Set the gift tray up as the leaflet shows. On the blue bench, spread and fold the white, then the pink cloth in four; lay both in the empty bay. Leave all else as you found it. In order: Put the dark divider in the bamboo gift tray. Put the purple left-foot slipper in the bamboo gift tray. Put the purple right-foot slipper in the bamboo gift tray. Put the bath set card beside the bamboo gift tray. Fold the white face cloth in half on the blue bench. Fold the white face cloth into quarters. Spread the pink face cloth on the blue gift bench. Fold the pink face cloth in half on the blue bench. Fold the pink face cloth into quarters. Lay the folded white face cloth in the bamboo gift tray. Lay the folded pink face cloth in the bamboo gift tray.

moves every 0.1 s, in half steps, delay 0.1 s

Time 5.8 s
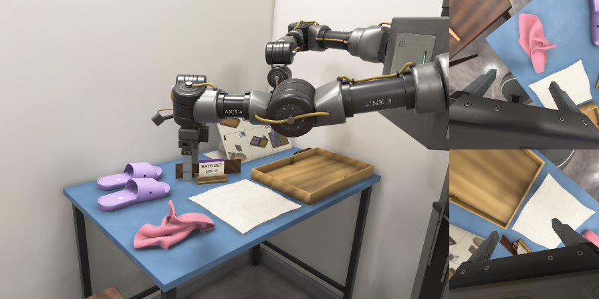C519 R544599569501600500494500400110e569513620 L478596479500600500506500600110e535542445

hold
R500494500 L500494500
R500482500e500482500 L500480500e500482500
R500464500e500464500 L500464500e500464500
R502450498e500452500 L502450500e500452500
R502442498e500448500 L503444497e498448500
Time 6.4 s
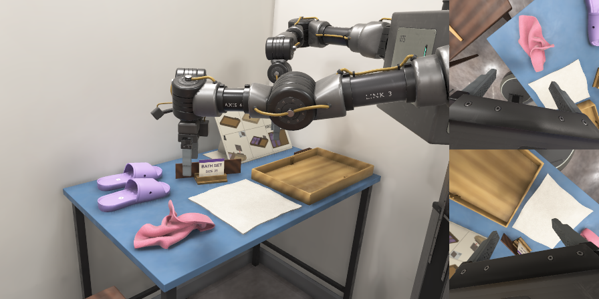C519 R544593569501600500494500400110e569507620 L477589479500600500506500600110e534536445

R502450500e500454500 L502450498e498452500
R500458500e500458500 L500458500e500458500
R500464500e500462500 L500464500e502462500
R500474500e498468498 L500474500e504470499
hold
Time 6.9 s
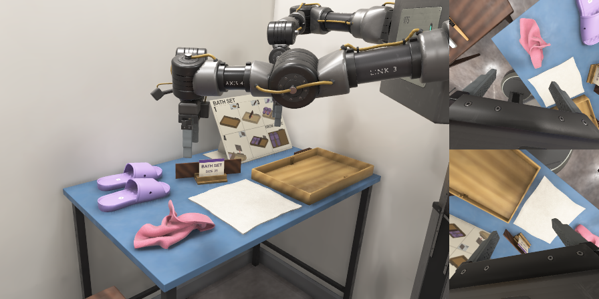C519 R544582569501600500494500400110e569496620 L478579479500600500506500600110e534525445

hold
R500500500
hold
hold
R490510508500498500494e500496500
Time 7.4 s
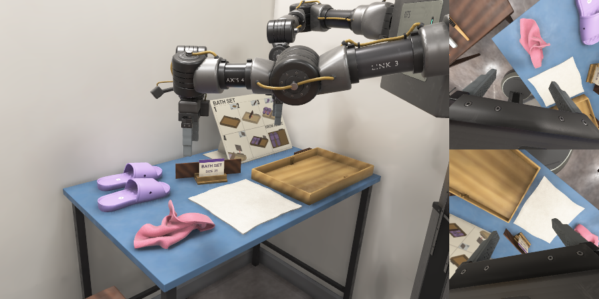C519 R544582569501600500494500400110e569496620 L478579479500600500506500600110e535525445

R477522517500494500482e497490497
R462538531500490500500e494490493 L500498500
R448552542500486500480e495506497
R436566553500484500500e491524496
R427576561500482502480e488538490
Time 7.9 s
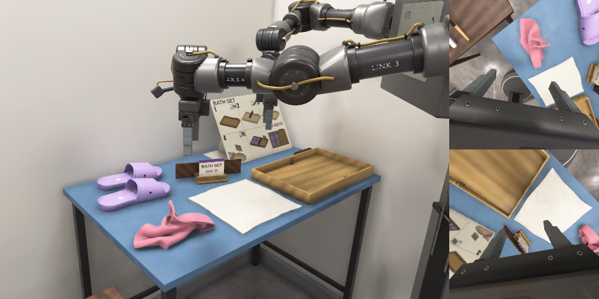C519 R535591575501600500502500400075e568495619 L478579479500600500506500600110e535525445

R422580564500480502500e477538480
R424582564500478502480
R421578562500480502500
R425578561502480502485
R432570554502482502500
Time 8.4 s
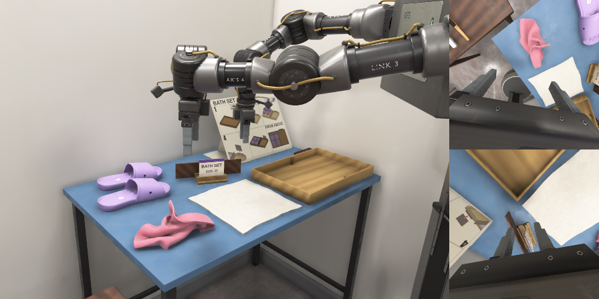C519 R516611591501600500519499402035e562505614 L478579479500600500506500600110e535525445

R442560545500484502496
R458542532500490502500
R474526520500494502500
R486514509500496502500
R493508506
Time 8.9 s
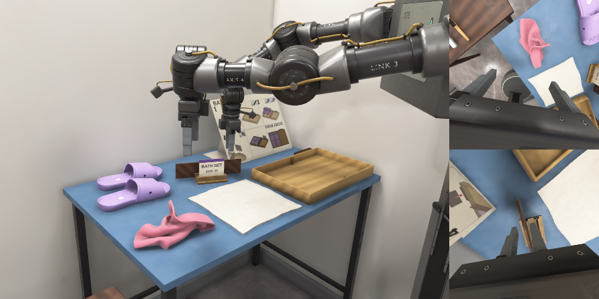C519 R504623601500600500529500404025e554516603 L478579479500600500506500600110e535525445

R497504503
R498502502500500500500 L500500500
hold
hold
hold
R497516497
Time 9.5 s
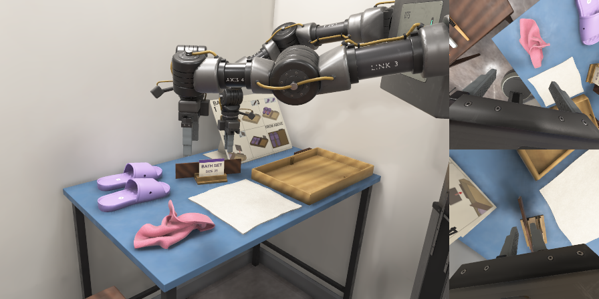C519 R504624601500600500530500405025e554517603 L478579479500600500506500600110e535525445

R495534497
R495548497500498500500
R495552497
R500552498
R502548498
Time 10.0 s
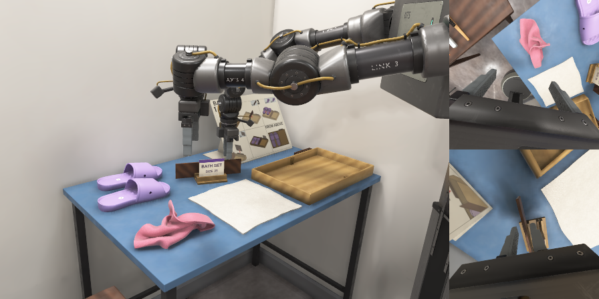C519 R503632601500600500531500405025e552524597 L478579479500600500506500600110e535525445

R500538500
R500526500
R500514500
hold
hold
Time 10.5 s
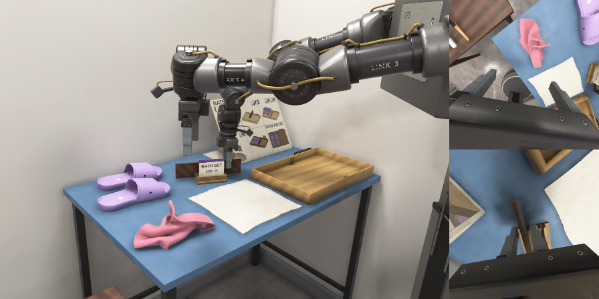C519 R503641600500600500531500405025e552532591 L478579479500600500506500600110e535525445

R500498500500500500475
hold
hold
hold
hold
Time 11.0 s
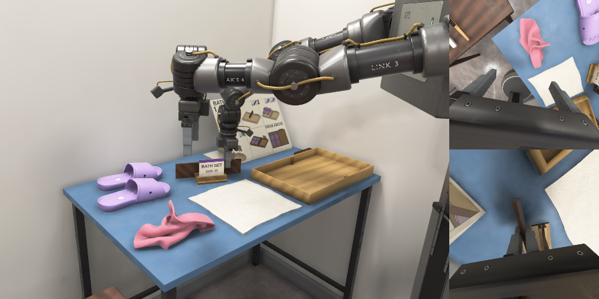C519 R503641601500600500531500405006e552532591 L478579479500600500506500600110e535525445

hold
hold
hold
R500476500
R500450500e499448533
R500422500
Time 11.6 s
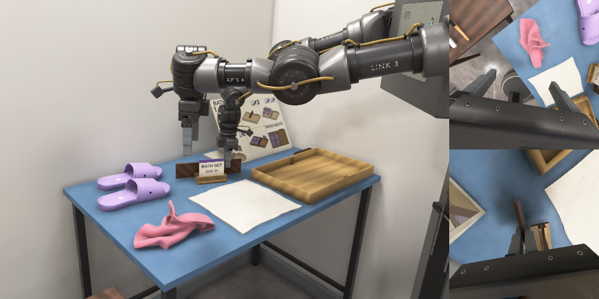C519 R503639600500600500531500405005e552531592 L478579479500600500506500600110e535525445

R504404499
R513396501500492500500
R526394507500482500500
R558410514500464498500
R586428520500448498500
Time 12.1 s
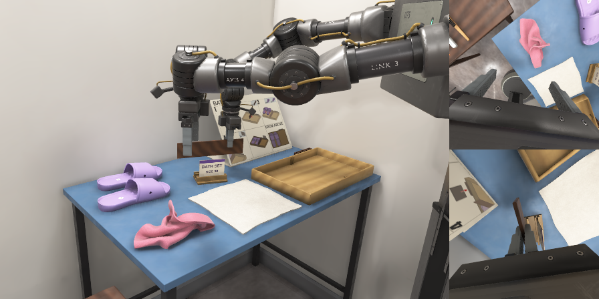C519 R505617601499600500536501407005e556511606 L478579479500600500506500600110e535525445

R604446525500436498500
R608454528500432500500
R608468528500430498500e593482570
R606478526500432498500e598498563
R606490526500432498500e600508554
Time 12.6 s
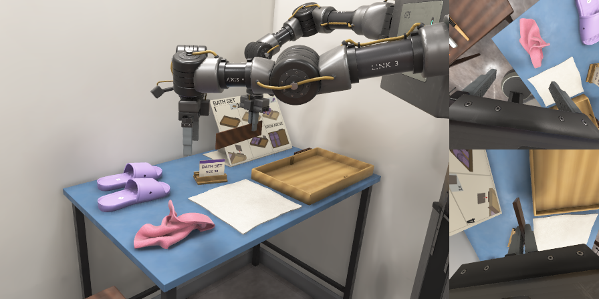C519 R530603607500600500578501438005e576498626 L478579479500600500506500600110e535525445

R606500526500432500500e605512549
R606514526500432500500
R608524528500432500500
R608536526500432498500
R606548526500432498500
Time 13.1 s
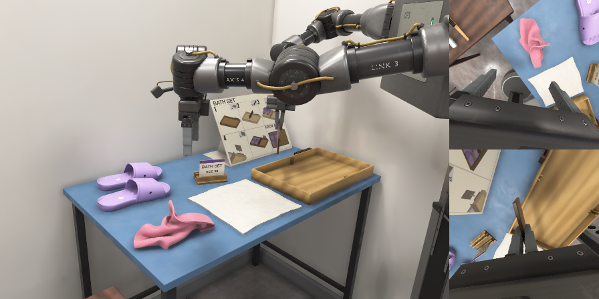C519 R556604614500600501600500493005e601501637 L478579479500600500506500600110e535525445

R602562525500432498500
R593572523500432500500
R576576518500438500500
R561574515500444500500e516524499
R539558510500460500500e508524498
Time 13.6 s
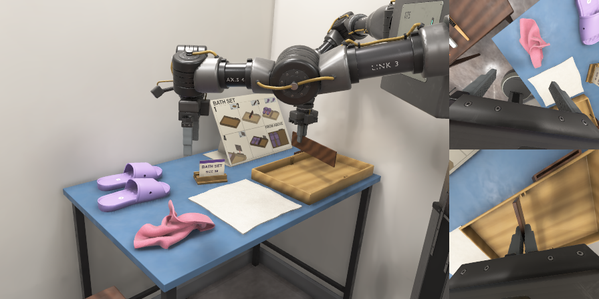C519 R580620620500600501587499549005e617505641 L478579479500600500506500600110e535525445

R526540505498474500500
R511518502498486500500
R504506501
hold
hold
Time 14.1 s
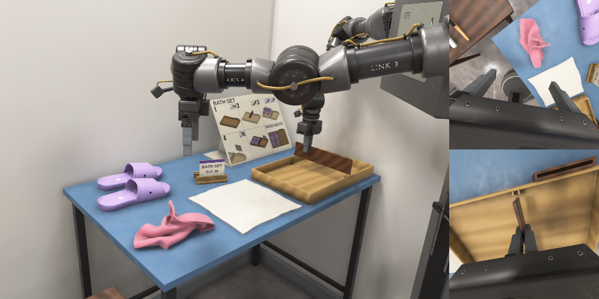C519 R586629621500600500574500567005e618509640 L478579479500600500506500600110e535525445

R500498498
hold
hold
R500498498
hold
R500498498
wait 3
R498500502
R495500503
R493500506502500502500
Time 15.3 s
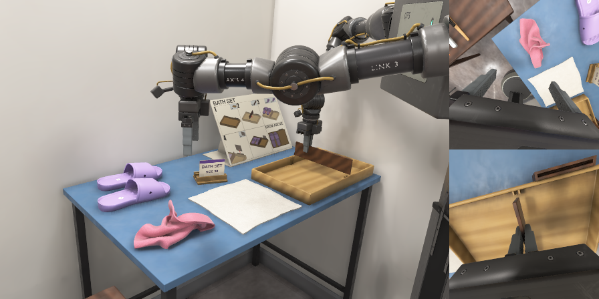C519 R586629621500600500575500567005e618509640 L478579479500600500506500600110e535525445

R493500506
R495500505
R495500505
R495500505500498502500
R493500506
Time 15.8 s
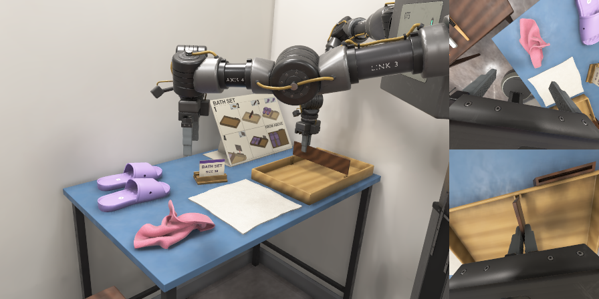C519 R584629623499600501574500567005e617509640 L478579479500600500506500600110e535525445

R497502505503500503500
R500504500
R504504499502500502500
R502504500502498502500
R500504500502500500500
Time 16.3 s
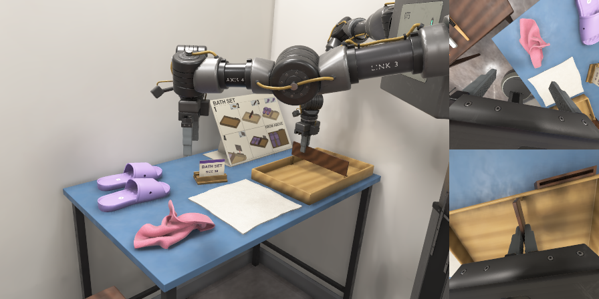C519 R584630623497600503574500567005e617510640 L478579479500600500506500600110e535525445

R500504498500502500500
R501504496
R503504497500500500500
R503502497
R503502497
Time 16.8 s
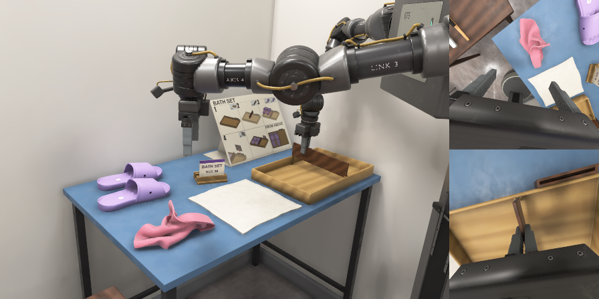C519 R584631623497600503575500567005e617510640 L478579479500600500506500600110e535525445

R502506498498500498500
R500508498
R500510500497500497500
R500512500
R498512500498500498500
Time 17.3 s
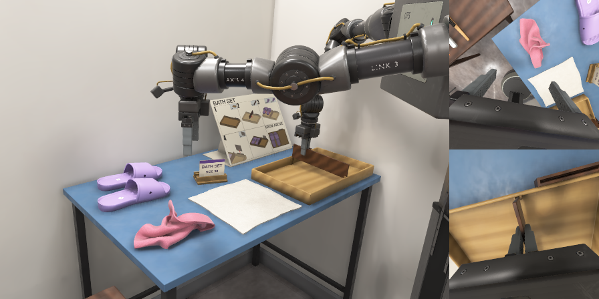C519 R584633623498600502575500567005e615511640 L478579479500600500506500600110e535525445

R498510500498500498500
R500510500
R500512500
R500512500
R500510500
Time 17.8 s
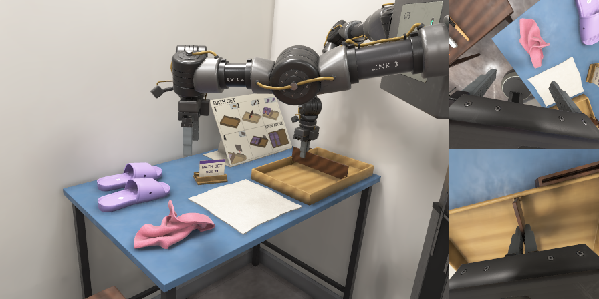C519 R584636623499600501574500567005e613513639 L478579479500600500506500600110e535525445

R502510500
R500512500
R500512500
R500512500
R502510500
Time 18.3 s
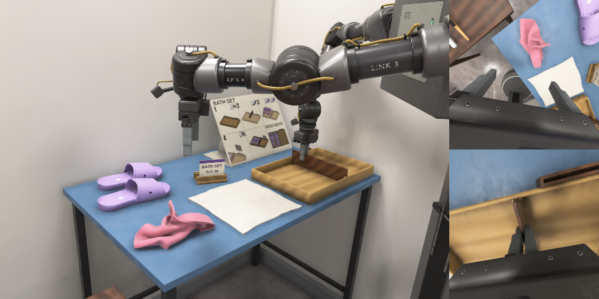C519 R584639623499600501574500567005e611515638 L478579479500600500506500600110e535525445

R500510498
R500508500
R500498500500500500500
hold
hold
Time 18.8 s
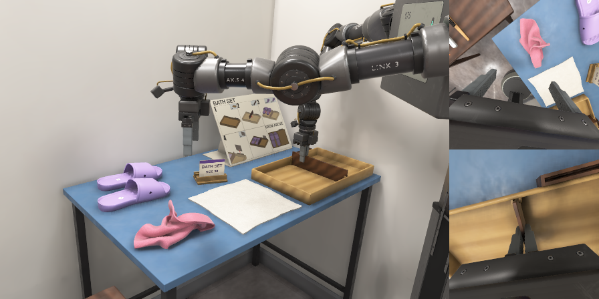C519 R584641623500600500574500567005e610516638 L478579479500600500506500600110e535525445

R500500500
hold
hold
R500500500500500500519
R500500500
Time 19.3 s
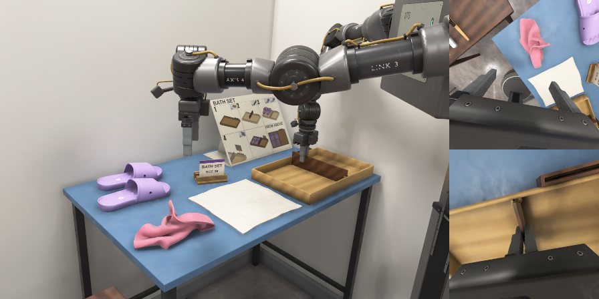C519 R584641623500600500574500567005e610516638 L478579479500600500506500600110e535525445

hold
hold
hold
R500484500
R500462500500500500507
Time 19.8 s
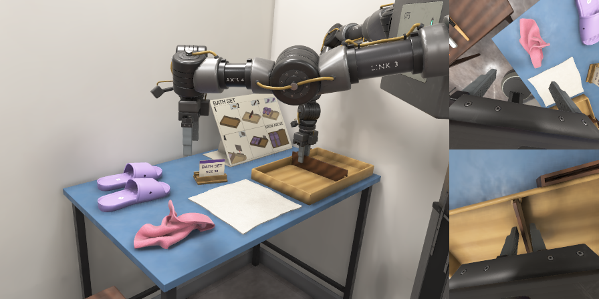C519 R584641623500600500574500567024e611515638 L478579479500600500506500600110e535525445

R491438496
R475420489500502500512
R444430477500506500500
R411454468500508500510
R385478460500510500500
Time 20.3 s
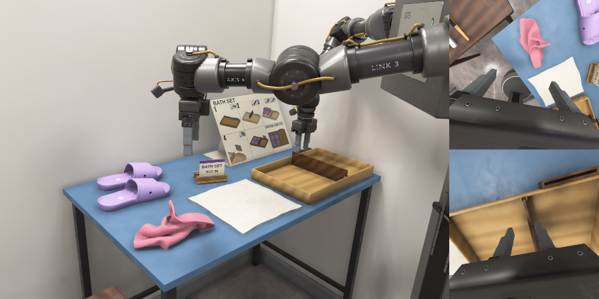C519 R579626621499600500576500565043e615509640 L478578479500600500506500600110e535525445

R378492459500510498510e393516470
R378498457500510498500e385512462
R380500457502510500511e390516454
R382498458502510502500e399516450
R382500456500510500510
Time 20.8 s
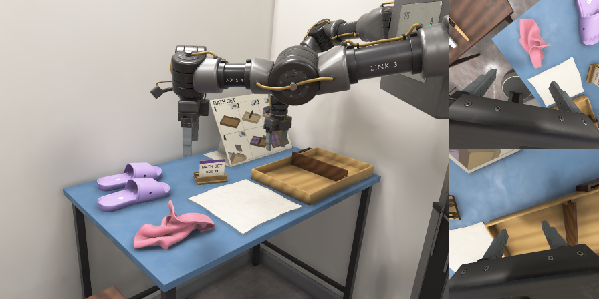C519 R546624610500600500582500558075e585514630 L477579479500600500506500600110e535525445

R382500458500508500500
R380500457500508500510
R383500460500508500500
R385498460500510502506
R400498464500508502500
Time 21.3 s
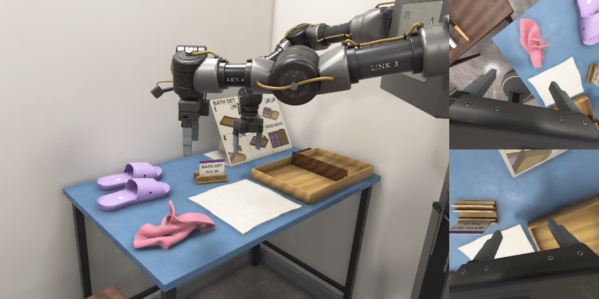C519 R519624601500600500585500552095e566517615 L478579479500600500506500600110e535525445

R417498469500506502500
R440500478502504500500
R463500488502504500503
R478500494
R487500497
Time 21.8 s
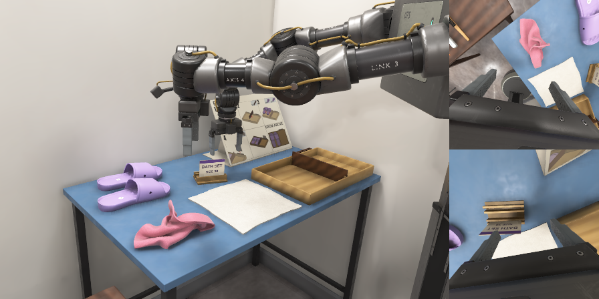C519 R500623594501600500588499547105e552521598 L478579479500600500506500600110e535525445

hold
hold
hold
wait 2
R500500502
hold
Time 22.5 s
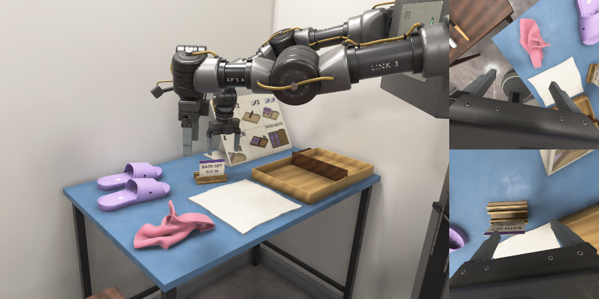C519 R499623593500600500588500547105e551521596 L478579479500600500506500600110e535525445

hold
hold
B502500501
B509500508
B522500520
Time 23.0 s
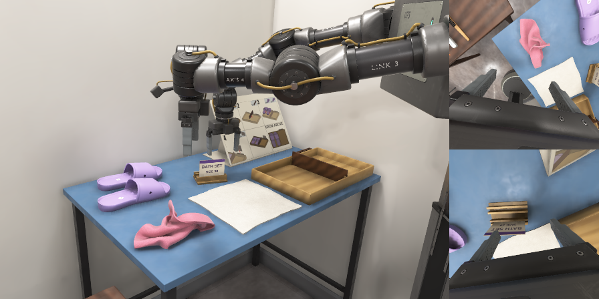C519 R497623593500600500588500548105e548521595 L477578478500600500505500600110e533525445

R493502497500500500500 B536501533
R489506494 L488508492 B546502543
B552502548
R494502493 B555502549
B552502546
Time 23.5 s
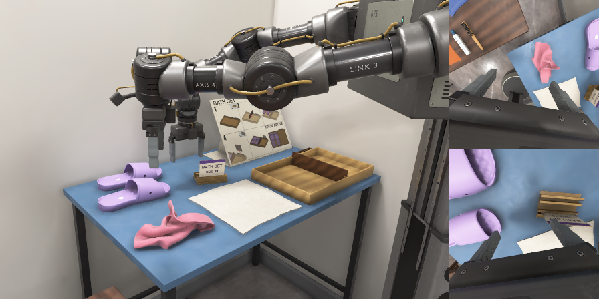C519 R461624571500600500581500559105e517521584 L456579455500600500491500600110e520525432

B546502542
R507496503 B536501533
B523501521
R507498505 L505496505 B510501510
hold
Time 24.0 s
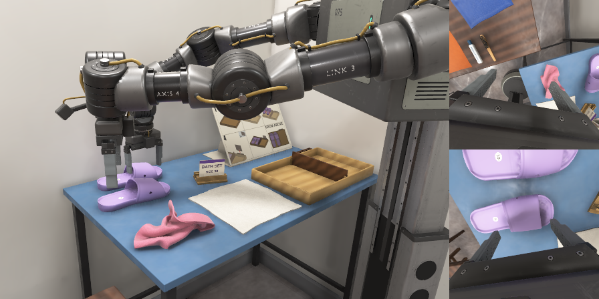C519 R431624548500600501573499569105e482522565 L441579432501600500479500598110e506525415

R510494508
hold
hold
hold
R493522497500502500500
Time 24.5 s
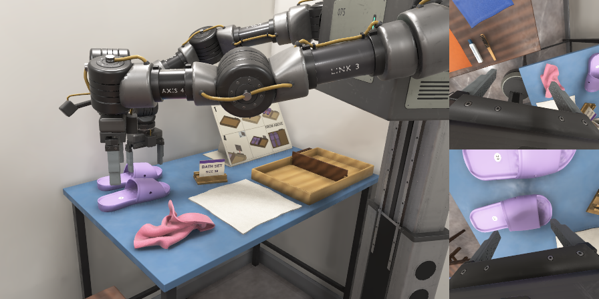C519 R432623549500600500573500569105e482521565 L442578433500600500479500598110e506525415

R496538499500504500500
R498554498
R498558498500502500497
R497562497500502500500
R498556498500502500496
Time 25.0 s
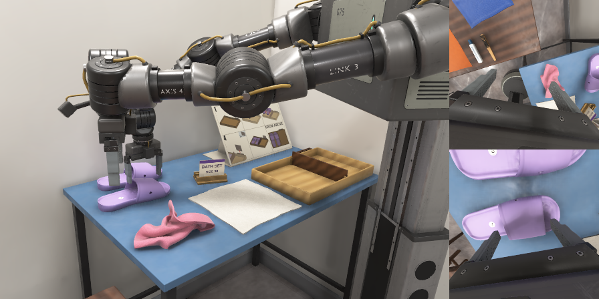C519 R431635548500600500574500567105e482530556 L442578433500600500479500598110e506525415

R498546500
R500530500
R500514500
R500504500
hold
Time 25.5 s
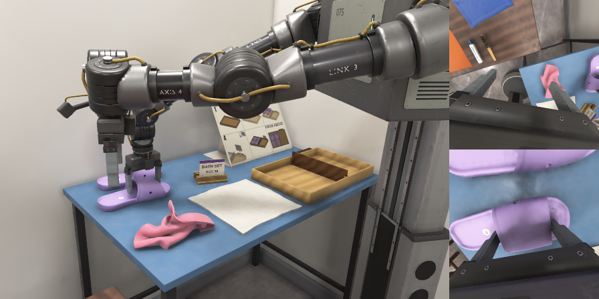C519 R431643548500600500575500567101e485540544 L442579433500600500479500598110e506525415

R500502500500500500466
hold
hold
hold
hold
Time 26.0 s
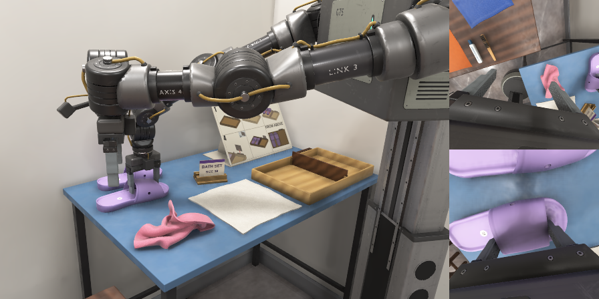C519 R431644548500600500575500567085e485541543 L442579433500600500479500598110e506525415

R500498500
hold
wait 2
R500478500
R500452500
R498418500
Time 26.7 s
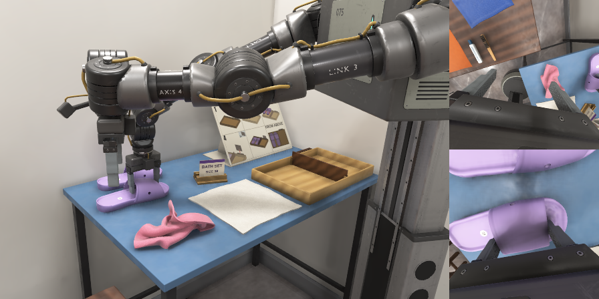C519 R431643548500600500575500567085e484540545 L442579433500600500479500598110e506525415

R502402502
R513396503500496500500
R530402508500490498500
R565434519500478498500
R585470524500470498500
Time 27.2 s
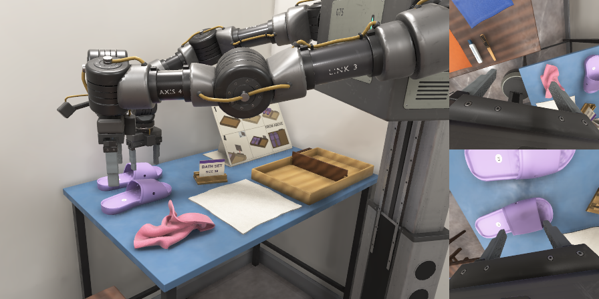C519 R434618549500600501571500570066e484518574 L442579433500600500479500598110e506525415

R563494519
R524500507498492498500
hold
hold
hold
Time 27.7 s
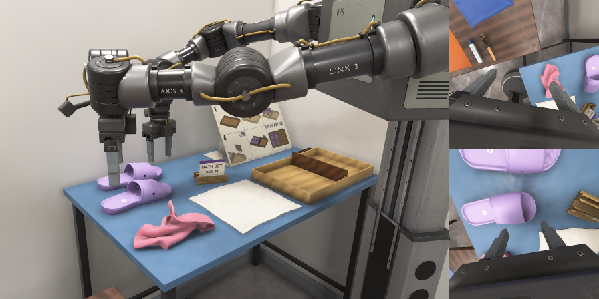C519 R444616553500600500563500578067e488517582 L442578433500600500479500598110e506525415

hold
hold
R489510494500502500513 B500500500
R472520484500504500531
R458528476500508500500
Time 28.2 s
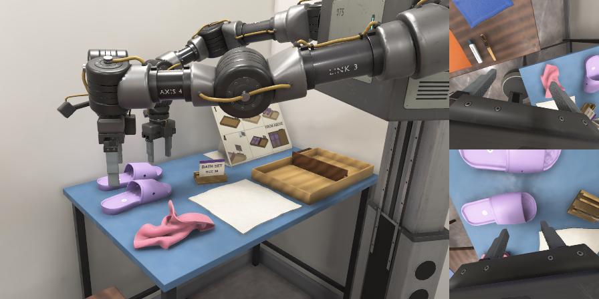C519 R444617552500600500563500578067e487518581 L442578433500600500479500598110e506525415

R456530475500508502524
R467526481500506502500
R479516488
R490508494500502500500
hold
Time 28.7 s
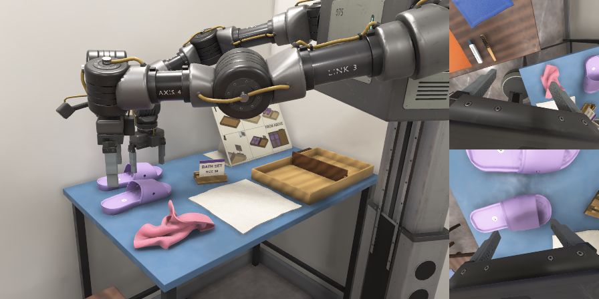C519 R435623547500600500567500574104e483523569 L442579432500600500479500598110e506525415

R500500500
hold
hold
R498518500
R496538499
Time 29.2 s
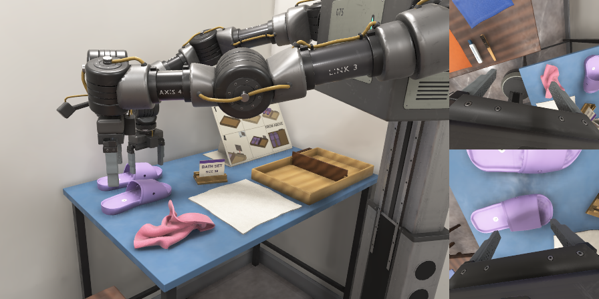C519 R434623547500600500567500574104e483523567 L442579433500600500479500598110e506525415

R498556498
R498562498500500502497
R498560498
R500554498500500502496
R500542500
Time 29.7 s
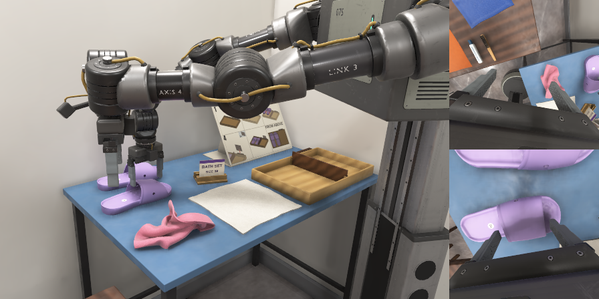C519 R433636546500600500567500574101e483532559 L442579432500600500479500598110e506525415

R500530502500500500500
R500516500
hold
R500500500
R500500500500500500466
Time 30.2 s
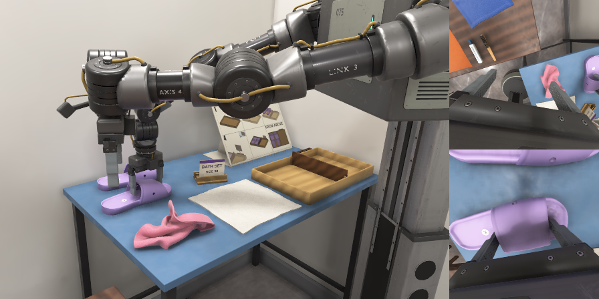C519 R433643546499600500567501574100e484538552 L442579433500600500479500598110e506525415

hold
hold
hold
hold
hold
R500476500
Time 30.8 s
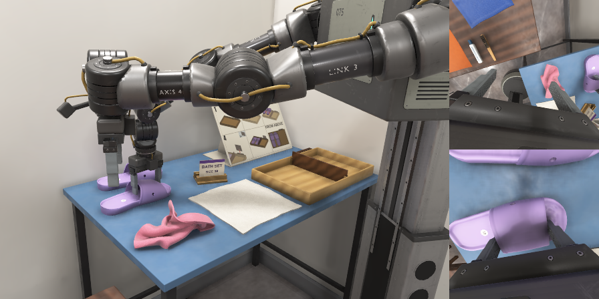C519 R433643546499600500567500574085e484538551 L442579433500600500479500598110e506525415

R500450500
R498420502
R504406501
R513396503500496500500
R528402508500492500500
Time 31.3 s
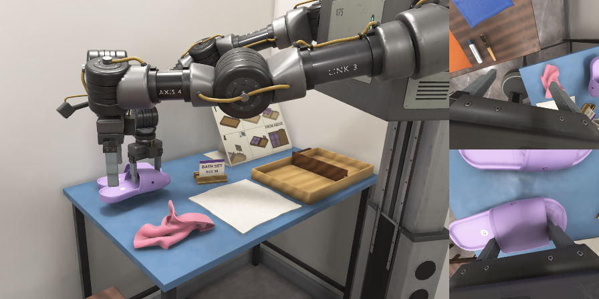C519 R433630547499600500567501574085e483528564 L442579433500600500479500598110e506525415

R562432519500480500500e524446593
R595468531500468498500
R619492540500462498500
R622500541500462498500
R623502541500460498500
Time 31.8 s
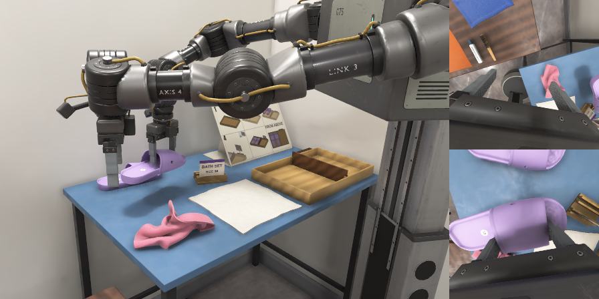C519 R453615553499600501548500588085e494516592 L442579433500600500479500598110e506525415

R621502539500460498500
R623500539500460498500
R623500537500460498500
R621500537500460498500e565484562
R621500539500460500500
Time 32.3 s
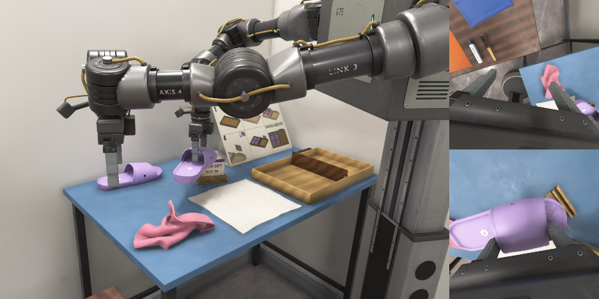C519 R484616563499600500515500599085e510514610 L442579433500600500479500598110e506525415

R619500540500462500500
R619500540500462500500
R621500539500462498500
R621500539500460498500
R619500540500460500500
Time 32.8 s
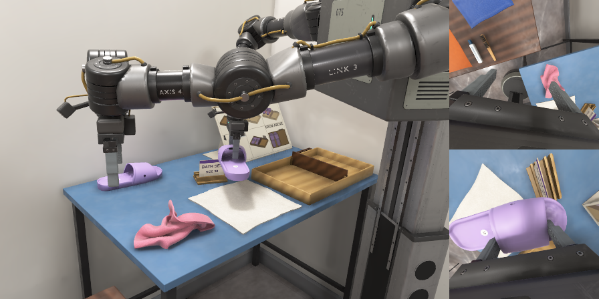C519 R511616572499600500484500599085e526511621 L442579433500600500479500598110e506525415

R621500539500460500500
R621500539500462500500
R619504538500460498500
R608514534500462498500
R593526531500464500500
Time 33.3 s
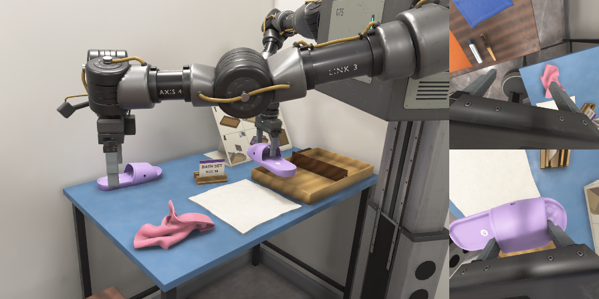C519 R544617583500600500449500586085e551502630 L442578433500600500479500598110e506525415

R567534524500470500500
R541534518500478500500
R518522506
R506508501500496500500
hold
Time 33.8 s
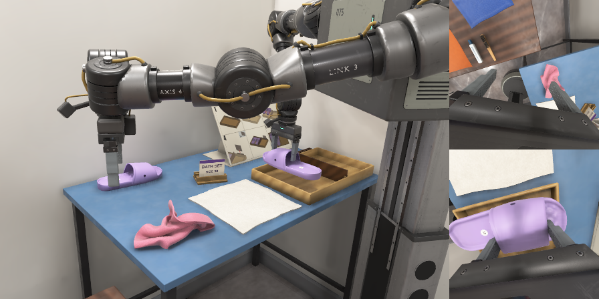C519 R557624588499600500433499575085e551504630 L442579433500600500479500598110e506525415

hold
hold
hold
hold
R500500498
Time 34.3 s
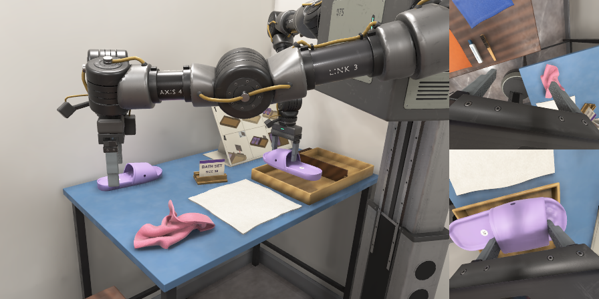C519 R557624587499600500433499574085e551504630 L442579433500600500479500598110e506525415

hold
R500500498
hold
hold
R500516500
R502534502498500498500
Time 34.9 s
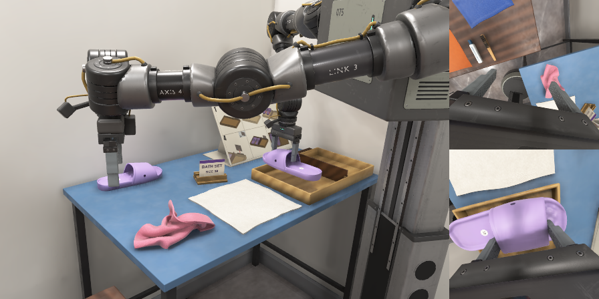C519 R556624587499600500433499574085e551505630 L442579433500600500479500598110e506525415

R502550502
R500556500e479552486
R500552500e485550487
R504542499e487540488
R500530498
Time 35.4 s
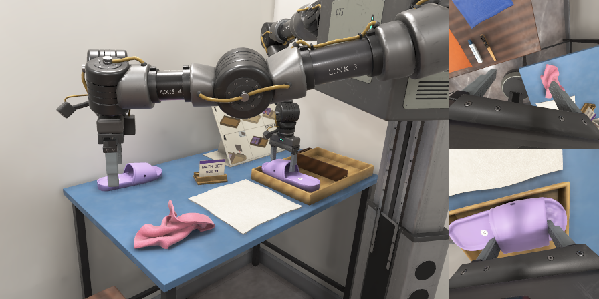C519 R557637587500600499433501574085e544517627 L442579433500600500479500598110e506525415

R500522498
R500512500
hold
hold
hold
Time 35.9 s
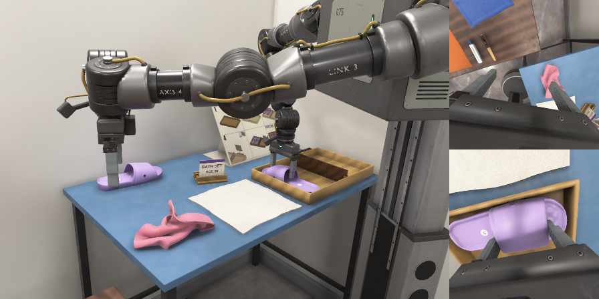C519 R557641587500600499433501574085e543520626 L442579433500600500479500598110e506525415

hold
hold
R502498500
hold
hold
hold
R500498500500500500514
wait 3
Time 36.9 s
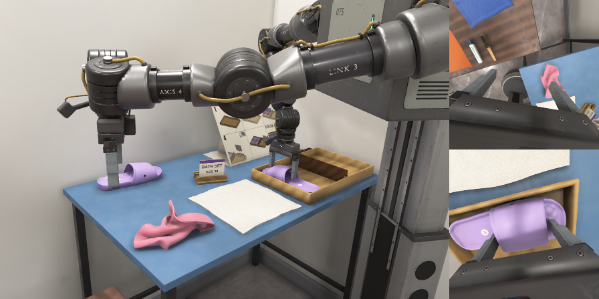C519 R557641587500600499433501574099e543519626 L442579433500600500479500598110e506525415

R500488500
R500466500
R500442498500504500500
R497422497500508500500
R483428489502524498500
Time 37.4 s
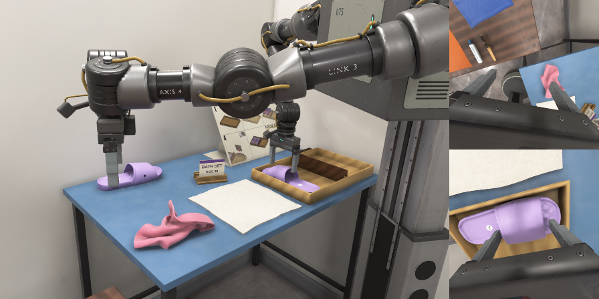C519 R557633587500600499434501575099e545514628 L442579433500600500479500598110e506525415

R464450477501544496500
R447476462501560496500
R439490456499566494500
R434498453499566494500
R434500453498568492500
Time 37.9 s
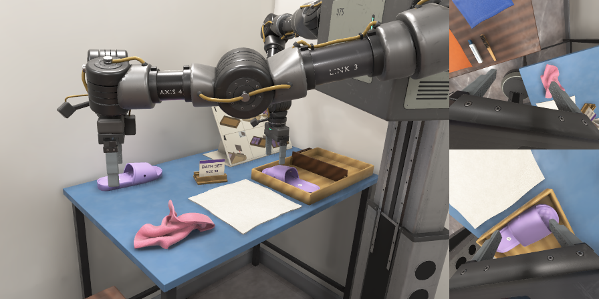C519 R544623578504600498478503597099e543510628 L442579433500600500479500598110e506525415

R436500452498568492500
R438498452498566492500
R436500450501566494500e439526472
R436500450501568494500
R434500451498568492503
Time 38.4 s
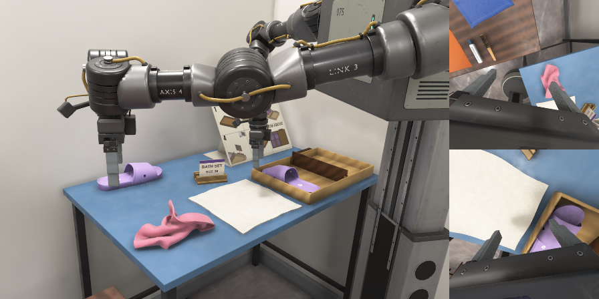C519 R528623566508600494535503594099e529517621 L442579433500600500479500598110e506525415

R436500450498566492500
R436500450499566494500
R436498450497566495500
R434498451497566497500
R432498451495566497500
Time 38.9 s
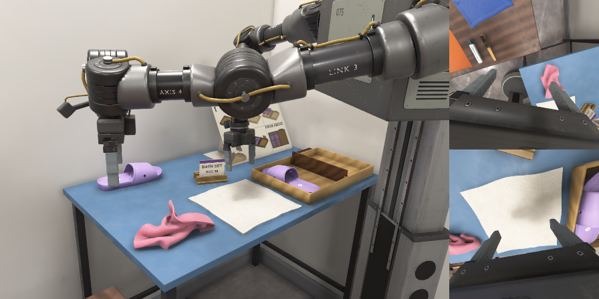C519 R513623555508599488577502564102e520521615 L442579433500600500479500598110e506525415

R432500449494568499500
R432500451494566499500
R432500451494566501500e470510474
R433498453494566501500
R431498454494568501500
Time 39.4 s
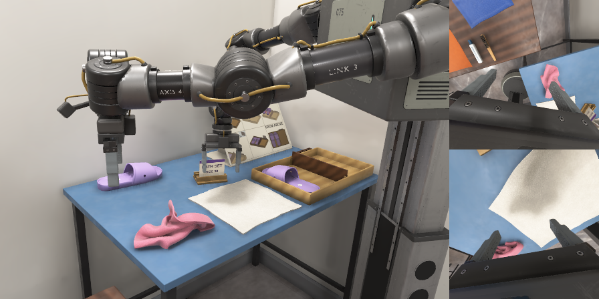C519 R494623542498598480600503505102e511525607 L442579433500600500479500598110e506525415

R429498456492566502500
R428498458493566504500
R428498460495566503500
R429500464495566503500
R425498467495566505500
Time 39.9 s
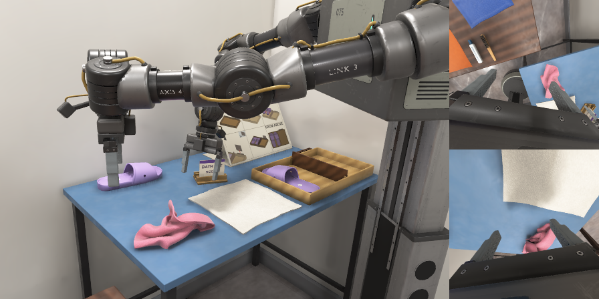C519 R477623532486597480589503454102e506529601 L442579433500600500479500598110e506525415

R426498471495566505500e468512456
R424498471495566505500
R425500475495566505500
R425500477497566505500
R422498482497566505500
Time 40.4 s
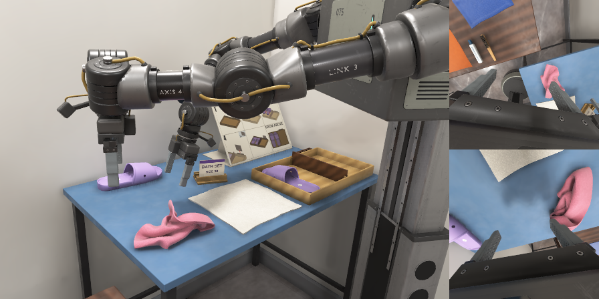C519 R458623525473595488549503413102e498533590 L442579433500600500479500598110e506525415

R422498482497566505500
R421498486497568505500
R422498488497566507500e468508427
R422498490499566506500e468504421
R423498492499566506500e469504413
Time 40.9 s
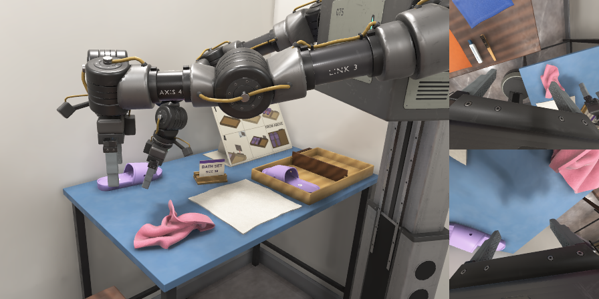C519 R439623522466594503493501400102e490537573 L442579433500600500479500598110e506525415

R431498495499560506500e473502416
R442498498499548506500
R461498498501532504500
R484500499500516502500
hold
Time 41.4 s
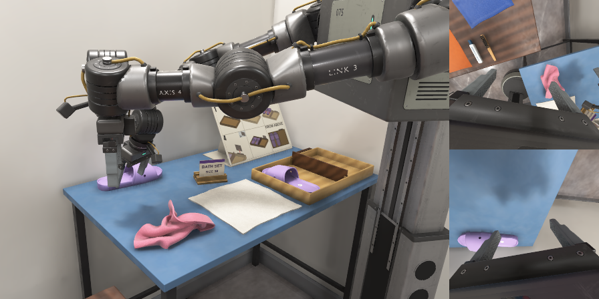C519 R424622521467593517452500412102e484537554 L442579432500600500479500598110e506525415

hold
hold
B501500499
R500500500 B506500492
B515500477
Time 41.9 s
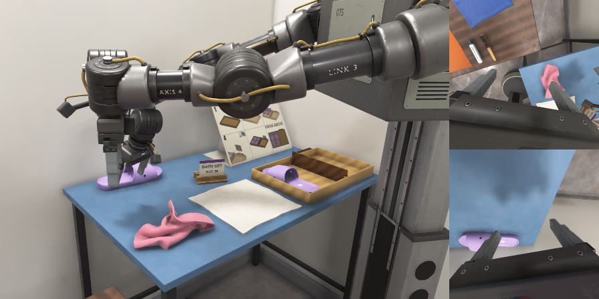C519 R424622521467593518452499413102e484537553 L442578433500600500479500598110e506525415

R498502502 L497502503 B526499460
R495506505 B535498446
R493508508 B541498437
R495504507 L493502508 B545497432
B547497430
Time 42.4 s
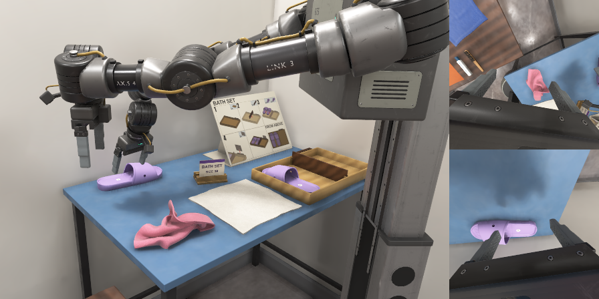C519 R417623555471593524435500424102e483537574 L416579465500600500500500600110e475525434

B544497434
L504498499 B539498442
B532498452
R503498497 L503498497 B523499467
R503496495 L505498495 B512499482
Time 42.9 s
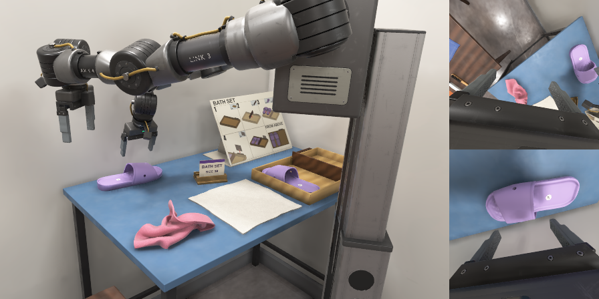C519 R417623586477593529421499438102e485537591 L399579498500600500519500598110e453525455

L504496491
R502492491
R503494493
hold
hold
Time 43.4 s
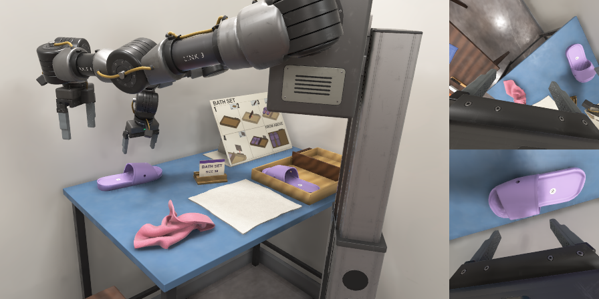C519 R418622588477593530420499439102e486537594 L398578500500600500521500598110e449525459

hold
hold
hold
hold
hold
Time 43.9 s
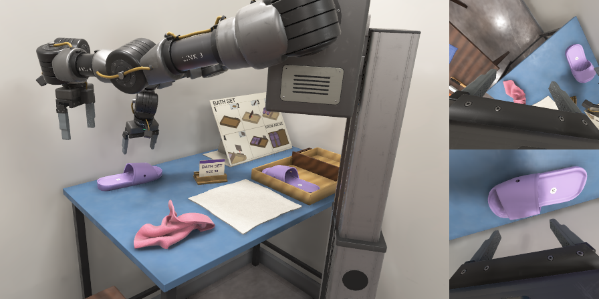C519 R417622588477593530420499440102e486537594 L398579501500600500521500598110e449525459

R498504500
R498520500
R500538498500502500500
R500554498
R498560498
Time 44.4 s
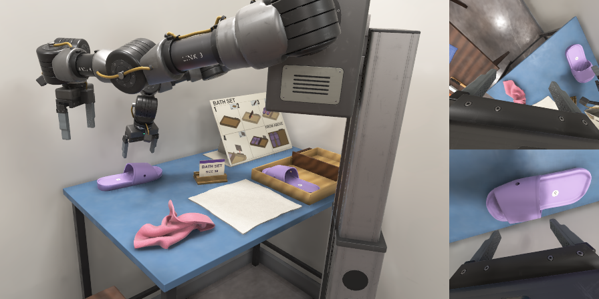C519 R417627588477593530420499440102e485539592 L398579501500600500521500598110e449525459

R500562500502500500500
R500556500502500500497
R500544500500500500500
R500532500
hold
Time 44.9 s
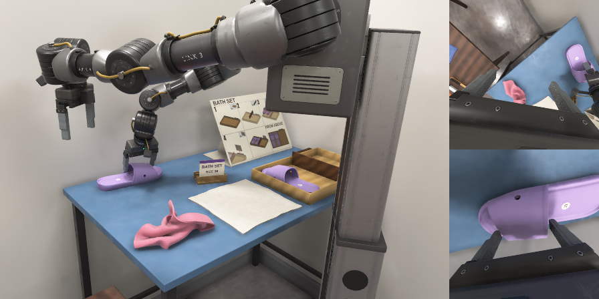C519 R417642588478593530420500440099e485546584 L398579501500600500521500598110e449525459

R502504500
hold
R500500500500500500467
R500500500
hold
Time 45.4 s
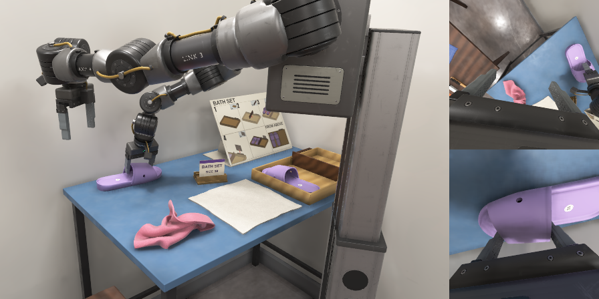C519 R417642588478593530420500440085e485547583 L398579501500600500521500598110e449525459

hold
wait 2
R500476500
R500450500e498472529
R500420500
R502404500
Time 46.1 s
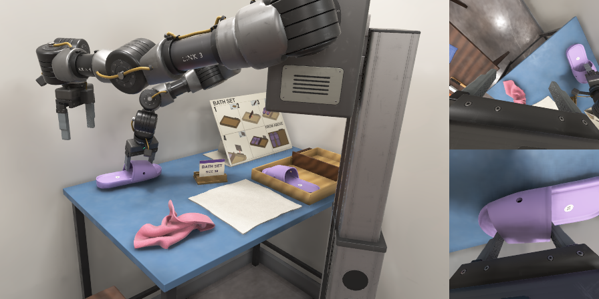C519 R417636588477593530420500440085e485542588 L398579501500600500521500598110e449525459

R515396501500496500500
R533402503500490500500
R570434509500480500500e551474583
R603470512500470498500e578488594
R624496516500464498500e599498595
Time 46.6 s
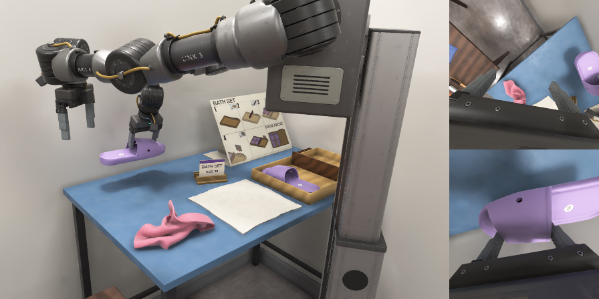C519 R426615589474592528426500433085e495535606 L398579500500600500521500598110e449525459

R630500515500462498500e608496591
R632500512500462498500e612492584
R629500511500462498500e615486575
R628500513500462500500e624480569
R630502513498462500500e632472561
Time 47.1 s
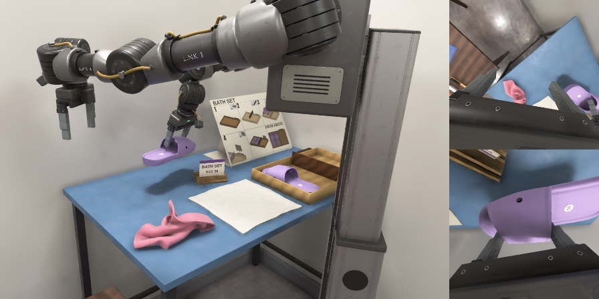C519 R455615592468593520449500414085e517533623 L398579501500600500521500598110e449525459

R630500513498462498500
R630500513500462498500
R630500513500462500500
R629500511500462500500
R628498513498462500500
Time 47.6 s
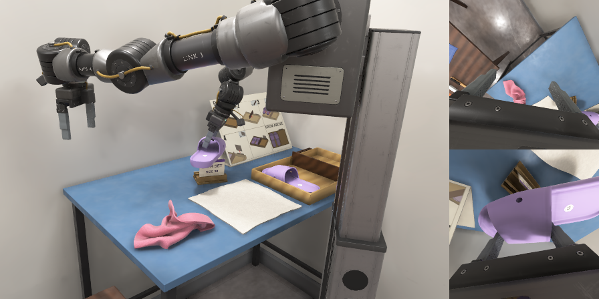C519 R487615596464593508479500402085e550524636 L398579501500600500521500598110e449525459

R628498513498462500500
R628498513500462500500
R628500513500462500500
R628500513500462500500
R628500513500462500500
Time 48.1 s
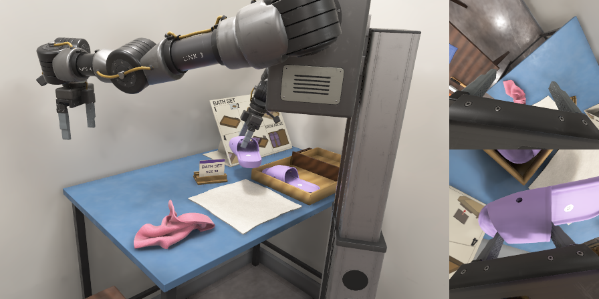C519 R519615599463593495512500401085e574504638 L398578501500600500521500598110e449525459

R626498514500464500500
R628498513500464500500e523458493
R630500513500462500500e519468494
R628502513500462500500
R619514513500464500500
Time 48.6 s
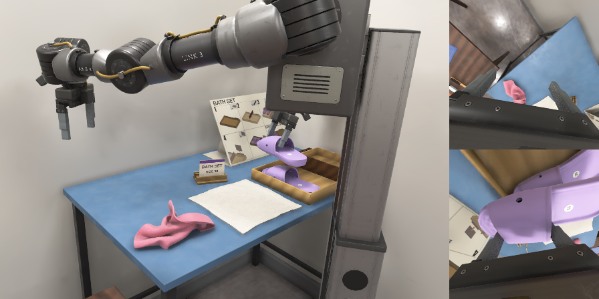C519 R551615602466593484544500410085e580492636 L398579501500600500521500598110e449525459

R605526510500466500500
R575534506500472498500
R546534504500480498500
R523522501
hold
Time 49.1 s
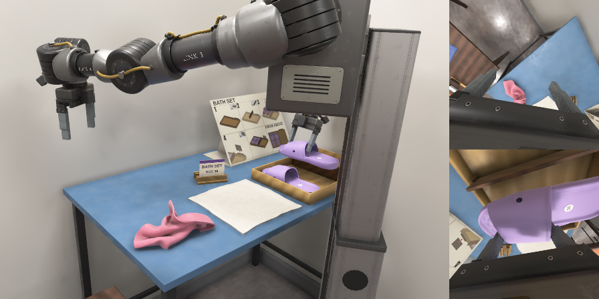C519 R574621604472593475566500425085e580497637 L398579501500600500521500598110e449525459

hold
hold
R498518498502500500500
R500538498
R499556496
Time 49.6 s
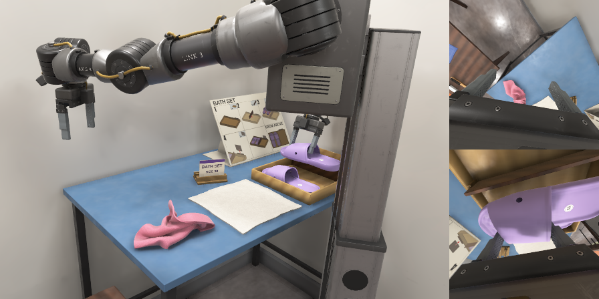C519 R575623604472593475567500425085e580499637 L398579501500600500521500598110e449525459

R500558500
R500554498500500500500
R500544500
R500534500
R500524500
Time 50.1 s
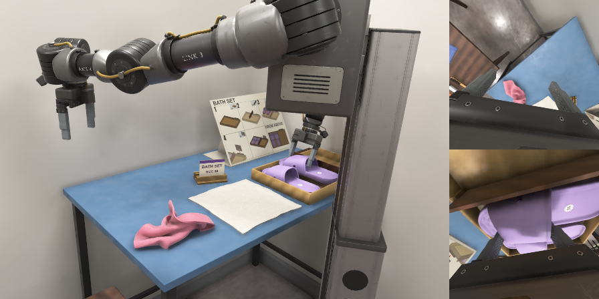C519 R575637604472593475567500426085e578513636 L398579501500600500521500598110e449525459

R500514498
hold
hold
hold
R502498500500500500514
hold
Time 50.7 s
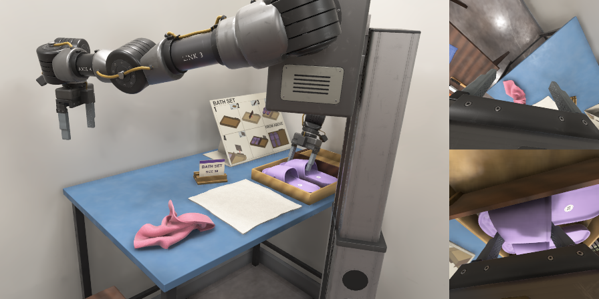C519 R575640604472593475567500425085e577517635 L398579501500600500521500598110e449525459

hold
R500500498
R500488498
R500468498
R496442501500500500497
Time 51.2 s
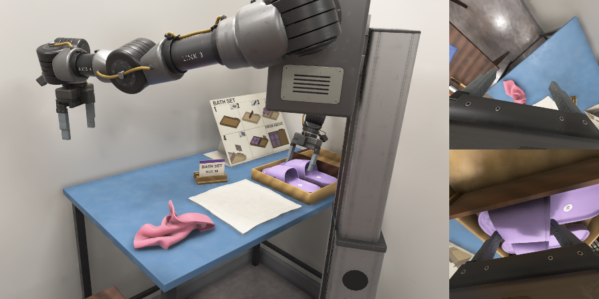C519 R575639604472593475567500426099e578516635 L398579501500600500521500598110e449525459

R491420498502502500500
R466422487503506497500
R427448467505510493487
R396476453506514489474
R385492449508516488500
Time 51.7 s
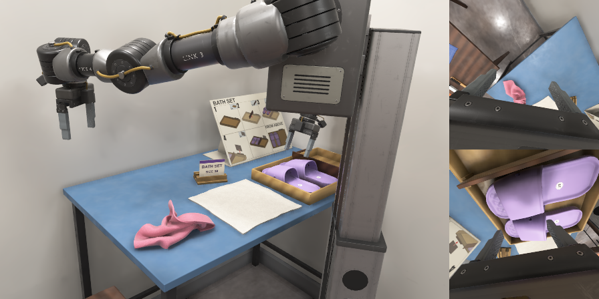C519 R569624601474594479564501423083e579499637 L398578501500600500521500598110e449525459

R387498451508514488488
R388500447506514489500
R387498449508516488489
R385498453508516488500
R383498462508516488490e407586496
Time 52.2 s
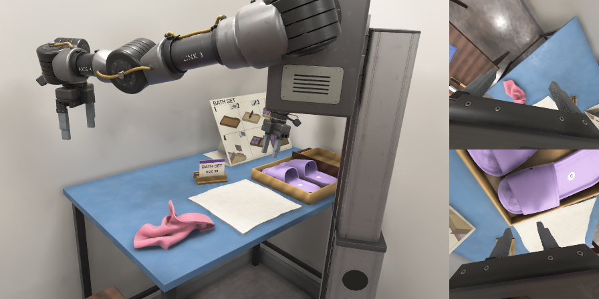C519 R540623588482598488553499415047e573508637 L398578501500600500521500598110e449525459

R381498471507516486500
R377496482507516486493
R377496492509516486500
R382496501509516484496
R392496511507516484500
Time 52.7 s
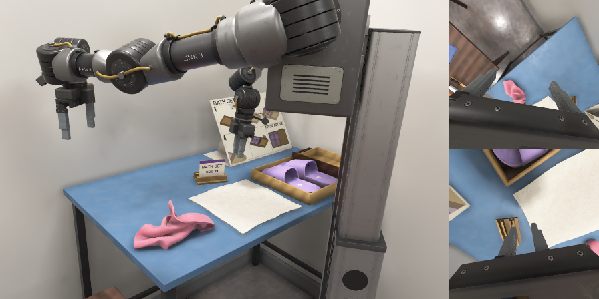C519 R509622582490599496541500409029e545527634 L398579501500600500521500598110e449525459

R411498515505514487500e411504474
R434498516504510491500
R458498513503506495500
R483500508
R498500502
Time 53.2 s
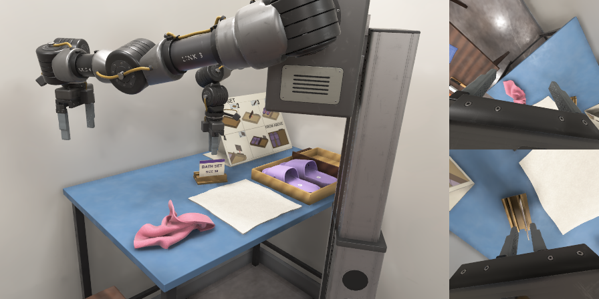C519 R488621585499600501531501405026e524529628 L398579501500600500521500598110e449525459

hold
hold
hold
hold
hold
R500502500
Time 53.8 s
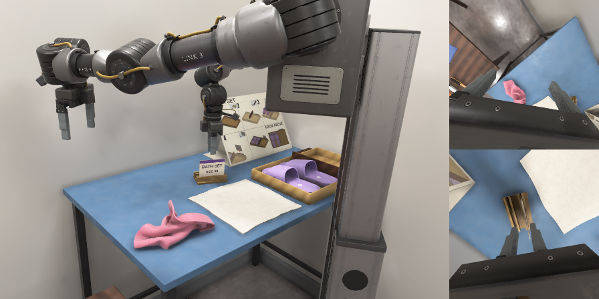C519 R488621586500600501531501405026e524529628 L398579501500600500521500598110e449525459

hold
hold
hold
R502516502
R504534501498500498500
R506546501
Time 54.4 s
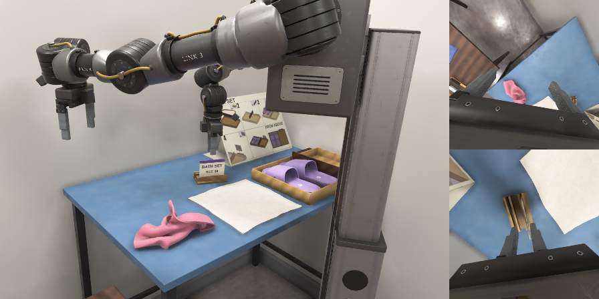C519 R488623586500600501531501405026e525531628 L398579501500600500521500598110e449525459

R504546501
R502538500
R500528500
R500514498
hold
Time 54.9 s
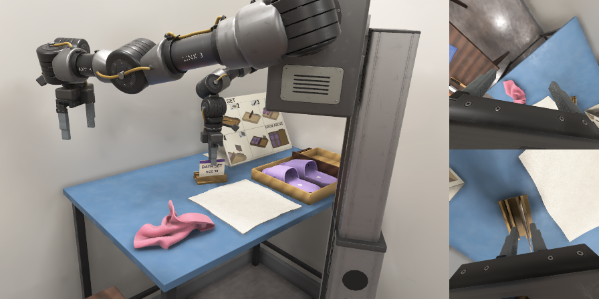C519 R489632586500600500531500405026e525535626 L398579501500600500521500598110e449525459

hold
R500500500500500500475
hold
hold
hold
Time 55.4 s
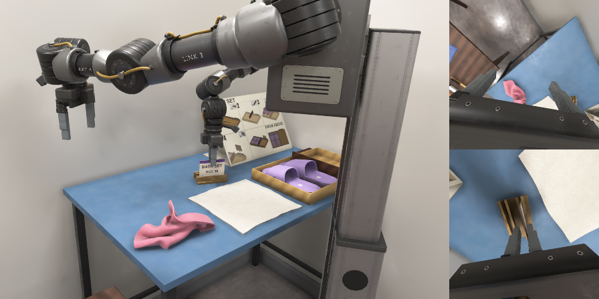C519 R489633586500600500531500405002e525536626 L398579501500600500521500598110e449525459

hold
hold
R500476500
R500452500
R498424500
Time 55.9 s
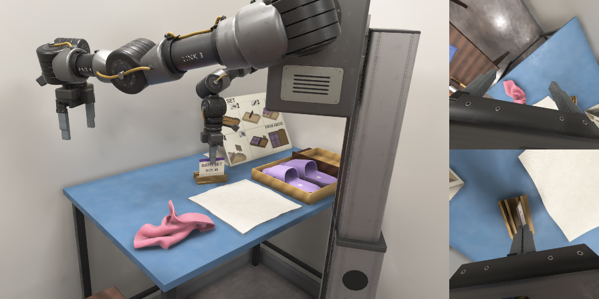C519 R489630586500600500531500405001e525535626 L398579501500600500521500598110e449525459

R498412498500498500500e489446517
R487416499500482500500e476436513
R477434499500464500500e464434506
R465460499500448498500e456444497
R459482501500438498500e459464490
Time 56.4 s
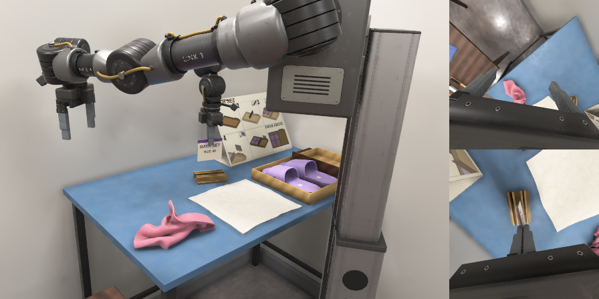C519 R485611586500600500550500413001e520519629 L398579501500600500521500598110e449525459

R457496501502434500500e464484487
R459500501502434500500
R459500499500434500500
R459500499500434500500
R459500499500434500500
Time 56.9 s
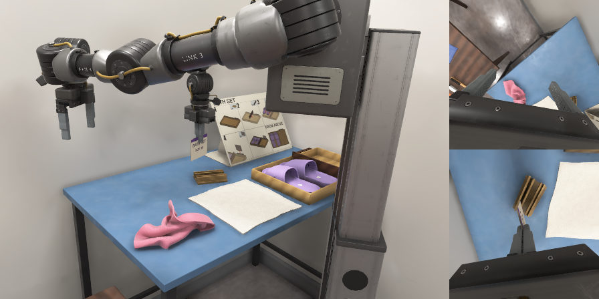C519 R474610586501600500589499455001e511517626 L398579501500600500521500598110e449525459

R461500498500438500500
R469500501500452502500
R482500500500470502500
R492500500500486500500
R498498500500494500500
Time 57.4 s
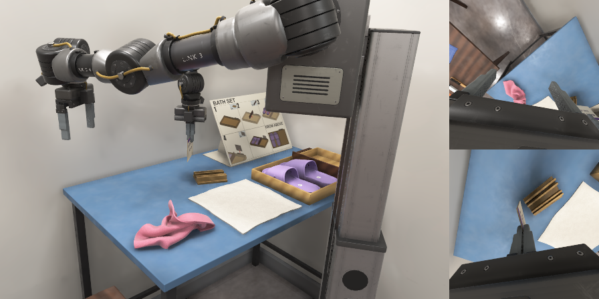C519 R467611586500600500599500490001e507516623 L398579501500600500521500598110e449525459

hold
R500500500
hold
B500500497
B499500487
B498500472
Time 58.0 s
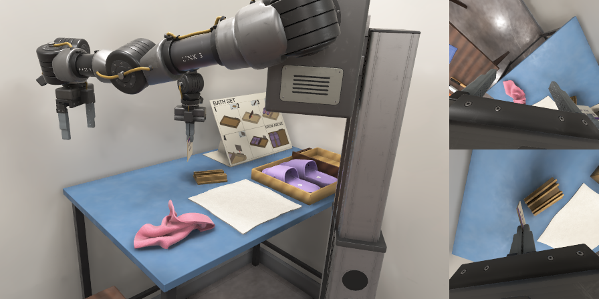C519 R468611586500600500599500490001e507516623 L398579501500600500521500598110e449525459

R505500503 L503498503 B497500456
B497500443
L506498507 B496500434
B496500429
R502498500 L500500500 B495500425
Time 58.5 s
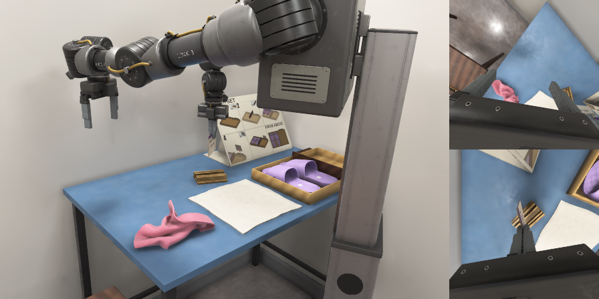C519 R491611602500600500596500472001e533516630 L407579532500600500539500592110e449525477

B495500425
B495500427
B496500434
B496500443
R498500498 B496500456
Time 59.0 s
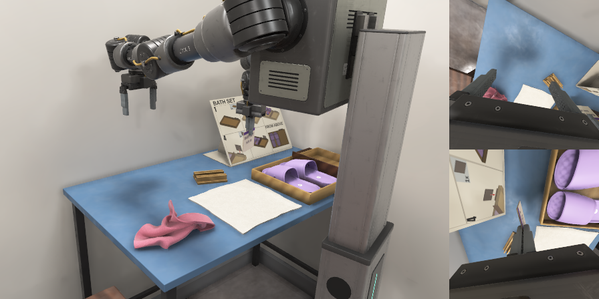C519 R530611615500600500584500446001e583516630 L430578571500600500563500578110e456525510

B497500470
R495498495 L497500495 B498500485
L495500495 B496500490
R493500497 L495502495 B488500479
R500500500 L500500498 B480500459
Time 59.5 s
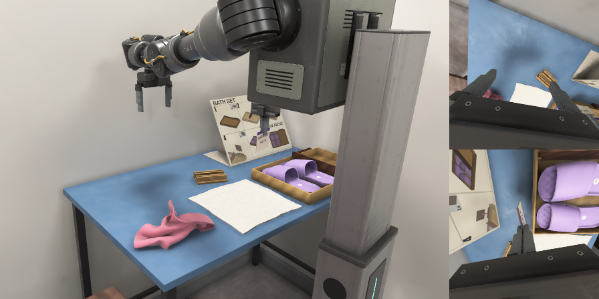C519 R540611616500600500581500441001e593516628 L436579578500600500568500574110e459525516

B474501441
R516496499 L516490501 B472502433
B474502436
B481501451
B490501473
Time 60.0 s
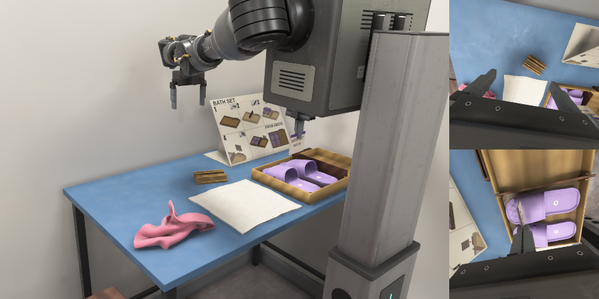C519 R579610608499600500568501426001e633516609 L471578591499600500581500559110e479525525

R484500501 L482508500
L484506499
R494500501
R502500500
hold
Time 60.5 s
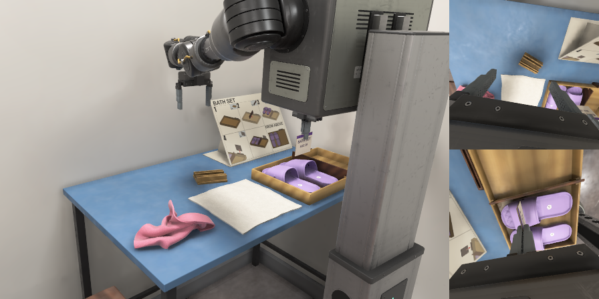C519 R579611607500600500566500425001e635516607 L470579592500600500582500558110e480525526

hold
hold
hold
L498502500
hold
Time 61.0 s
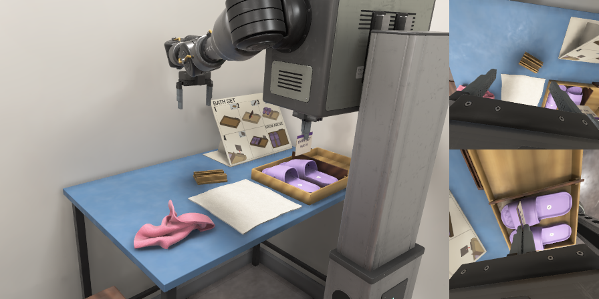C519 R579611607500600500567500425001e635516608 L471579592500600500582500558110e480525526

B500500500
R503498514
R505500534
R509500561
R515500581
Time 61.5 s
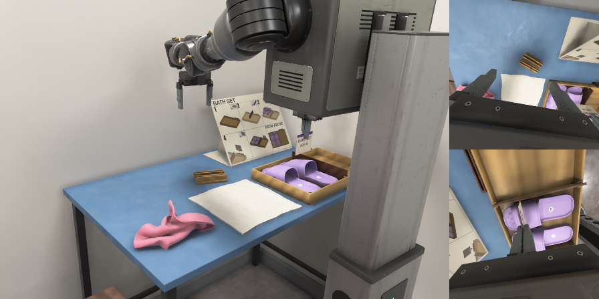C519 R580611611500600500567500425001e635516608 L471578591500600500582500558110e480525526

R519498598
R521500608
R520504610
R519512608
R515528595
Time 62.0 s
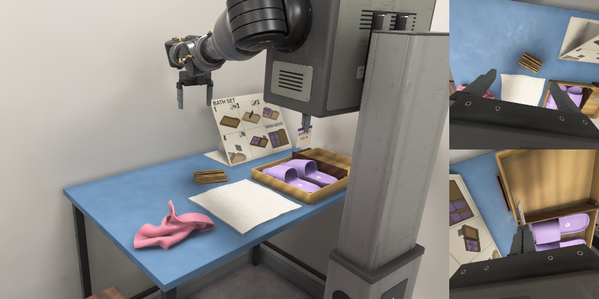C519 R585611637500600499567500425001e632515608 L471578592500600500582500558110e480525526

R512542575
R509544551
R507536533
R503522516
R501510506
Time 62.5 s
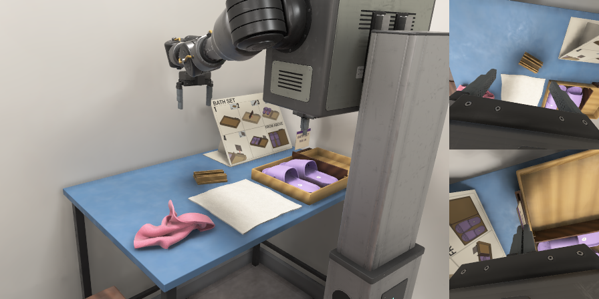C519 R588620652499600499567500425001e620520608 L471579592500600500582500558110e480525526

hold
R500500498
hold
R502500500
R505502503
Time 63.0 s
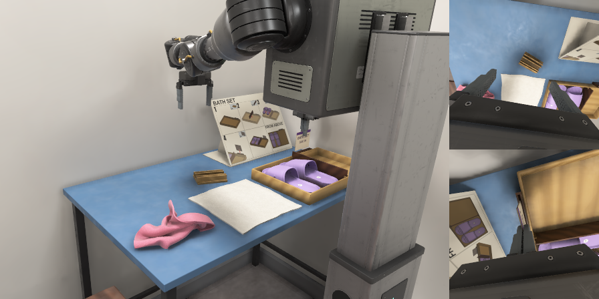C519 R588621652500600500567500425001e618521608 L471579592500600500582500558110e480525526

R507504505
R508504507502498498500
R508504507
R508504507
R505508505
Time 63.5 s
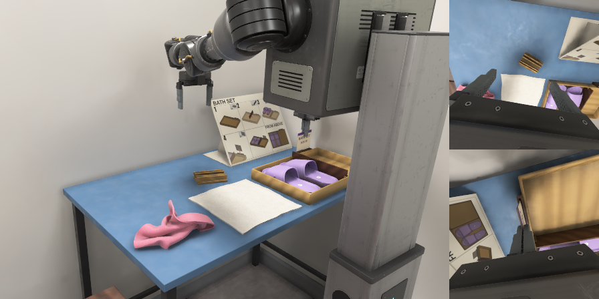C519 R590622654501600501567500426001e617522608 L471579592500600500582500558110e480525526

R502510502
R502512500
R500510500
R500510500
R500512498
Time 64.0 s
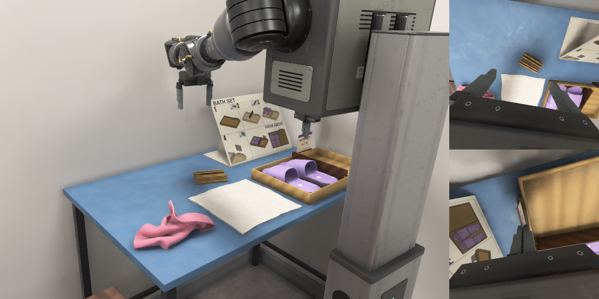C519 R590624654501600501567500426001e616524607 L471579592500600500582500558110e480525526

R500512500
R500512500
R500512500
R500512498
R500512500
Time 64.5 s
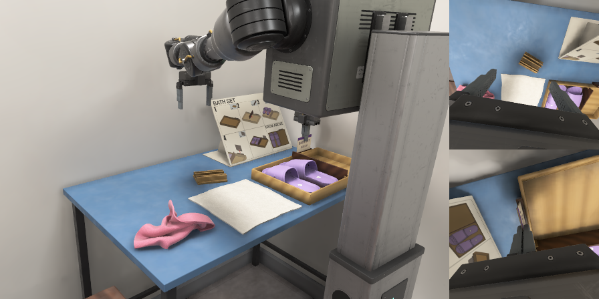C519 R590628654500600501567500426001e614526607 L471579592500600500582500558110e480525526

R500512500
R500512500
R500510498
R500510498
R500500500
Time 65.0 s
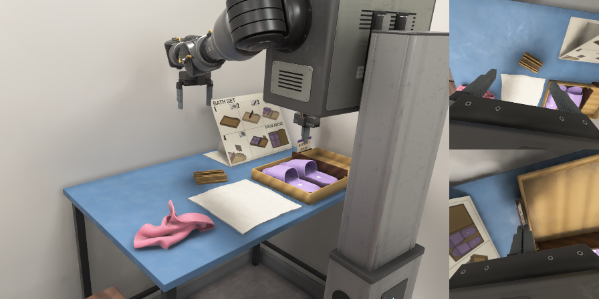C519 R590630654500600501567500426001e612528606 L471578592500600500582500558110e480525526

hold
hold
hold
hold
hold
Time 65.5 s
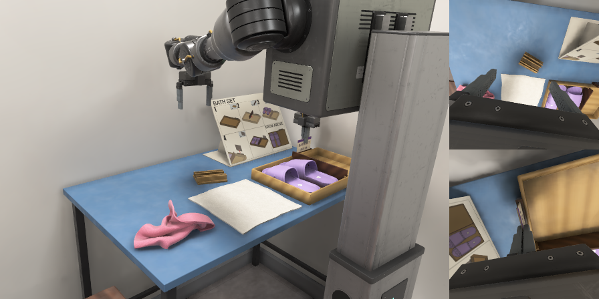C519 R590630654500600501567500426001e612528606 L471579592500600500582500558110e480525526

R500500498500500500523
hold
hold
hold
R500498500
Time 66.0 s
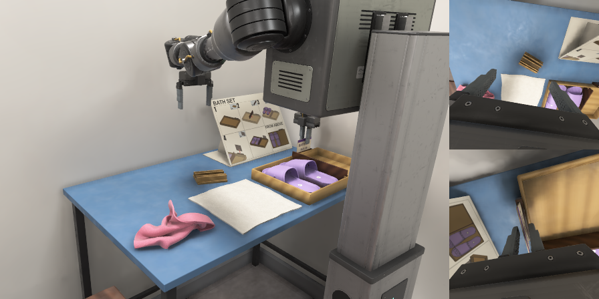C519 R590630654500600501567500426024e612528606 L471579592500600500582500558110e480525526

hold
R500488500
R500466500
R493452485
R479452451
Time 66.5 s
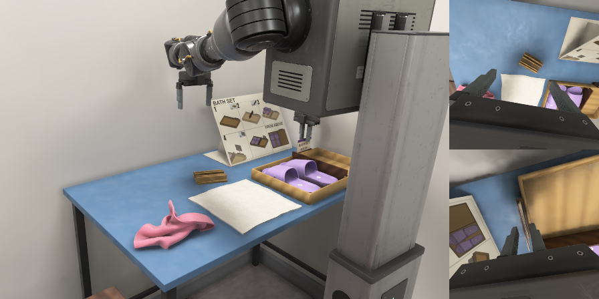C519 R590626654500600501567500426024e614526607 L471579592500600500582500558110e480525526

R461466416500500500503
R448482395
R443496381498502500505
R440502376
R440504376e493512497
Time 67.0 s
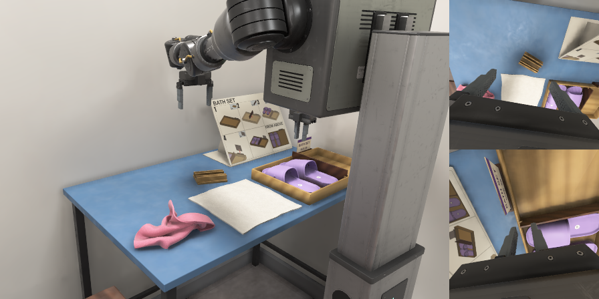C519 R579620631501600501567500425029e627522607 L471578592500600500582500558110e480525526

R440504374e479512498
R442504375498500502504
R442504373
R448504374
R456502372e431512495
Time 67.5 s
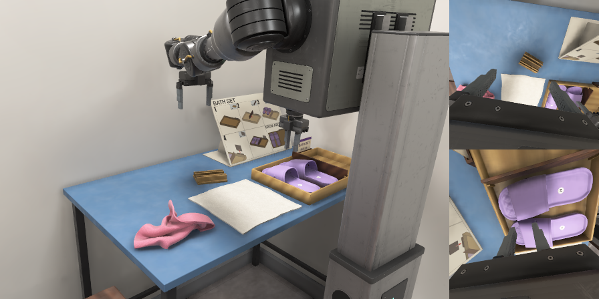C519 R565621600500600500566501425033e621527607 L471578592500600500582500558110e480525526

R466504370500502500503e421498497
R475504366e414498492
R487504366e415510486
R499504365e407508479
R510506367e406514473
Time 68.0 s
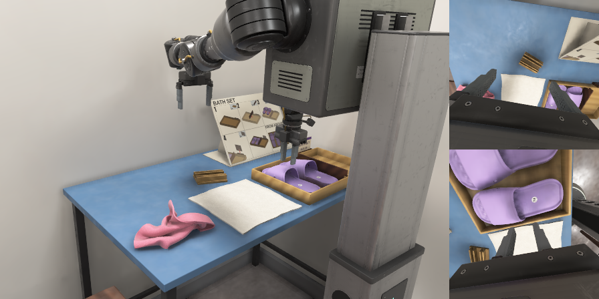C519 R558622567500600501566501425036e602529604 L471579592500600500582500558110e480525526

R518506377498500500500e408516465
R523506391498502498503e412516464
R522504415e429518464
R519502445e455516473
R511502473498500500500e482510483
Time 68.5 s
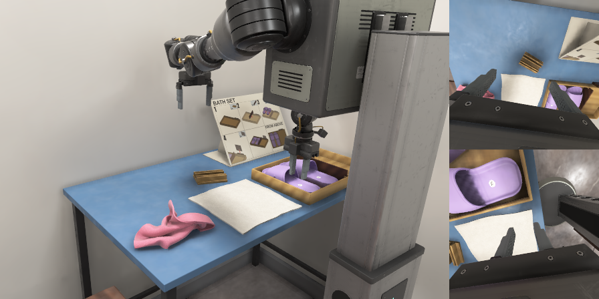C519 R563623540500600501565501424039e579533596 L471579591500600500582500558110e480525526

R504500491e495500497
hold
hold
hold
hold
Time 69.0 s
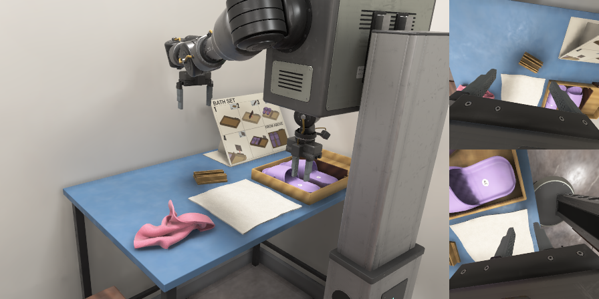C519 R564623538500600500565500424039e577534594 L471579592500600500582500558110e480525526

hold
L497496503500500502500
L491492506503502505500
L484484512506502511500
R500500500 L479478515510504516500
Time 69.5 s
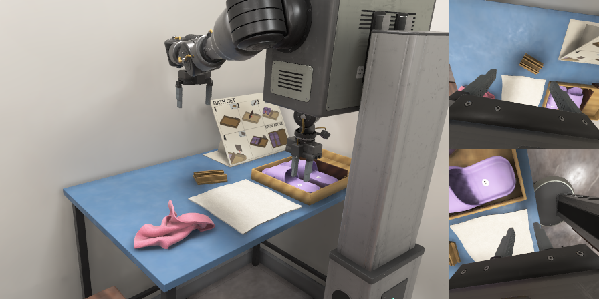C519 R564623538500600500565500424039e577534594 L470577593498600501582501557110e480525526

L474468520511504520500
L473460526514506526500
L472450533517510529500
L477442536519514533500
L484432538520516537500
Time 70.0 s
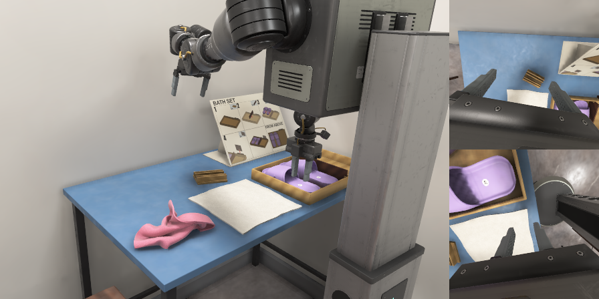C519 R564624538500600500565500424039e577534594 L463568599478596514584512553110e481525526

L497426542523520540500
L510420545523524542500
L526420543523528542500
L540420542525530540500
L553430538528532535500e485496495
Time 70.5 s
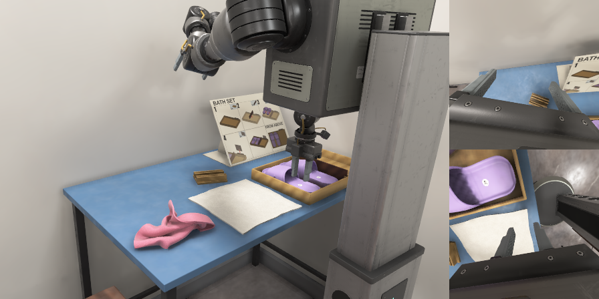C519 R564624538500600500565500424039e577534594 L465549610452578539585533540110e481525526

L564446531529534529500e474496491
L576466522527536523500e466498487
L590490509522540518500e466500483
L601518492513544514500e462498484
L607550473505548511500e461498480
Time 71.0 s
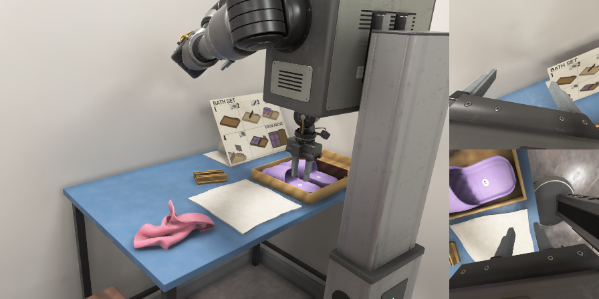C519 R564623538500600500565500424039e577534594 L484539615454555570587545522110e475525524

L608580452493550508500e459500480
L601608429485550505500e462498477
L589628403476548503500e460500476
L570642378468544503500e460500476
L554652353460540503500e462500477
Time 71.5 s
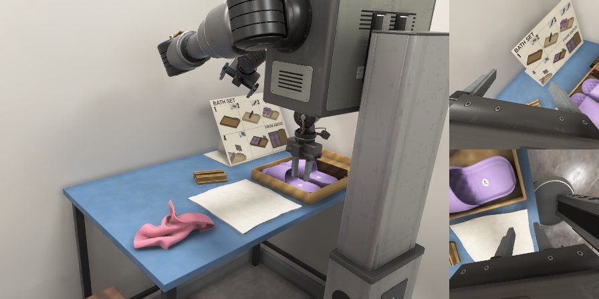C519 R564624538500600500565500424039e577534594 L511568595485563576583550476110e463525518

L534650335453536502500e462498476
L516642320451532500500e461496474
L500628312449526501500e464498475
L487612306447522501500e470500476
L477590309447516501500e471498478
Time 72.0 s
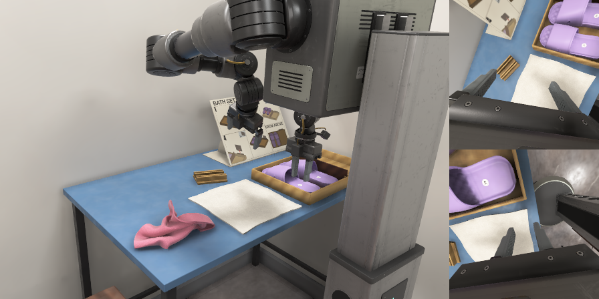C519 R564623538500600500565500424039e577534594 L514602550500588547571533438110e455526512

L470572316449512501500e473496477
L467552331455510502500e475496479
L467536350460508503500e480496482
L471524369464506502500e482496485
L475514397472502502500e487496488
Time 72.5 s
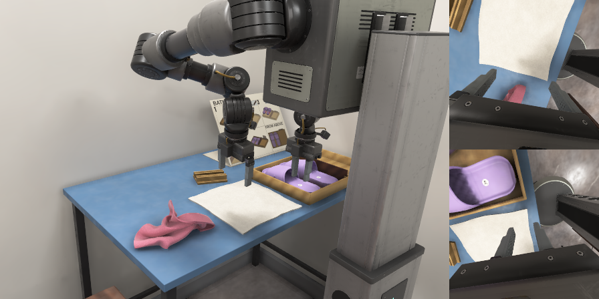C519 R564623538500600500565500424039e577534594 L507614511501599514564510424110e449525507

L481508422478502503500e490500492
L489502449486502501500e495498495
L494500475492500500500
hold
L500500500
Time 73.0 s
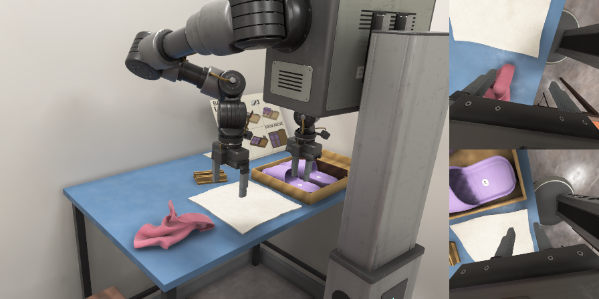C519 R564624538500600500565500424039e577534594 L503615496500600500563500423110e447525505

hold
hold
R500512500 L508518500500500500487
R500524500 L518536500500500502465
R500538500502500500500 L529556500
R500546500 L535568503500500500460
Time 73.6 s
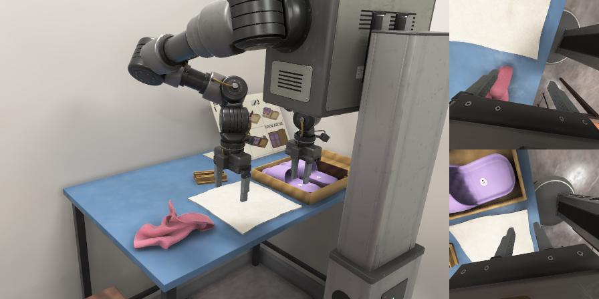C519 R563627538500600500565500424039e578536594 L506620496500600500563500423097e448528505

R502554498500502500500 L539578502500498500463
R500554498500502500500 L539580500500498500463
R498558498 L534580499e536564486
R500562500 L527578500e527556482
R500558500 L516568501e518546478
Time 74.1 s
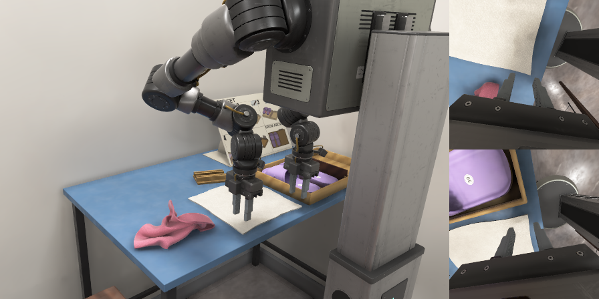C519 R563641538500600500565500424039e583545591 L515640496499600500564500423038e457545503

R500548500 L506552499e505540466
R498534500 L500536500e497532466
R500524500 L498524498e496526470
R500512500 Le497514484
hold
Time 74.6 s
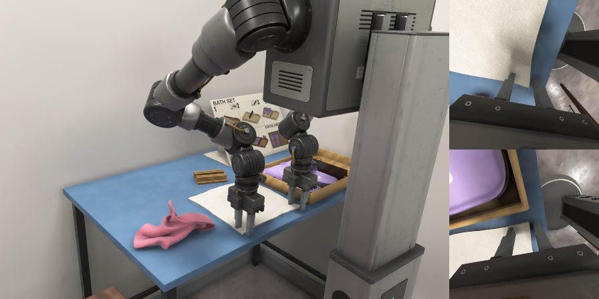C519 R563650538500600500565500424039e587552588 L516650496500600500564500423038e459555496

L498506500
hold
hold
R497504503500500498489 L497504503498498500490
R493504508500500498475 L492502508498498500476
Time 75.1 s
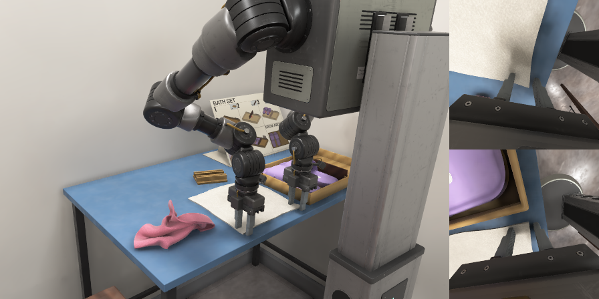C519 R563650538499600501565501424039e587552588 L516650497499600501564501423038e459555495

R490504512 L488502513
R489504515500500500462 L488504511498500498490
R492504510 L492504510500500498493
R495504507 L492502508500500500493
L493502506500500500493
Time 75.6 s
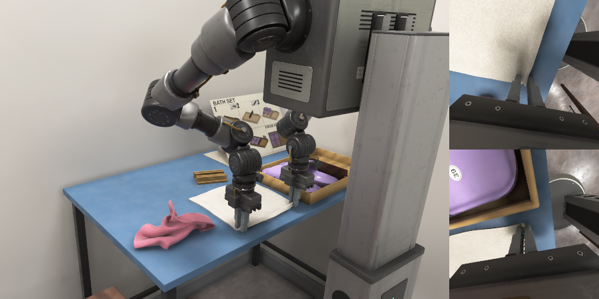C519 R561650540499600501565501424004e587551589 L514650499499600501565501424007e457554495

R497504505 L497504503
hold
hold
hold
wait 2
R490484512 L488484513
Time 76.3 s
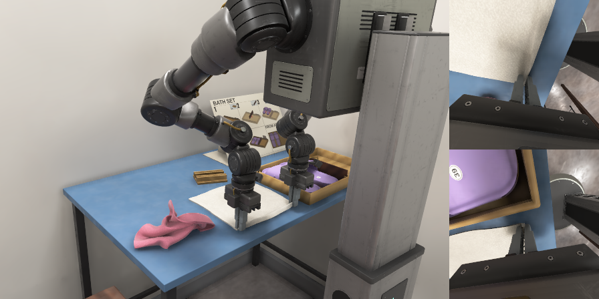C519 R561650541500600501565501424004e587551589 L514650499500600500564500424006e457554495

R481464525 L478464523
R471446535 L469446535
R467438538e481442525 L467440538
R466438540e479438525 L466438540
R464440541 L464440543
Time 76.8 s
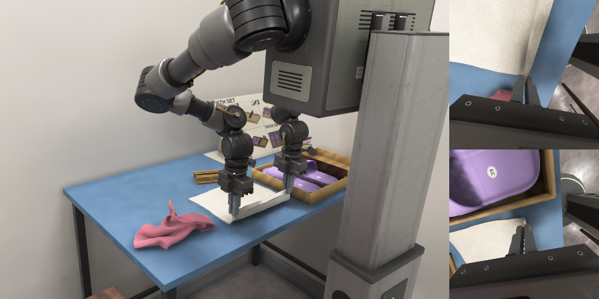C519 R555639548500600501565501424004e584543593 L507639507500600500565500424006e453546498

R461444545 L461444547
R458450550 L460450550
R453462555 L455462555e479448507
R451476558 L451476558e482456504
R449496558 L449498558
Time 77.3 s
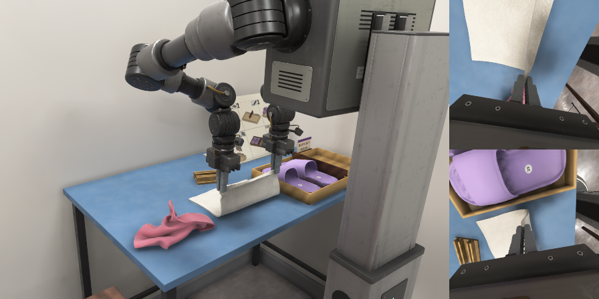C519 R544627560500600501565501424004e581529598 L497627519500600500564500424006e446532501

R451516558 L449516558
R455532555 L453532555
R458542550500500500500 L456542553
R463548545 L463548545
R468550540 L465550538
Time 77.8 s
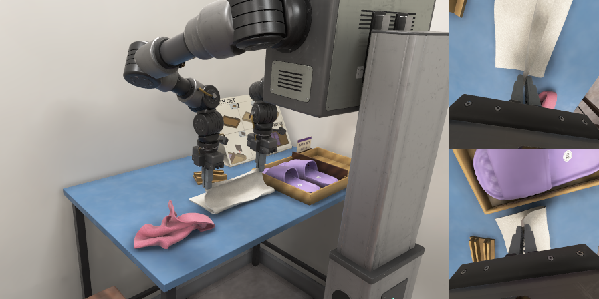C519 R532633574500600500565500424004e578529597 L485633533500600500565500424006e445530501

R473550535 L470550533
R474548530e472522475 L474550530
R477546525 L477546525
R482540522 L482540520
R490524512 L490524512
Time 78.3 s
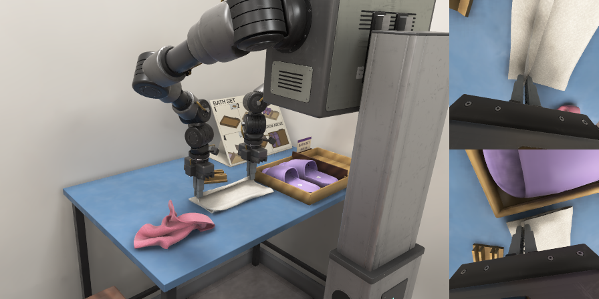C519 R526646582500600500565500424004e572536591 L478646541500600500564500424006e450537502

hold
hold
hold
hold
R500500500500500500524 L498502500500500500522
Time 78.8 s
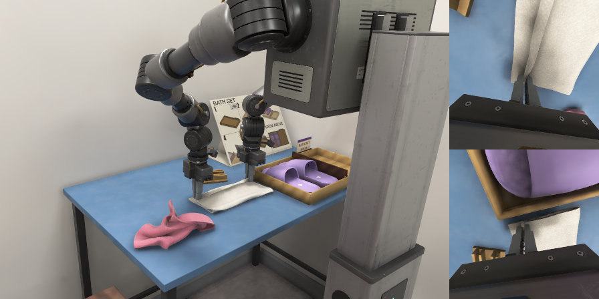C519 R525647583500600501565501424004e571538589 L478648542500600500564500424006e452539503

hold
hold
R500500500
hold
hold
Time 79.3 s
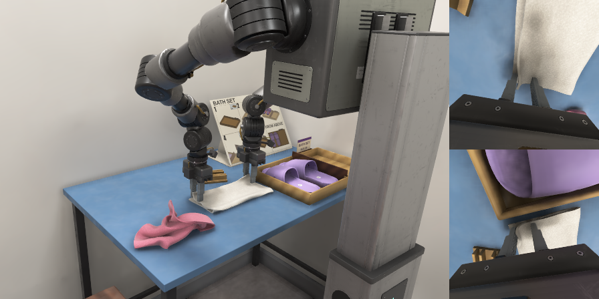C519 R525648583500600501565501424028e571538589 L477648542500600500564500424028e452539502

R497490503500500498508 L498490502500500500508e499486506
R492472510 L494470510
R493450514500500500506 L490456512500508500507
R505434511 L492452510500522500500
R525420503500498500500 L497458505498540500500
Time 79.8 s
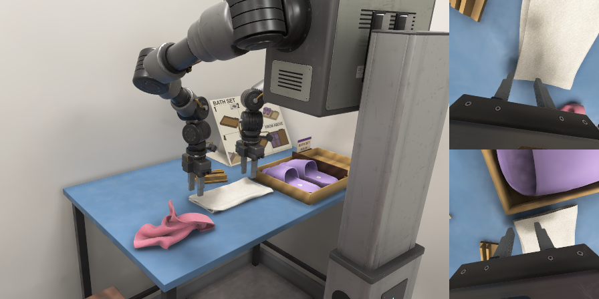C519 R524639585500600501565500424042e572532592 L476641544500600500559500420043e450533504

R552412495500496500500 L506466501500552500500
R579418487500494500500 L511474495500560500500
R601436484500494500500e585448551 L514480491500562500500
R612456480498494500500 L514482491500564500500
R619470480498494498500 L516486488498562500500e503470516
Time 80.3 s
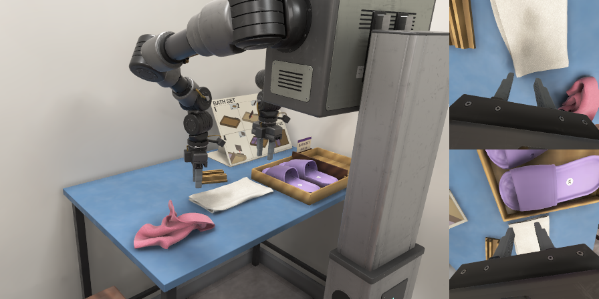C519 R544621582499600501568501427042e590519604 L478634543500600500513500401043e449525506

R619478480 L516486488498562500500e502478510
R615482481500496498500 L516488488500562500500e498492500
R599484483500496500500 L517490486500564500500
R577488485500496500500 L519492486500564500500
R553490489 L519492486500562500500
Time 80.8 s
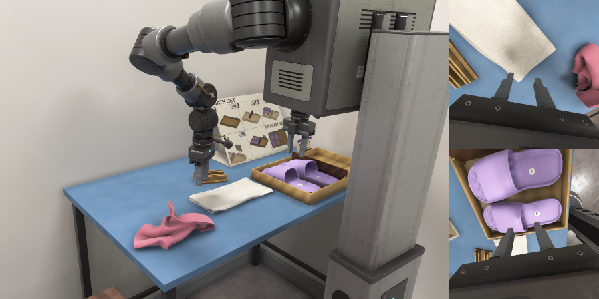C519 R568617578499600501571501429042e609516609 L482631540499600500464500407043e449522507

R534494495 L517492486500560500500e501492504
R518498498 L514492489500554500500e498500498
L510494492498540500500e500500500
L507496494498524500500
hold
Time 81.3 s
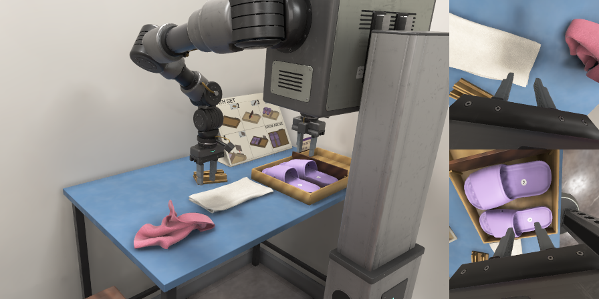C519 R574616577500600501571501430042e616515609 L486630537499600500426499433043e449520509

hold
hold
L502520502502500498500
L506544501502502498500
L508566500
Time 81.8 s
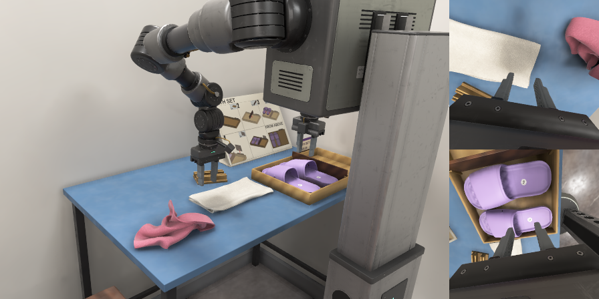C519 R574616577500600501571501430042e616515609 L486634537500600500425500434043e450523509

L509574502e520570488
L504566501e517566484
L502554498
L500536500
L500524500
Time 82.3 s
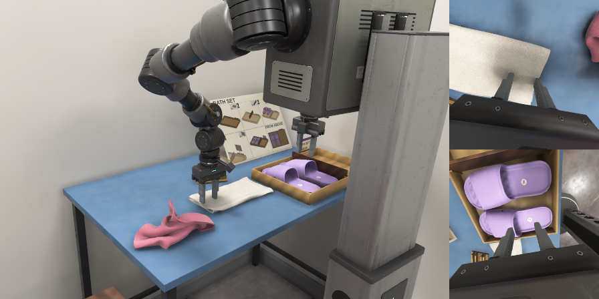C519 R574616577500600501571501430042e616515609 L488648537500600500425500434043e454535507

L500510500
R500500500 L500506500
hold
hold
L505504503500500498490
L510502508500500498490
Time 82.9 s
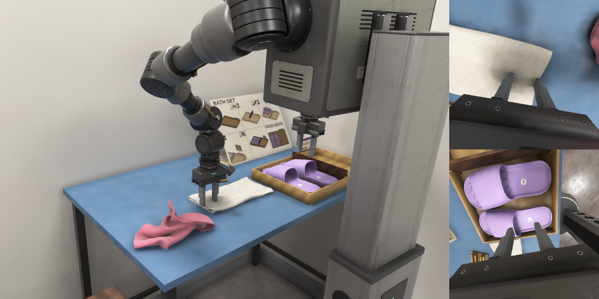C519 R574616577500600501571501430042e616515609 L488649538500600500425500434043e455537506

L515502511500500500490
L513504512500500500490
L513504512500500500490
L510504506500500500490
L507504505500500500490
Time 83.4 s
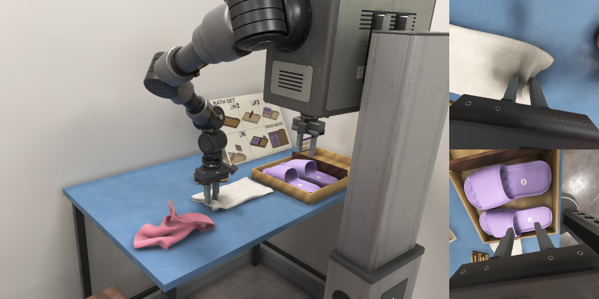C519 R574616577500600501571501430042e616515609 L490649540500600500425500434018e458538509

L502504502500500500492
L502504500500500498493
L500504498500500498495
L500504498500500500495
L500504500500500500495
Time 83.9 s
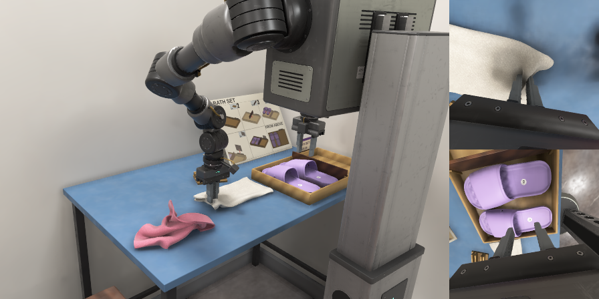C519 R574616577500600501571501430042e616515609 L491649541500600500425500434011e458538509

hold
hold
hold
hold
L512484508502500498500
L522462518503500495500
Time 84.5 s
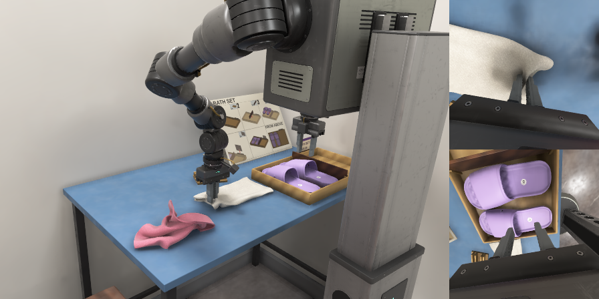C519 R574616577500600501571501430042e616515609 L491648541501600501425501434010e458537509

L533442528505500495500
L535436531505500493500
L540434534507500492500
L543438536507500492500e504462520
L550448542508500492500e513466524
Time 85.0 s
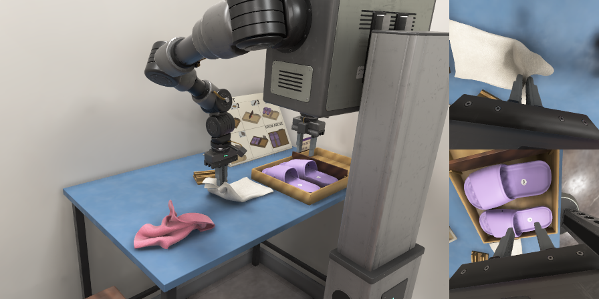C519 R574616577500600501571501430042e616515609 L499634548506600505425507434009e457531512

L553462548508500490500e521482522
L558486551508500488500
L559510553510500488500
L555532547510500490500
L548544541508500492500
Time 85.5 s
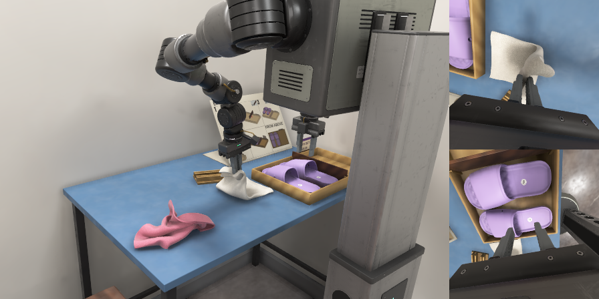C519 R574616577500600501571501430042e616515609 L513630560514598512426518435009e463528517

L540550534507500492500
L533550530507500494500
L527546523505500495500
L520540518505500497500
L510524510
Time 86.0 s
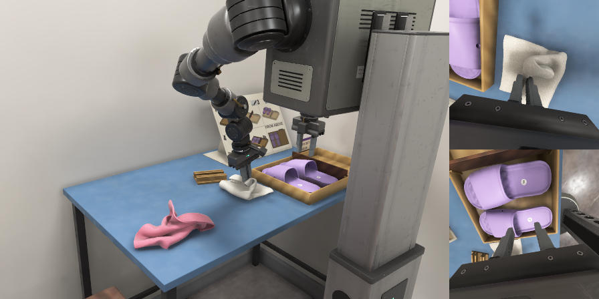C519 R574616577500600501571501430042e616515609 L522642568519597516427525436009e475538518

hold
L500502500
hold
hold
L500500500500500500527
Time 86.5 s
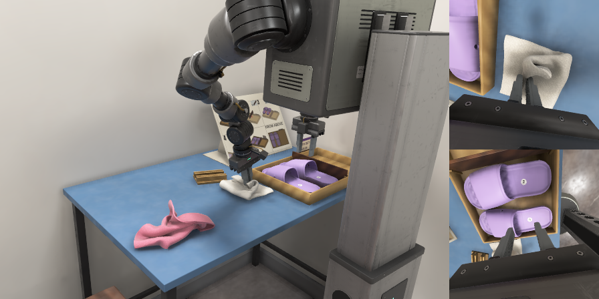C519 R574616577500600501571501430042e616515609 L523644569520597517427526437009e477541518

hold
hold
hold
hold
hold
L503490503500500500506
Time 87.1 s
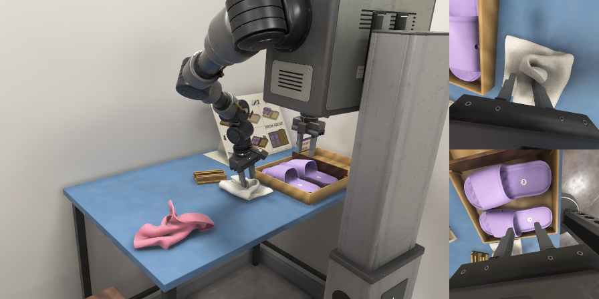C519 R574616577500600501571501430042e616515609 L523644569520597517427526437036e477541518

L510470508
L513448512500500500510
L508430507498498500500
L482422492497498503500e463440510
L448422466493496508500
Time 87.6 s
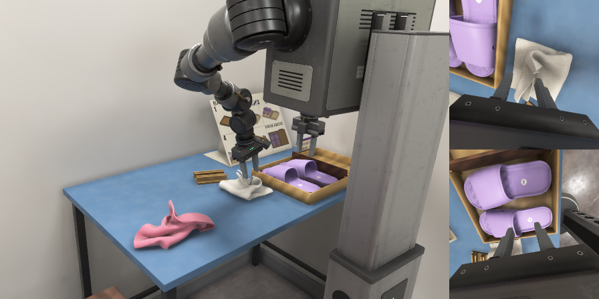C519 R574616577500600501571501430042e616515609 L525633570519597517428526436046e475535520

L416436443490496510500
L398458428490496508500
L389480422490496508496
L386490420490496508500
L387492422490496510500e427470448
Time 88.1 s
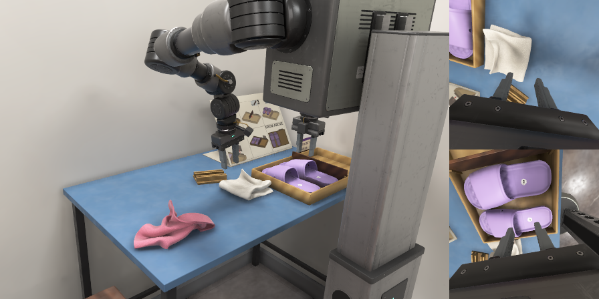C519 R574616577500600501571501430042e616515609 L500621553510599510428514432042e453522511

L389490422490496510500
L394490425490496510500
L401492431490496508500
L418494442491496506500
L439496456495498505500
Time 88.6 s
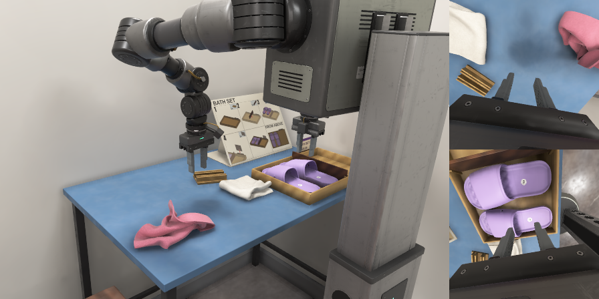C519 R574616577500600501571501430042e616515609 L476619537503600503430504429042e439516500

L459496472497498505500
L478496484
L490498492
hold
hold
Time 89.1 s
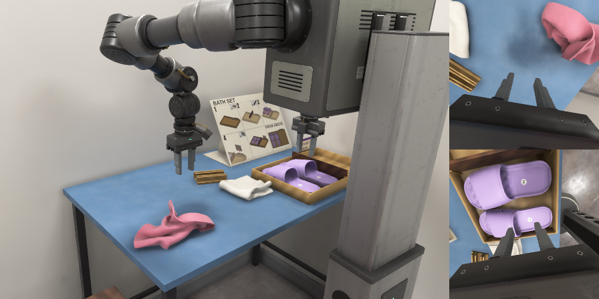C519 R574616577500600501571501430042e616515609 L468618531500600501431501428042e434514493

hold
B498500505
B492500519
B484499538
R499496494500498500500 L499498494500500500500 B477499553
B475499557
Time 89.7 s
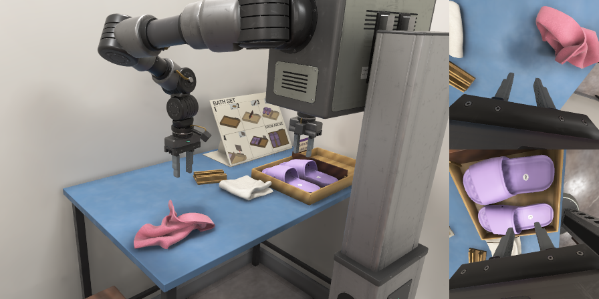C519 R570616575500600500575500434042e610515609 L466619524500600500435500424042e435514483

R499496494 L500498492 B476499553
B482499541
B490500522
L500502510
R502504508 L498502511
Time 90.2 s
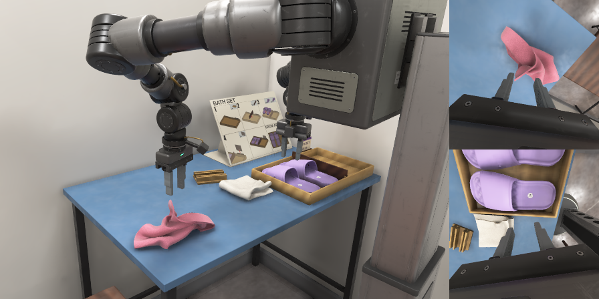C519 R559615563500600501585501448042e592515604 L465618494500600501448501414042e440514451

hold
hold
hold
hold
hold
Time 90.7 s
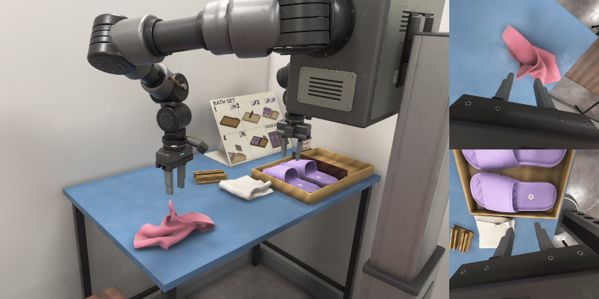C519 R559615564500600500585500447042e593515605 L465618496500600500448501415042e440514452

hold
L495510507500522500496
L492518512500544500492
L489526515500558500500
L489528517500562500500
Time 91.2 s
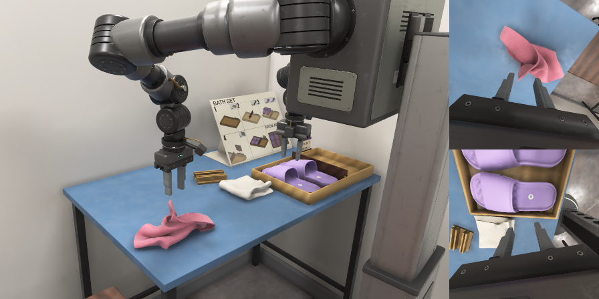C519 R559616564500600500585500447042e593515605 L464620497500600500436501423034e441515453

L489538517500558500500
L491546514500548502500
L495552507500528502500
L499550504
L500544500500502500500e512544497
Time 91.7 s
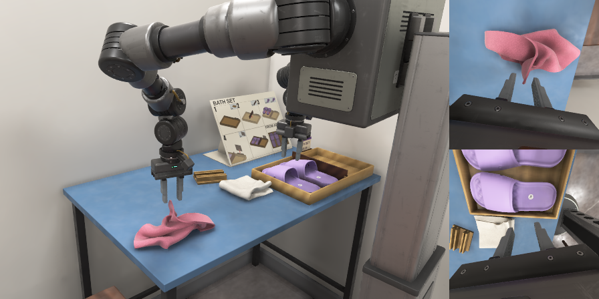C519 R559616564500600500585500447042e593515605 L462630501500600500410500457034e444520458

L500534498500500500466
L500520498
L500508500
hold
hold
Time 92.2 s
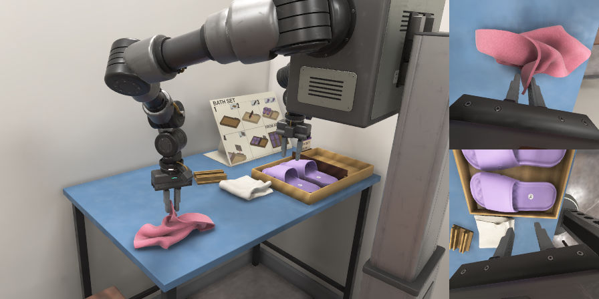C519 R559616564500600500585500447042e593515605 L462638501500600500410500457010e446527458

hold
hold
hold
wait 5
R484498491495500503500 L500476500500506500500
R468498483487498507504 L502450500500512500500
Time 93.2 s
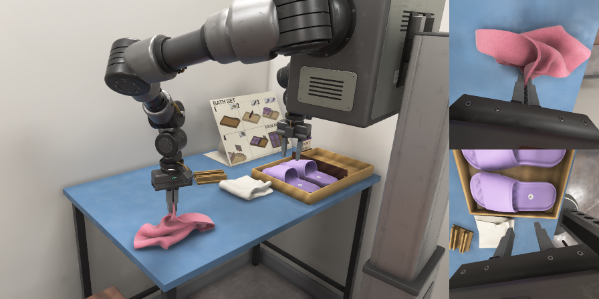C519 R559616564500600500585500447042e593515605 L462637501500600500409500457003e446526458

R445496471480498511500 L502420500500520500500
R426494461472498514507 L503406495500524500500
R405492451465496520500 L505394497500526500500
R392492444460496523504e488522492 L507394494498528498500
R384490439458496523500 L510394492498528498500
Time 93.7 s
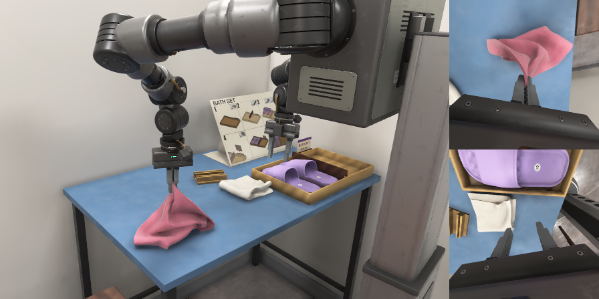C519 R541614555488597478586499449053e592519604 L463616500499600501403500475003e441508455

R380488438457496526504 L514394489498530500500
R380486438455496526500 L517394486500530500500e495412489
R381486440455496526504 L519394486500530498500
R385484441457496526500 L521394485500530498500
R392486444460496523500 L521400483498530498500
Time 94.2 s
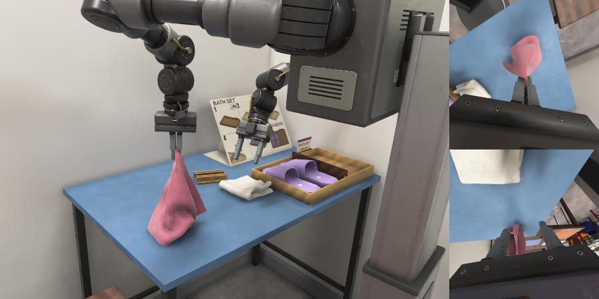C519 R511611540471577443588499453061e583530597 L466589498500600501400500500003e439487451

R403488451463496520500 L519406486498528500500
R424490461471498517500 L516420488498522500500
R447492475480500512500 L512442491500516500500
R468494484487500507503 L509466494500510498500
R483498489493500504500 L505484497
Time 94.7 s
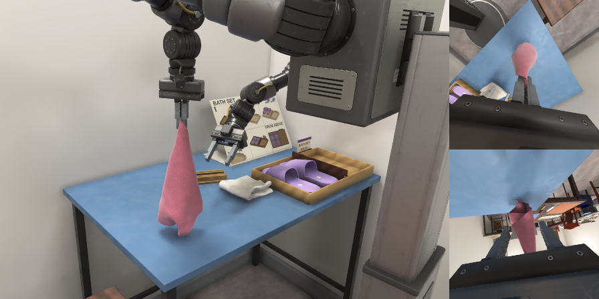C519 R492609531463557426590500456061e574538590 L470570494499600500402499519003e441475448

R489500494497500503500
hold
R498498498
L500500500500502500500
hold
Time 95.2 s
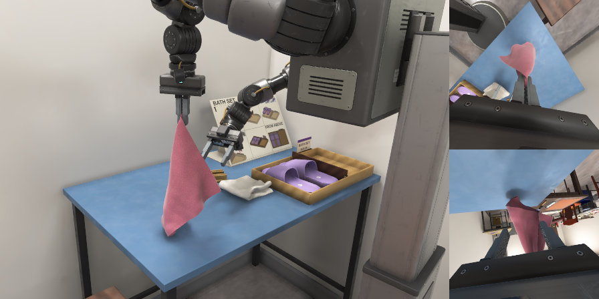C519 R490608529463553424590500456064e572539588 L471568494500600500402500521003e441474447

R500500500
hold
hold
hold
hold
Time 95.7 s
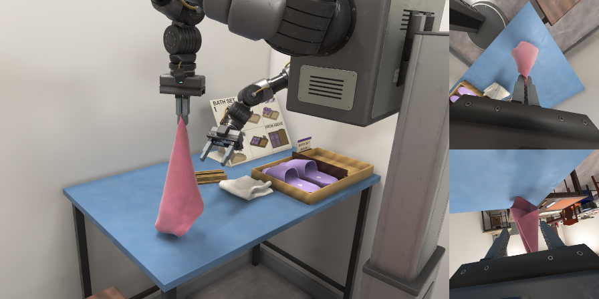C519 R490608529462553424590500456064e572539588 L471568494500600500402500521003e441474447

hold
hold
hold
hold
hold
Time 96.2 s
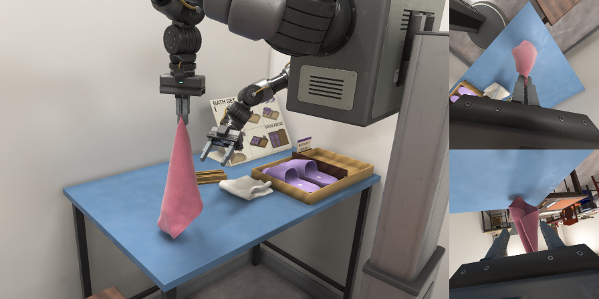C519 R490608529462553424590500456064e572539588 L471568494500600500402500521003e441474447

hold
hold
hold
hold
hold
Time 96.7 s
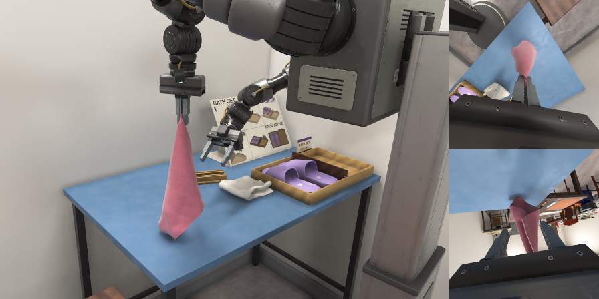C519 R490608529462553424590500456064e572539588 L471568494500600500402500521003e441474447

hold
hold
hold
hold
hold
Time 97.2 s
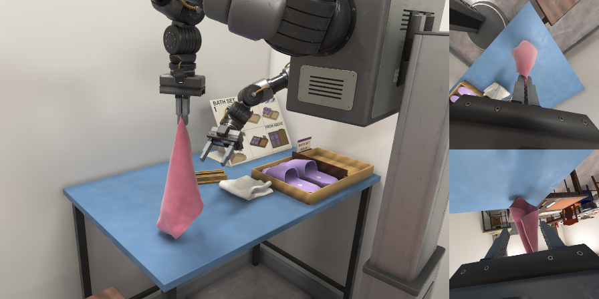C519 R490608529462553424590500456064e572539588 L471568494500600500402500521003e441474447

hold
hold
hold
hold
hold
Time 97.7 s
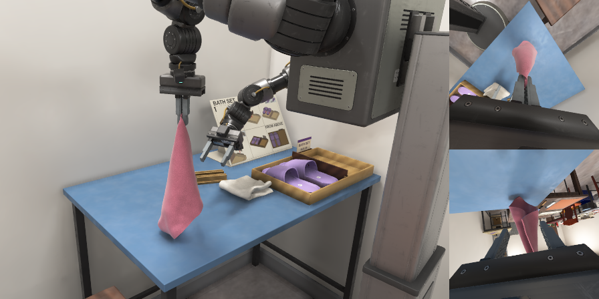C519 R490608529462553424590500456064e572539588 L471568494500600500402500521003e441474447

hold
hold
hold
hold
hold
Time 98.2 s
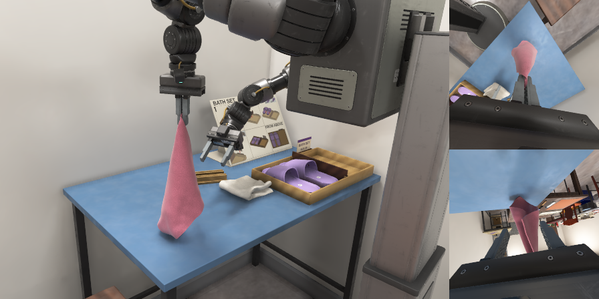C519 R490608529462553424590500456064e572539588 L471568494500600500402500521003e441474447

hold
hold
hold
hold
hold
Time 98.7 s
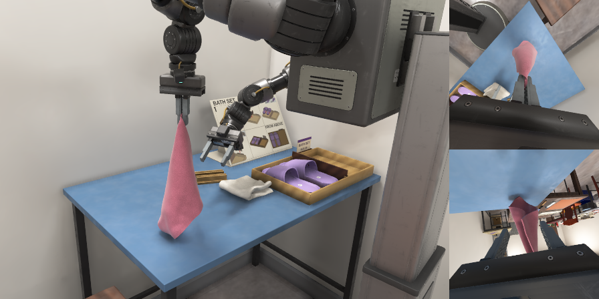C519 R490608529462553424590500456064e572539588 L471568494500600500402500521003e441474447

hold
hold
hold
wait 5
R488506482494490501500
R473512463490480502497
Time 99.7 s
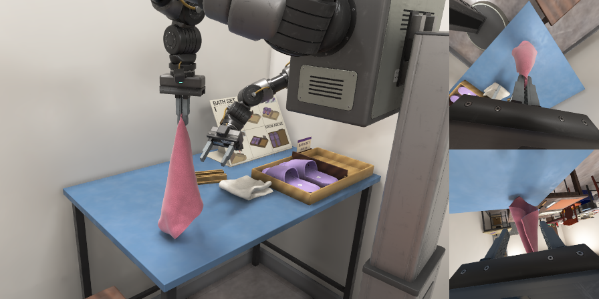C519 R490608529462553424590500456064e572539588 L471568494500600500402500521003e441474447

R459518445486472503500
R454520438487468505494
R455520436487468505500e395508394 L498502498500500500500
R460520437489472505493 L500500500
R474520444494482501500
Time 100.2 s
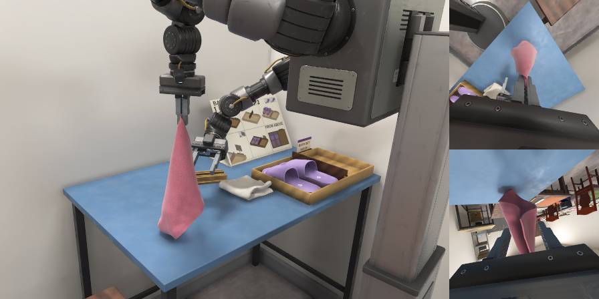C519 R480612516480543412597500478058e551541570 L470568494500600500402500521003e441474447

R485518448498492502495
R493518457
R497516466
R498510482
hold
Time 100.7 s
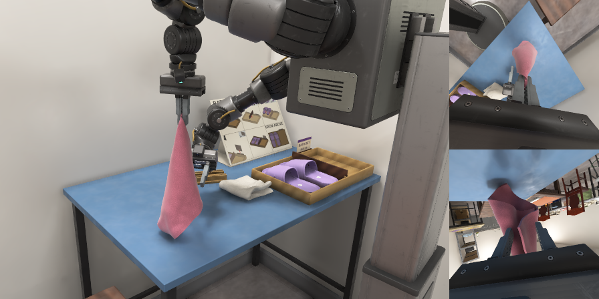C519 R476617504487541410599501486046e541545552 L471568494500600500402500521003e441474447

hold
R500500500500500498460
R500500500500500500460
R500500500500500500460
R500500500500500500470
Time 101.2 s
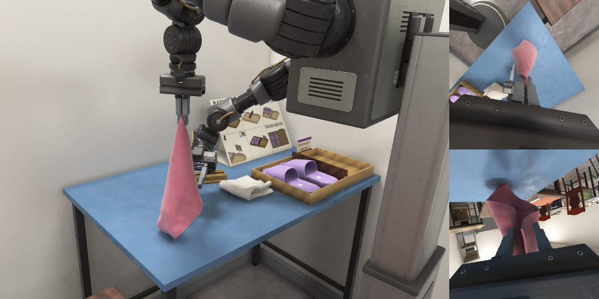C519 R476617503487541410599501486022e541546552 L471568494500600500402500521003e441474447

hold
hold
hold
hold
hold
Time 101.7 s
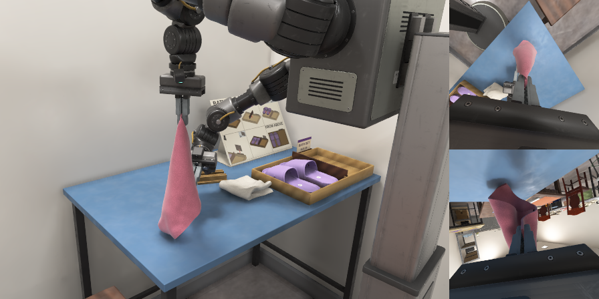C519 R476617503487541410599500486003e541546552 L471568494500600500402500521003e441474447

hold
hold
hold
hold
hold
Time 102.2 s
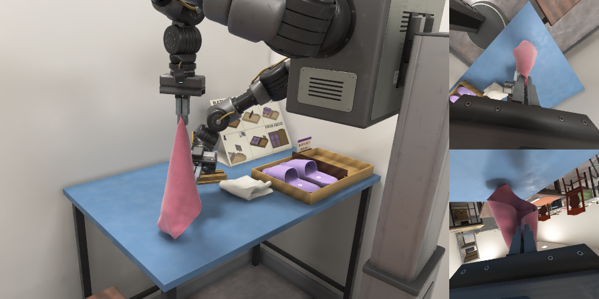C519 R476617503487541410599500486003e541546552 L471568494500600500402500521003e441474447

R501498504500502500500 L500498500500498500500
R501490522508506498500 L491496504500480500500e502492500
R499480543518512496500 L478492511500458500500
R499470562527516494500 L471490517500442500500
R501468569529518494500 L465490518500434502500
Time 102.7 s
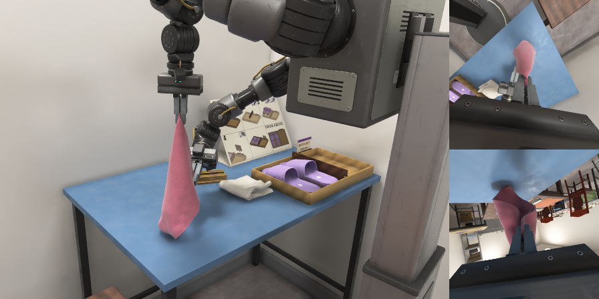C519 R476615509483548414598500480003e545540564 L468567495500600500400500502003e441473447

R501468571531518493500 L463492518500432502500
R501468569531518491500 L461496519500430500500
R498468566530520489500 L463500520500430500500
R500468566528520490500 L462502521500430500500
R502468565528518488500 L462506523500432502500e505498511
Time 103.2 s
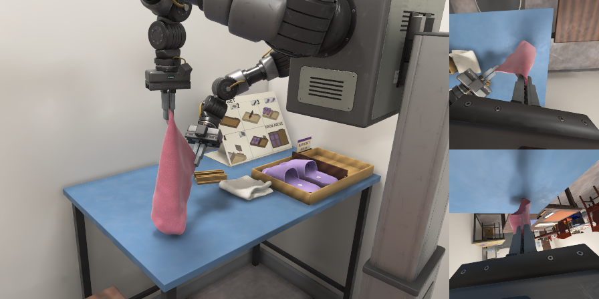C519 R476608524475568431594500466003e550530577 L459566500500600500413500450003e440475447

R504466565528518486500 L460508525500432502500e510488518
R503466561530520485500 L461508527500432502500e508496519
R503464559530520485500 L461510529500430500500e504512520
R502464557527518484500 L461514529500430500500
R502462557527518482500 L460516531502432500500
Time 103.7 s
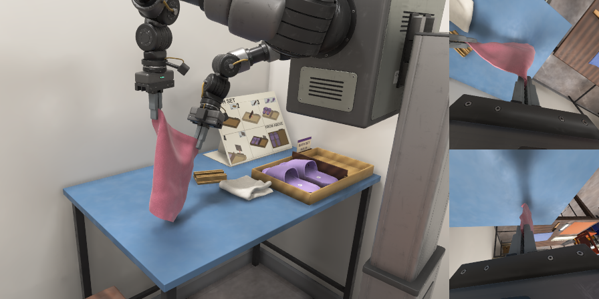C519 R477599540474585455587500451003e551516583 L450568506500600500456500410003e442475451

R502462555527518482500 L462518533502432502500
R501460553527520482500 L463518535500432502500
R501458551524520480500 L463520535500430502500
R503456551524520480500 L465520538500432500500
R500456549524518478500 L466524540500432500500
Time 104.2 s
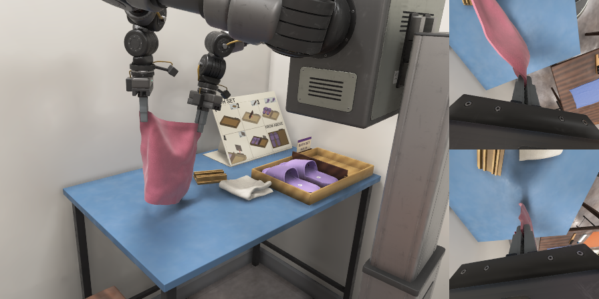C519 R477590554483596479578500437003e546503579 L440573515500600500516500401003e443483458

R500456545524518478500 L466524540500432500500
R498462537520516481500 L471522535500442502500
R500472527515512484500 L477520527500454502500
R505506511508508490500 L490534512500474502500
R510542498505504497500e492520493 L503550497502490502500
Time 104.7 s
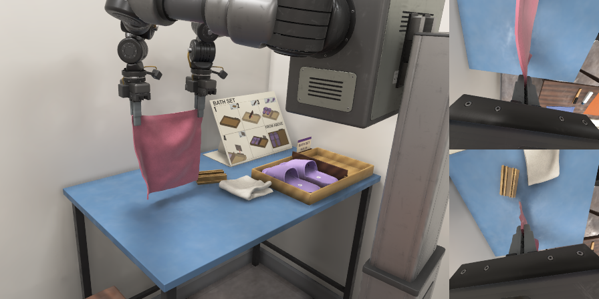C519 R477580565498600498568500426003e537493568 L432578524500600500563500423003e447491468

R520568479504500501500e507534513 L520568479503498503500
R529570465503500505500e519534529 L531570465505500503500
R542562450503500505500e526536533 L544562449505500505500
R551546442506500507500 L551546442507500505500
R559542434506500507500 L560542436507500505500
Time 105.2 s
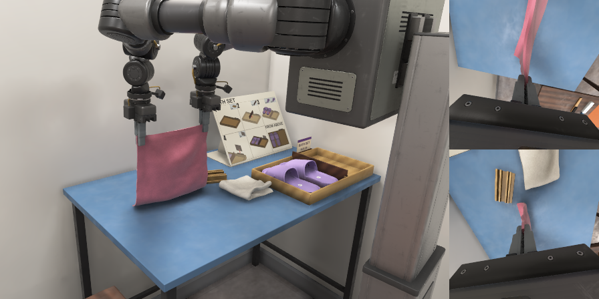C519 R484595558497600503567504426003e540502572 L438595517497600503567504426003e441502457

R559538434506500507500 L558538436507500505500
R556540437505500505500 L556540437507500505500
R554544439507500505500 L554544439508500507500
R553548441508500507500e495536489 L554550439508500507500
R551550442508500507500e492540481 L553552441505500505500
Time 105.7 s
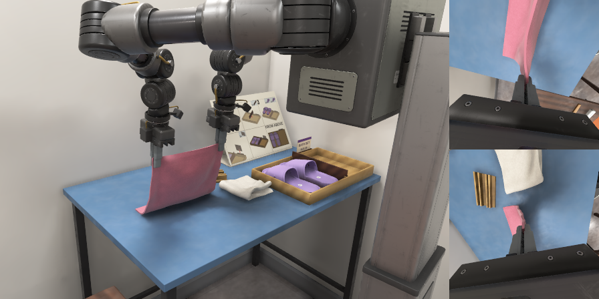C519 R497604543492599508566511426003e542509574 L451604502492599509566512426003e437509446

R551554442505500505500e491548475 L551554444505500505500
R549556444505500505500e489552470 L550556448508500507500
R548558449508500507500e488552466 L546558447508500507500
R543558452508500507500e490556461 L542558450508500507500
R541560452508500507500e491558459 L541560452507500505500
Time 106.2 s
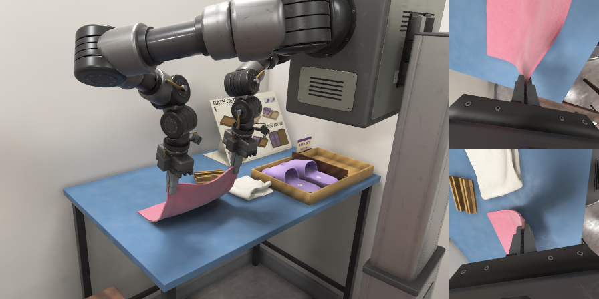C519 R509618529487598514566519427003e540520568 L464618489487598514566519427003e437520438

R540560457508500507500e493558457 L540560457507500505500
R538558457506500507500e497558456 L538560459506500507500
R536560459505500505500e498558455 L536560459506500507500
R535558462505500505500 L535558462508500507500
R533554464507500505500 L531554465507500505500e516546462
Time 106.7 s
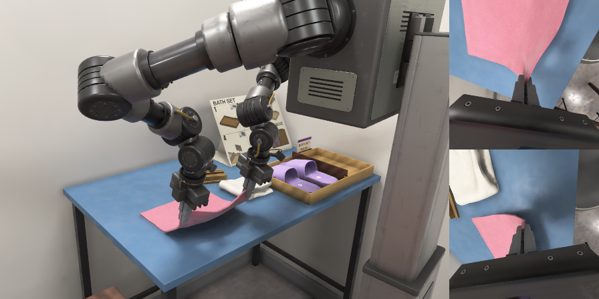C519 R519633518482597519564526428003e538535557 L473633477482596519564526428003e440535430

R527542472505500505500 L525542472505500503500
R516530480 L517528482505500503500
R508514492 L508514492
hold
hold
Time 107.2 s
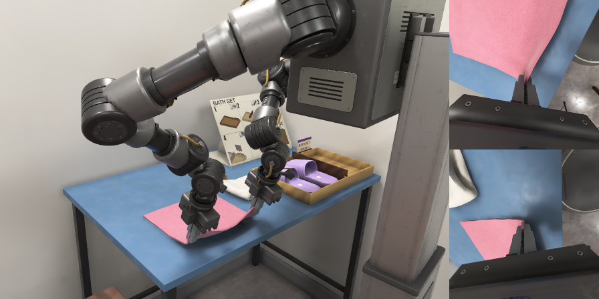C519 R524643512479595522564530429003e540545550 L479643471479595523564531429003e444543424

R500500502502500502500
R500500500
hold
hold
hold
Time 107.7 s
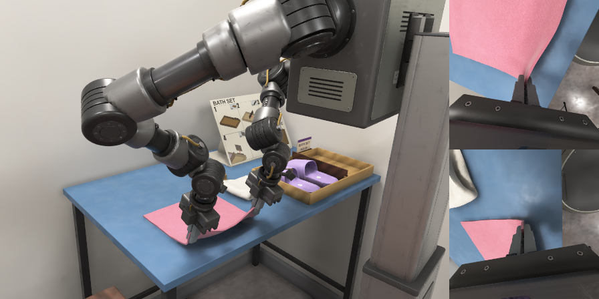C519 R524643512479595523564531429003e539545549 L479643471479595523564531429003e444543424

R500506500 L500506500
R500510500500500500527e511514504 L500510500500500500527
R500508500 L502510500
hold
hold
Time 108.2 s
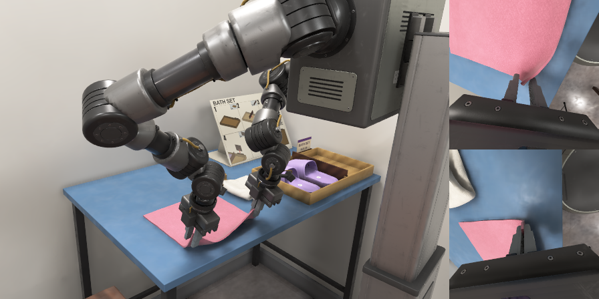C519 R524644512479595523564531429003e541547549 L479645471479595523564531429029e444544424

hold
hold
hold
hold
R502498500 L502496498
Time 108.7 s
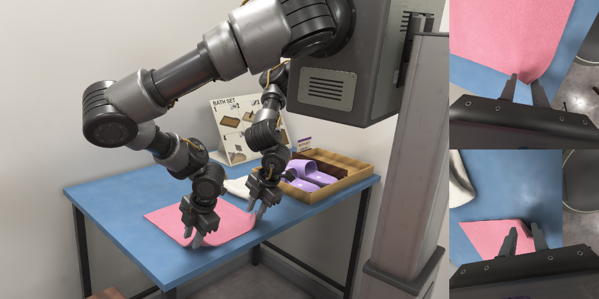C519 R524644512479595523564531429030e541547549 L479645471479595523564531429030e444544424

R508486492 L508486490
R515472484495500497506 L515472484497500497506
R517458482482500485500 L517458484484502485500
R515452486472500473506 L514450487470500474508
R512454491469500470500 L508454488465500471500
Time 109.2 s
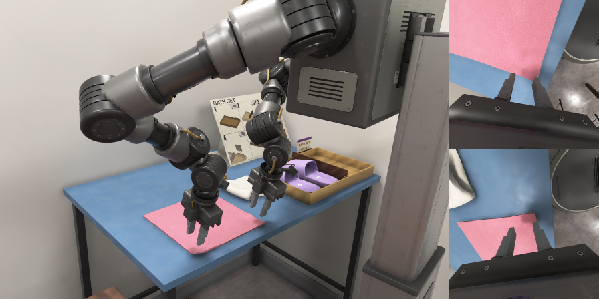C519 R527638509485598516565522427038e540545551 L482638468486597518565523427038e443542424

R509464496472500473500 L506464490468500476500
R505478497482500483500 L504478491481500486500
hold
hold
L500500498
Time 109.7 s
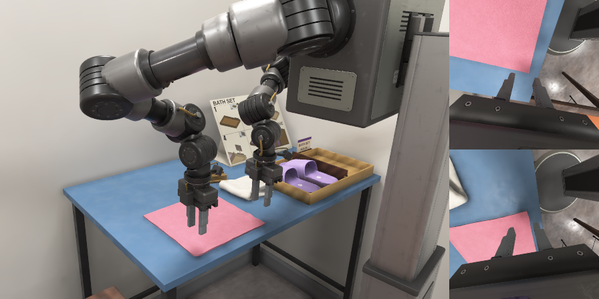C519 R529632508500600500567500426038e543539562 L483632466499600500567501425038e440534432

hold
hold
hold
R500500500 L500500502
hold
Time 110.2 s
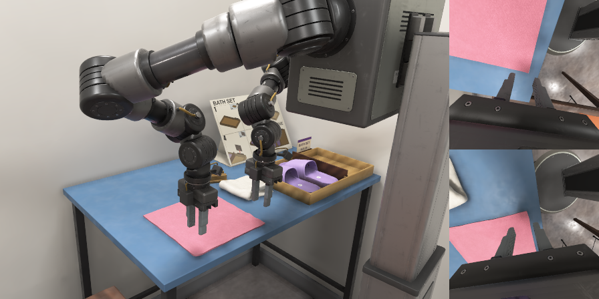C519 R529632508500600500567500426038e543539562 L483632467499600500567500425038e440534432

R500500502
hold
hold
hold
R502518500 L502518498e502506502
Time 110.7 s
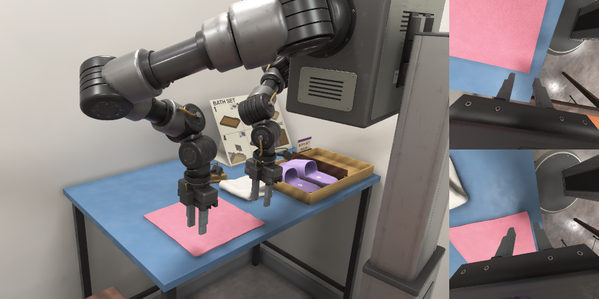C519 R529632508500600500567500426038e543539562 L483632467499600500567500425038e440534433

R502538500500502500500 L503538497
R502558502 L505558497
R501566504 L503566497
R502562502e514532487 L503562497
R500546500 L502546500
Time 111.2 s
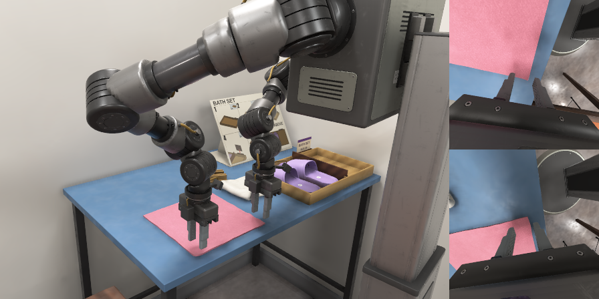C519 R529644508500600500566500425038e546545560 L483644466500600500567500425038e443540432

R500532498 L500532500
R502522500 L500522500
hold
R500504502 L500504500
L500502500500500498500
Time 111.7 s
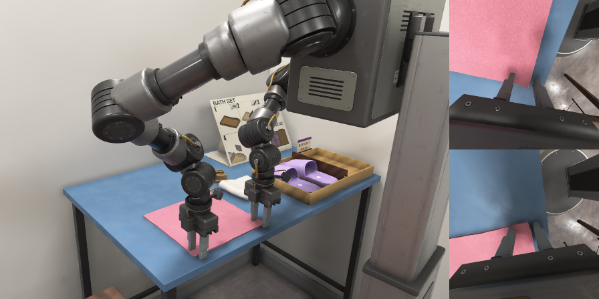C519 R529650508500600500566500425038e548549558 L484650466499600500567501425038e445544431

hold
hold
hold
R497502505500502500490 L497502503500500500489
R493504508500502500476 L493504508500500500476
R490504512 L490504512
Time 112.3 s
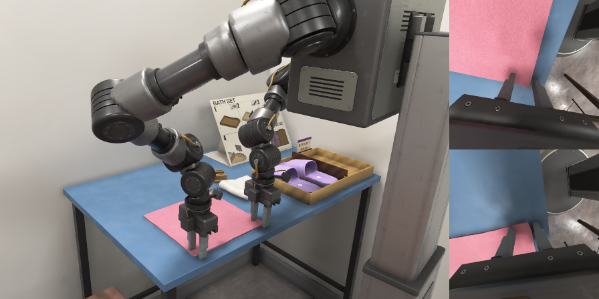C519 R529650508499600500566500425037e548549558 L483650467500600501566501425029e445544431

R490502512500500498490 L490502512498500498490
R492502510500500498491 L490502510498500498493
R492502510500500500493 L490504508500500500494
R493504508500500500493 L495504505500500500500
R497504505500500500490
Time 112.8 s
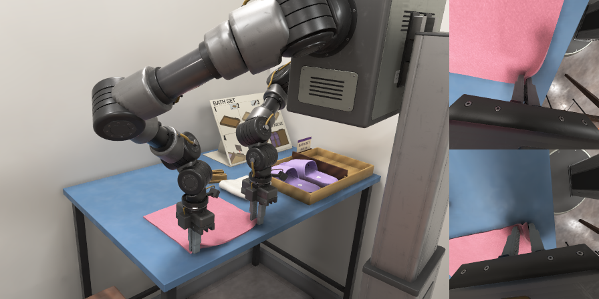C519 R526650511499600500566501425007e548548559 L481650469500600500566500425004e445544433

R500502502500500498495
R500502502500500500495
R500504502500500500495
R500504502500500500495
hold
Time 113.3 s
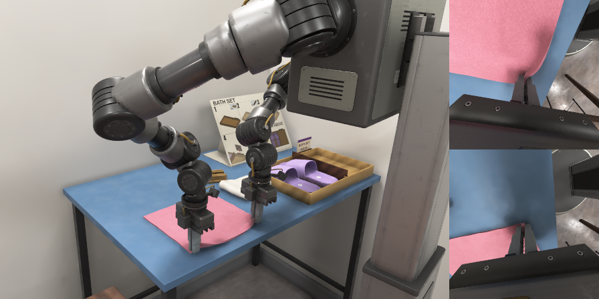C519 R526650511499600500566501425005e548548559 L481650469500600500566500425004e445544433

hold
hold
R500502502500500498490
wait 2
R492484512 L490484510
R482464522 L478464521
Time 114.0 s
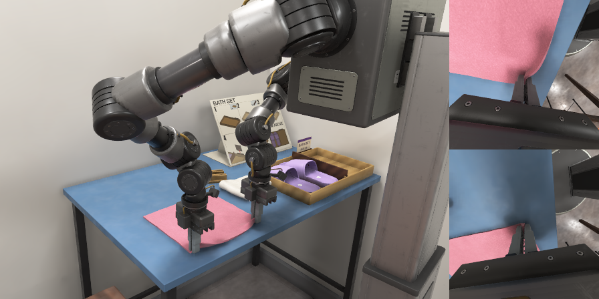C519 R526650511500600500566500425004e548548560 L481650469500600500566500425004e445543433

R470446533 L470446533e482456520
R469438535 L467440538e481450525
R466438540 L466438540
R464440541e489444527 L462440543
R462446543e491446524 L460444543
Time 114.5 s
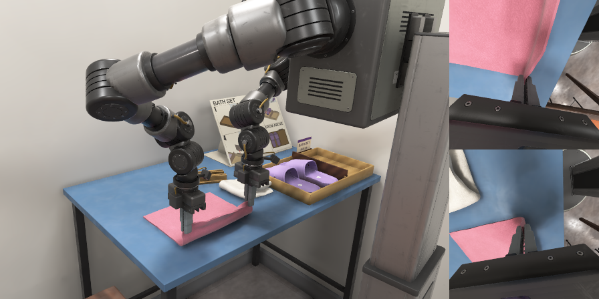C519 R520638519500600500566500425004e546538566 L474638477500600500566500425004e441534437

R459450546e493450522 L457450548
R454462553e498460521 L454462553
R451476556e499470513 L451476556
R449496558e497486503 L447496559
R451516558e497500497 L449516558
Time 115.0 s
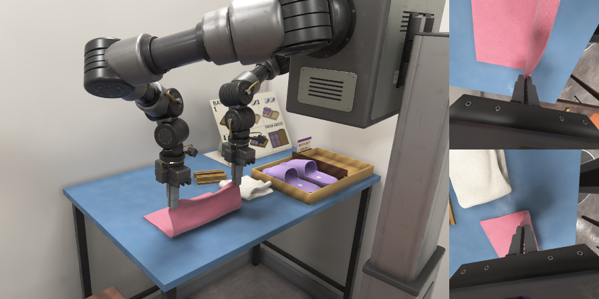C519 R508626533500600500566500425004e544527571 L461626491500600500566500425004e440524445

R454532553e493510487 L452532553
R458542550 L455542549
R462548543 L460548543
R465550538 L465550538
R470548533 L470550533
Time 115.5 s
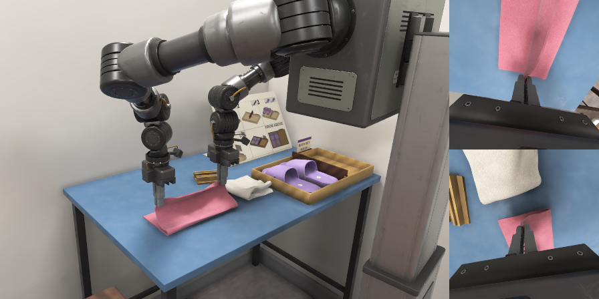C519 R498634544500600500566499425004e542530567 L451635503500600500566499425004e445529454

R476550530 L474550530
R479546525 L477546525
R482542520 L482540520
R490524510 L490524510
hold
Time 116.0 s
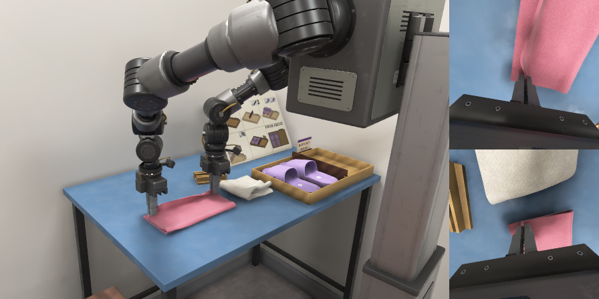C519 R491647552500600500566500425004e539540555 L444647510500600500566500425004e455538465

hold
hold
hold
hold
hold
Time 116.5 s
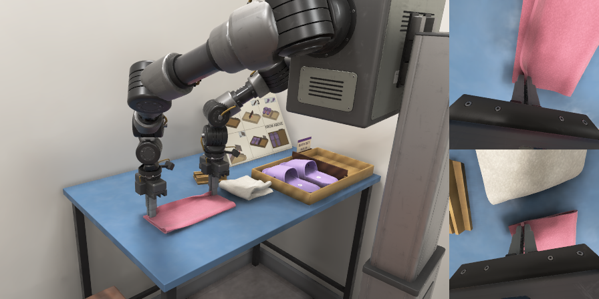C519 R491647552500600500566500425004e539540555 L444648510500600500566500425004e455538465

L500500498
R500500498
hold
hold
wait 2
R500500500500500500524 L500500500500500500524
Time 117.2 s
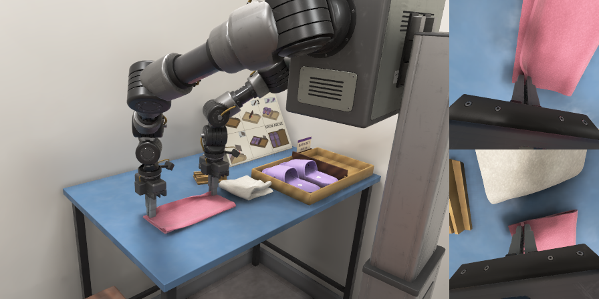C519 R491648552500600500566500425004e539540555 L444648510500600500566500425004e455538465

hold
hold
hold
hold
hold
R497488505500500500508 L498490502500500500509
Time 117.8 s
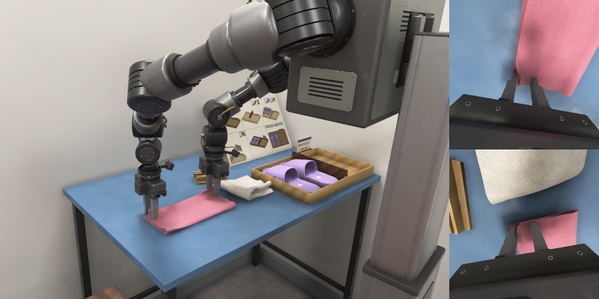C519 R491648552500600500566500425028e539540555 L444648510500600500566500425028e455538465

R492470510 L492470508
R494448518500494500507 L488454513500490500514
R504434520500480498500 L492450512500474500500
R521424522497464497500e510428563 L501458506500458500500
R539424520497450497500 L506468499500446500500
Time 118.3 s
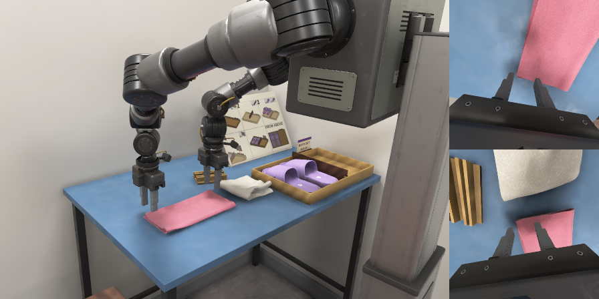C519 R490637555500600500572500431043e540529564 L442639512500600500575500433042e452533463

R555430519497440495504 L511476494500438500500
R568446514499436494500 L514480491500436500500e488498480
R580464511498436492500 L514482489500436500500
R590482507498436492500 L514484489500436500500
R594492510498436492504e543486548 L516488488500436500500
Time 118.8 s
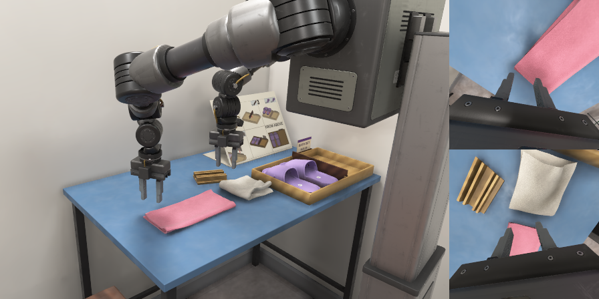C519 R506623559505600500597495476047e548514579 L445634510500600500598500481042e449533458

R589496515501438494500e547492545 L520490488500436500500
R581496523501438494500e546494541 L519490486500434500500
R572496531501436494500e545498537 L520490488500434500500
R560496542501436494503e546502535 L521492485500436498500
R548494551503438493500e548504533 L519492486500438498500
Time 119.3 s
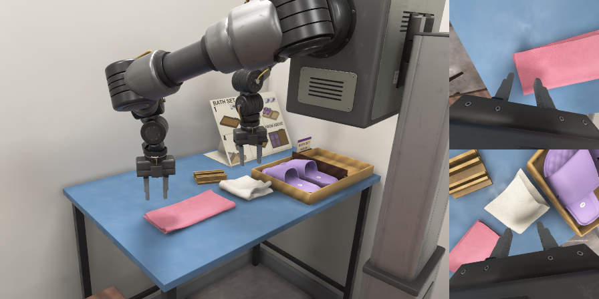C519 R525622563509600503596491526051e557513588 L449631507499600500595501532042e448536453

R535494558503444493500 L516494488500446500503
R522496553501454496500 L514496491500458500500
R509496541502468498500 L509496494500474500500
R502498520
L500500500500498500500
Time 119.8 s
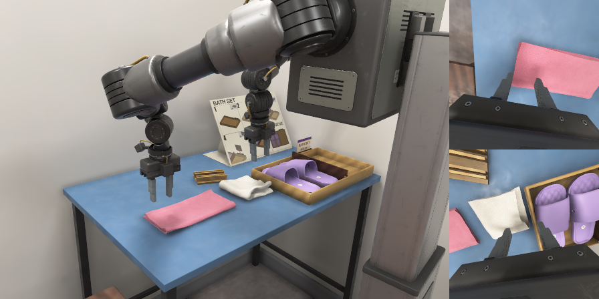C519 R533621576510599509575487564054e565512594 L453630505500600500574500567045e447538449

hold
R500500500
hold
hold
L502520500
L504542499
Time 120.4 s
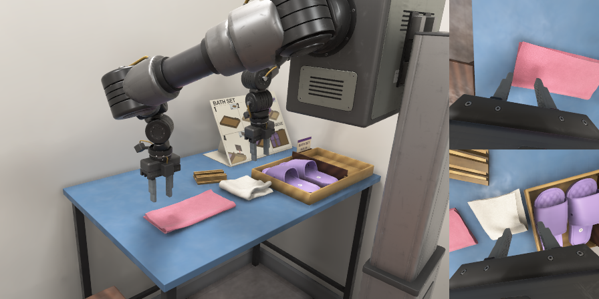C519 R533620577510599509574486565054e566511594 L453631505500600500573500568045e448539449

L504566499
L502572500
L502568500
L502554500
L500534502
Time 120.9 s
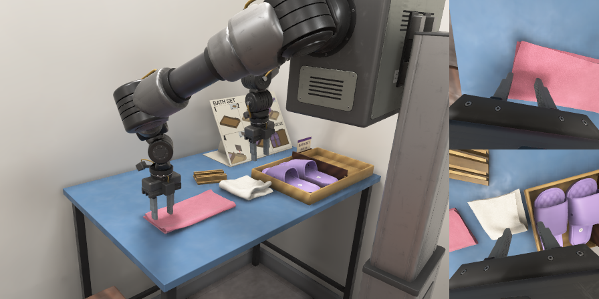C519 R533621577510599509574486565054e565511594 L454646505500600500573500568045e453546451

L500522498
L500510500500500500497
L500506500500500500509
hold
hold
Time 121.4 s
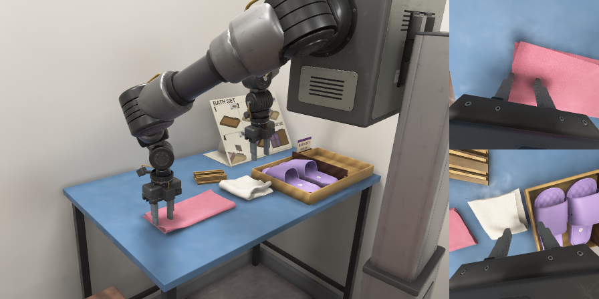C519 R533620577510599509574486565054e565511594 L454649505500600500573500568044e455549453

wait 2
L505504503500500500490
L510504506500500500490e502498510
L513504512500500500490
L513504512500500500490
L515504511500500500490
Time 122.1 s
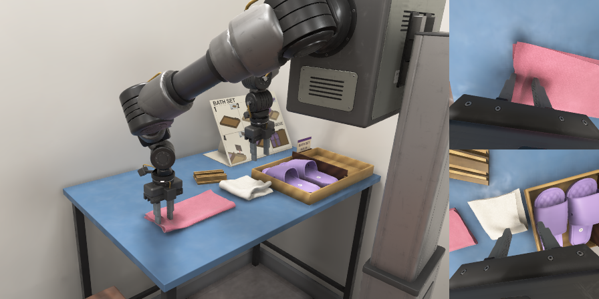C519 R533620577510599509574486565054e565511594 L455649506500600500573500568027e456548455

L510506508500500500490
L507506505500500500490
L504504501500500498492
L504506501500500498492
L502506502500500500495
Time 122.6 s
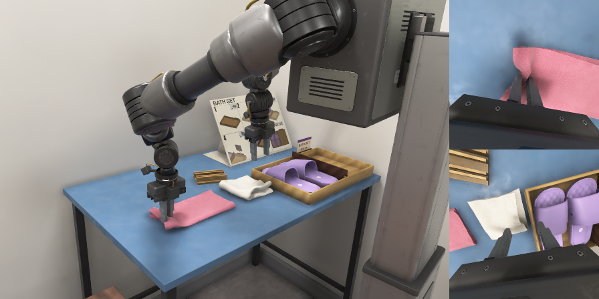C519 R533620577510599509574486565054e565511594 L457649508500600500573500568010e456548456

L502506500500500500495
L502506500500500500495
hold
hold
L512484510501500496500
L525462521503500495500
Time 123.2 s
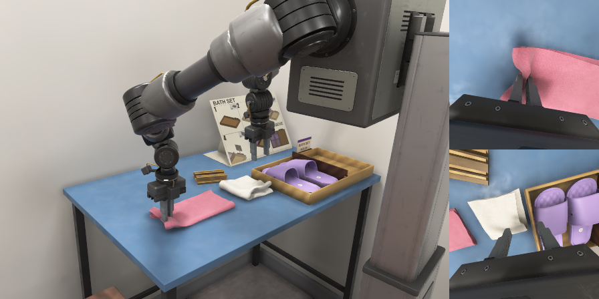C519 R533620577510599509574486565054e566511594 L457649508499600500573501568009e456548456

L533444532505500495500
L538436535507500492500
L541434538507500492500
L543438540507500492500
L549450545508500490500
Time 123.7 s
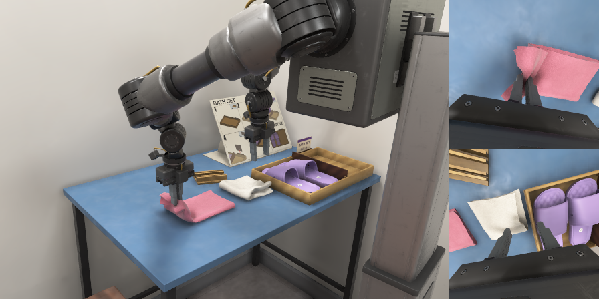C519 R533620577510599509574486565054e566511594 L466635516505600505573494568008e454543458

L554462550508500490500e507488525
L559486553510500490500e517500531
L559510555510500490500
L554532550508500490500
L549544545508500492500
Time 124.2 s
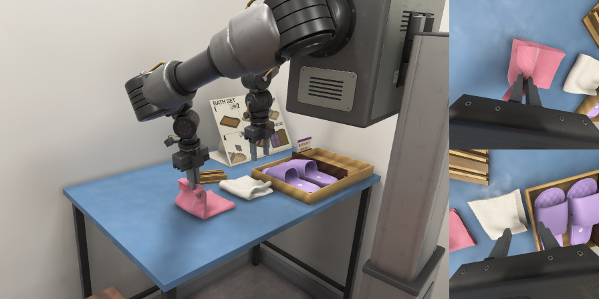C519 R533621577510599509574486565054e566511594 L478630527512599511572484567008e457543463

L539550539508500492500
L533552532507500494500
L526548525505500495500
L523540520505500497500
L513522512
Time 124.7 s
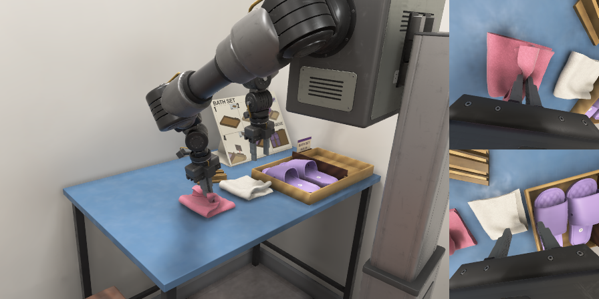C519 R533620577510599509574486565054e565511594 L488642537518597516571476566008e468550470

hold
L500502500
hold
hold
L500502500500500500528
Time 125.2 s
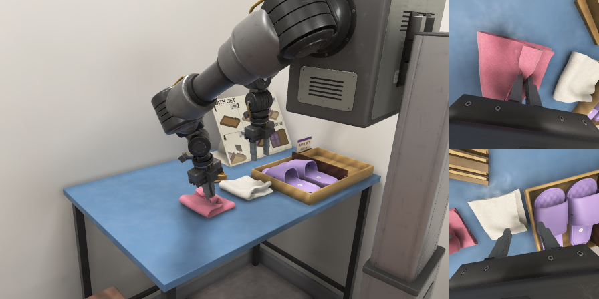C519 R533620577510599509574486565054e566511594 L489644538519597518571474566008e470552471

hold
hold
hold
L500500498
hold
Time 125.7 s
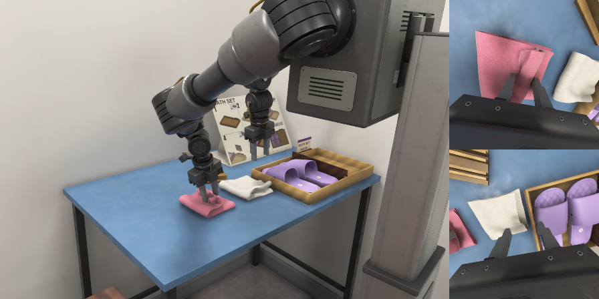C519 R533621577510599509574486565054e566511594 L490645538519597518571474566036e470552471

R490500492 L505488503500500500506
R475504477 L510470510
R452506457 L512446510500504500504
R434508441 L513430501498512500500e477464507
R424508435 L496420482497528503500e464450502
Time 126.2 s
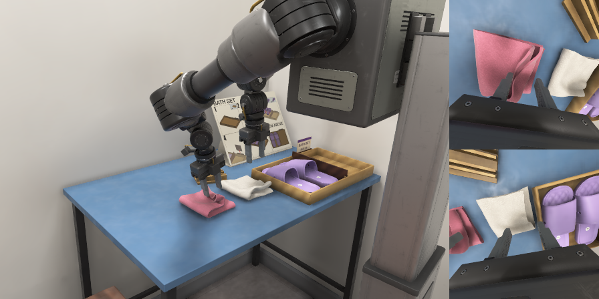C519 R527621571510599509575487565054e561513591 L492637540519597517572475564046e469550471

R429510438 L472418457495548505500e449438493
R446508450 L444432439496560509500
R465504469500498500500 L422454431496566509500
R482502485 L420476423496568509500e449448464
L432484413498568511500e445444455
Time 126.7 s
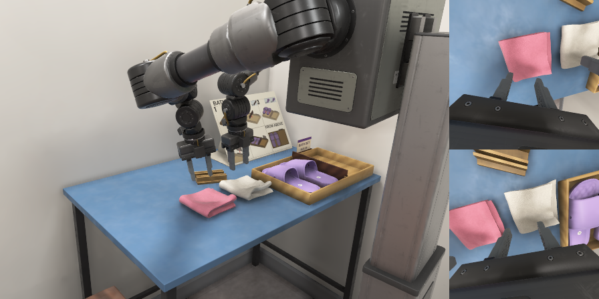C519 R513623559511599509574486566054e546517577 L478621525517598505596482521046e454534466

R500500498500500500500 L452486400500568510500
L468488390500566510500
L481490383502566510500
L488490378502566510500
L497490374502566510500
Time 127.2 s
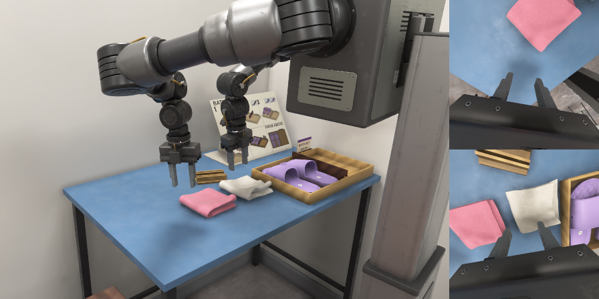C519 R513623559511599509574486566054e546517577 L470618498509600499593492464046e442526447

L505490374504564509500
L509492383504558509500
L509494402502550508500e483486430
L507496427501538504500
L504496452500526502500
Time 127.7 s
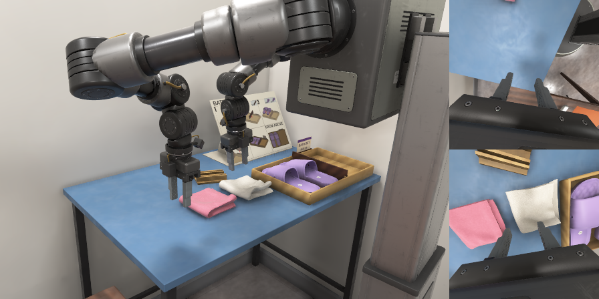C519 R513623558511599509574486566054e546517577 L471616472501600500568499427046e437524430

L503498475500514502500
hold
L500500498
hold
hold
R498518502500498500500
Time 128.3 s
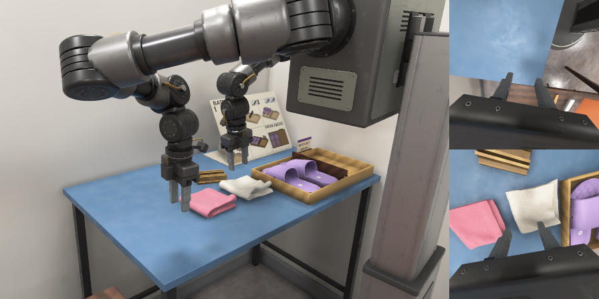C519 R513623559511599509574486566054e546517577 L471616468500600500561500421046e436523424

R499538504500494500500
R497560507500492500500
R496572509500490502500e504560481
R497578507500490502500e505568476
R499574504 L502500500
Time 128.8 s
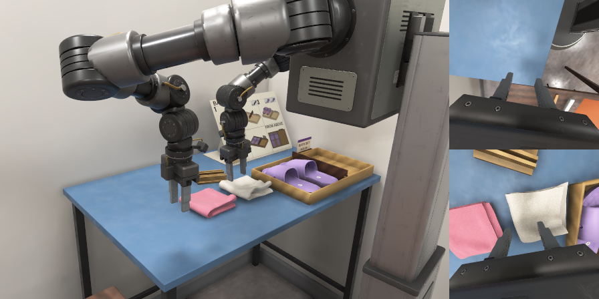C519 R512636560510599510570486570054e546525574 L471616468500600500561500421046e436523424

R498560502500496500500
R498546500e508546480
R500530500
R502520502
R500510500
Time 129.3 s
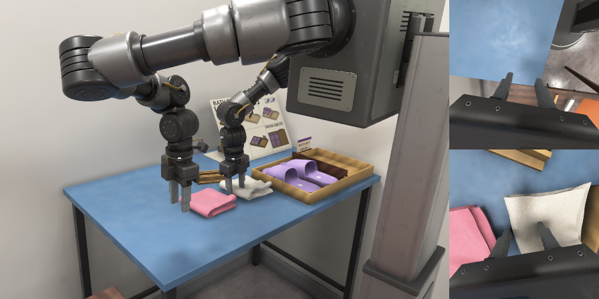C519 R512649561510599510568486572054e547538568 L472616467500600500561500421046e436523425

hold
hold
hold
R506502507500500500485
R513502512500500502465
R518502517
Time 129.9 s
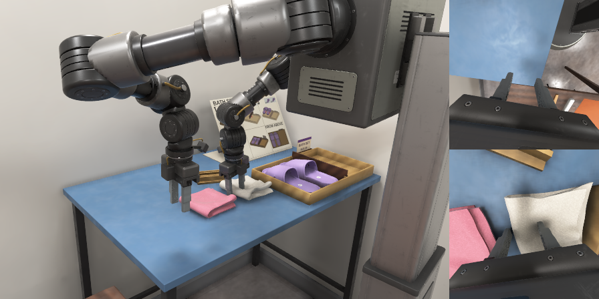C519 R512649561510599510568486572054e547538568 L472616467500600500561500421046e436523425

R516500515498500500490
R510502510498500500490
R508502507498500500490
R505502505500502500490
R502502502500502500490
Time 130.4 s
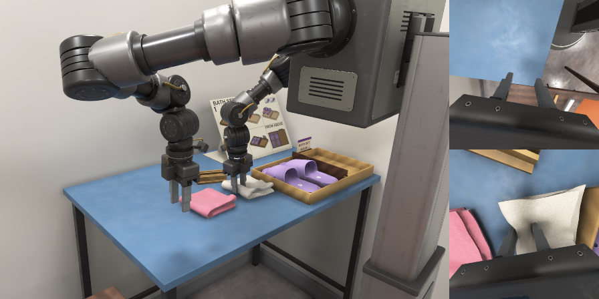C519 R515648564509599511568486572028e550538572 L472616467500600500561500421046e436523425

R502504498498500500491
R502504500498500500490
R500504498498500500492
R500504498500500500493
R500504498500500500492
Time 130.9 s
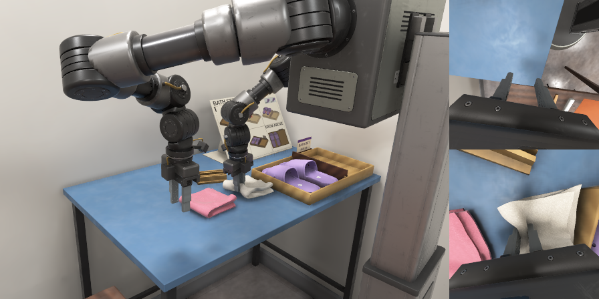C519 R515648564509599510568486572016e550537572 L472616467500600500561500421046e436523425

R500504498498500500494
R500504498498500500494
R500504498498500500494
hold
hold
R499482494498500502500
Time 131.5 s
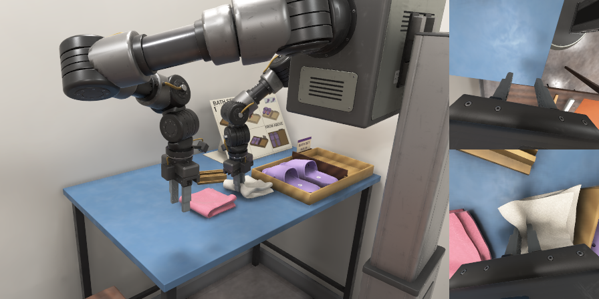C519 R515648564510599510569486571013e550537572 L472616467500600500561500421046e436523425

R494456493495500505500
R492428492493500506500
R490408490491500506500
R489398486492498508500
R491392488492498508500
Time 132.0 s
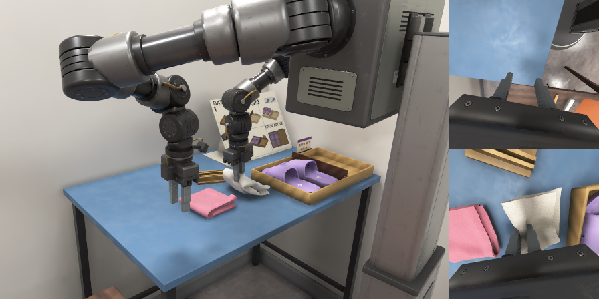C519 R514636563506600507569491572013e553529579 L471616468500600500561500421046e436523425

R496390493493496506500
R502390500493492504500e523422538
R518394515495482503500e534418542
R540404532496474501500e553422548
R564430551498466500500e571438552
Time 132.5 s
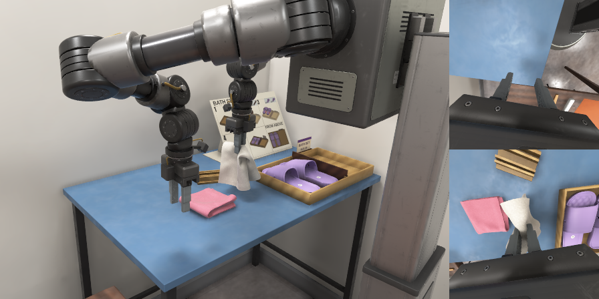C519 R515606563500600501563499578012e562506592 L471616467500600500561500421046e436523424

R582458568498464498500
R592484576500464498500
R591494580500464500500
R593502578500464500500
R592500576500464498500
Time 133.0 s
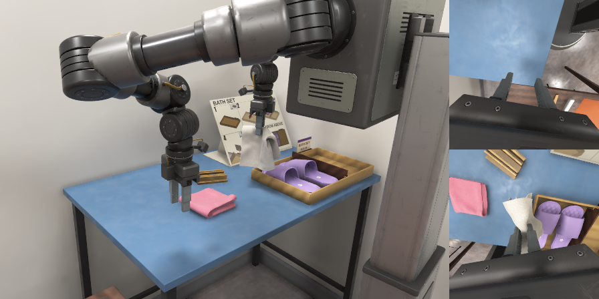C519 R533598579499600500539500592012e581500603 L472616468500600500561500421046e436523425

R595500578502464498500e604484526
R593500578500464500500e602484517
R593500578500466500500
R593500578500464500500
R593500578502464500500
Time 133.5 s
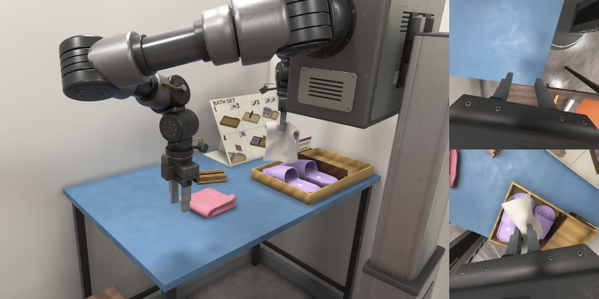C519 R557598598500600500510500600012e608497608 L472616468500600500561500421046e436523425

R593500578502464498500
R593500578502464498500e589508493
R593498578500464500500e585508488
R593500578500464500500e575500488
R590500577502464500500
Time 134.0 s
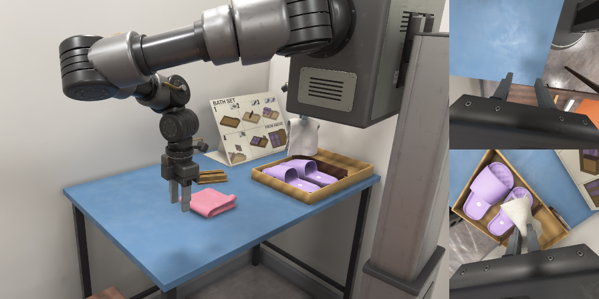C519 R580598618500600500479500598012e631498607 L472616468500600500561500421046e436523424

R586502573502466498500
R578506565502470498500e539514490
R560510548500474500500
R540514532500482500500
R518510517500490500500
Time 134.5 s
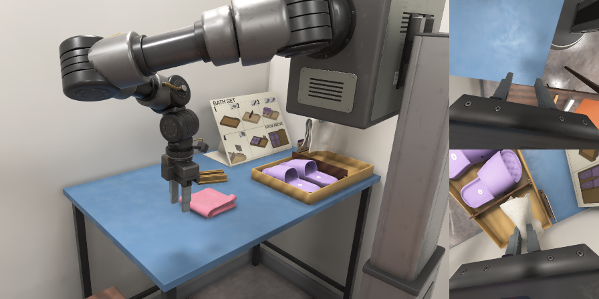C519 R600600635500600500454500589012e643499604 L472616468500600500561500421046e436524425

R505504505
R500500500502498500500
hold
hold
hold
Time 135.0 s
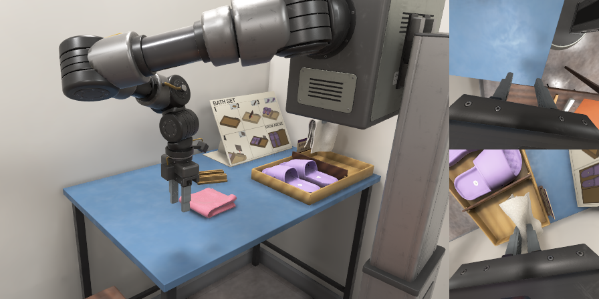C519 R603601637500600500450499587012e644500604 L471616468500600500561500421046e436523425

hold
hold
hold
hold
hold
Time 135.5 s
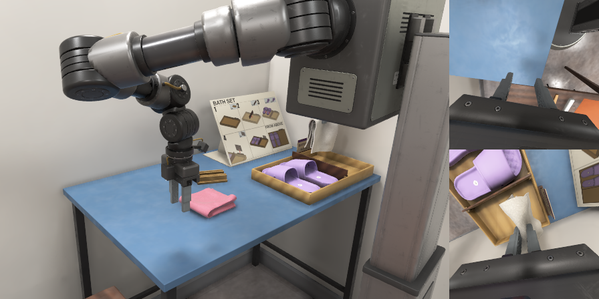C519 R603601637500600500450499587012e644500604 L472616468500600500561500421046e436523425

hold
R500524500498492500500
R502552502498486500500
R505576503500482498500
R507582503500482500500
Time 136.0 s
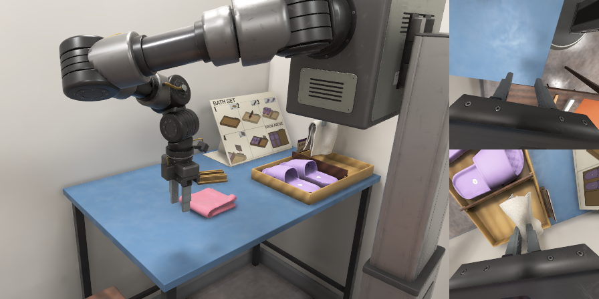C519 R603608637500600499445500584012e640503605 L472616467500600500561500421046e436523425

R509578496500482502500
R515568486502484502500
R525556474505488503500
R533546464505492505500
R538540459506494507500
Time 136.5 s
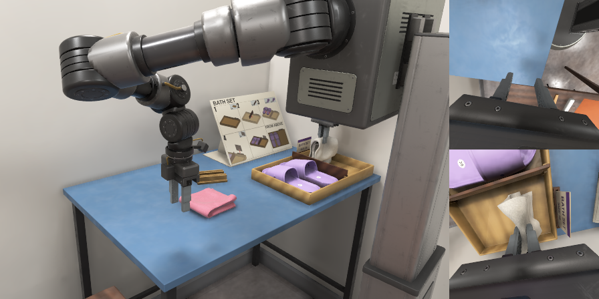C519 R606624635499600500435499576012e639510605 L472616468500600500561500421046e436523425

R536536459508496507500
R535534462507498505500
R533534464505498505500
R530536467503498505500
R528536467503498505500
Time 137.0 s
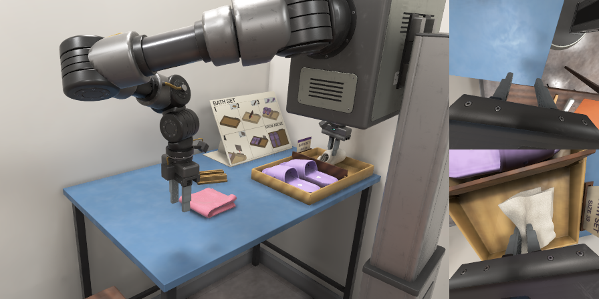C519 R616635625494600506433492574012e650514600 L472616468500600500561500421046e436523425

R526536470505500503500
R525534472505500503500
R522530477505500503500
R516522480503500503500
R510512488
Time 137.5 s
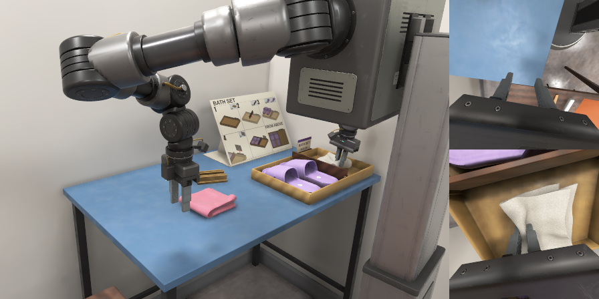C519 R621643618492599509433488574012e652518599 L472616468500600500561500421046e436523425

R505504495
hold
hold
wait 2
R500500500500500500528
hold
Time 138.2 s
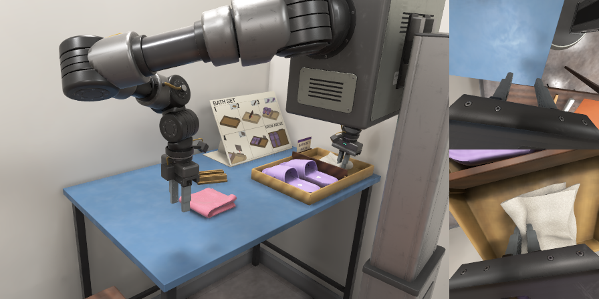C519 R623644617491599510434487574012e653518598 L472616468500600500561500421046e436523425

hold
R500500500
hold
hold
R503492493500502500506
R508476480500504498500
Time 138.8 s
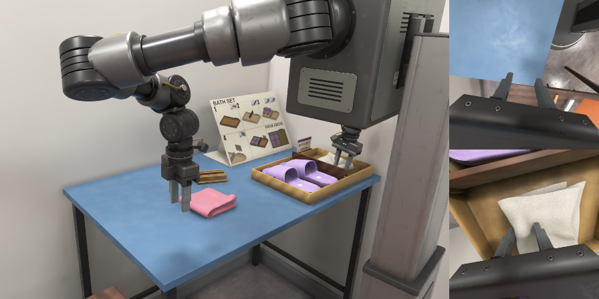C519 R623644617491599510434487574040e653518598 L472616468500600500561500421046e436523425

R495454468495512497500
R467436462489524494500
R440426460486536491500
R425418457485544489500
R413432456490548492500
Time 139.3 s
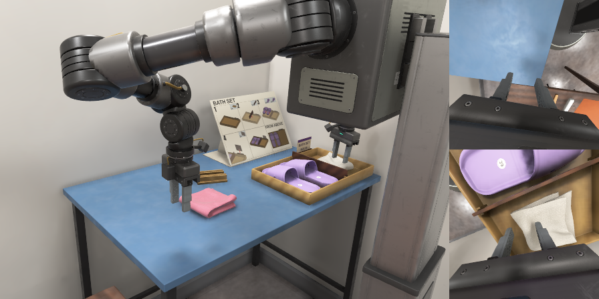C519 R616631608497600504449495586046e656513598 L472616467500600500561500421046e436523425

R393458452497552495500
R381484450501554496503
R374496450503556497500
R372500450504556499500
R372500448504554499500
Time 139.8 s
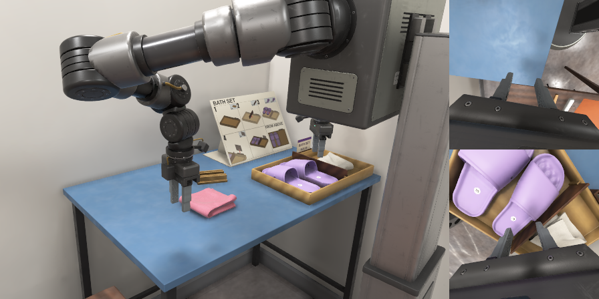C519 R588623596502600503492497600049e637514605 L472616468500600500561500421046e436523425

R374498448504554499500
R376498447503556497500e354522495
R376500449503556497503e353520483
R374500448505554497500
R376500447506554499500
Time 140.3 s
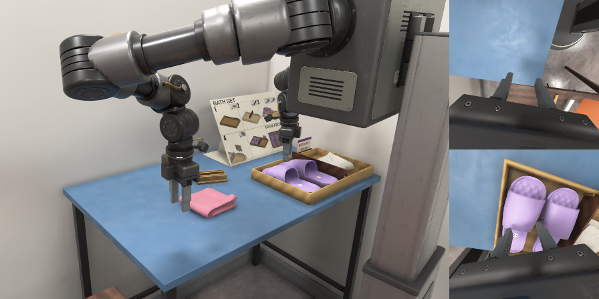C519 R553623582506600505543493590052e595522603 L472616468500600500561500421046e436523425

R376498447506554499500e365510454
R376498449504554499500e363496444
R376498449503554497500e365490433
R381498450504552499500e375492425
R385500451506550499500
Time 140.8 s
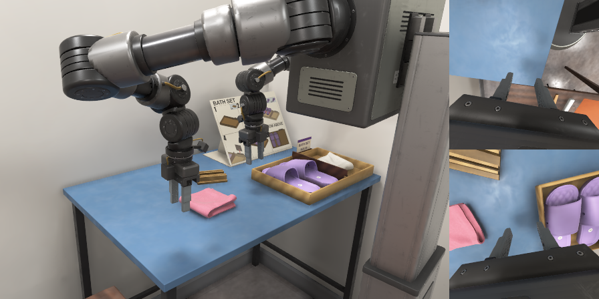C519 R525623570510599505576489564052e567523592 L472616468500600500561500421046e436523425

R401498460506544499500
R425498467504534499500
R451498480502522500500
R473500489500512500500
R487502495500506502503
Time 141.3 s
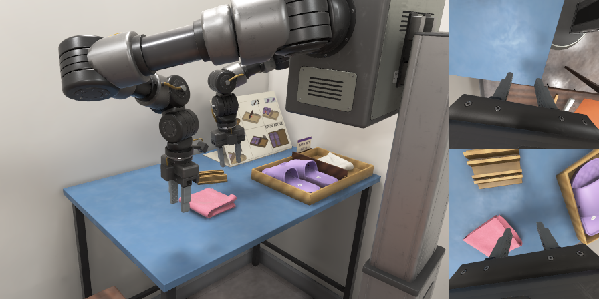C519 R505622562513599504591486538052e547524575 L471616467500600500561500421046e436523425

R491500496500504502500
R491500496
R496500499500502500500
R498500500
hold
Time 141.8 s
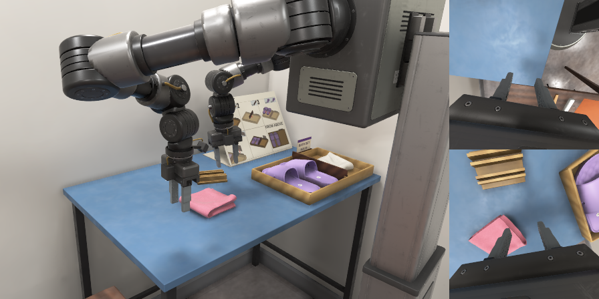C519 R503623561513599504593486535055e545525572 L472616468500600500561500421046e436523425

hold
hold
hold
B500500501
B498500510
B496500526
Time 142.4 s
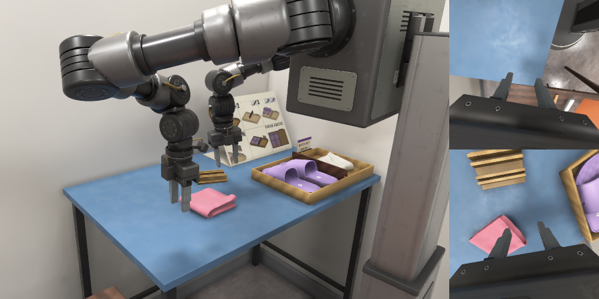C519 R502623561513599504592487536055e544525572 L472616467500600500562500422046e436523423

B494500544
R498498492 L498500492 B492500557
L498500492 B490499565
B490499566
B491499561
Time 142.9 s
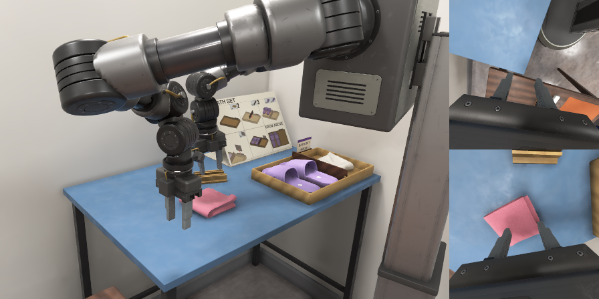C519 R485623538512599507583486554055e524525559 L475616440500600500577500436046e449523391

B492500549
B494500534
B497500515
R501500506 L499500506
hold
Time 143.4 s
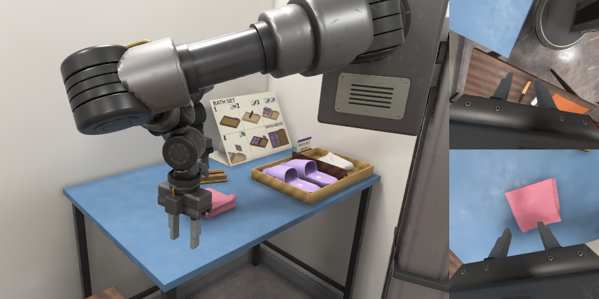C519 R479622526511599508577486562055e515525550 L479616427500600500583500444046e458523375

hold
hold
hold
hold
hold
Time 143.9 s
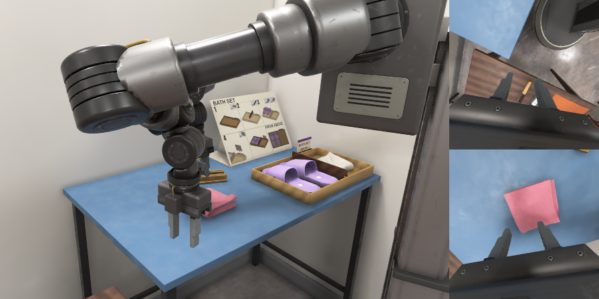C519 R479622527511599508577487562055e516525551 L479616428500600500583500444046e458523376

L500500500
hold
hold
R500516500500496500500
R498538502500490500500
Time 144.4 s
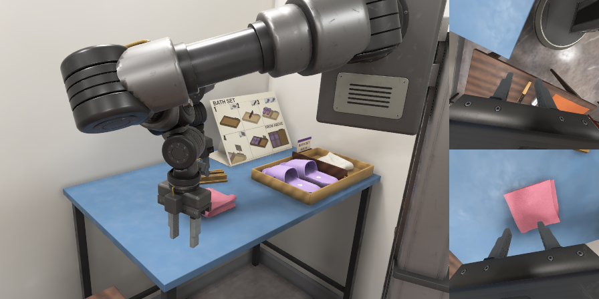C519 R479623527511599508577487562055e516525551 L479616428500600500583500444046e458523376

R498562502502486500500
R497574503502484502500
R498580502500484502500
R498578502500488502500
R498562502
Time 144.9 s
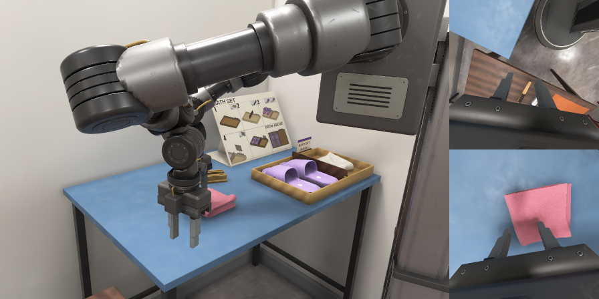C519 R479640528510599510569486571055e516534544 L479616428500600500583500444046e458523376

R500546500
R500530500
R500520500
R500510500
hold
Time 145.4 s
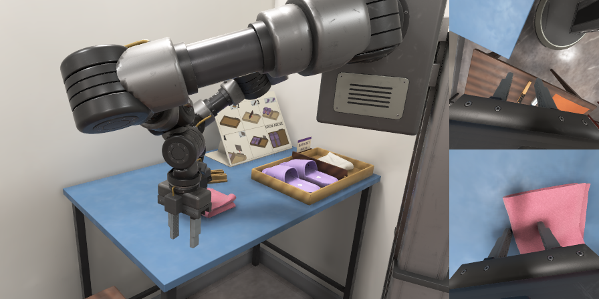C519 R479649528509599510568486572055e518542535 L479616428500600500583500444046e458523376

hold
hold
R505504505500500500484
R511502512500500500464
R516500517
R516500517498500500460
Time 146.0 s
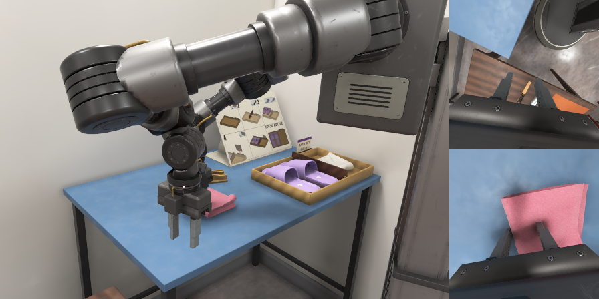C519 R480649529509599511568486572043e518542536 L479616428500600500583500444046e458523376

R511502512498500500490
R506502507498500500490
R505504503500500500490
R503504503500500500490
R502504500498500500491
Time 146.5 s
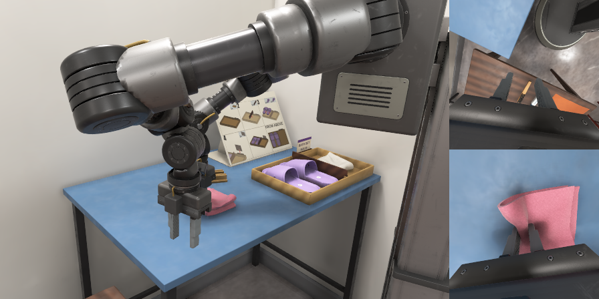C519 R482648532509599511568486572018e519541542 L479616428500600500583500444046e458523376

R502504500498500500491
R500504500498500500491
R500504498500500500492
R500504498500500500492
R502506498498500500492
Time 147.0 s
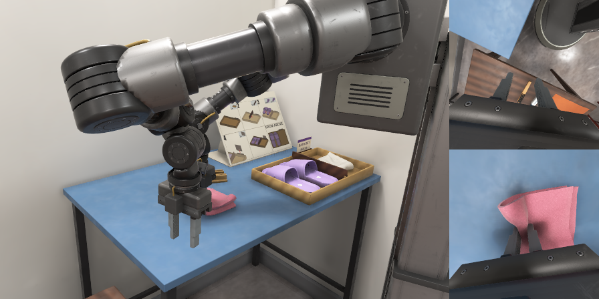C519 R482648532509599511568486572015e519541542 L479616428500600500583500444046e458523376

R502506500498500500500
hold
hold
R497482497497500503500
R494458493495500503500
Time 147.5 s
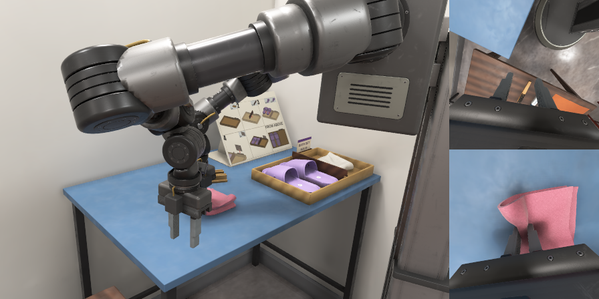C519 R482648532509599511568486572015e519541542 L479616428500600500583500444046e458523376

R492430492493500506500
R492412490493500506500
R490398490492500508500
R491394488491500506500e499430551
R494390491491498506500
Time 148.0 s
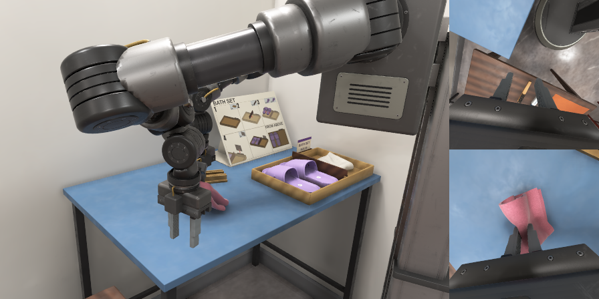C519 R480628529503600505568494573014e519529555 L479616428500600500583500444046e458523376

R502392498493494506500
R518394515495488503500
R537402531496482501500e524416562
R561426552498476500500e541424575
R578456567498474500500e557448582
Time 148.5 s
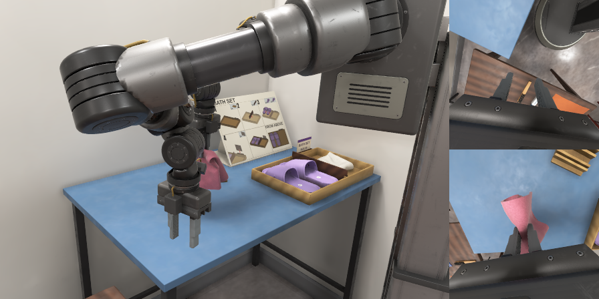C519 R484602532499600501561500579014e522511569 L479616428500600500583500444046e458523376

R590480577500472498500
R591494578500474498500
R591500578500474498500
R591502578500474500500
R590500577500474500500
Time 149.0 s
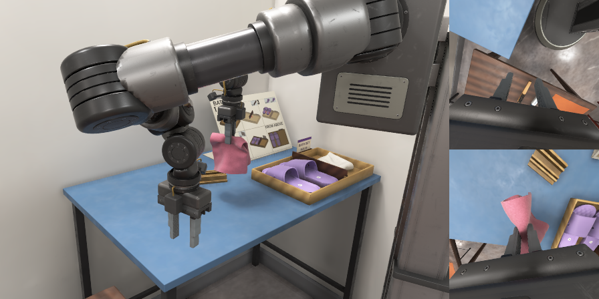C519 R506598551500600500542500591014e540503590 L479616428500600500583500444046e458523376

R593500578500474500500
R593500578500474498500e606486557
R591500578500474500500
R590500577500474500500
R591500578500476500500
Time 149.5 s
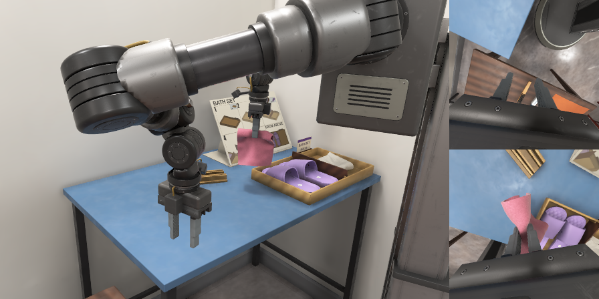C519 R531598573499600500518500598014e573501607 L479616428500600500583500444046e458523376

R591500578502476498500
R591500578502474500500
R591500578500474500500
R591500578500474500500
R591500578502474500500
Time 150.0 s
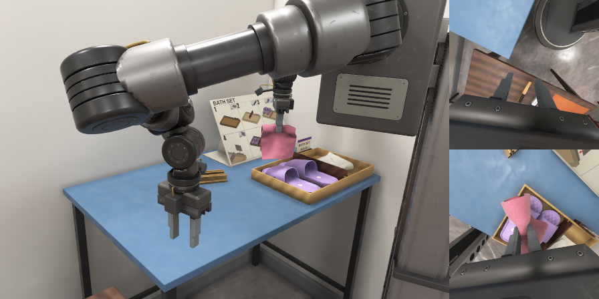C519 R554598593499600500497500600014e605501611 L479616428500600500583500444046e458523376

R591500578502474500500
R590500577500474498500
R590500577500474498500
R591500578502474500500
R591500578502474500500
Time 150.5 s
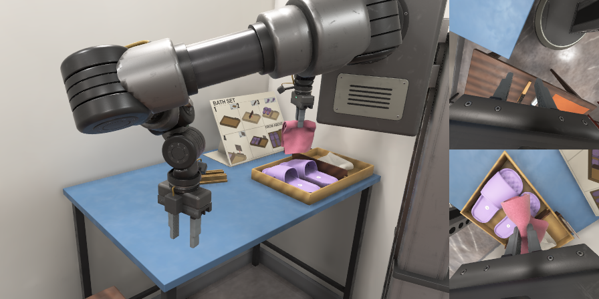C519 R575598611500600499477500597014e627502607 L479616428500600500583500444046e458523376

R591500578500474500500
R590500577500474498500
R583502572502474500500
R575506563502476500500
R558510549502482500500
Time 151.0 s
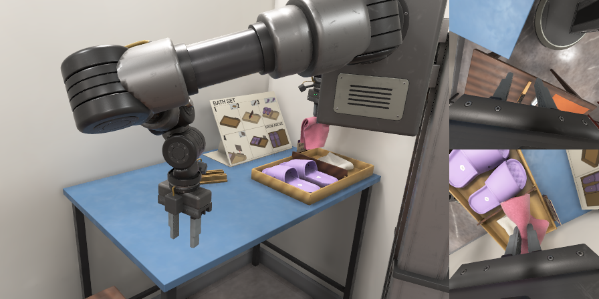C519 R599599631499600500455500589013e644502601 L479616428500600500583500444046e458523376

R538514533500486498500
R518510517
hold
hold
hold
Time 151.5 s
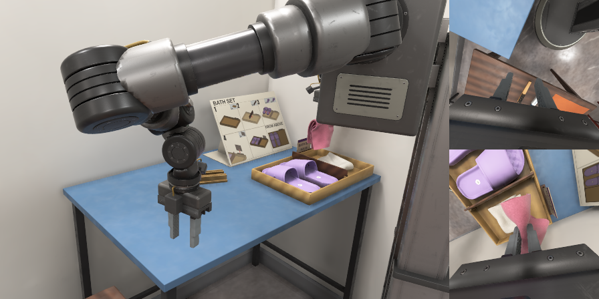C519 R604601636500600500450500587013e644502601 L479616428500600500583500444046e458523376

hold
hold
hold
hold
hold
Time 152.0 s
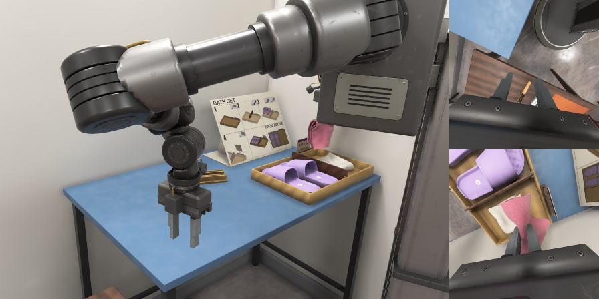C519 R604601636500600500450500587013e644502601 L479616428500600500583500444046e458523376

hold
hold
hold
hold
R500500500500498500500
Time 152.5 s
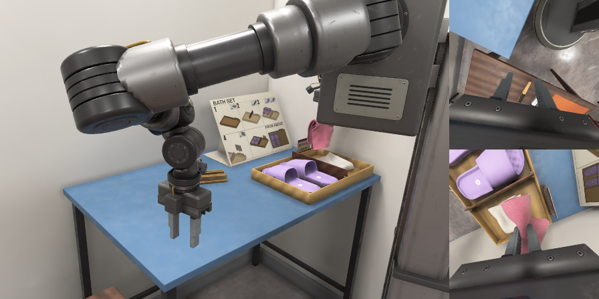C519 R604601636500600500450500587013e644502601 L479616428500600500583500444046e458523376

hold
hold
hold
R502524502500490500500
R507550503500482500500
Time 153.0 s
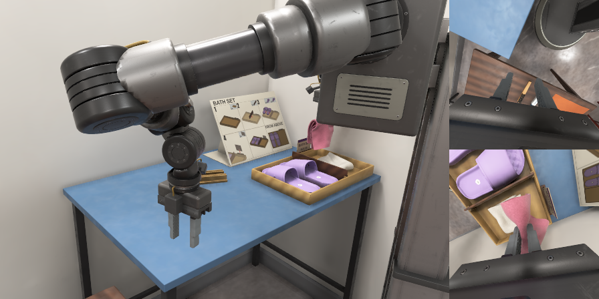C519 R604601636500600500449500586013e644502601 L479616428500600500583500444046e458523376

R510568500500478500500
R511570495500480502500
R519566484503482503500
R529558471505486505500
R533546462508492507500e516492497
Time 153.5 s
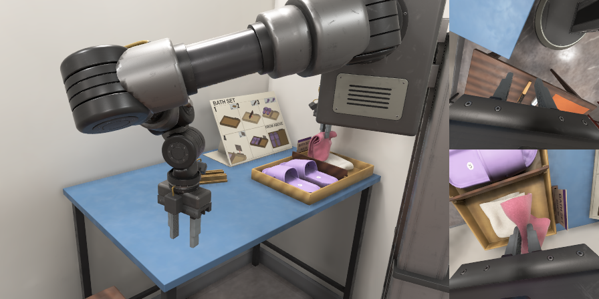C519 R608619633499600501435498576013e639503603 L479616428500600500583500444046e458523376

R536540457508494507500e513490495
R534538460506496507500e510492498
R531540465506498507500
R528540469505500505500
R525540472505500505500
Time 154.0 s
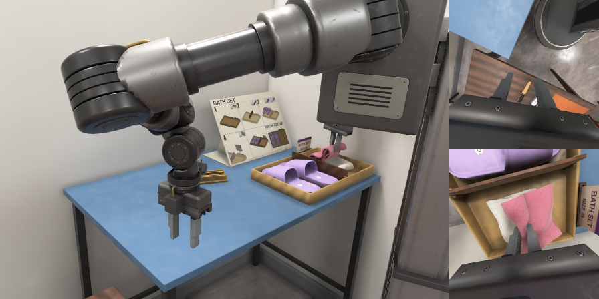C519 R616629625494600506434491574013e640503602 L479616428500600500583500444046e458523376

R523540473505500505500
R523538475
R520532477505498503500
R517526482
R508516490
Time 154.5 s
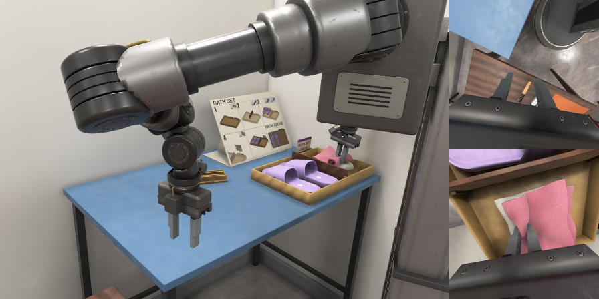C519 R621638619491599510434487574013e636507604 L479616428500600500583500444046e458523376

R503506495500500502500
hold
R502500500
hold
R500500500500500500527
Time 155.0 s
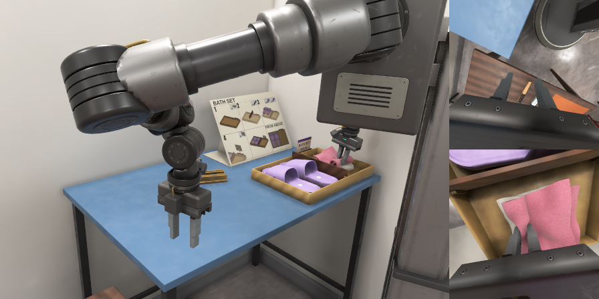C519 R622640618490599510434486574013e635508604 L479616428500600500583500444046e458523376

hold
hold
hold
hold
hold
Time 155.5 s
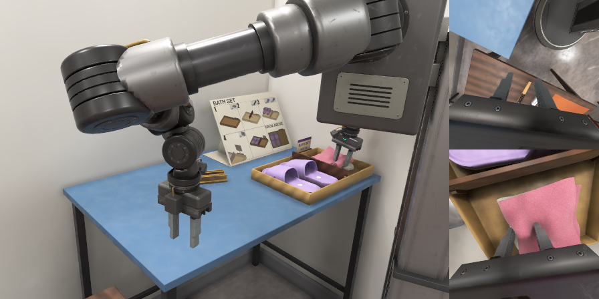C519 R622640618490599510434486574040e635508604 L479616428500600500583500444046e458523376

R503492493500502500506
R508476480498504498500
R499456467495512497500
R473438463490524494500e538454486 Le500500500
R449426456486534491500
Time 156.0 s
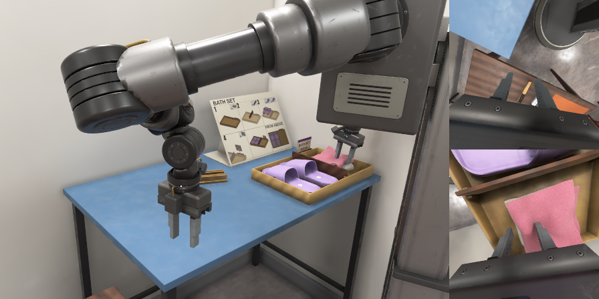C519 R621632612493599508440489580046e642502602 L479616428500600500583500444046e458523376

R439420448483540489500
R438422434488542492500
R445430418493546495500
R454440412498544498500
R462452418498538500500
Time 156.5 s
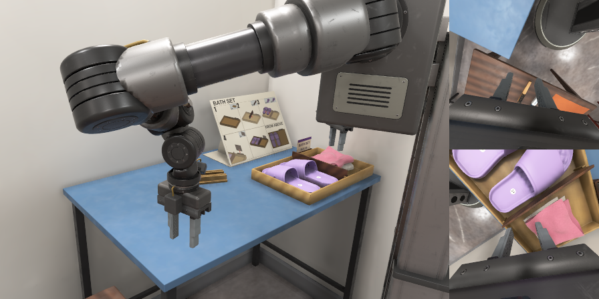C519 R607614595499600501473499596046e646495599 L479616428500600500583500444046e458523376

R472464438498528500500
R481478461498520500500
R488488480500512500500
hold
hold
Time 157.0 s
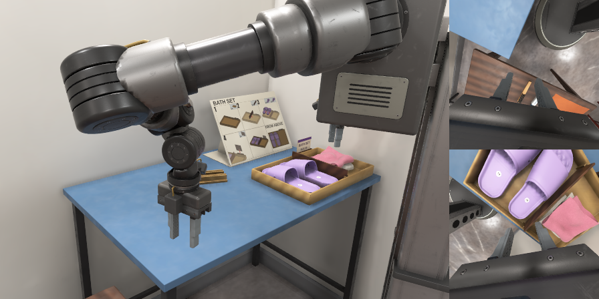C519 R602608586499600501488499599046e646495600 L479616428500600500583500444046e458523376

hold
hold
hold
hold
hold
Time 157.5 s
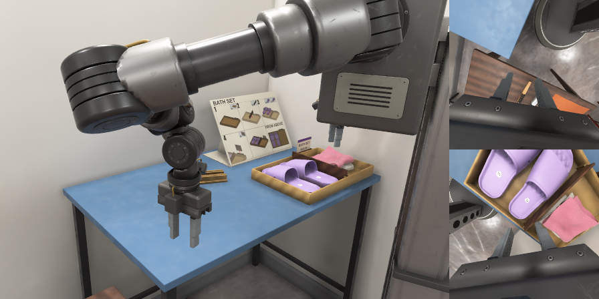C519 R602608586499600500488500599046e646495600 L479616428500600500583500444046e458523376

hold
hold
hold
hold
hold
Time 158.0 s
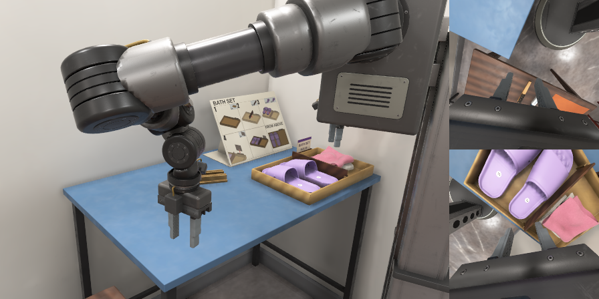C519 R602608586499600500488500599046e646495600 L479616428500600500583500444046e458523376

done
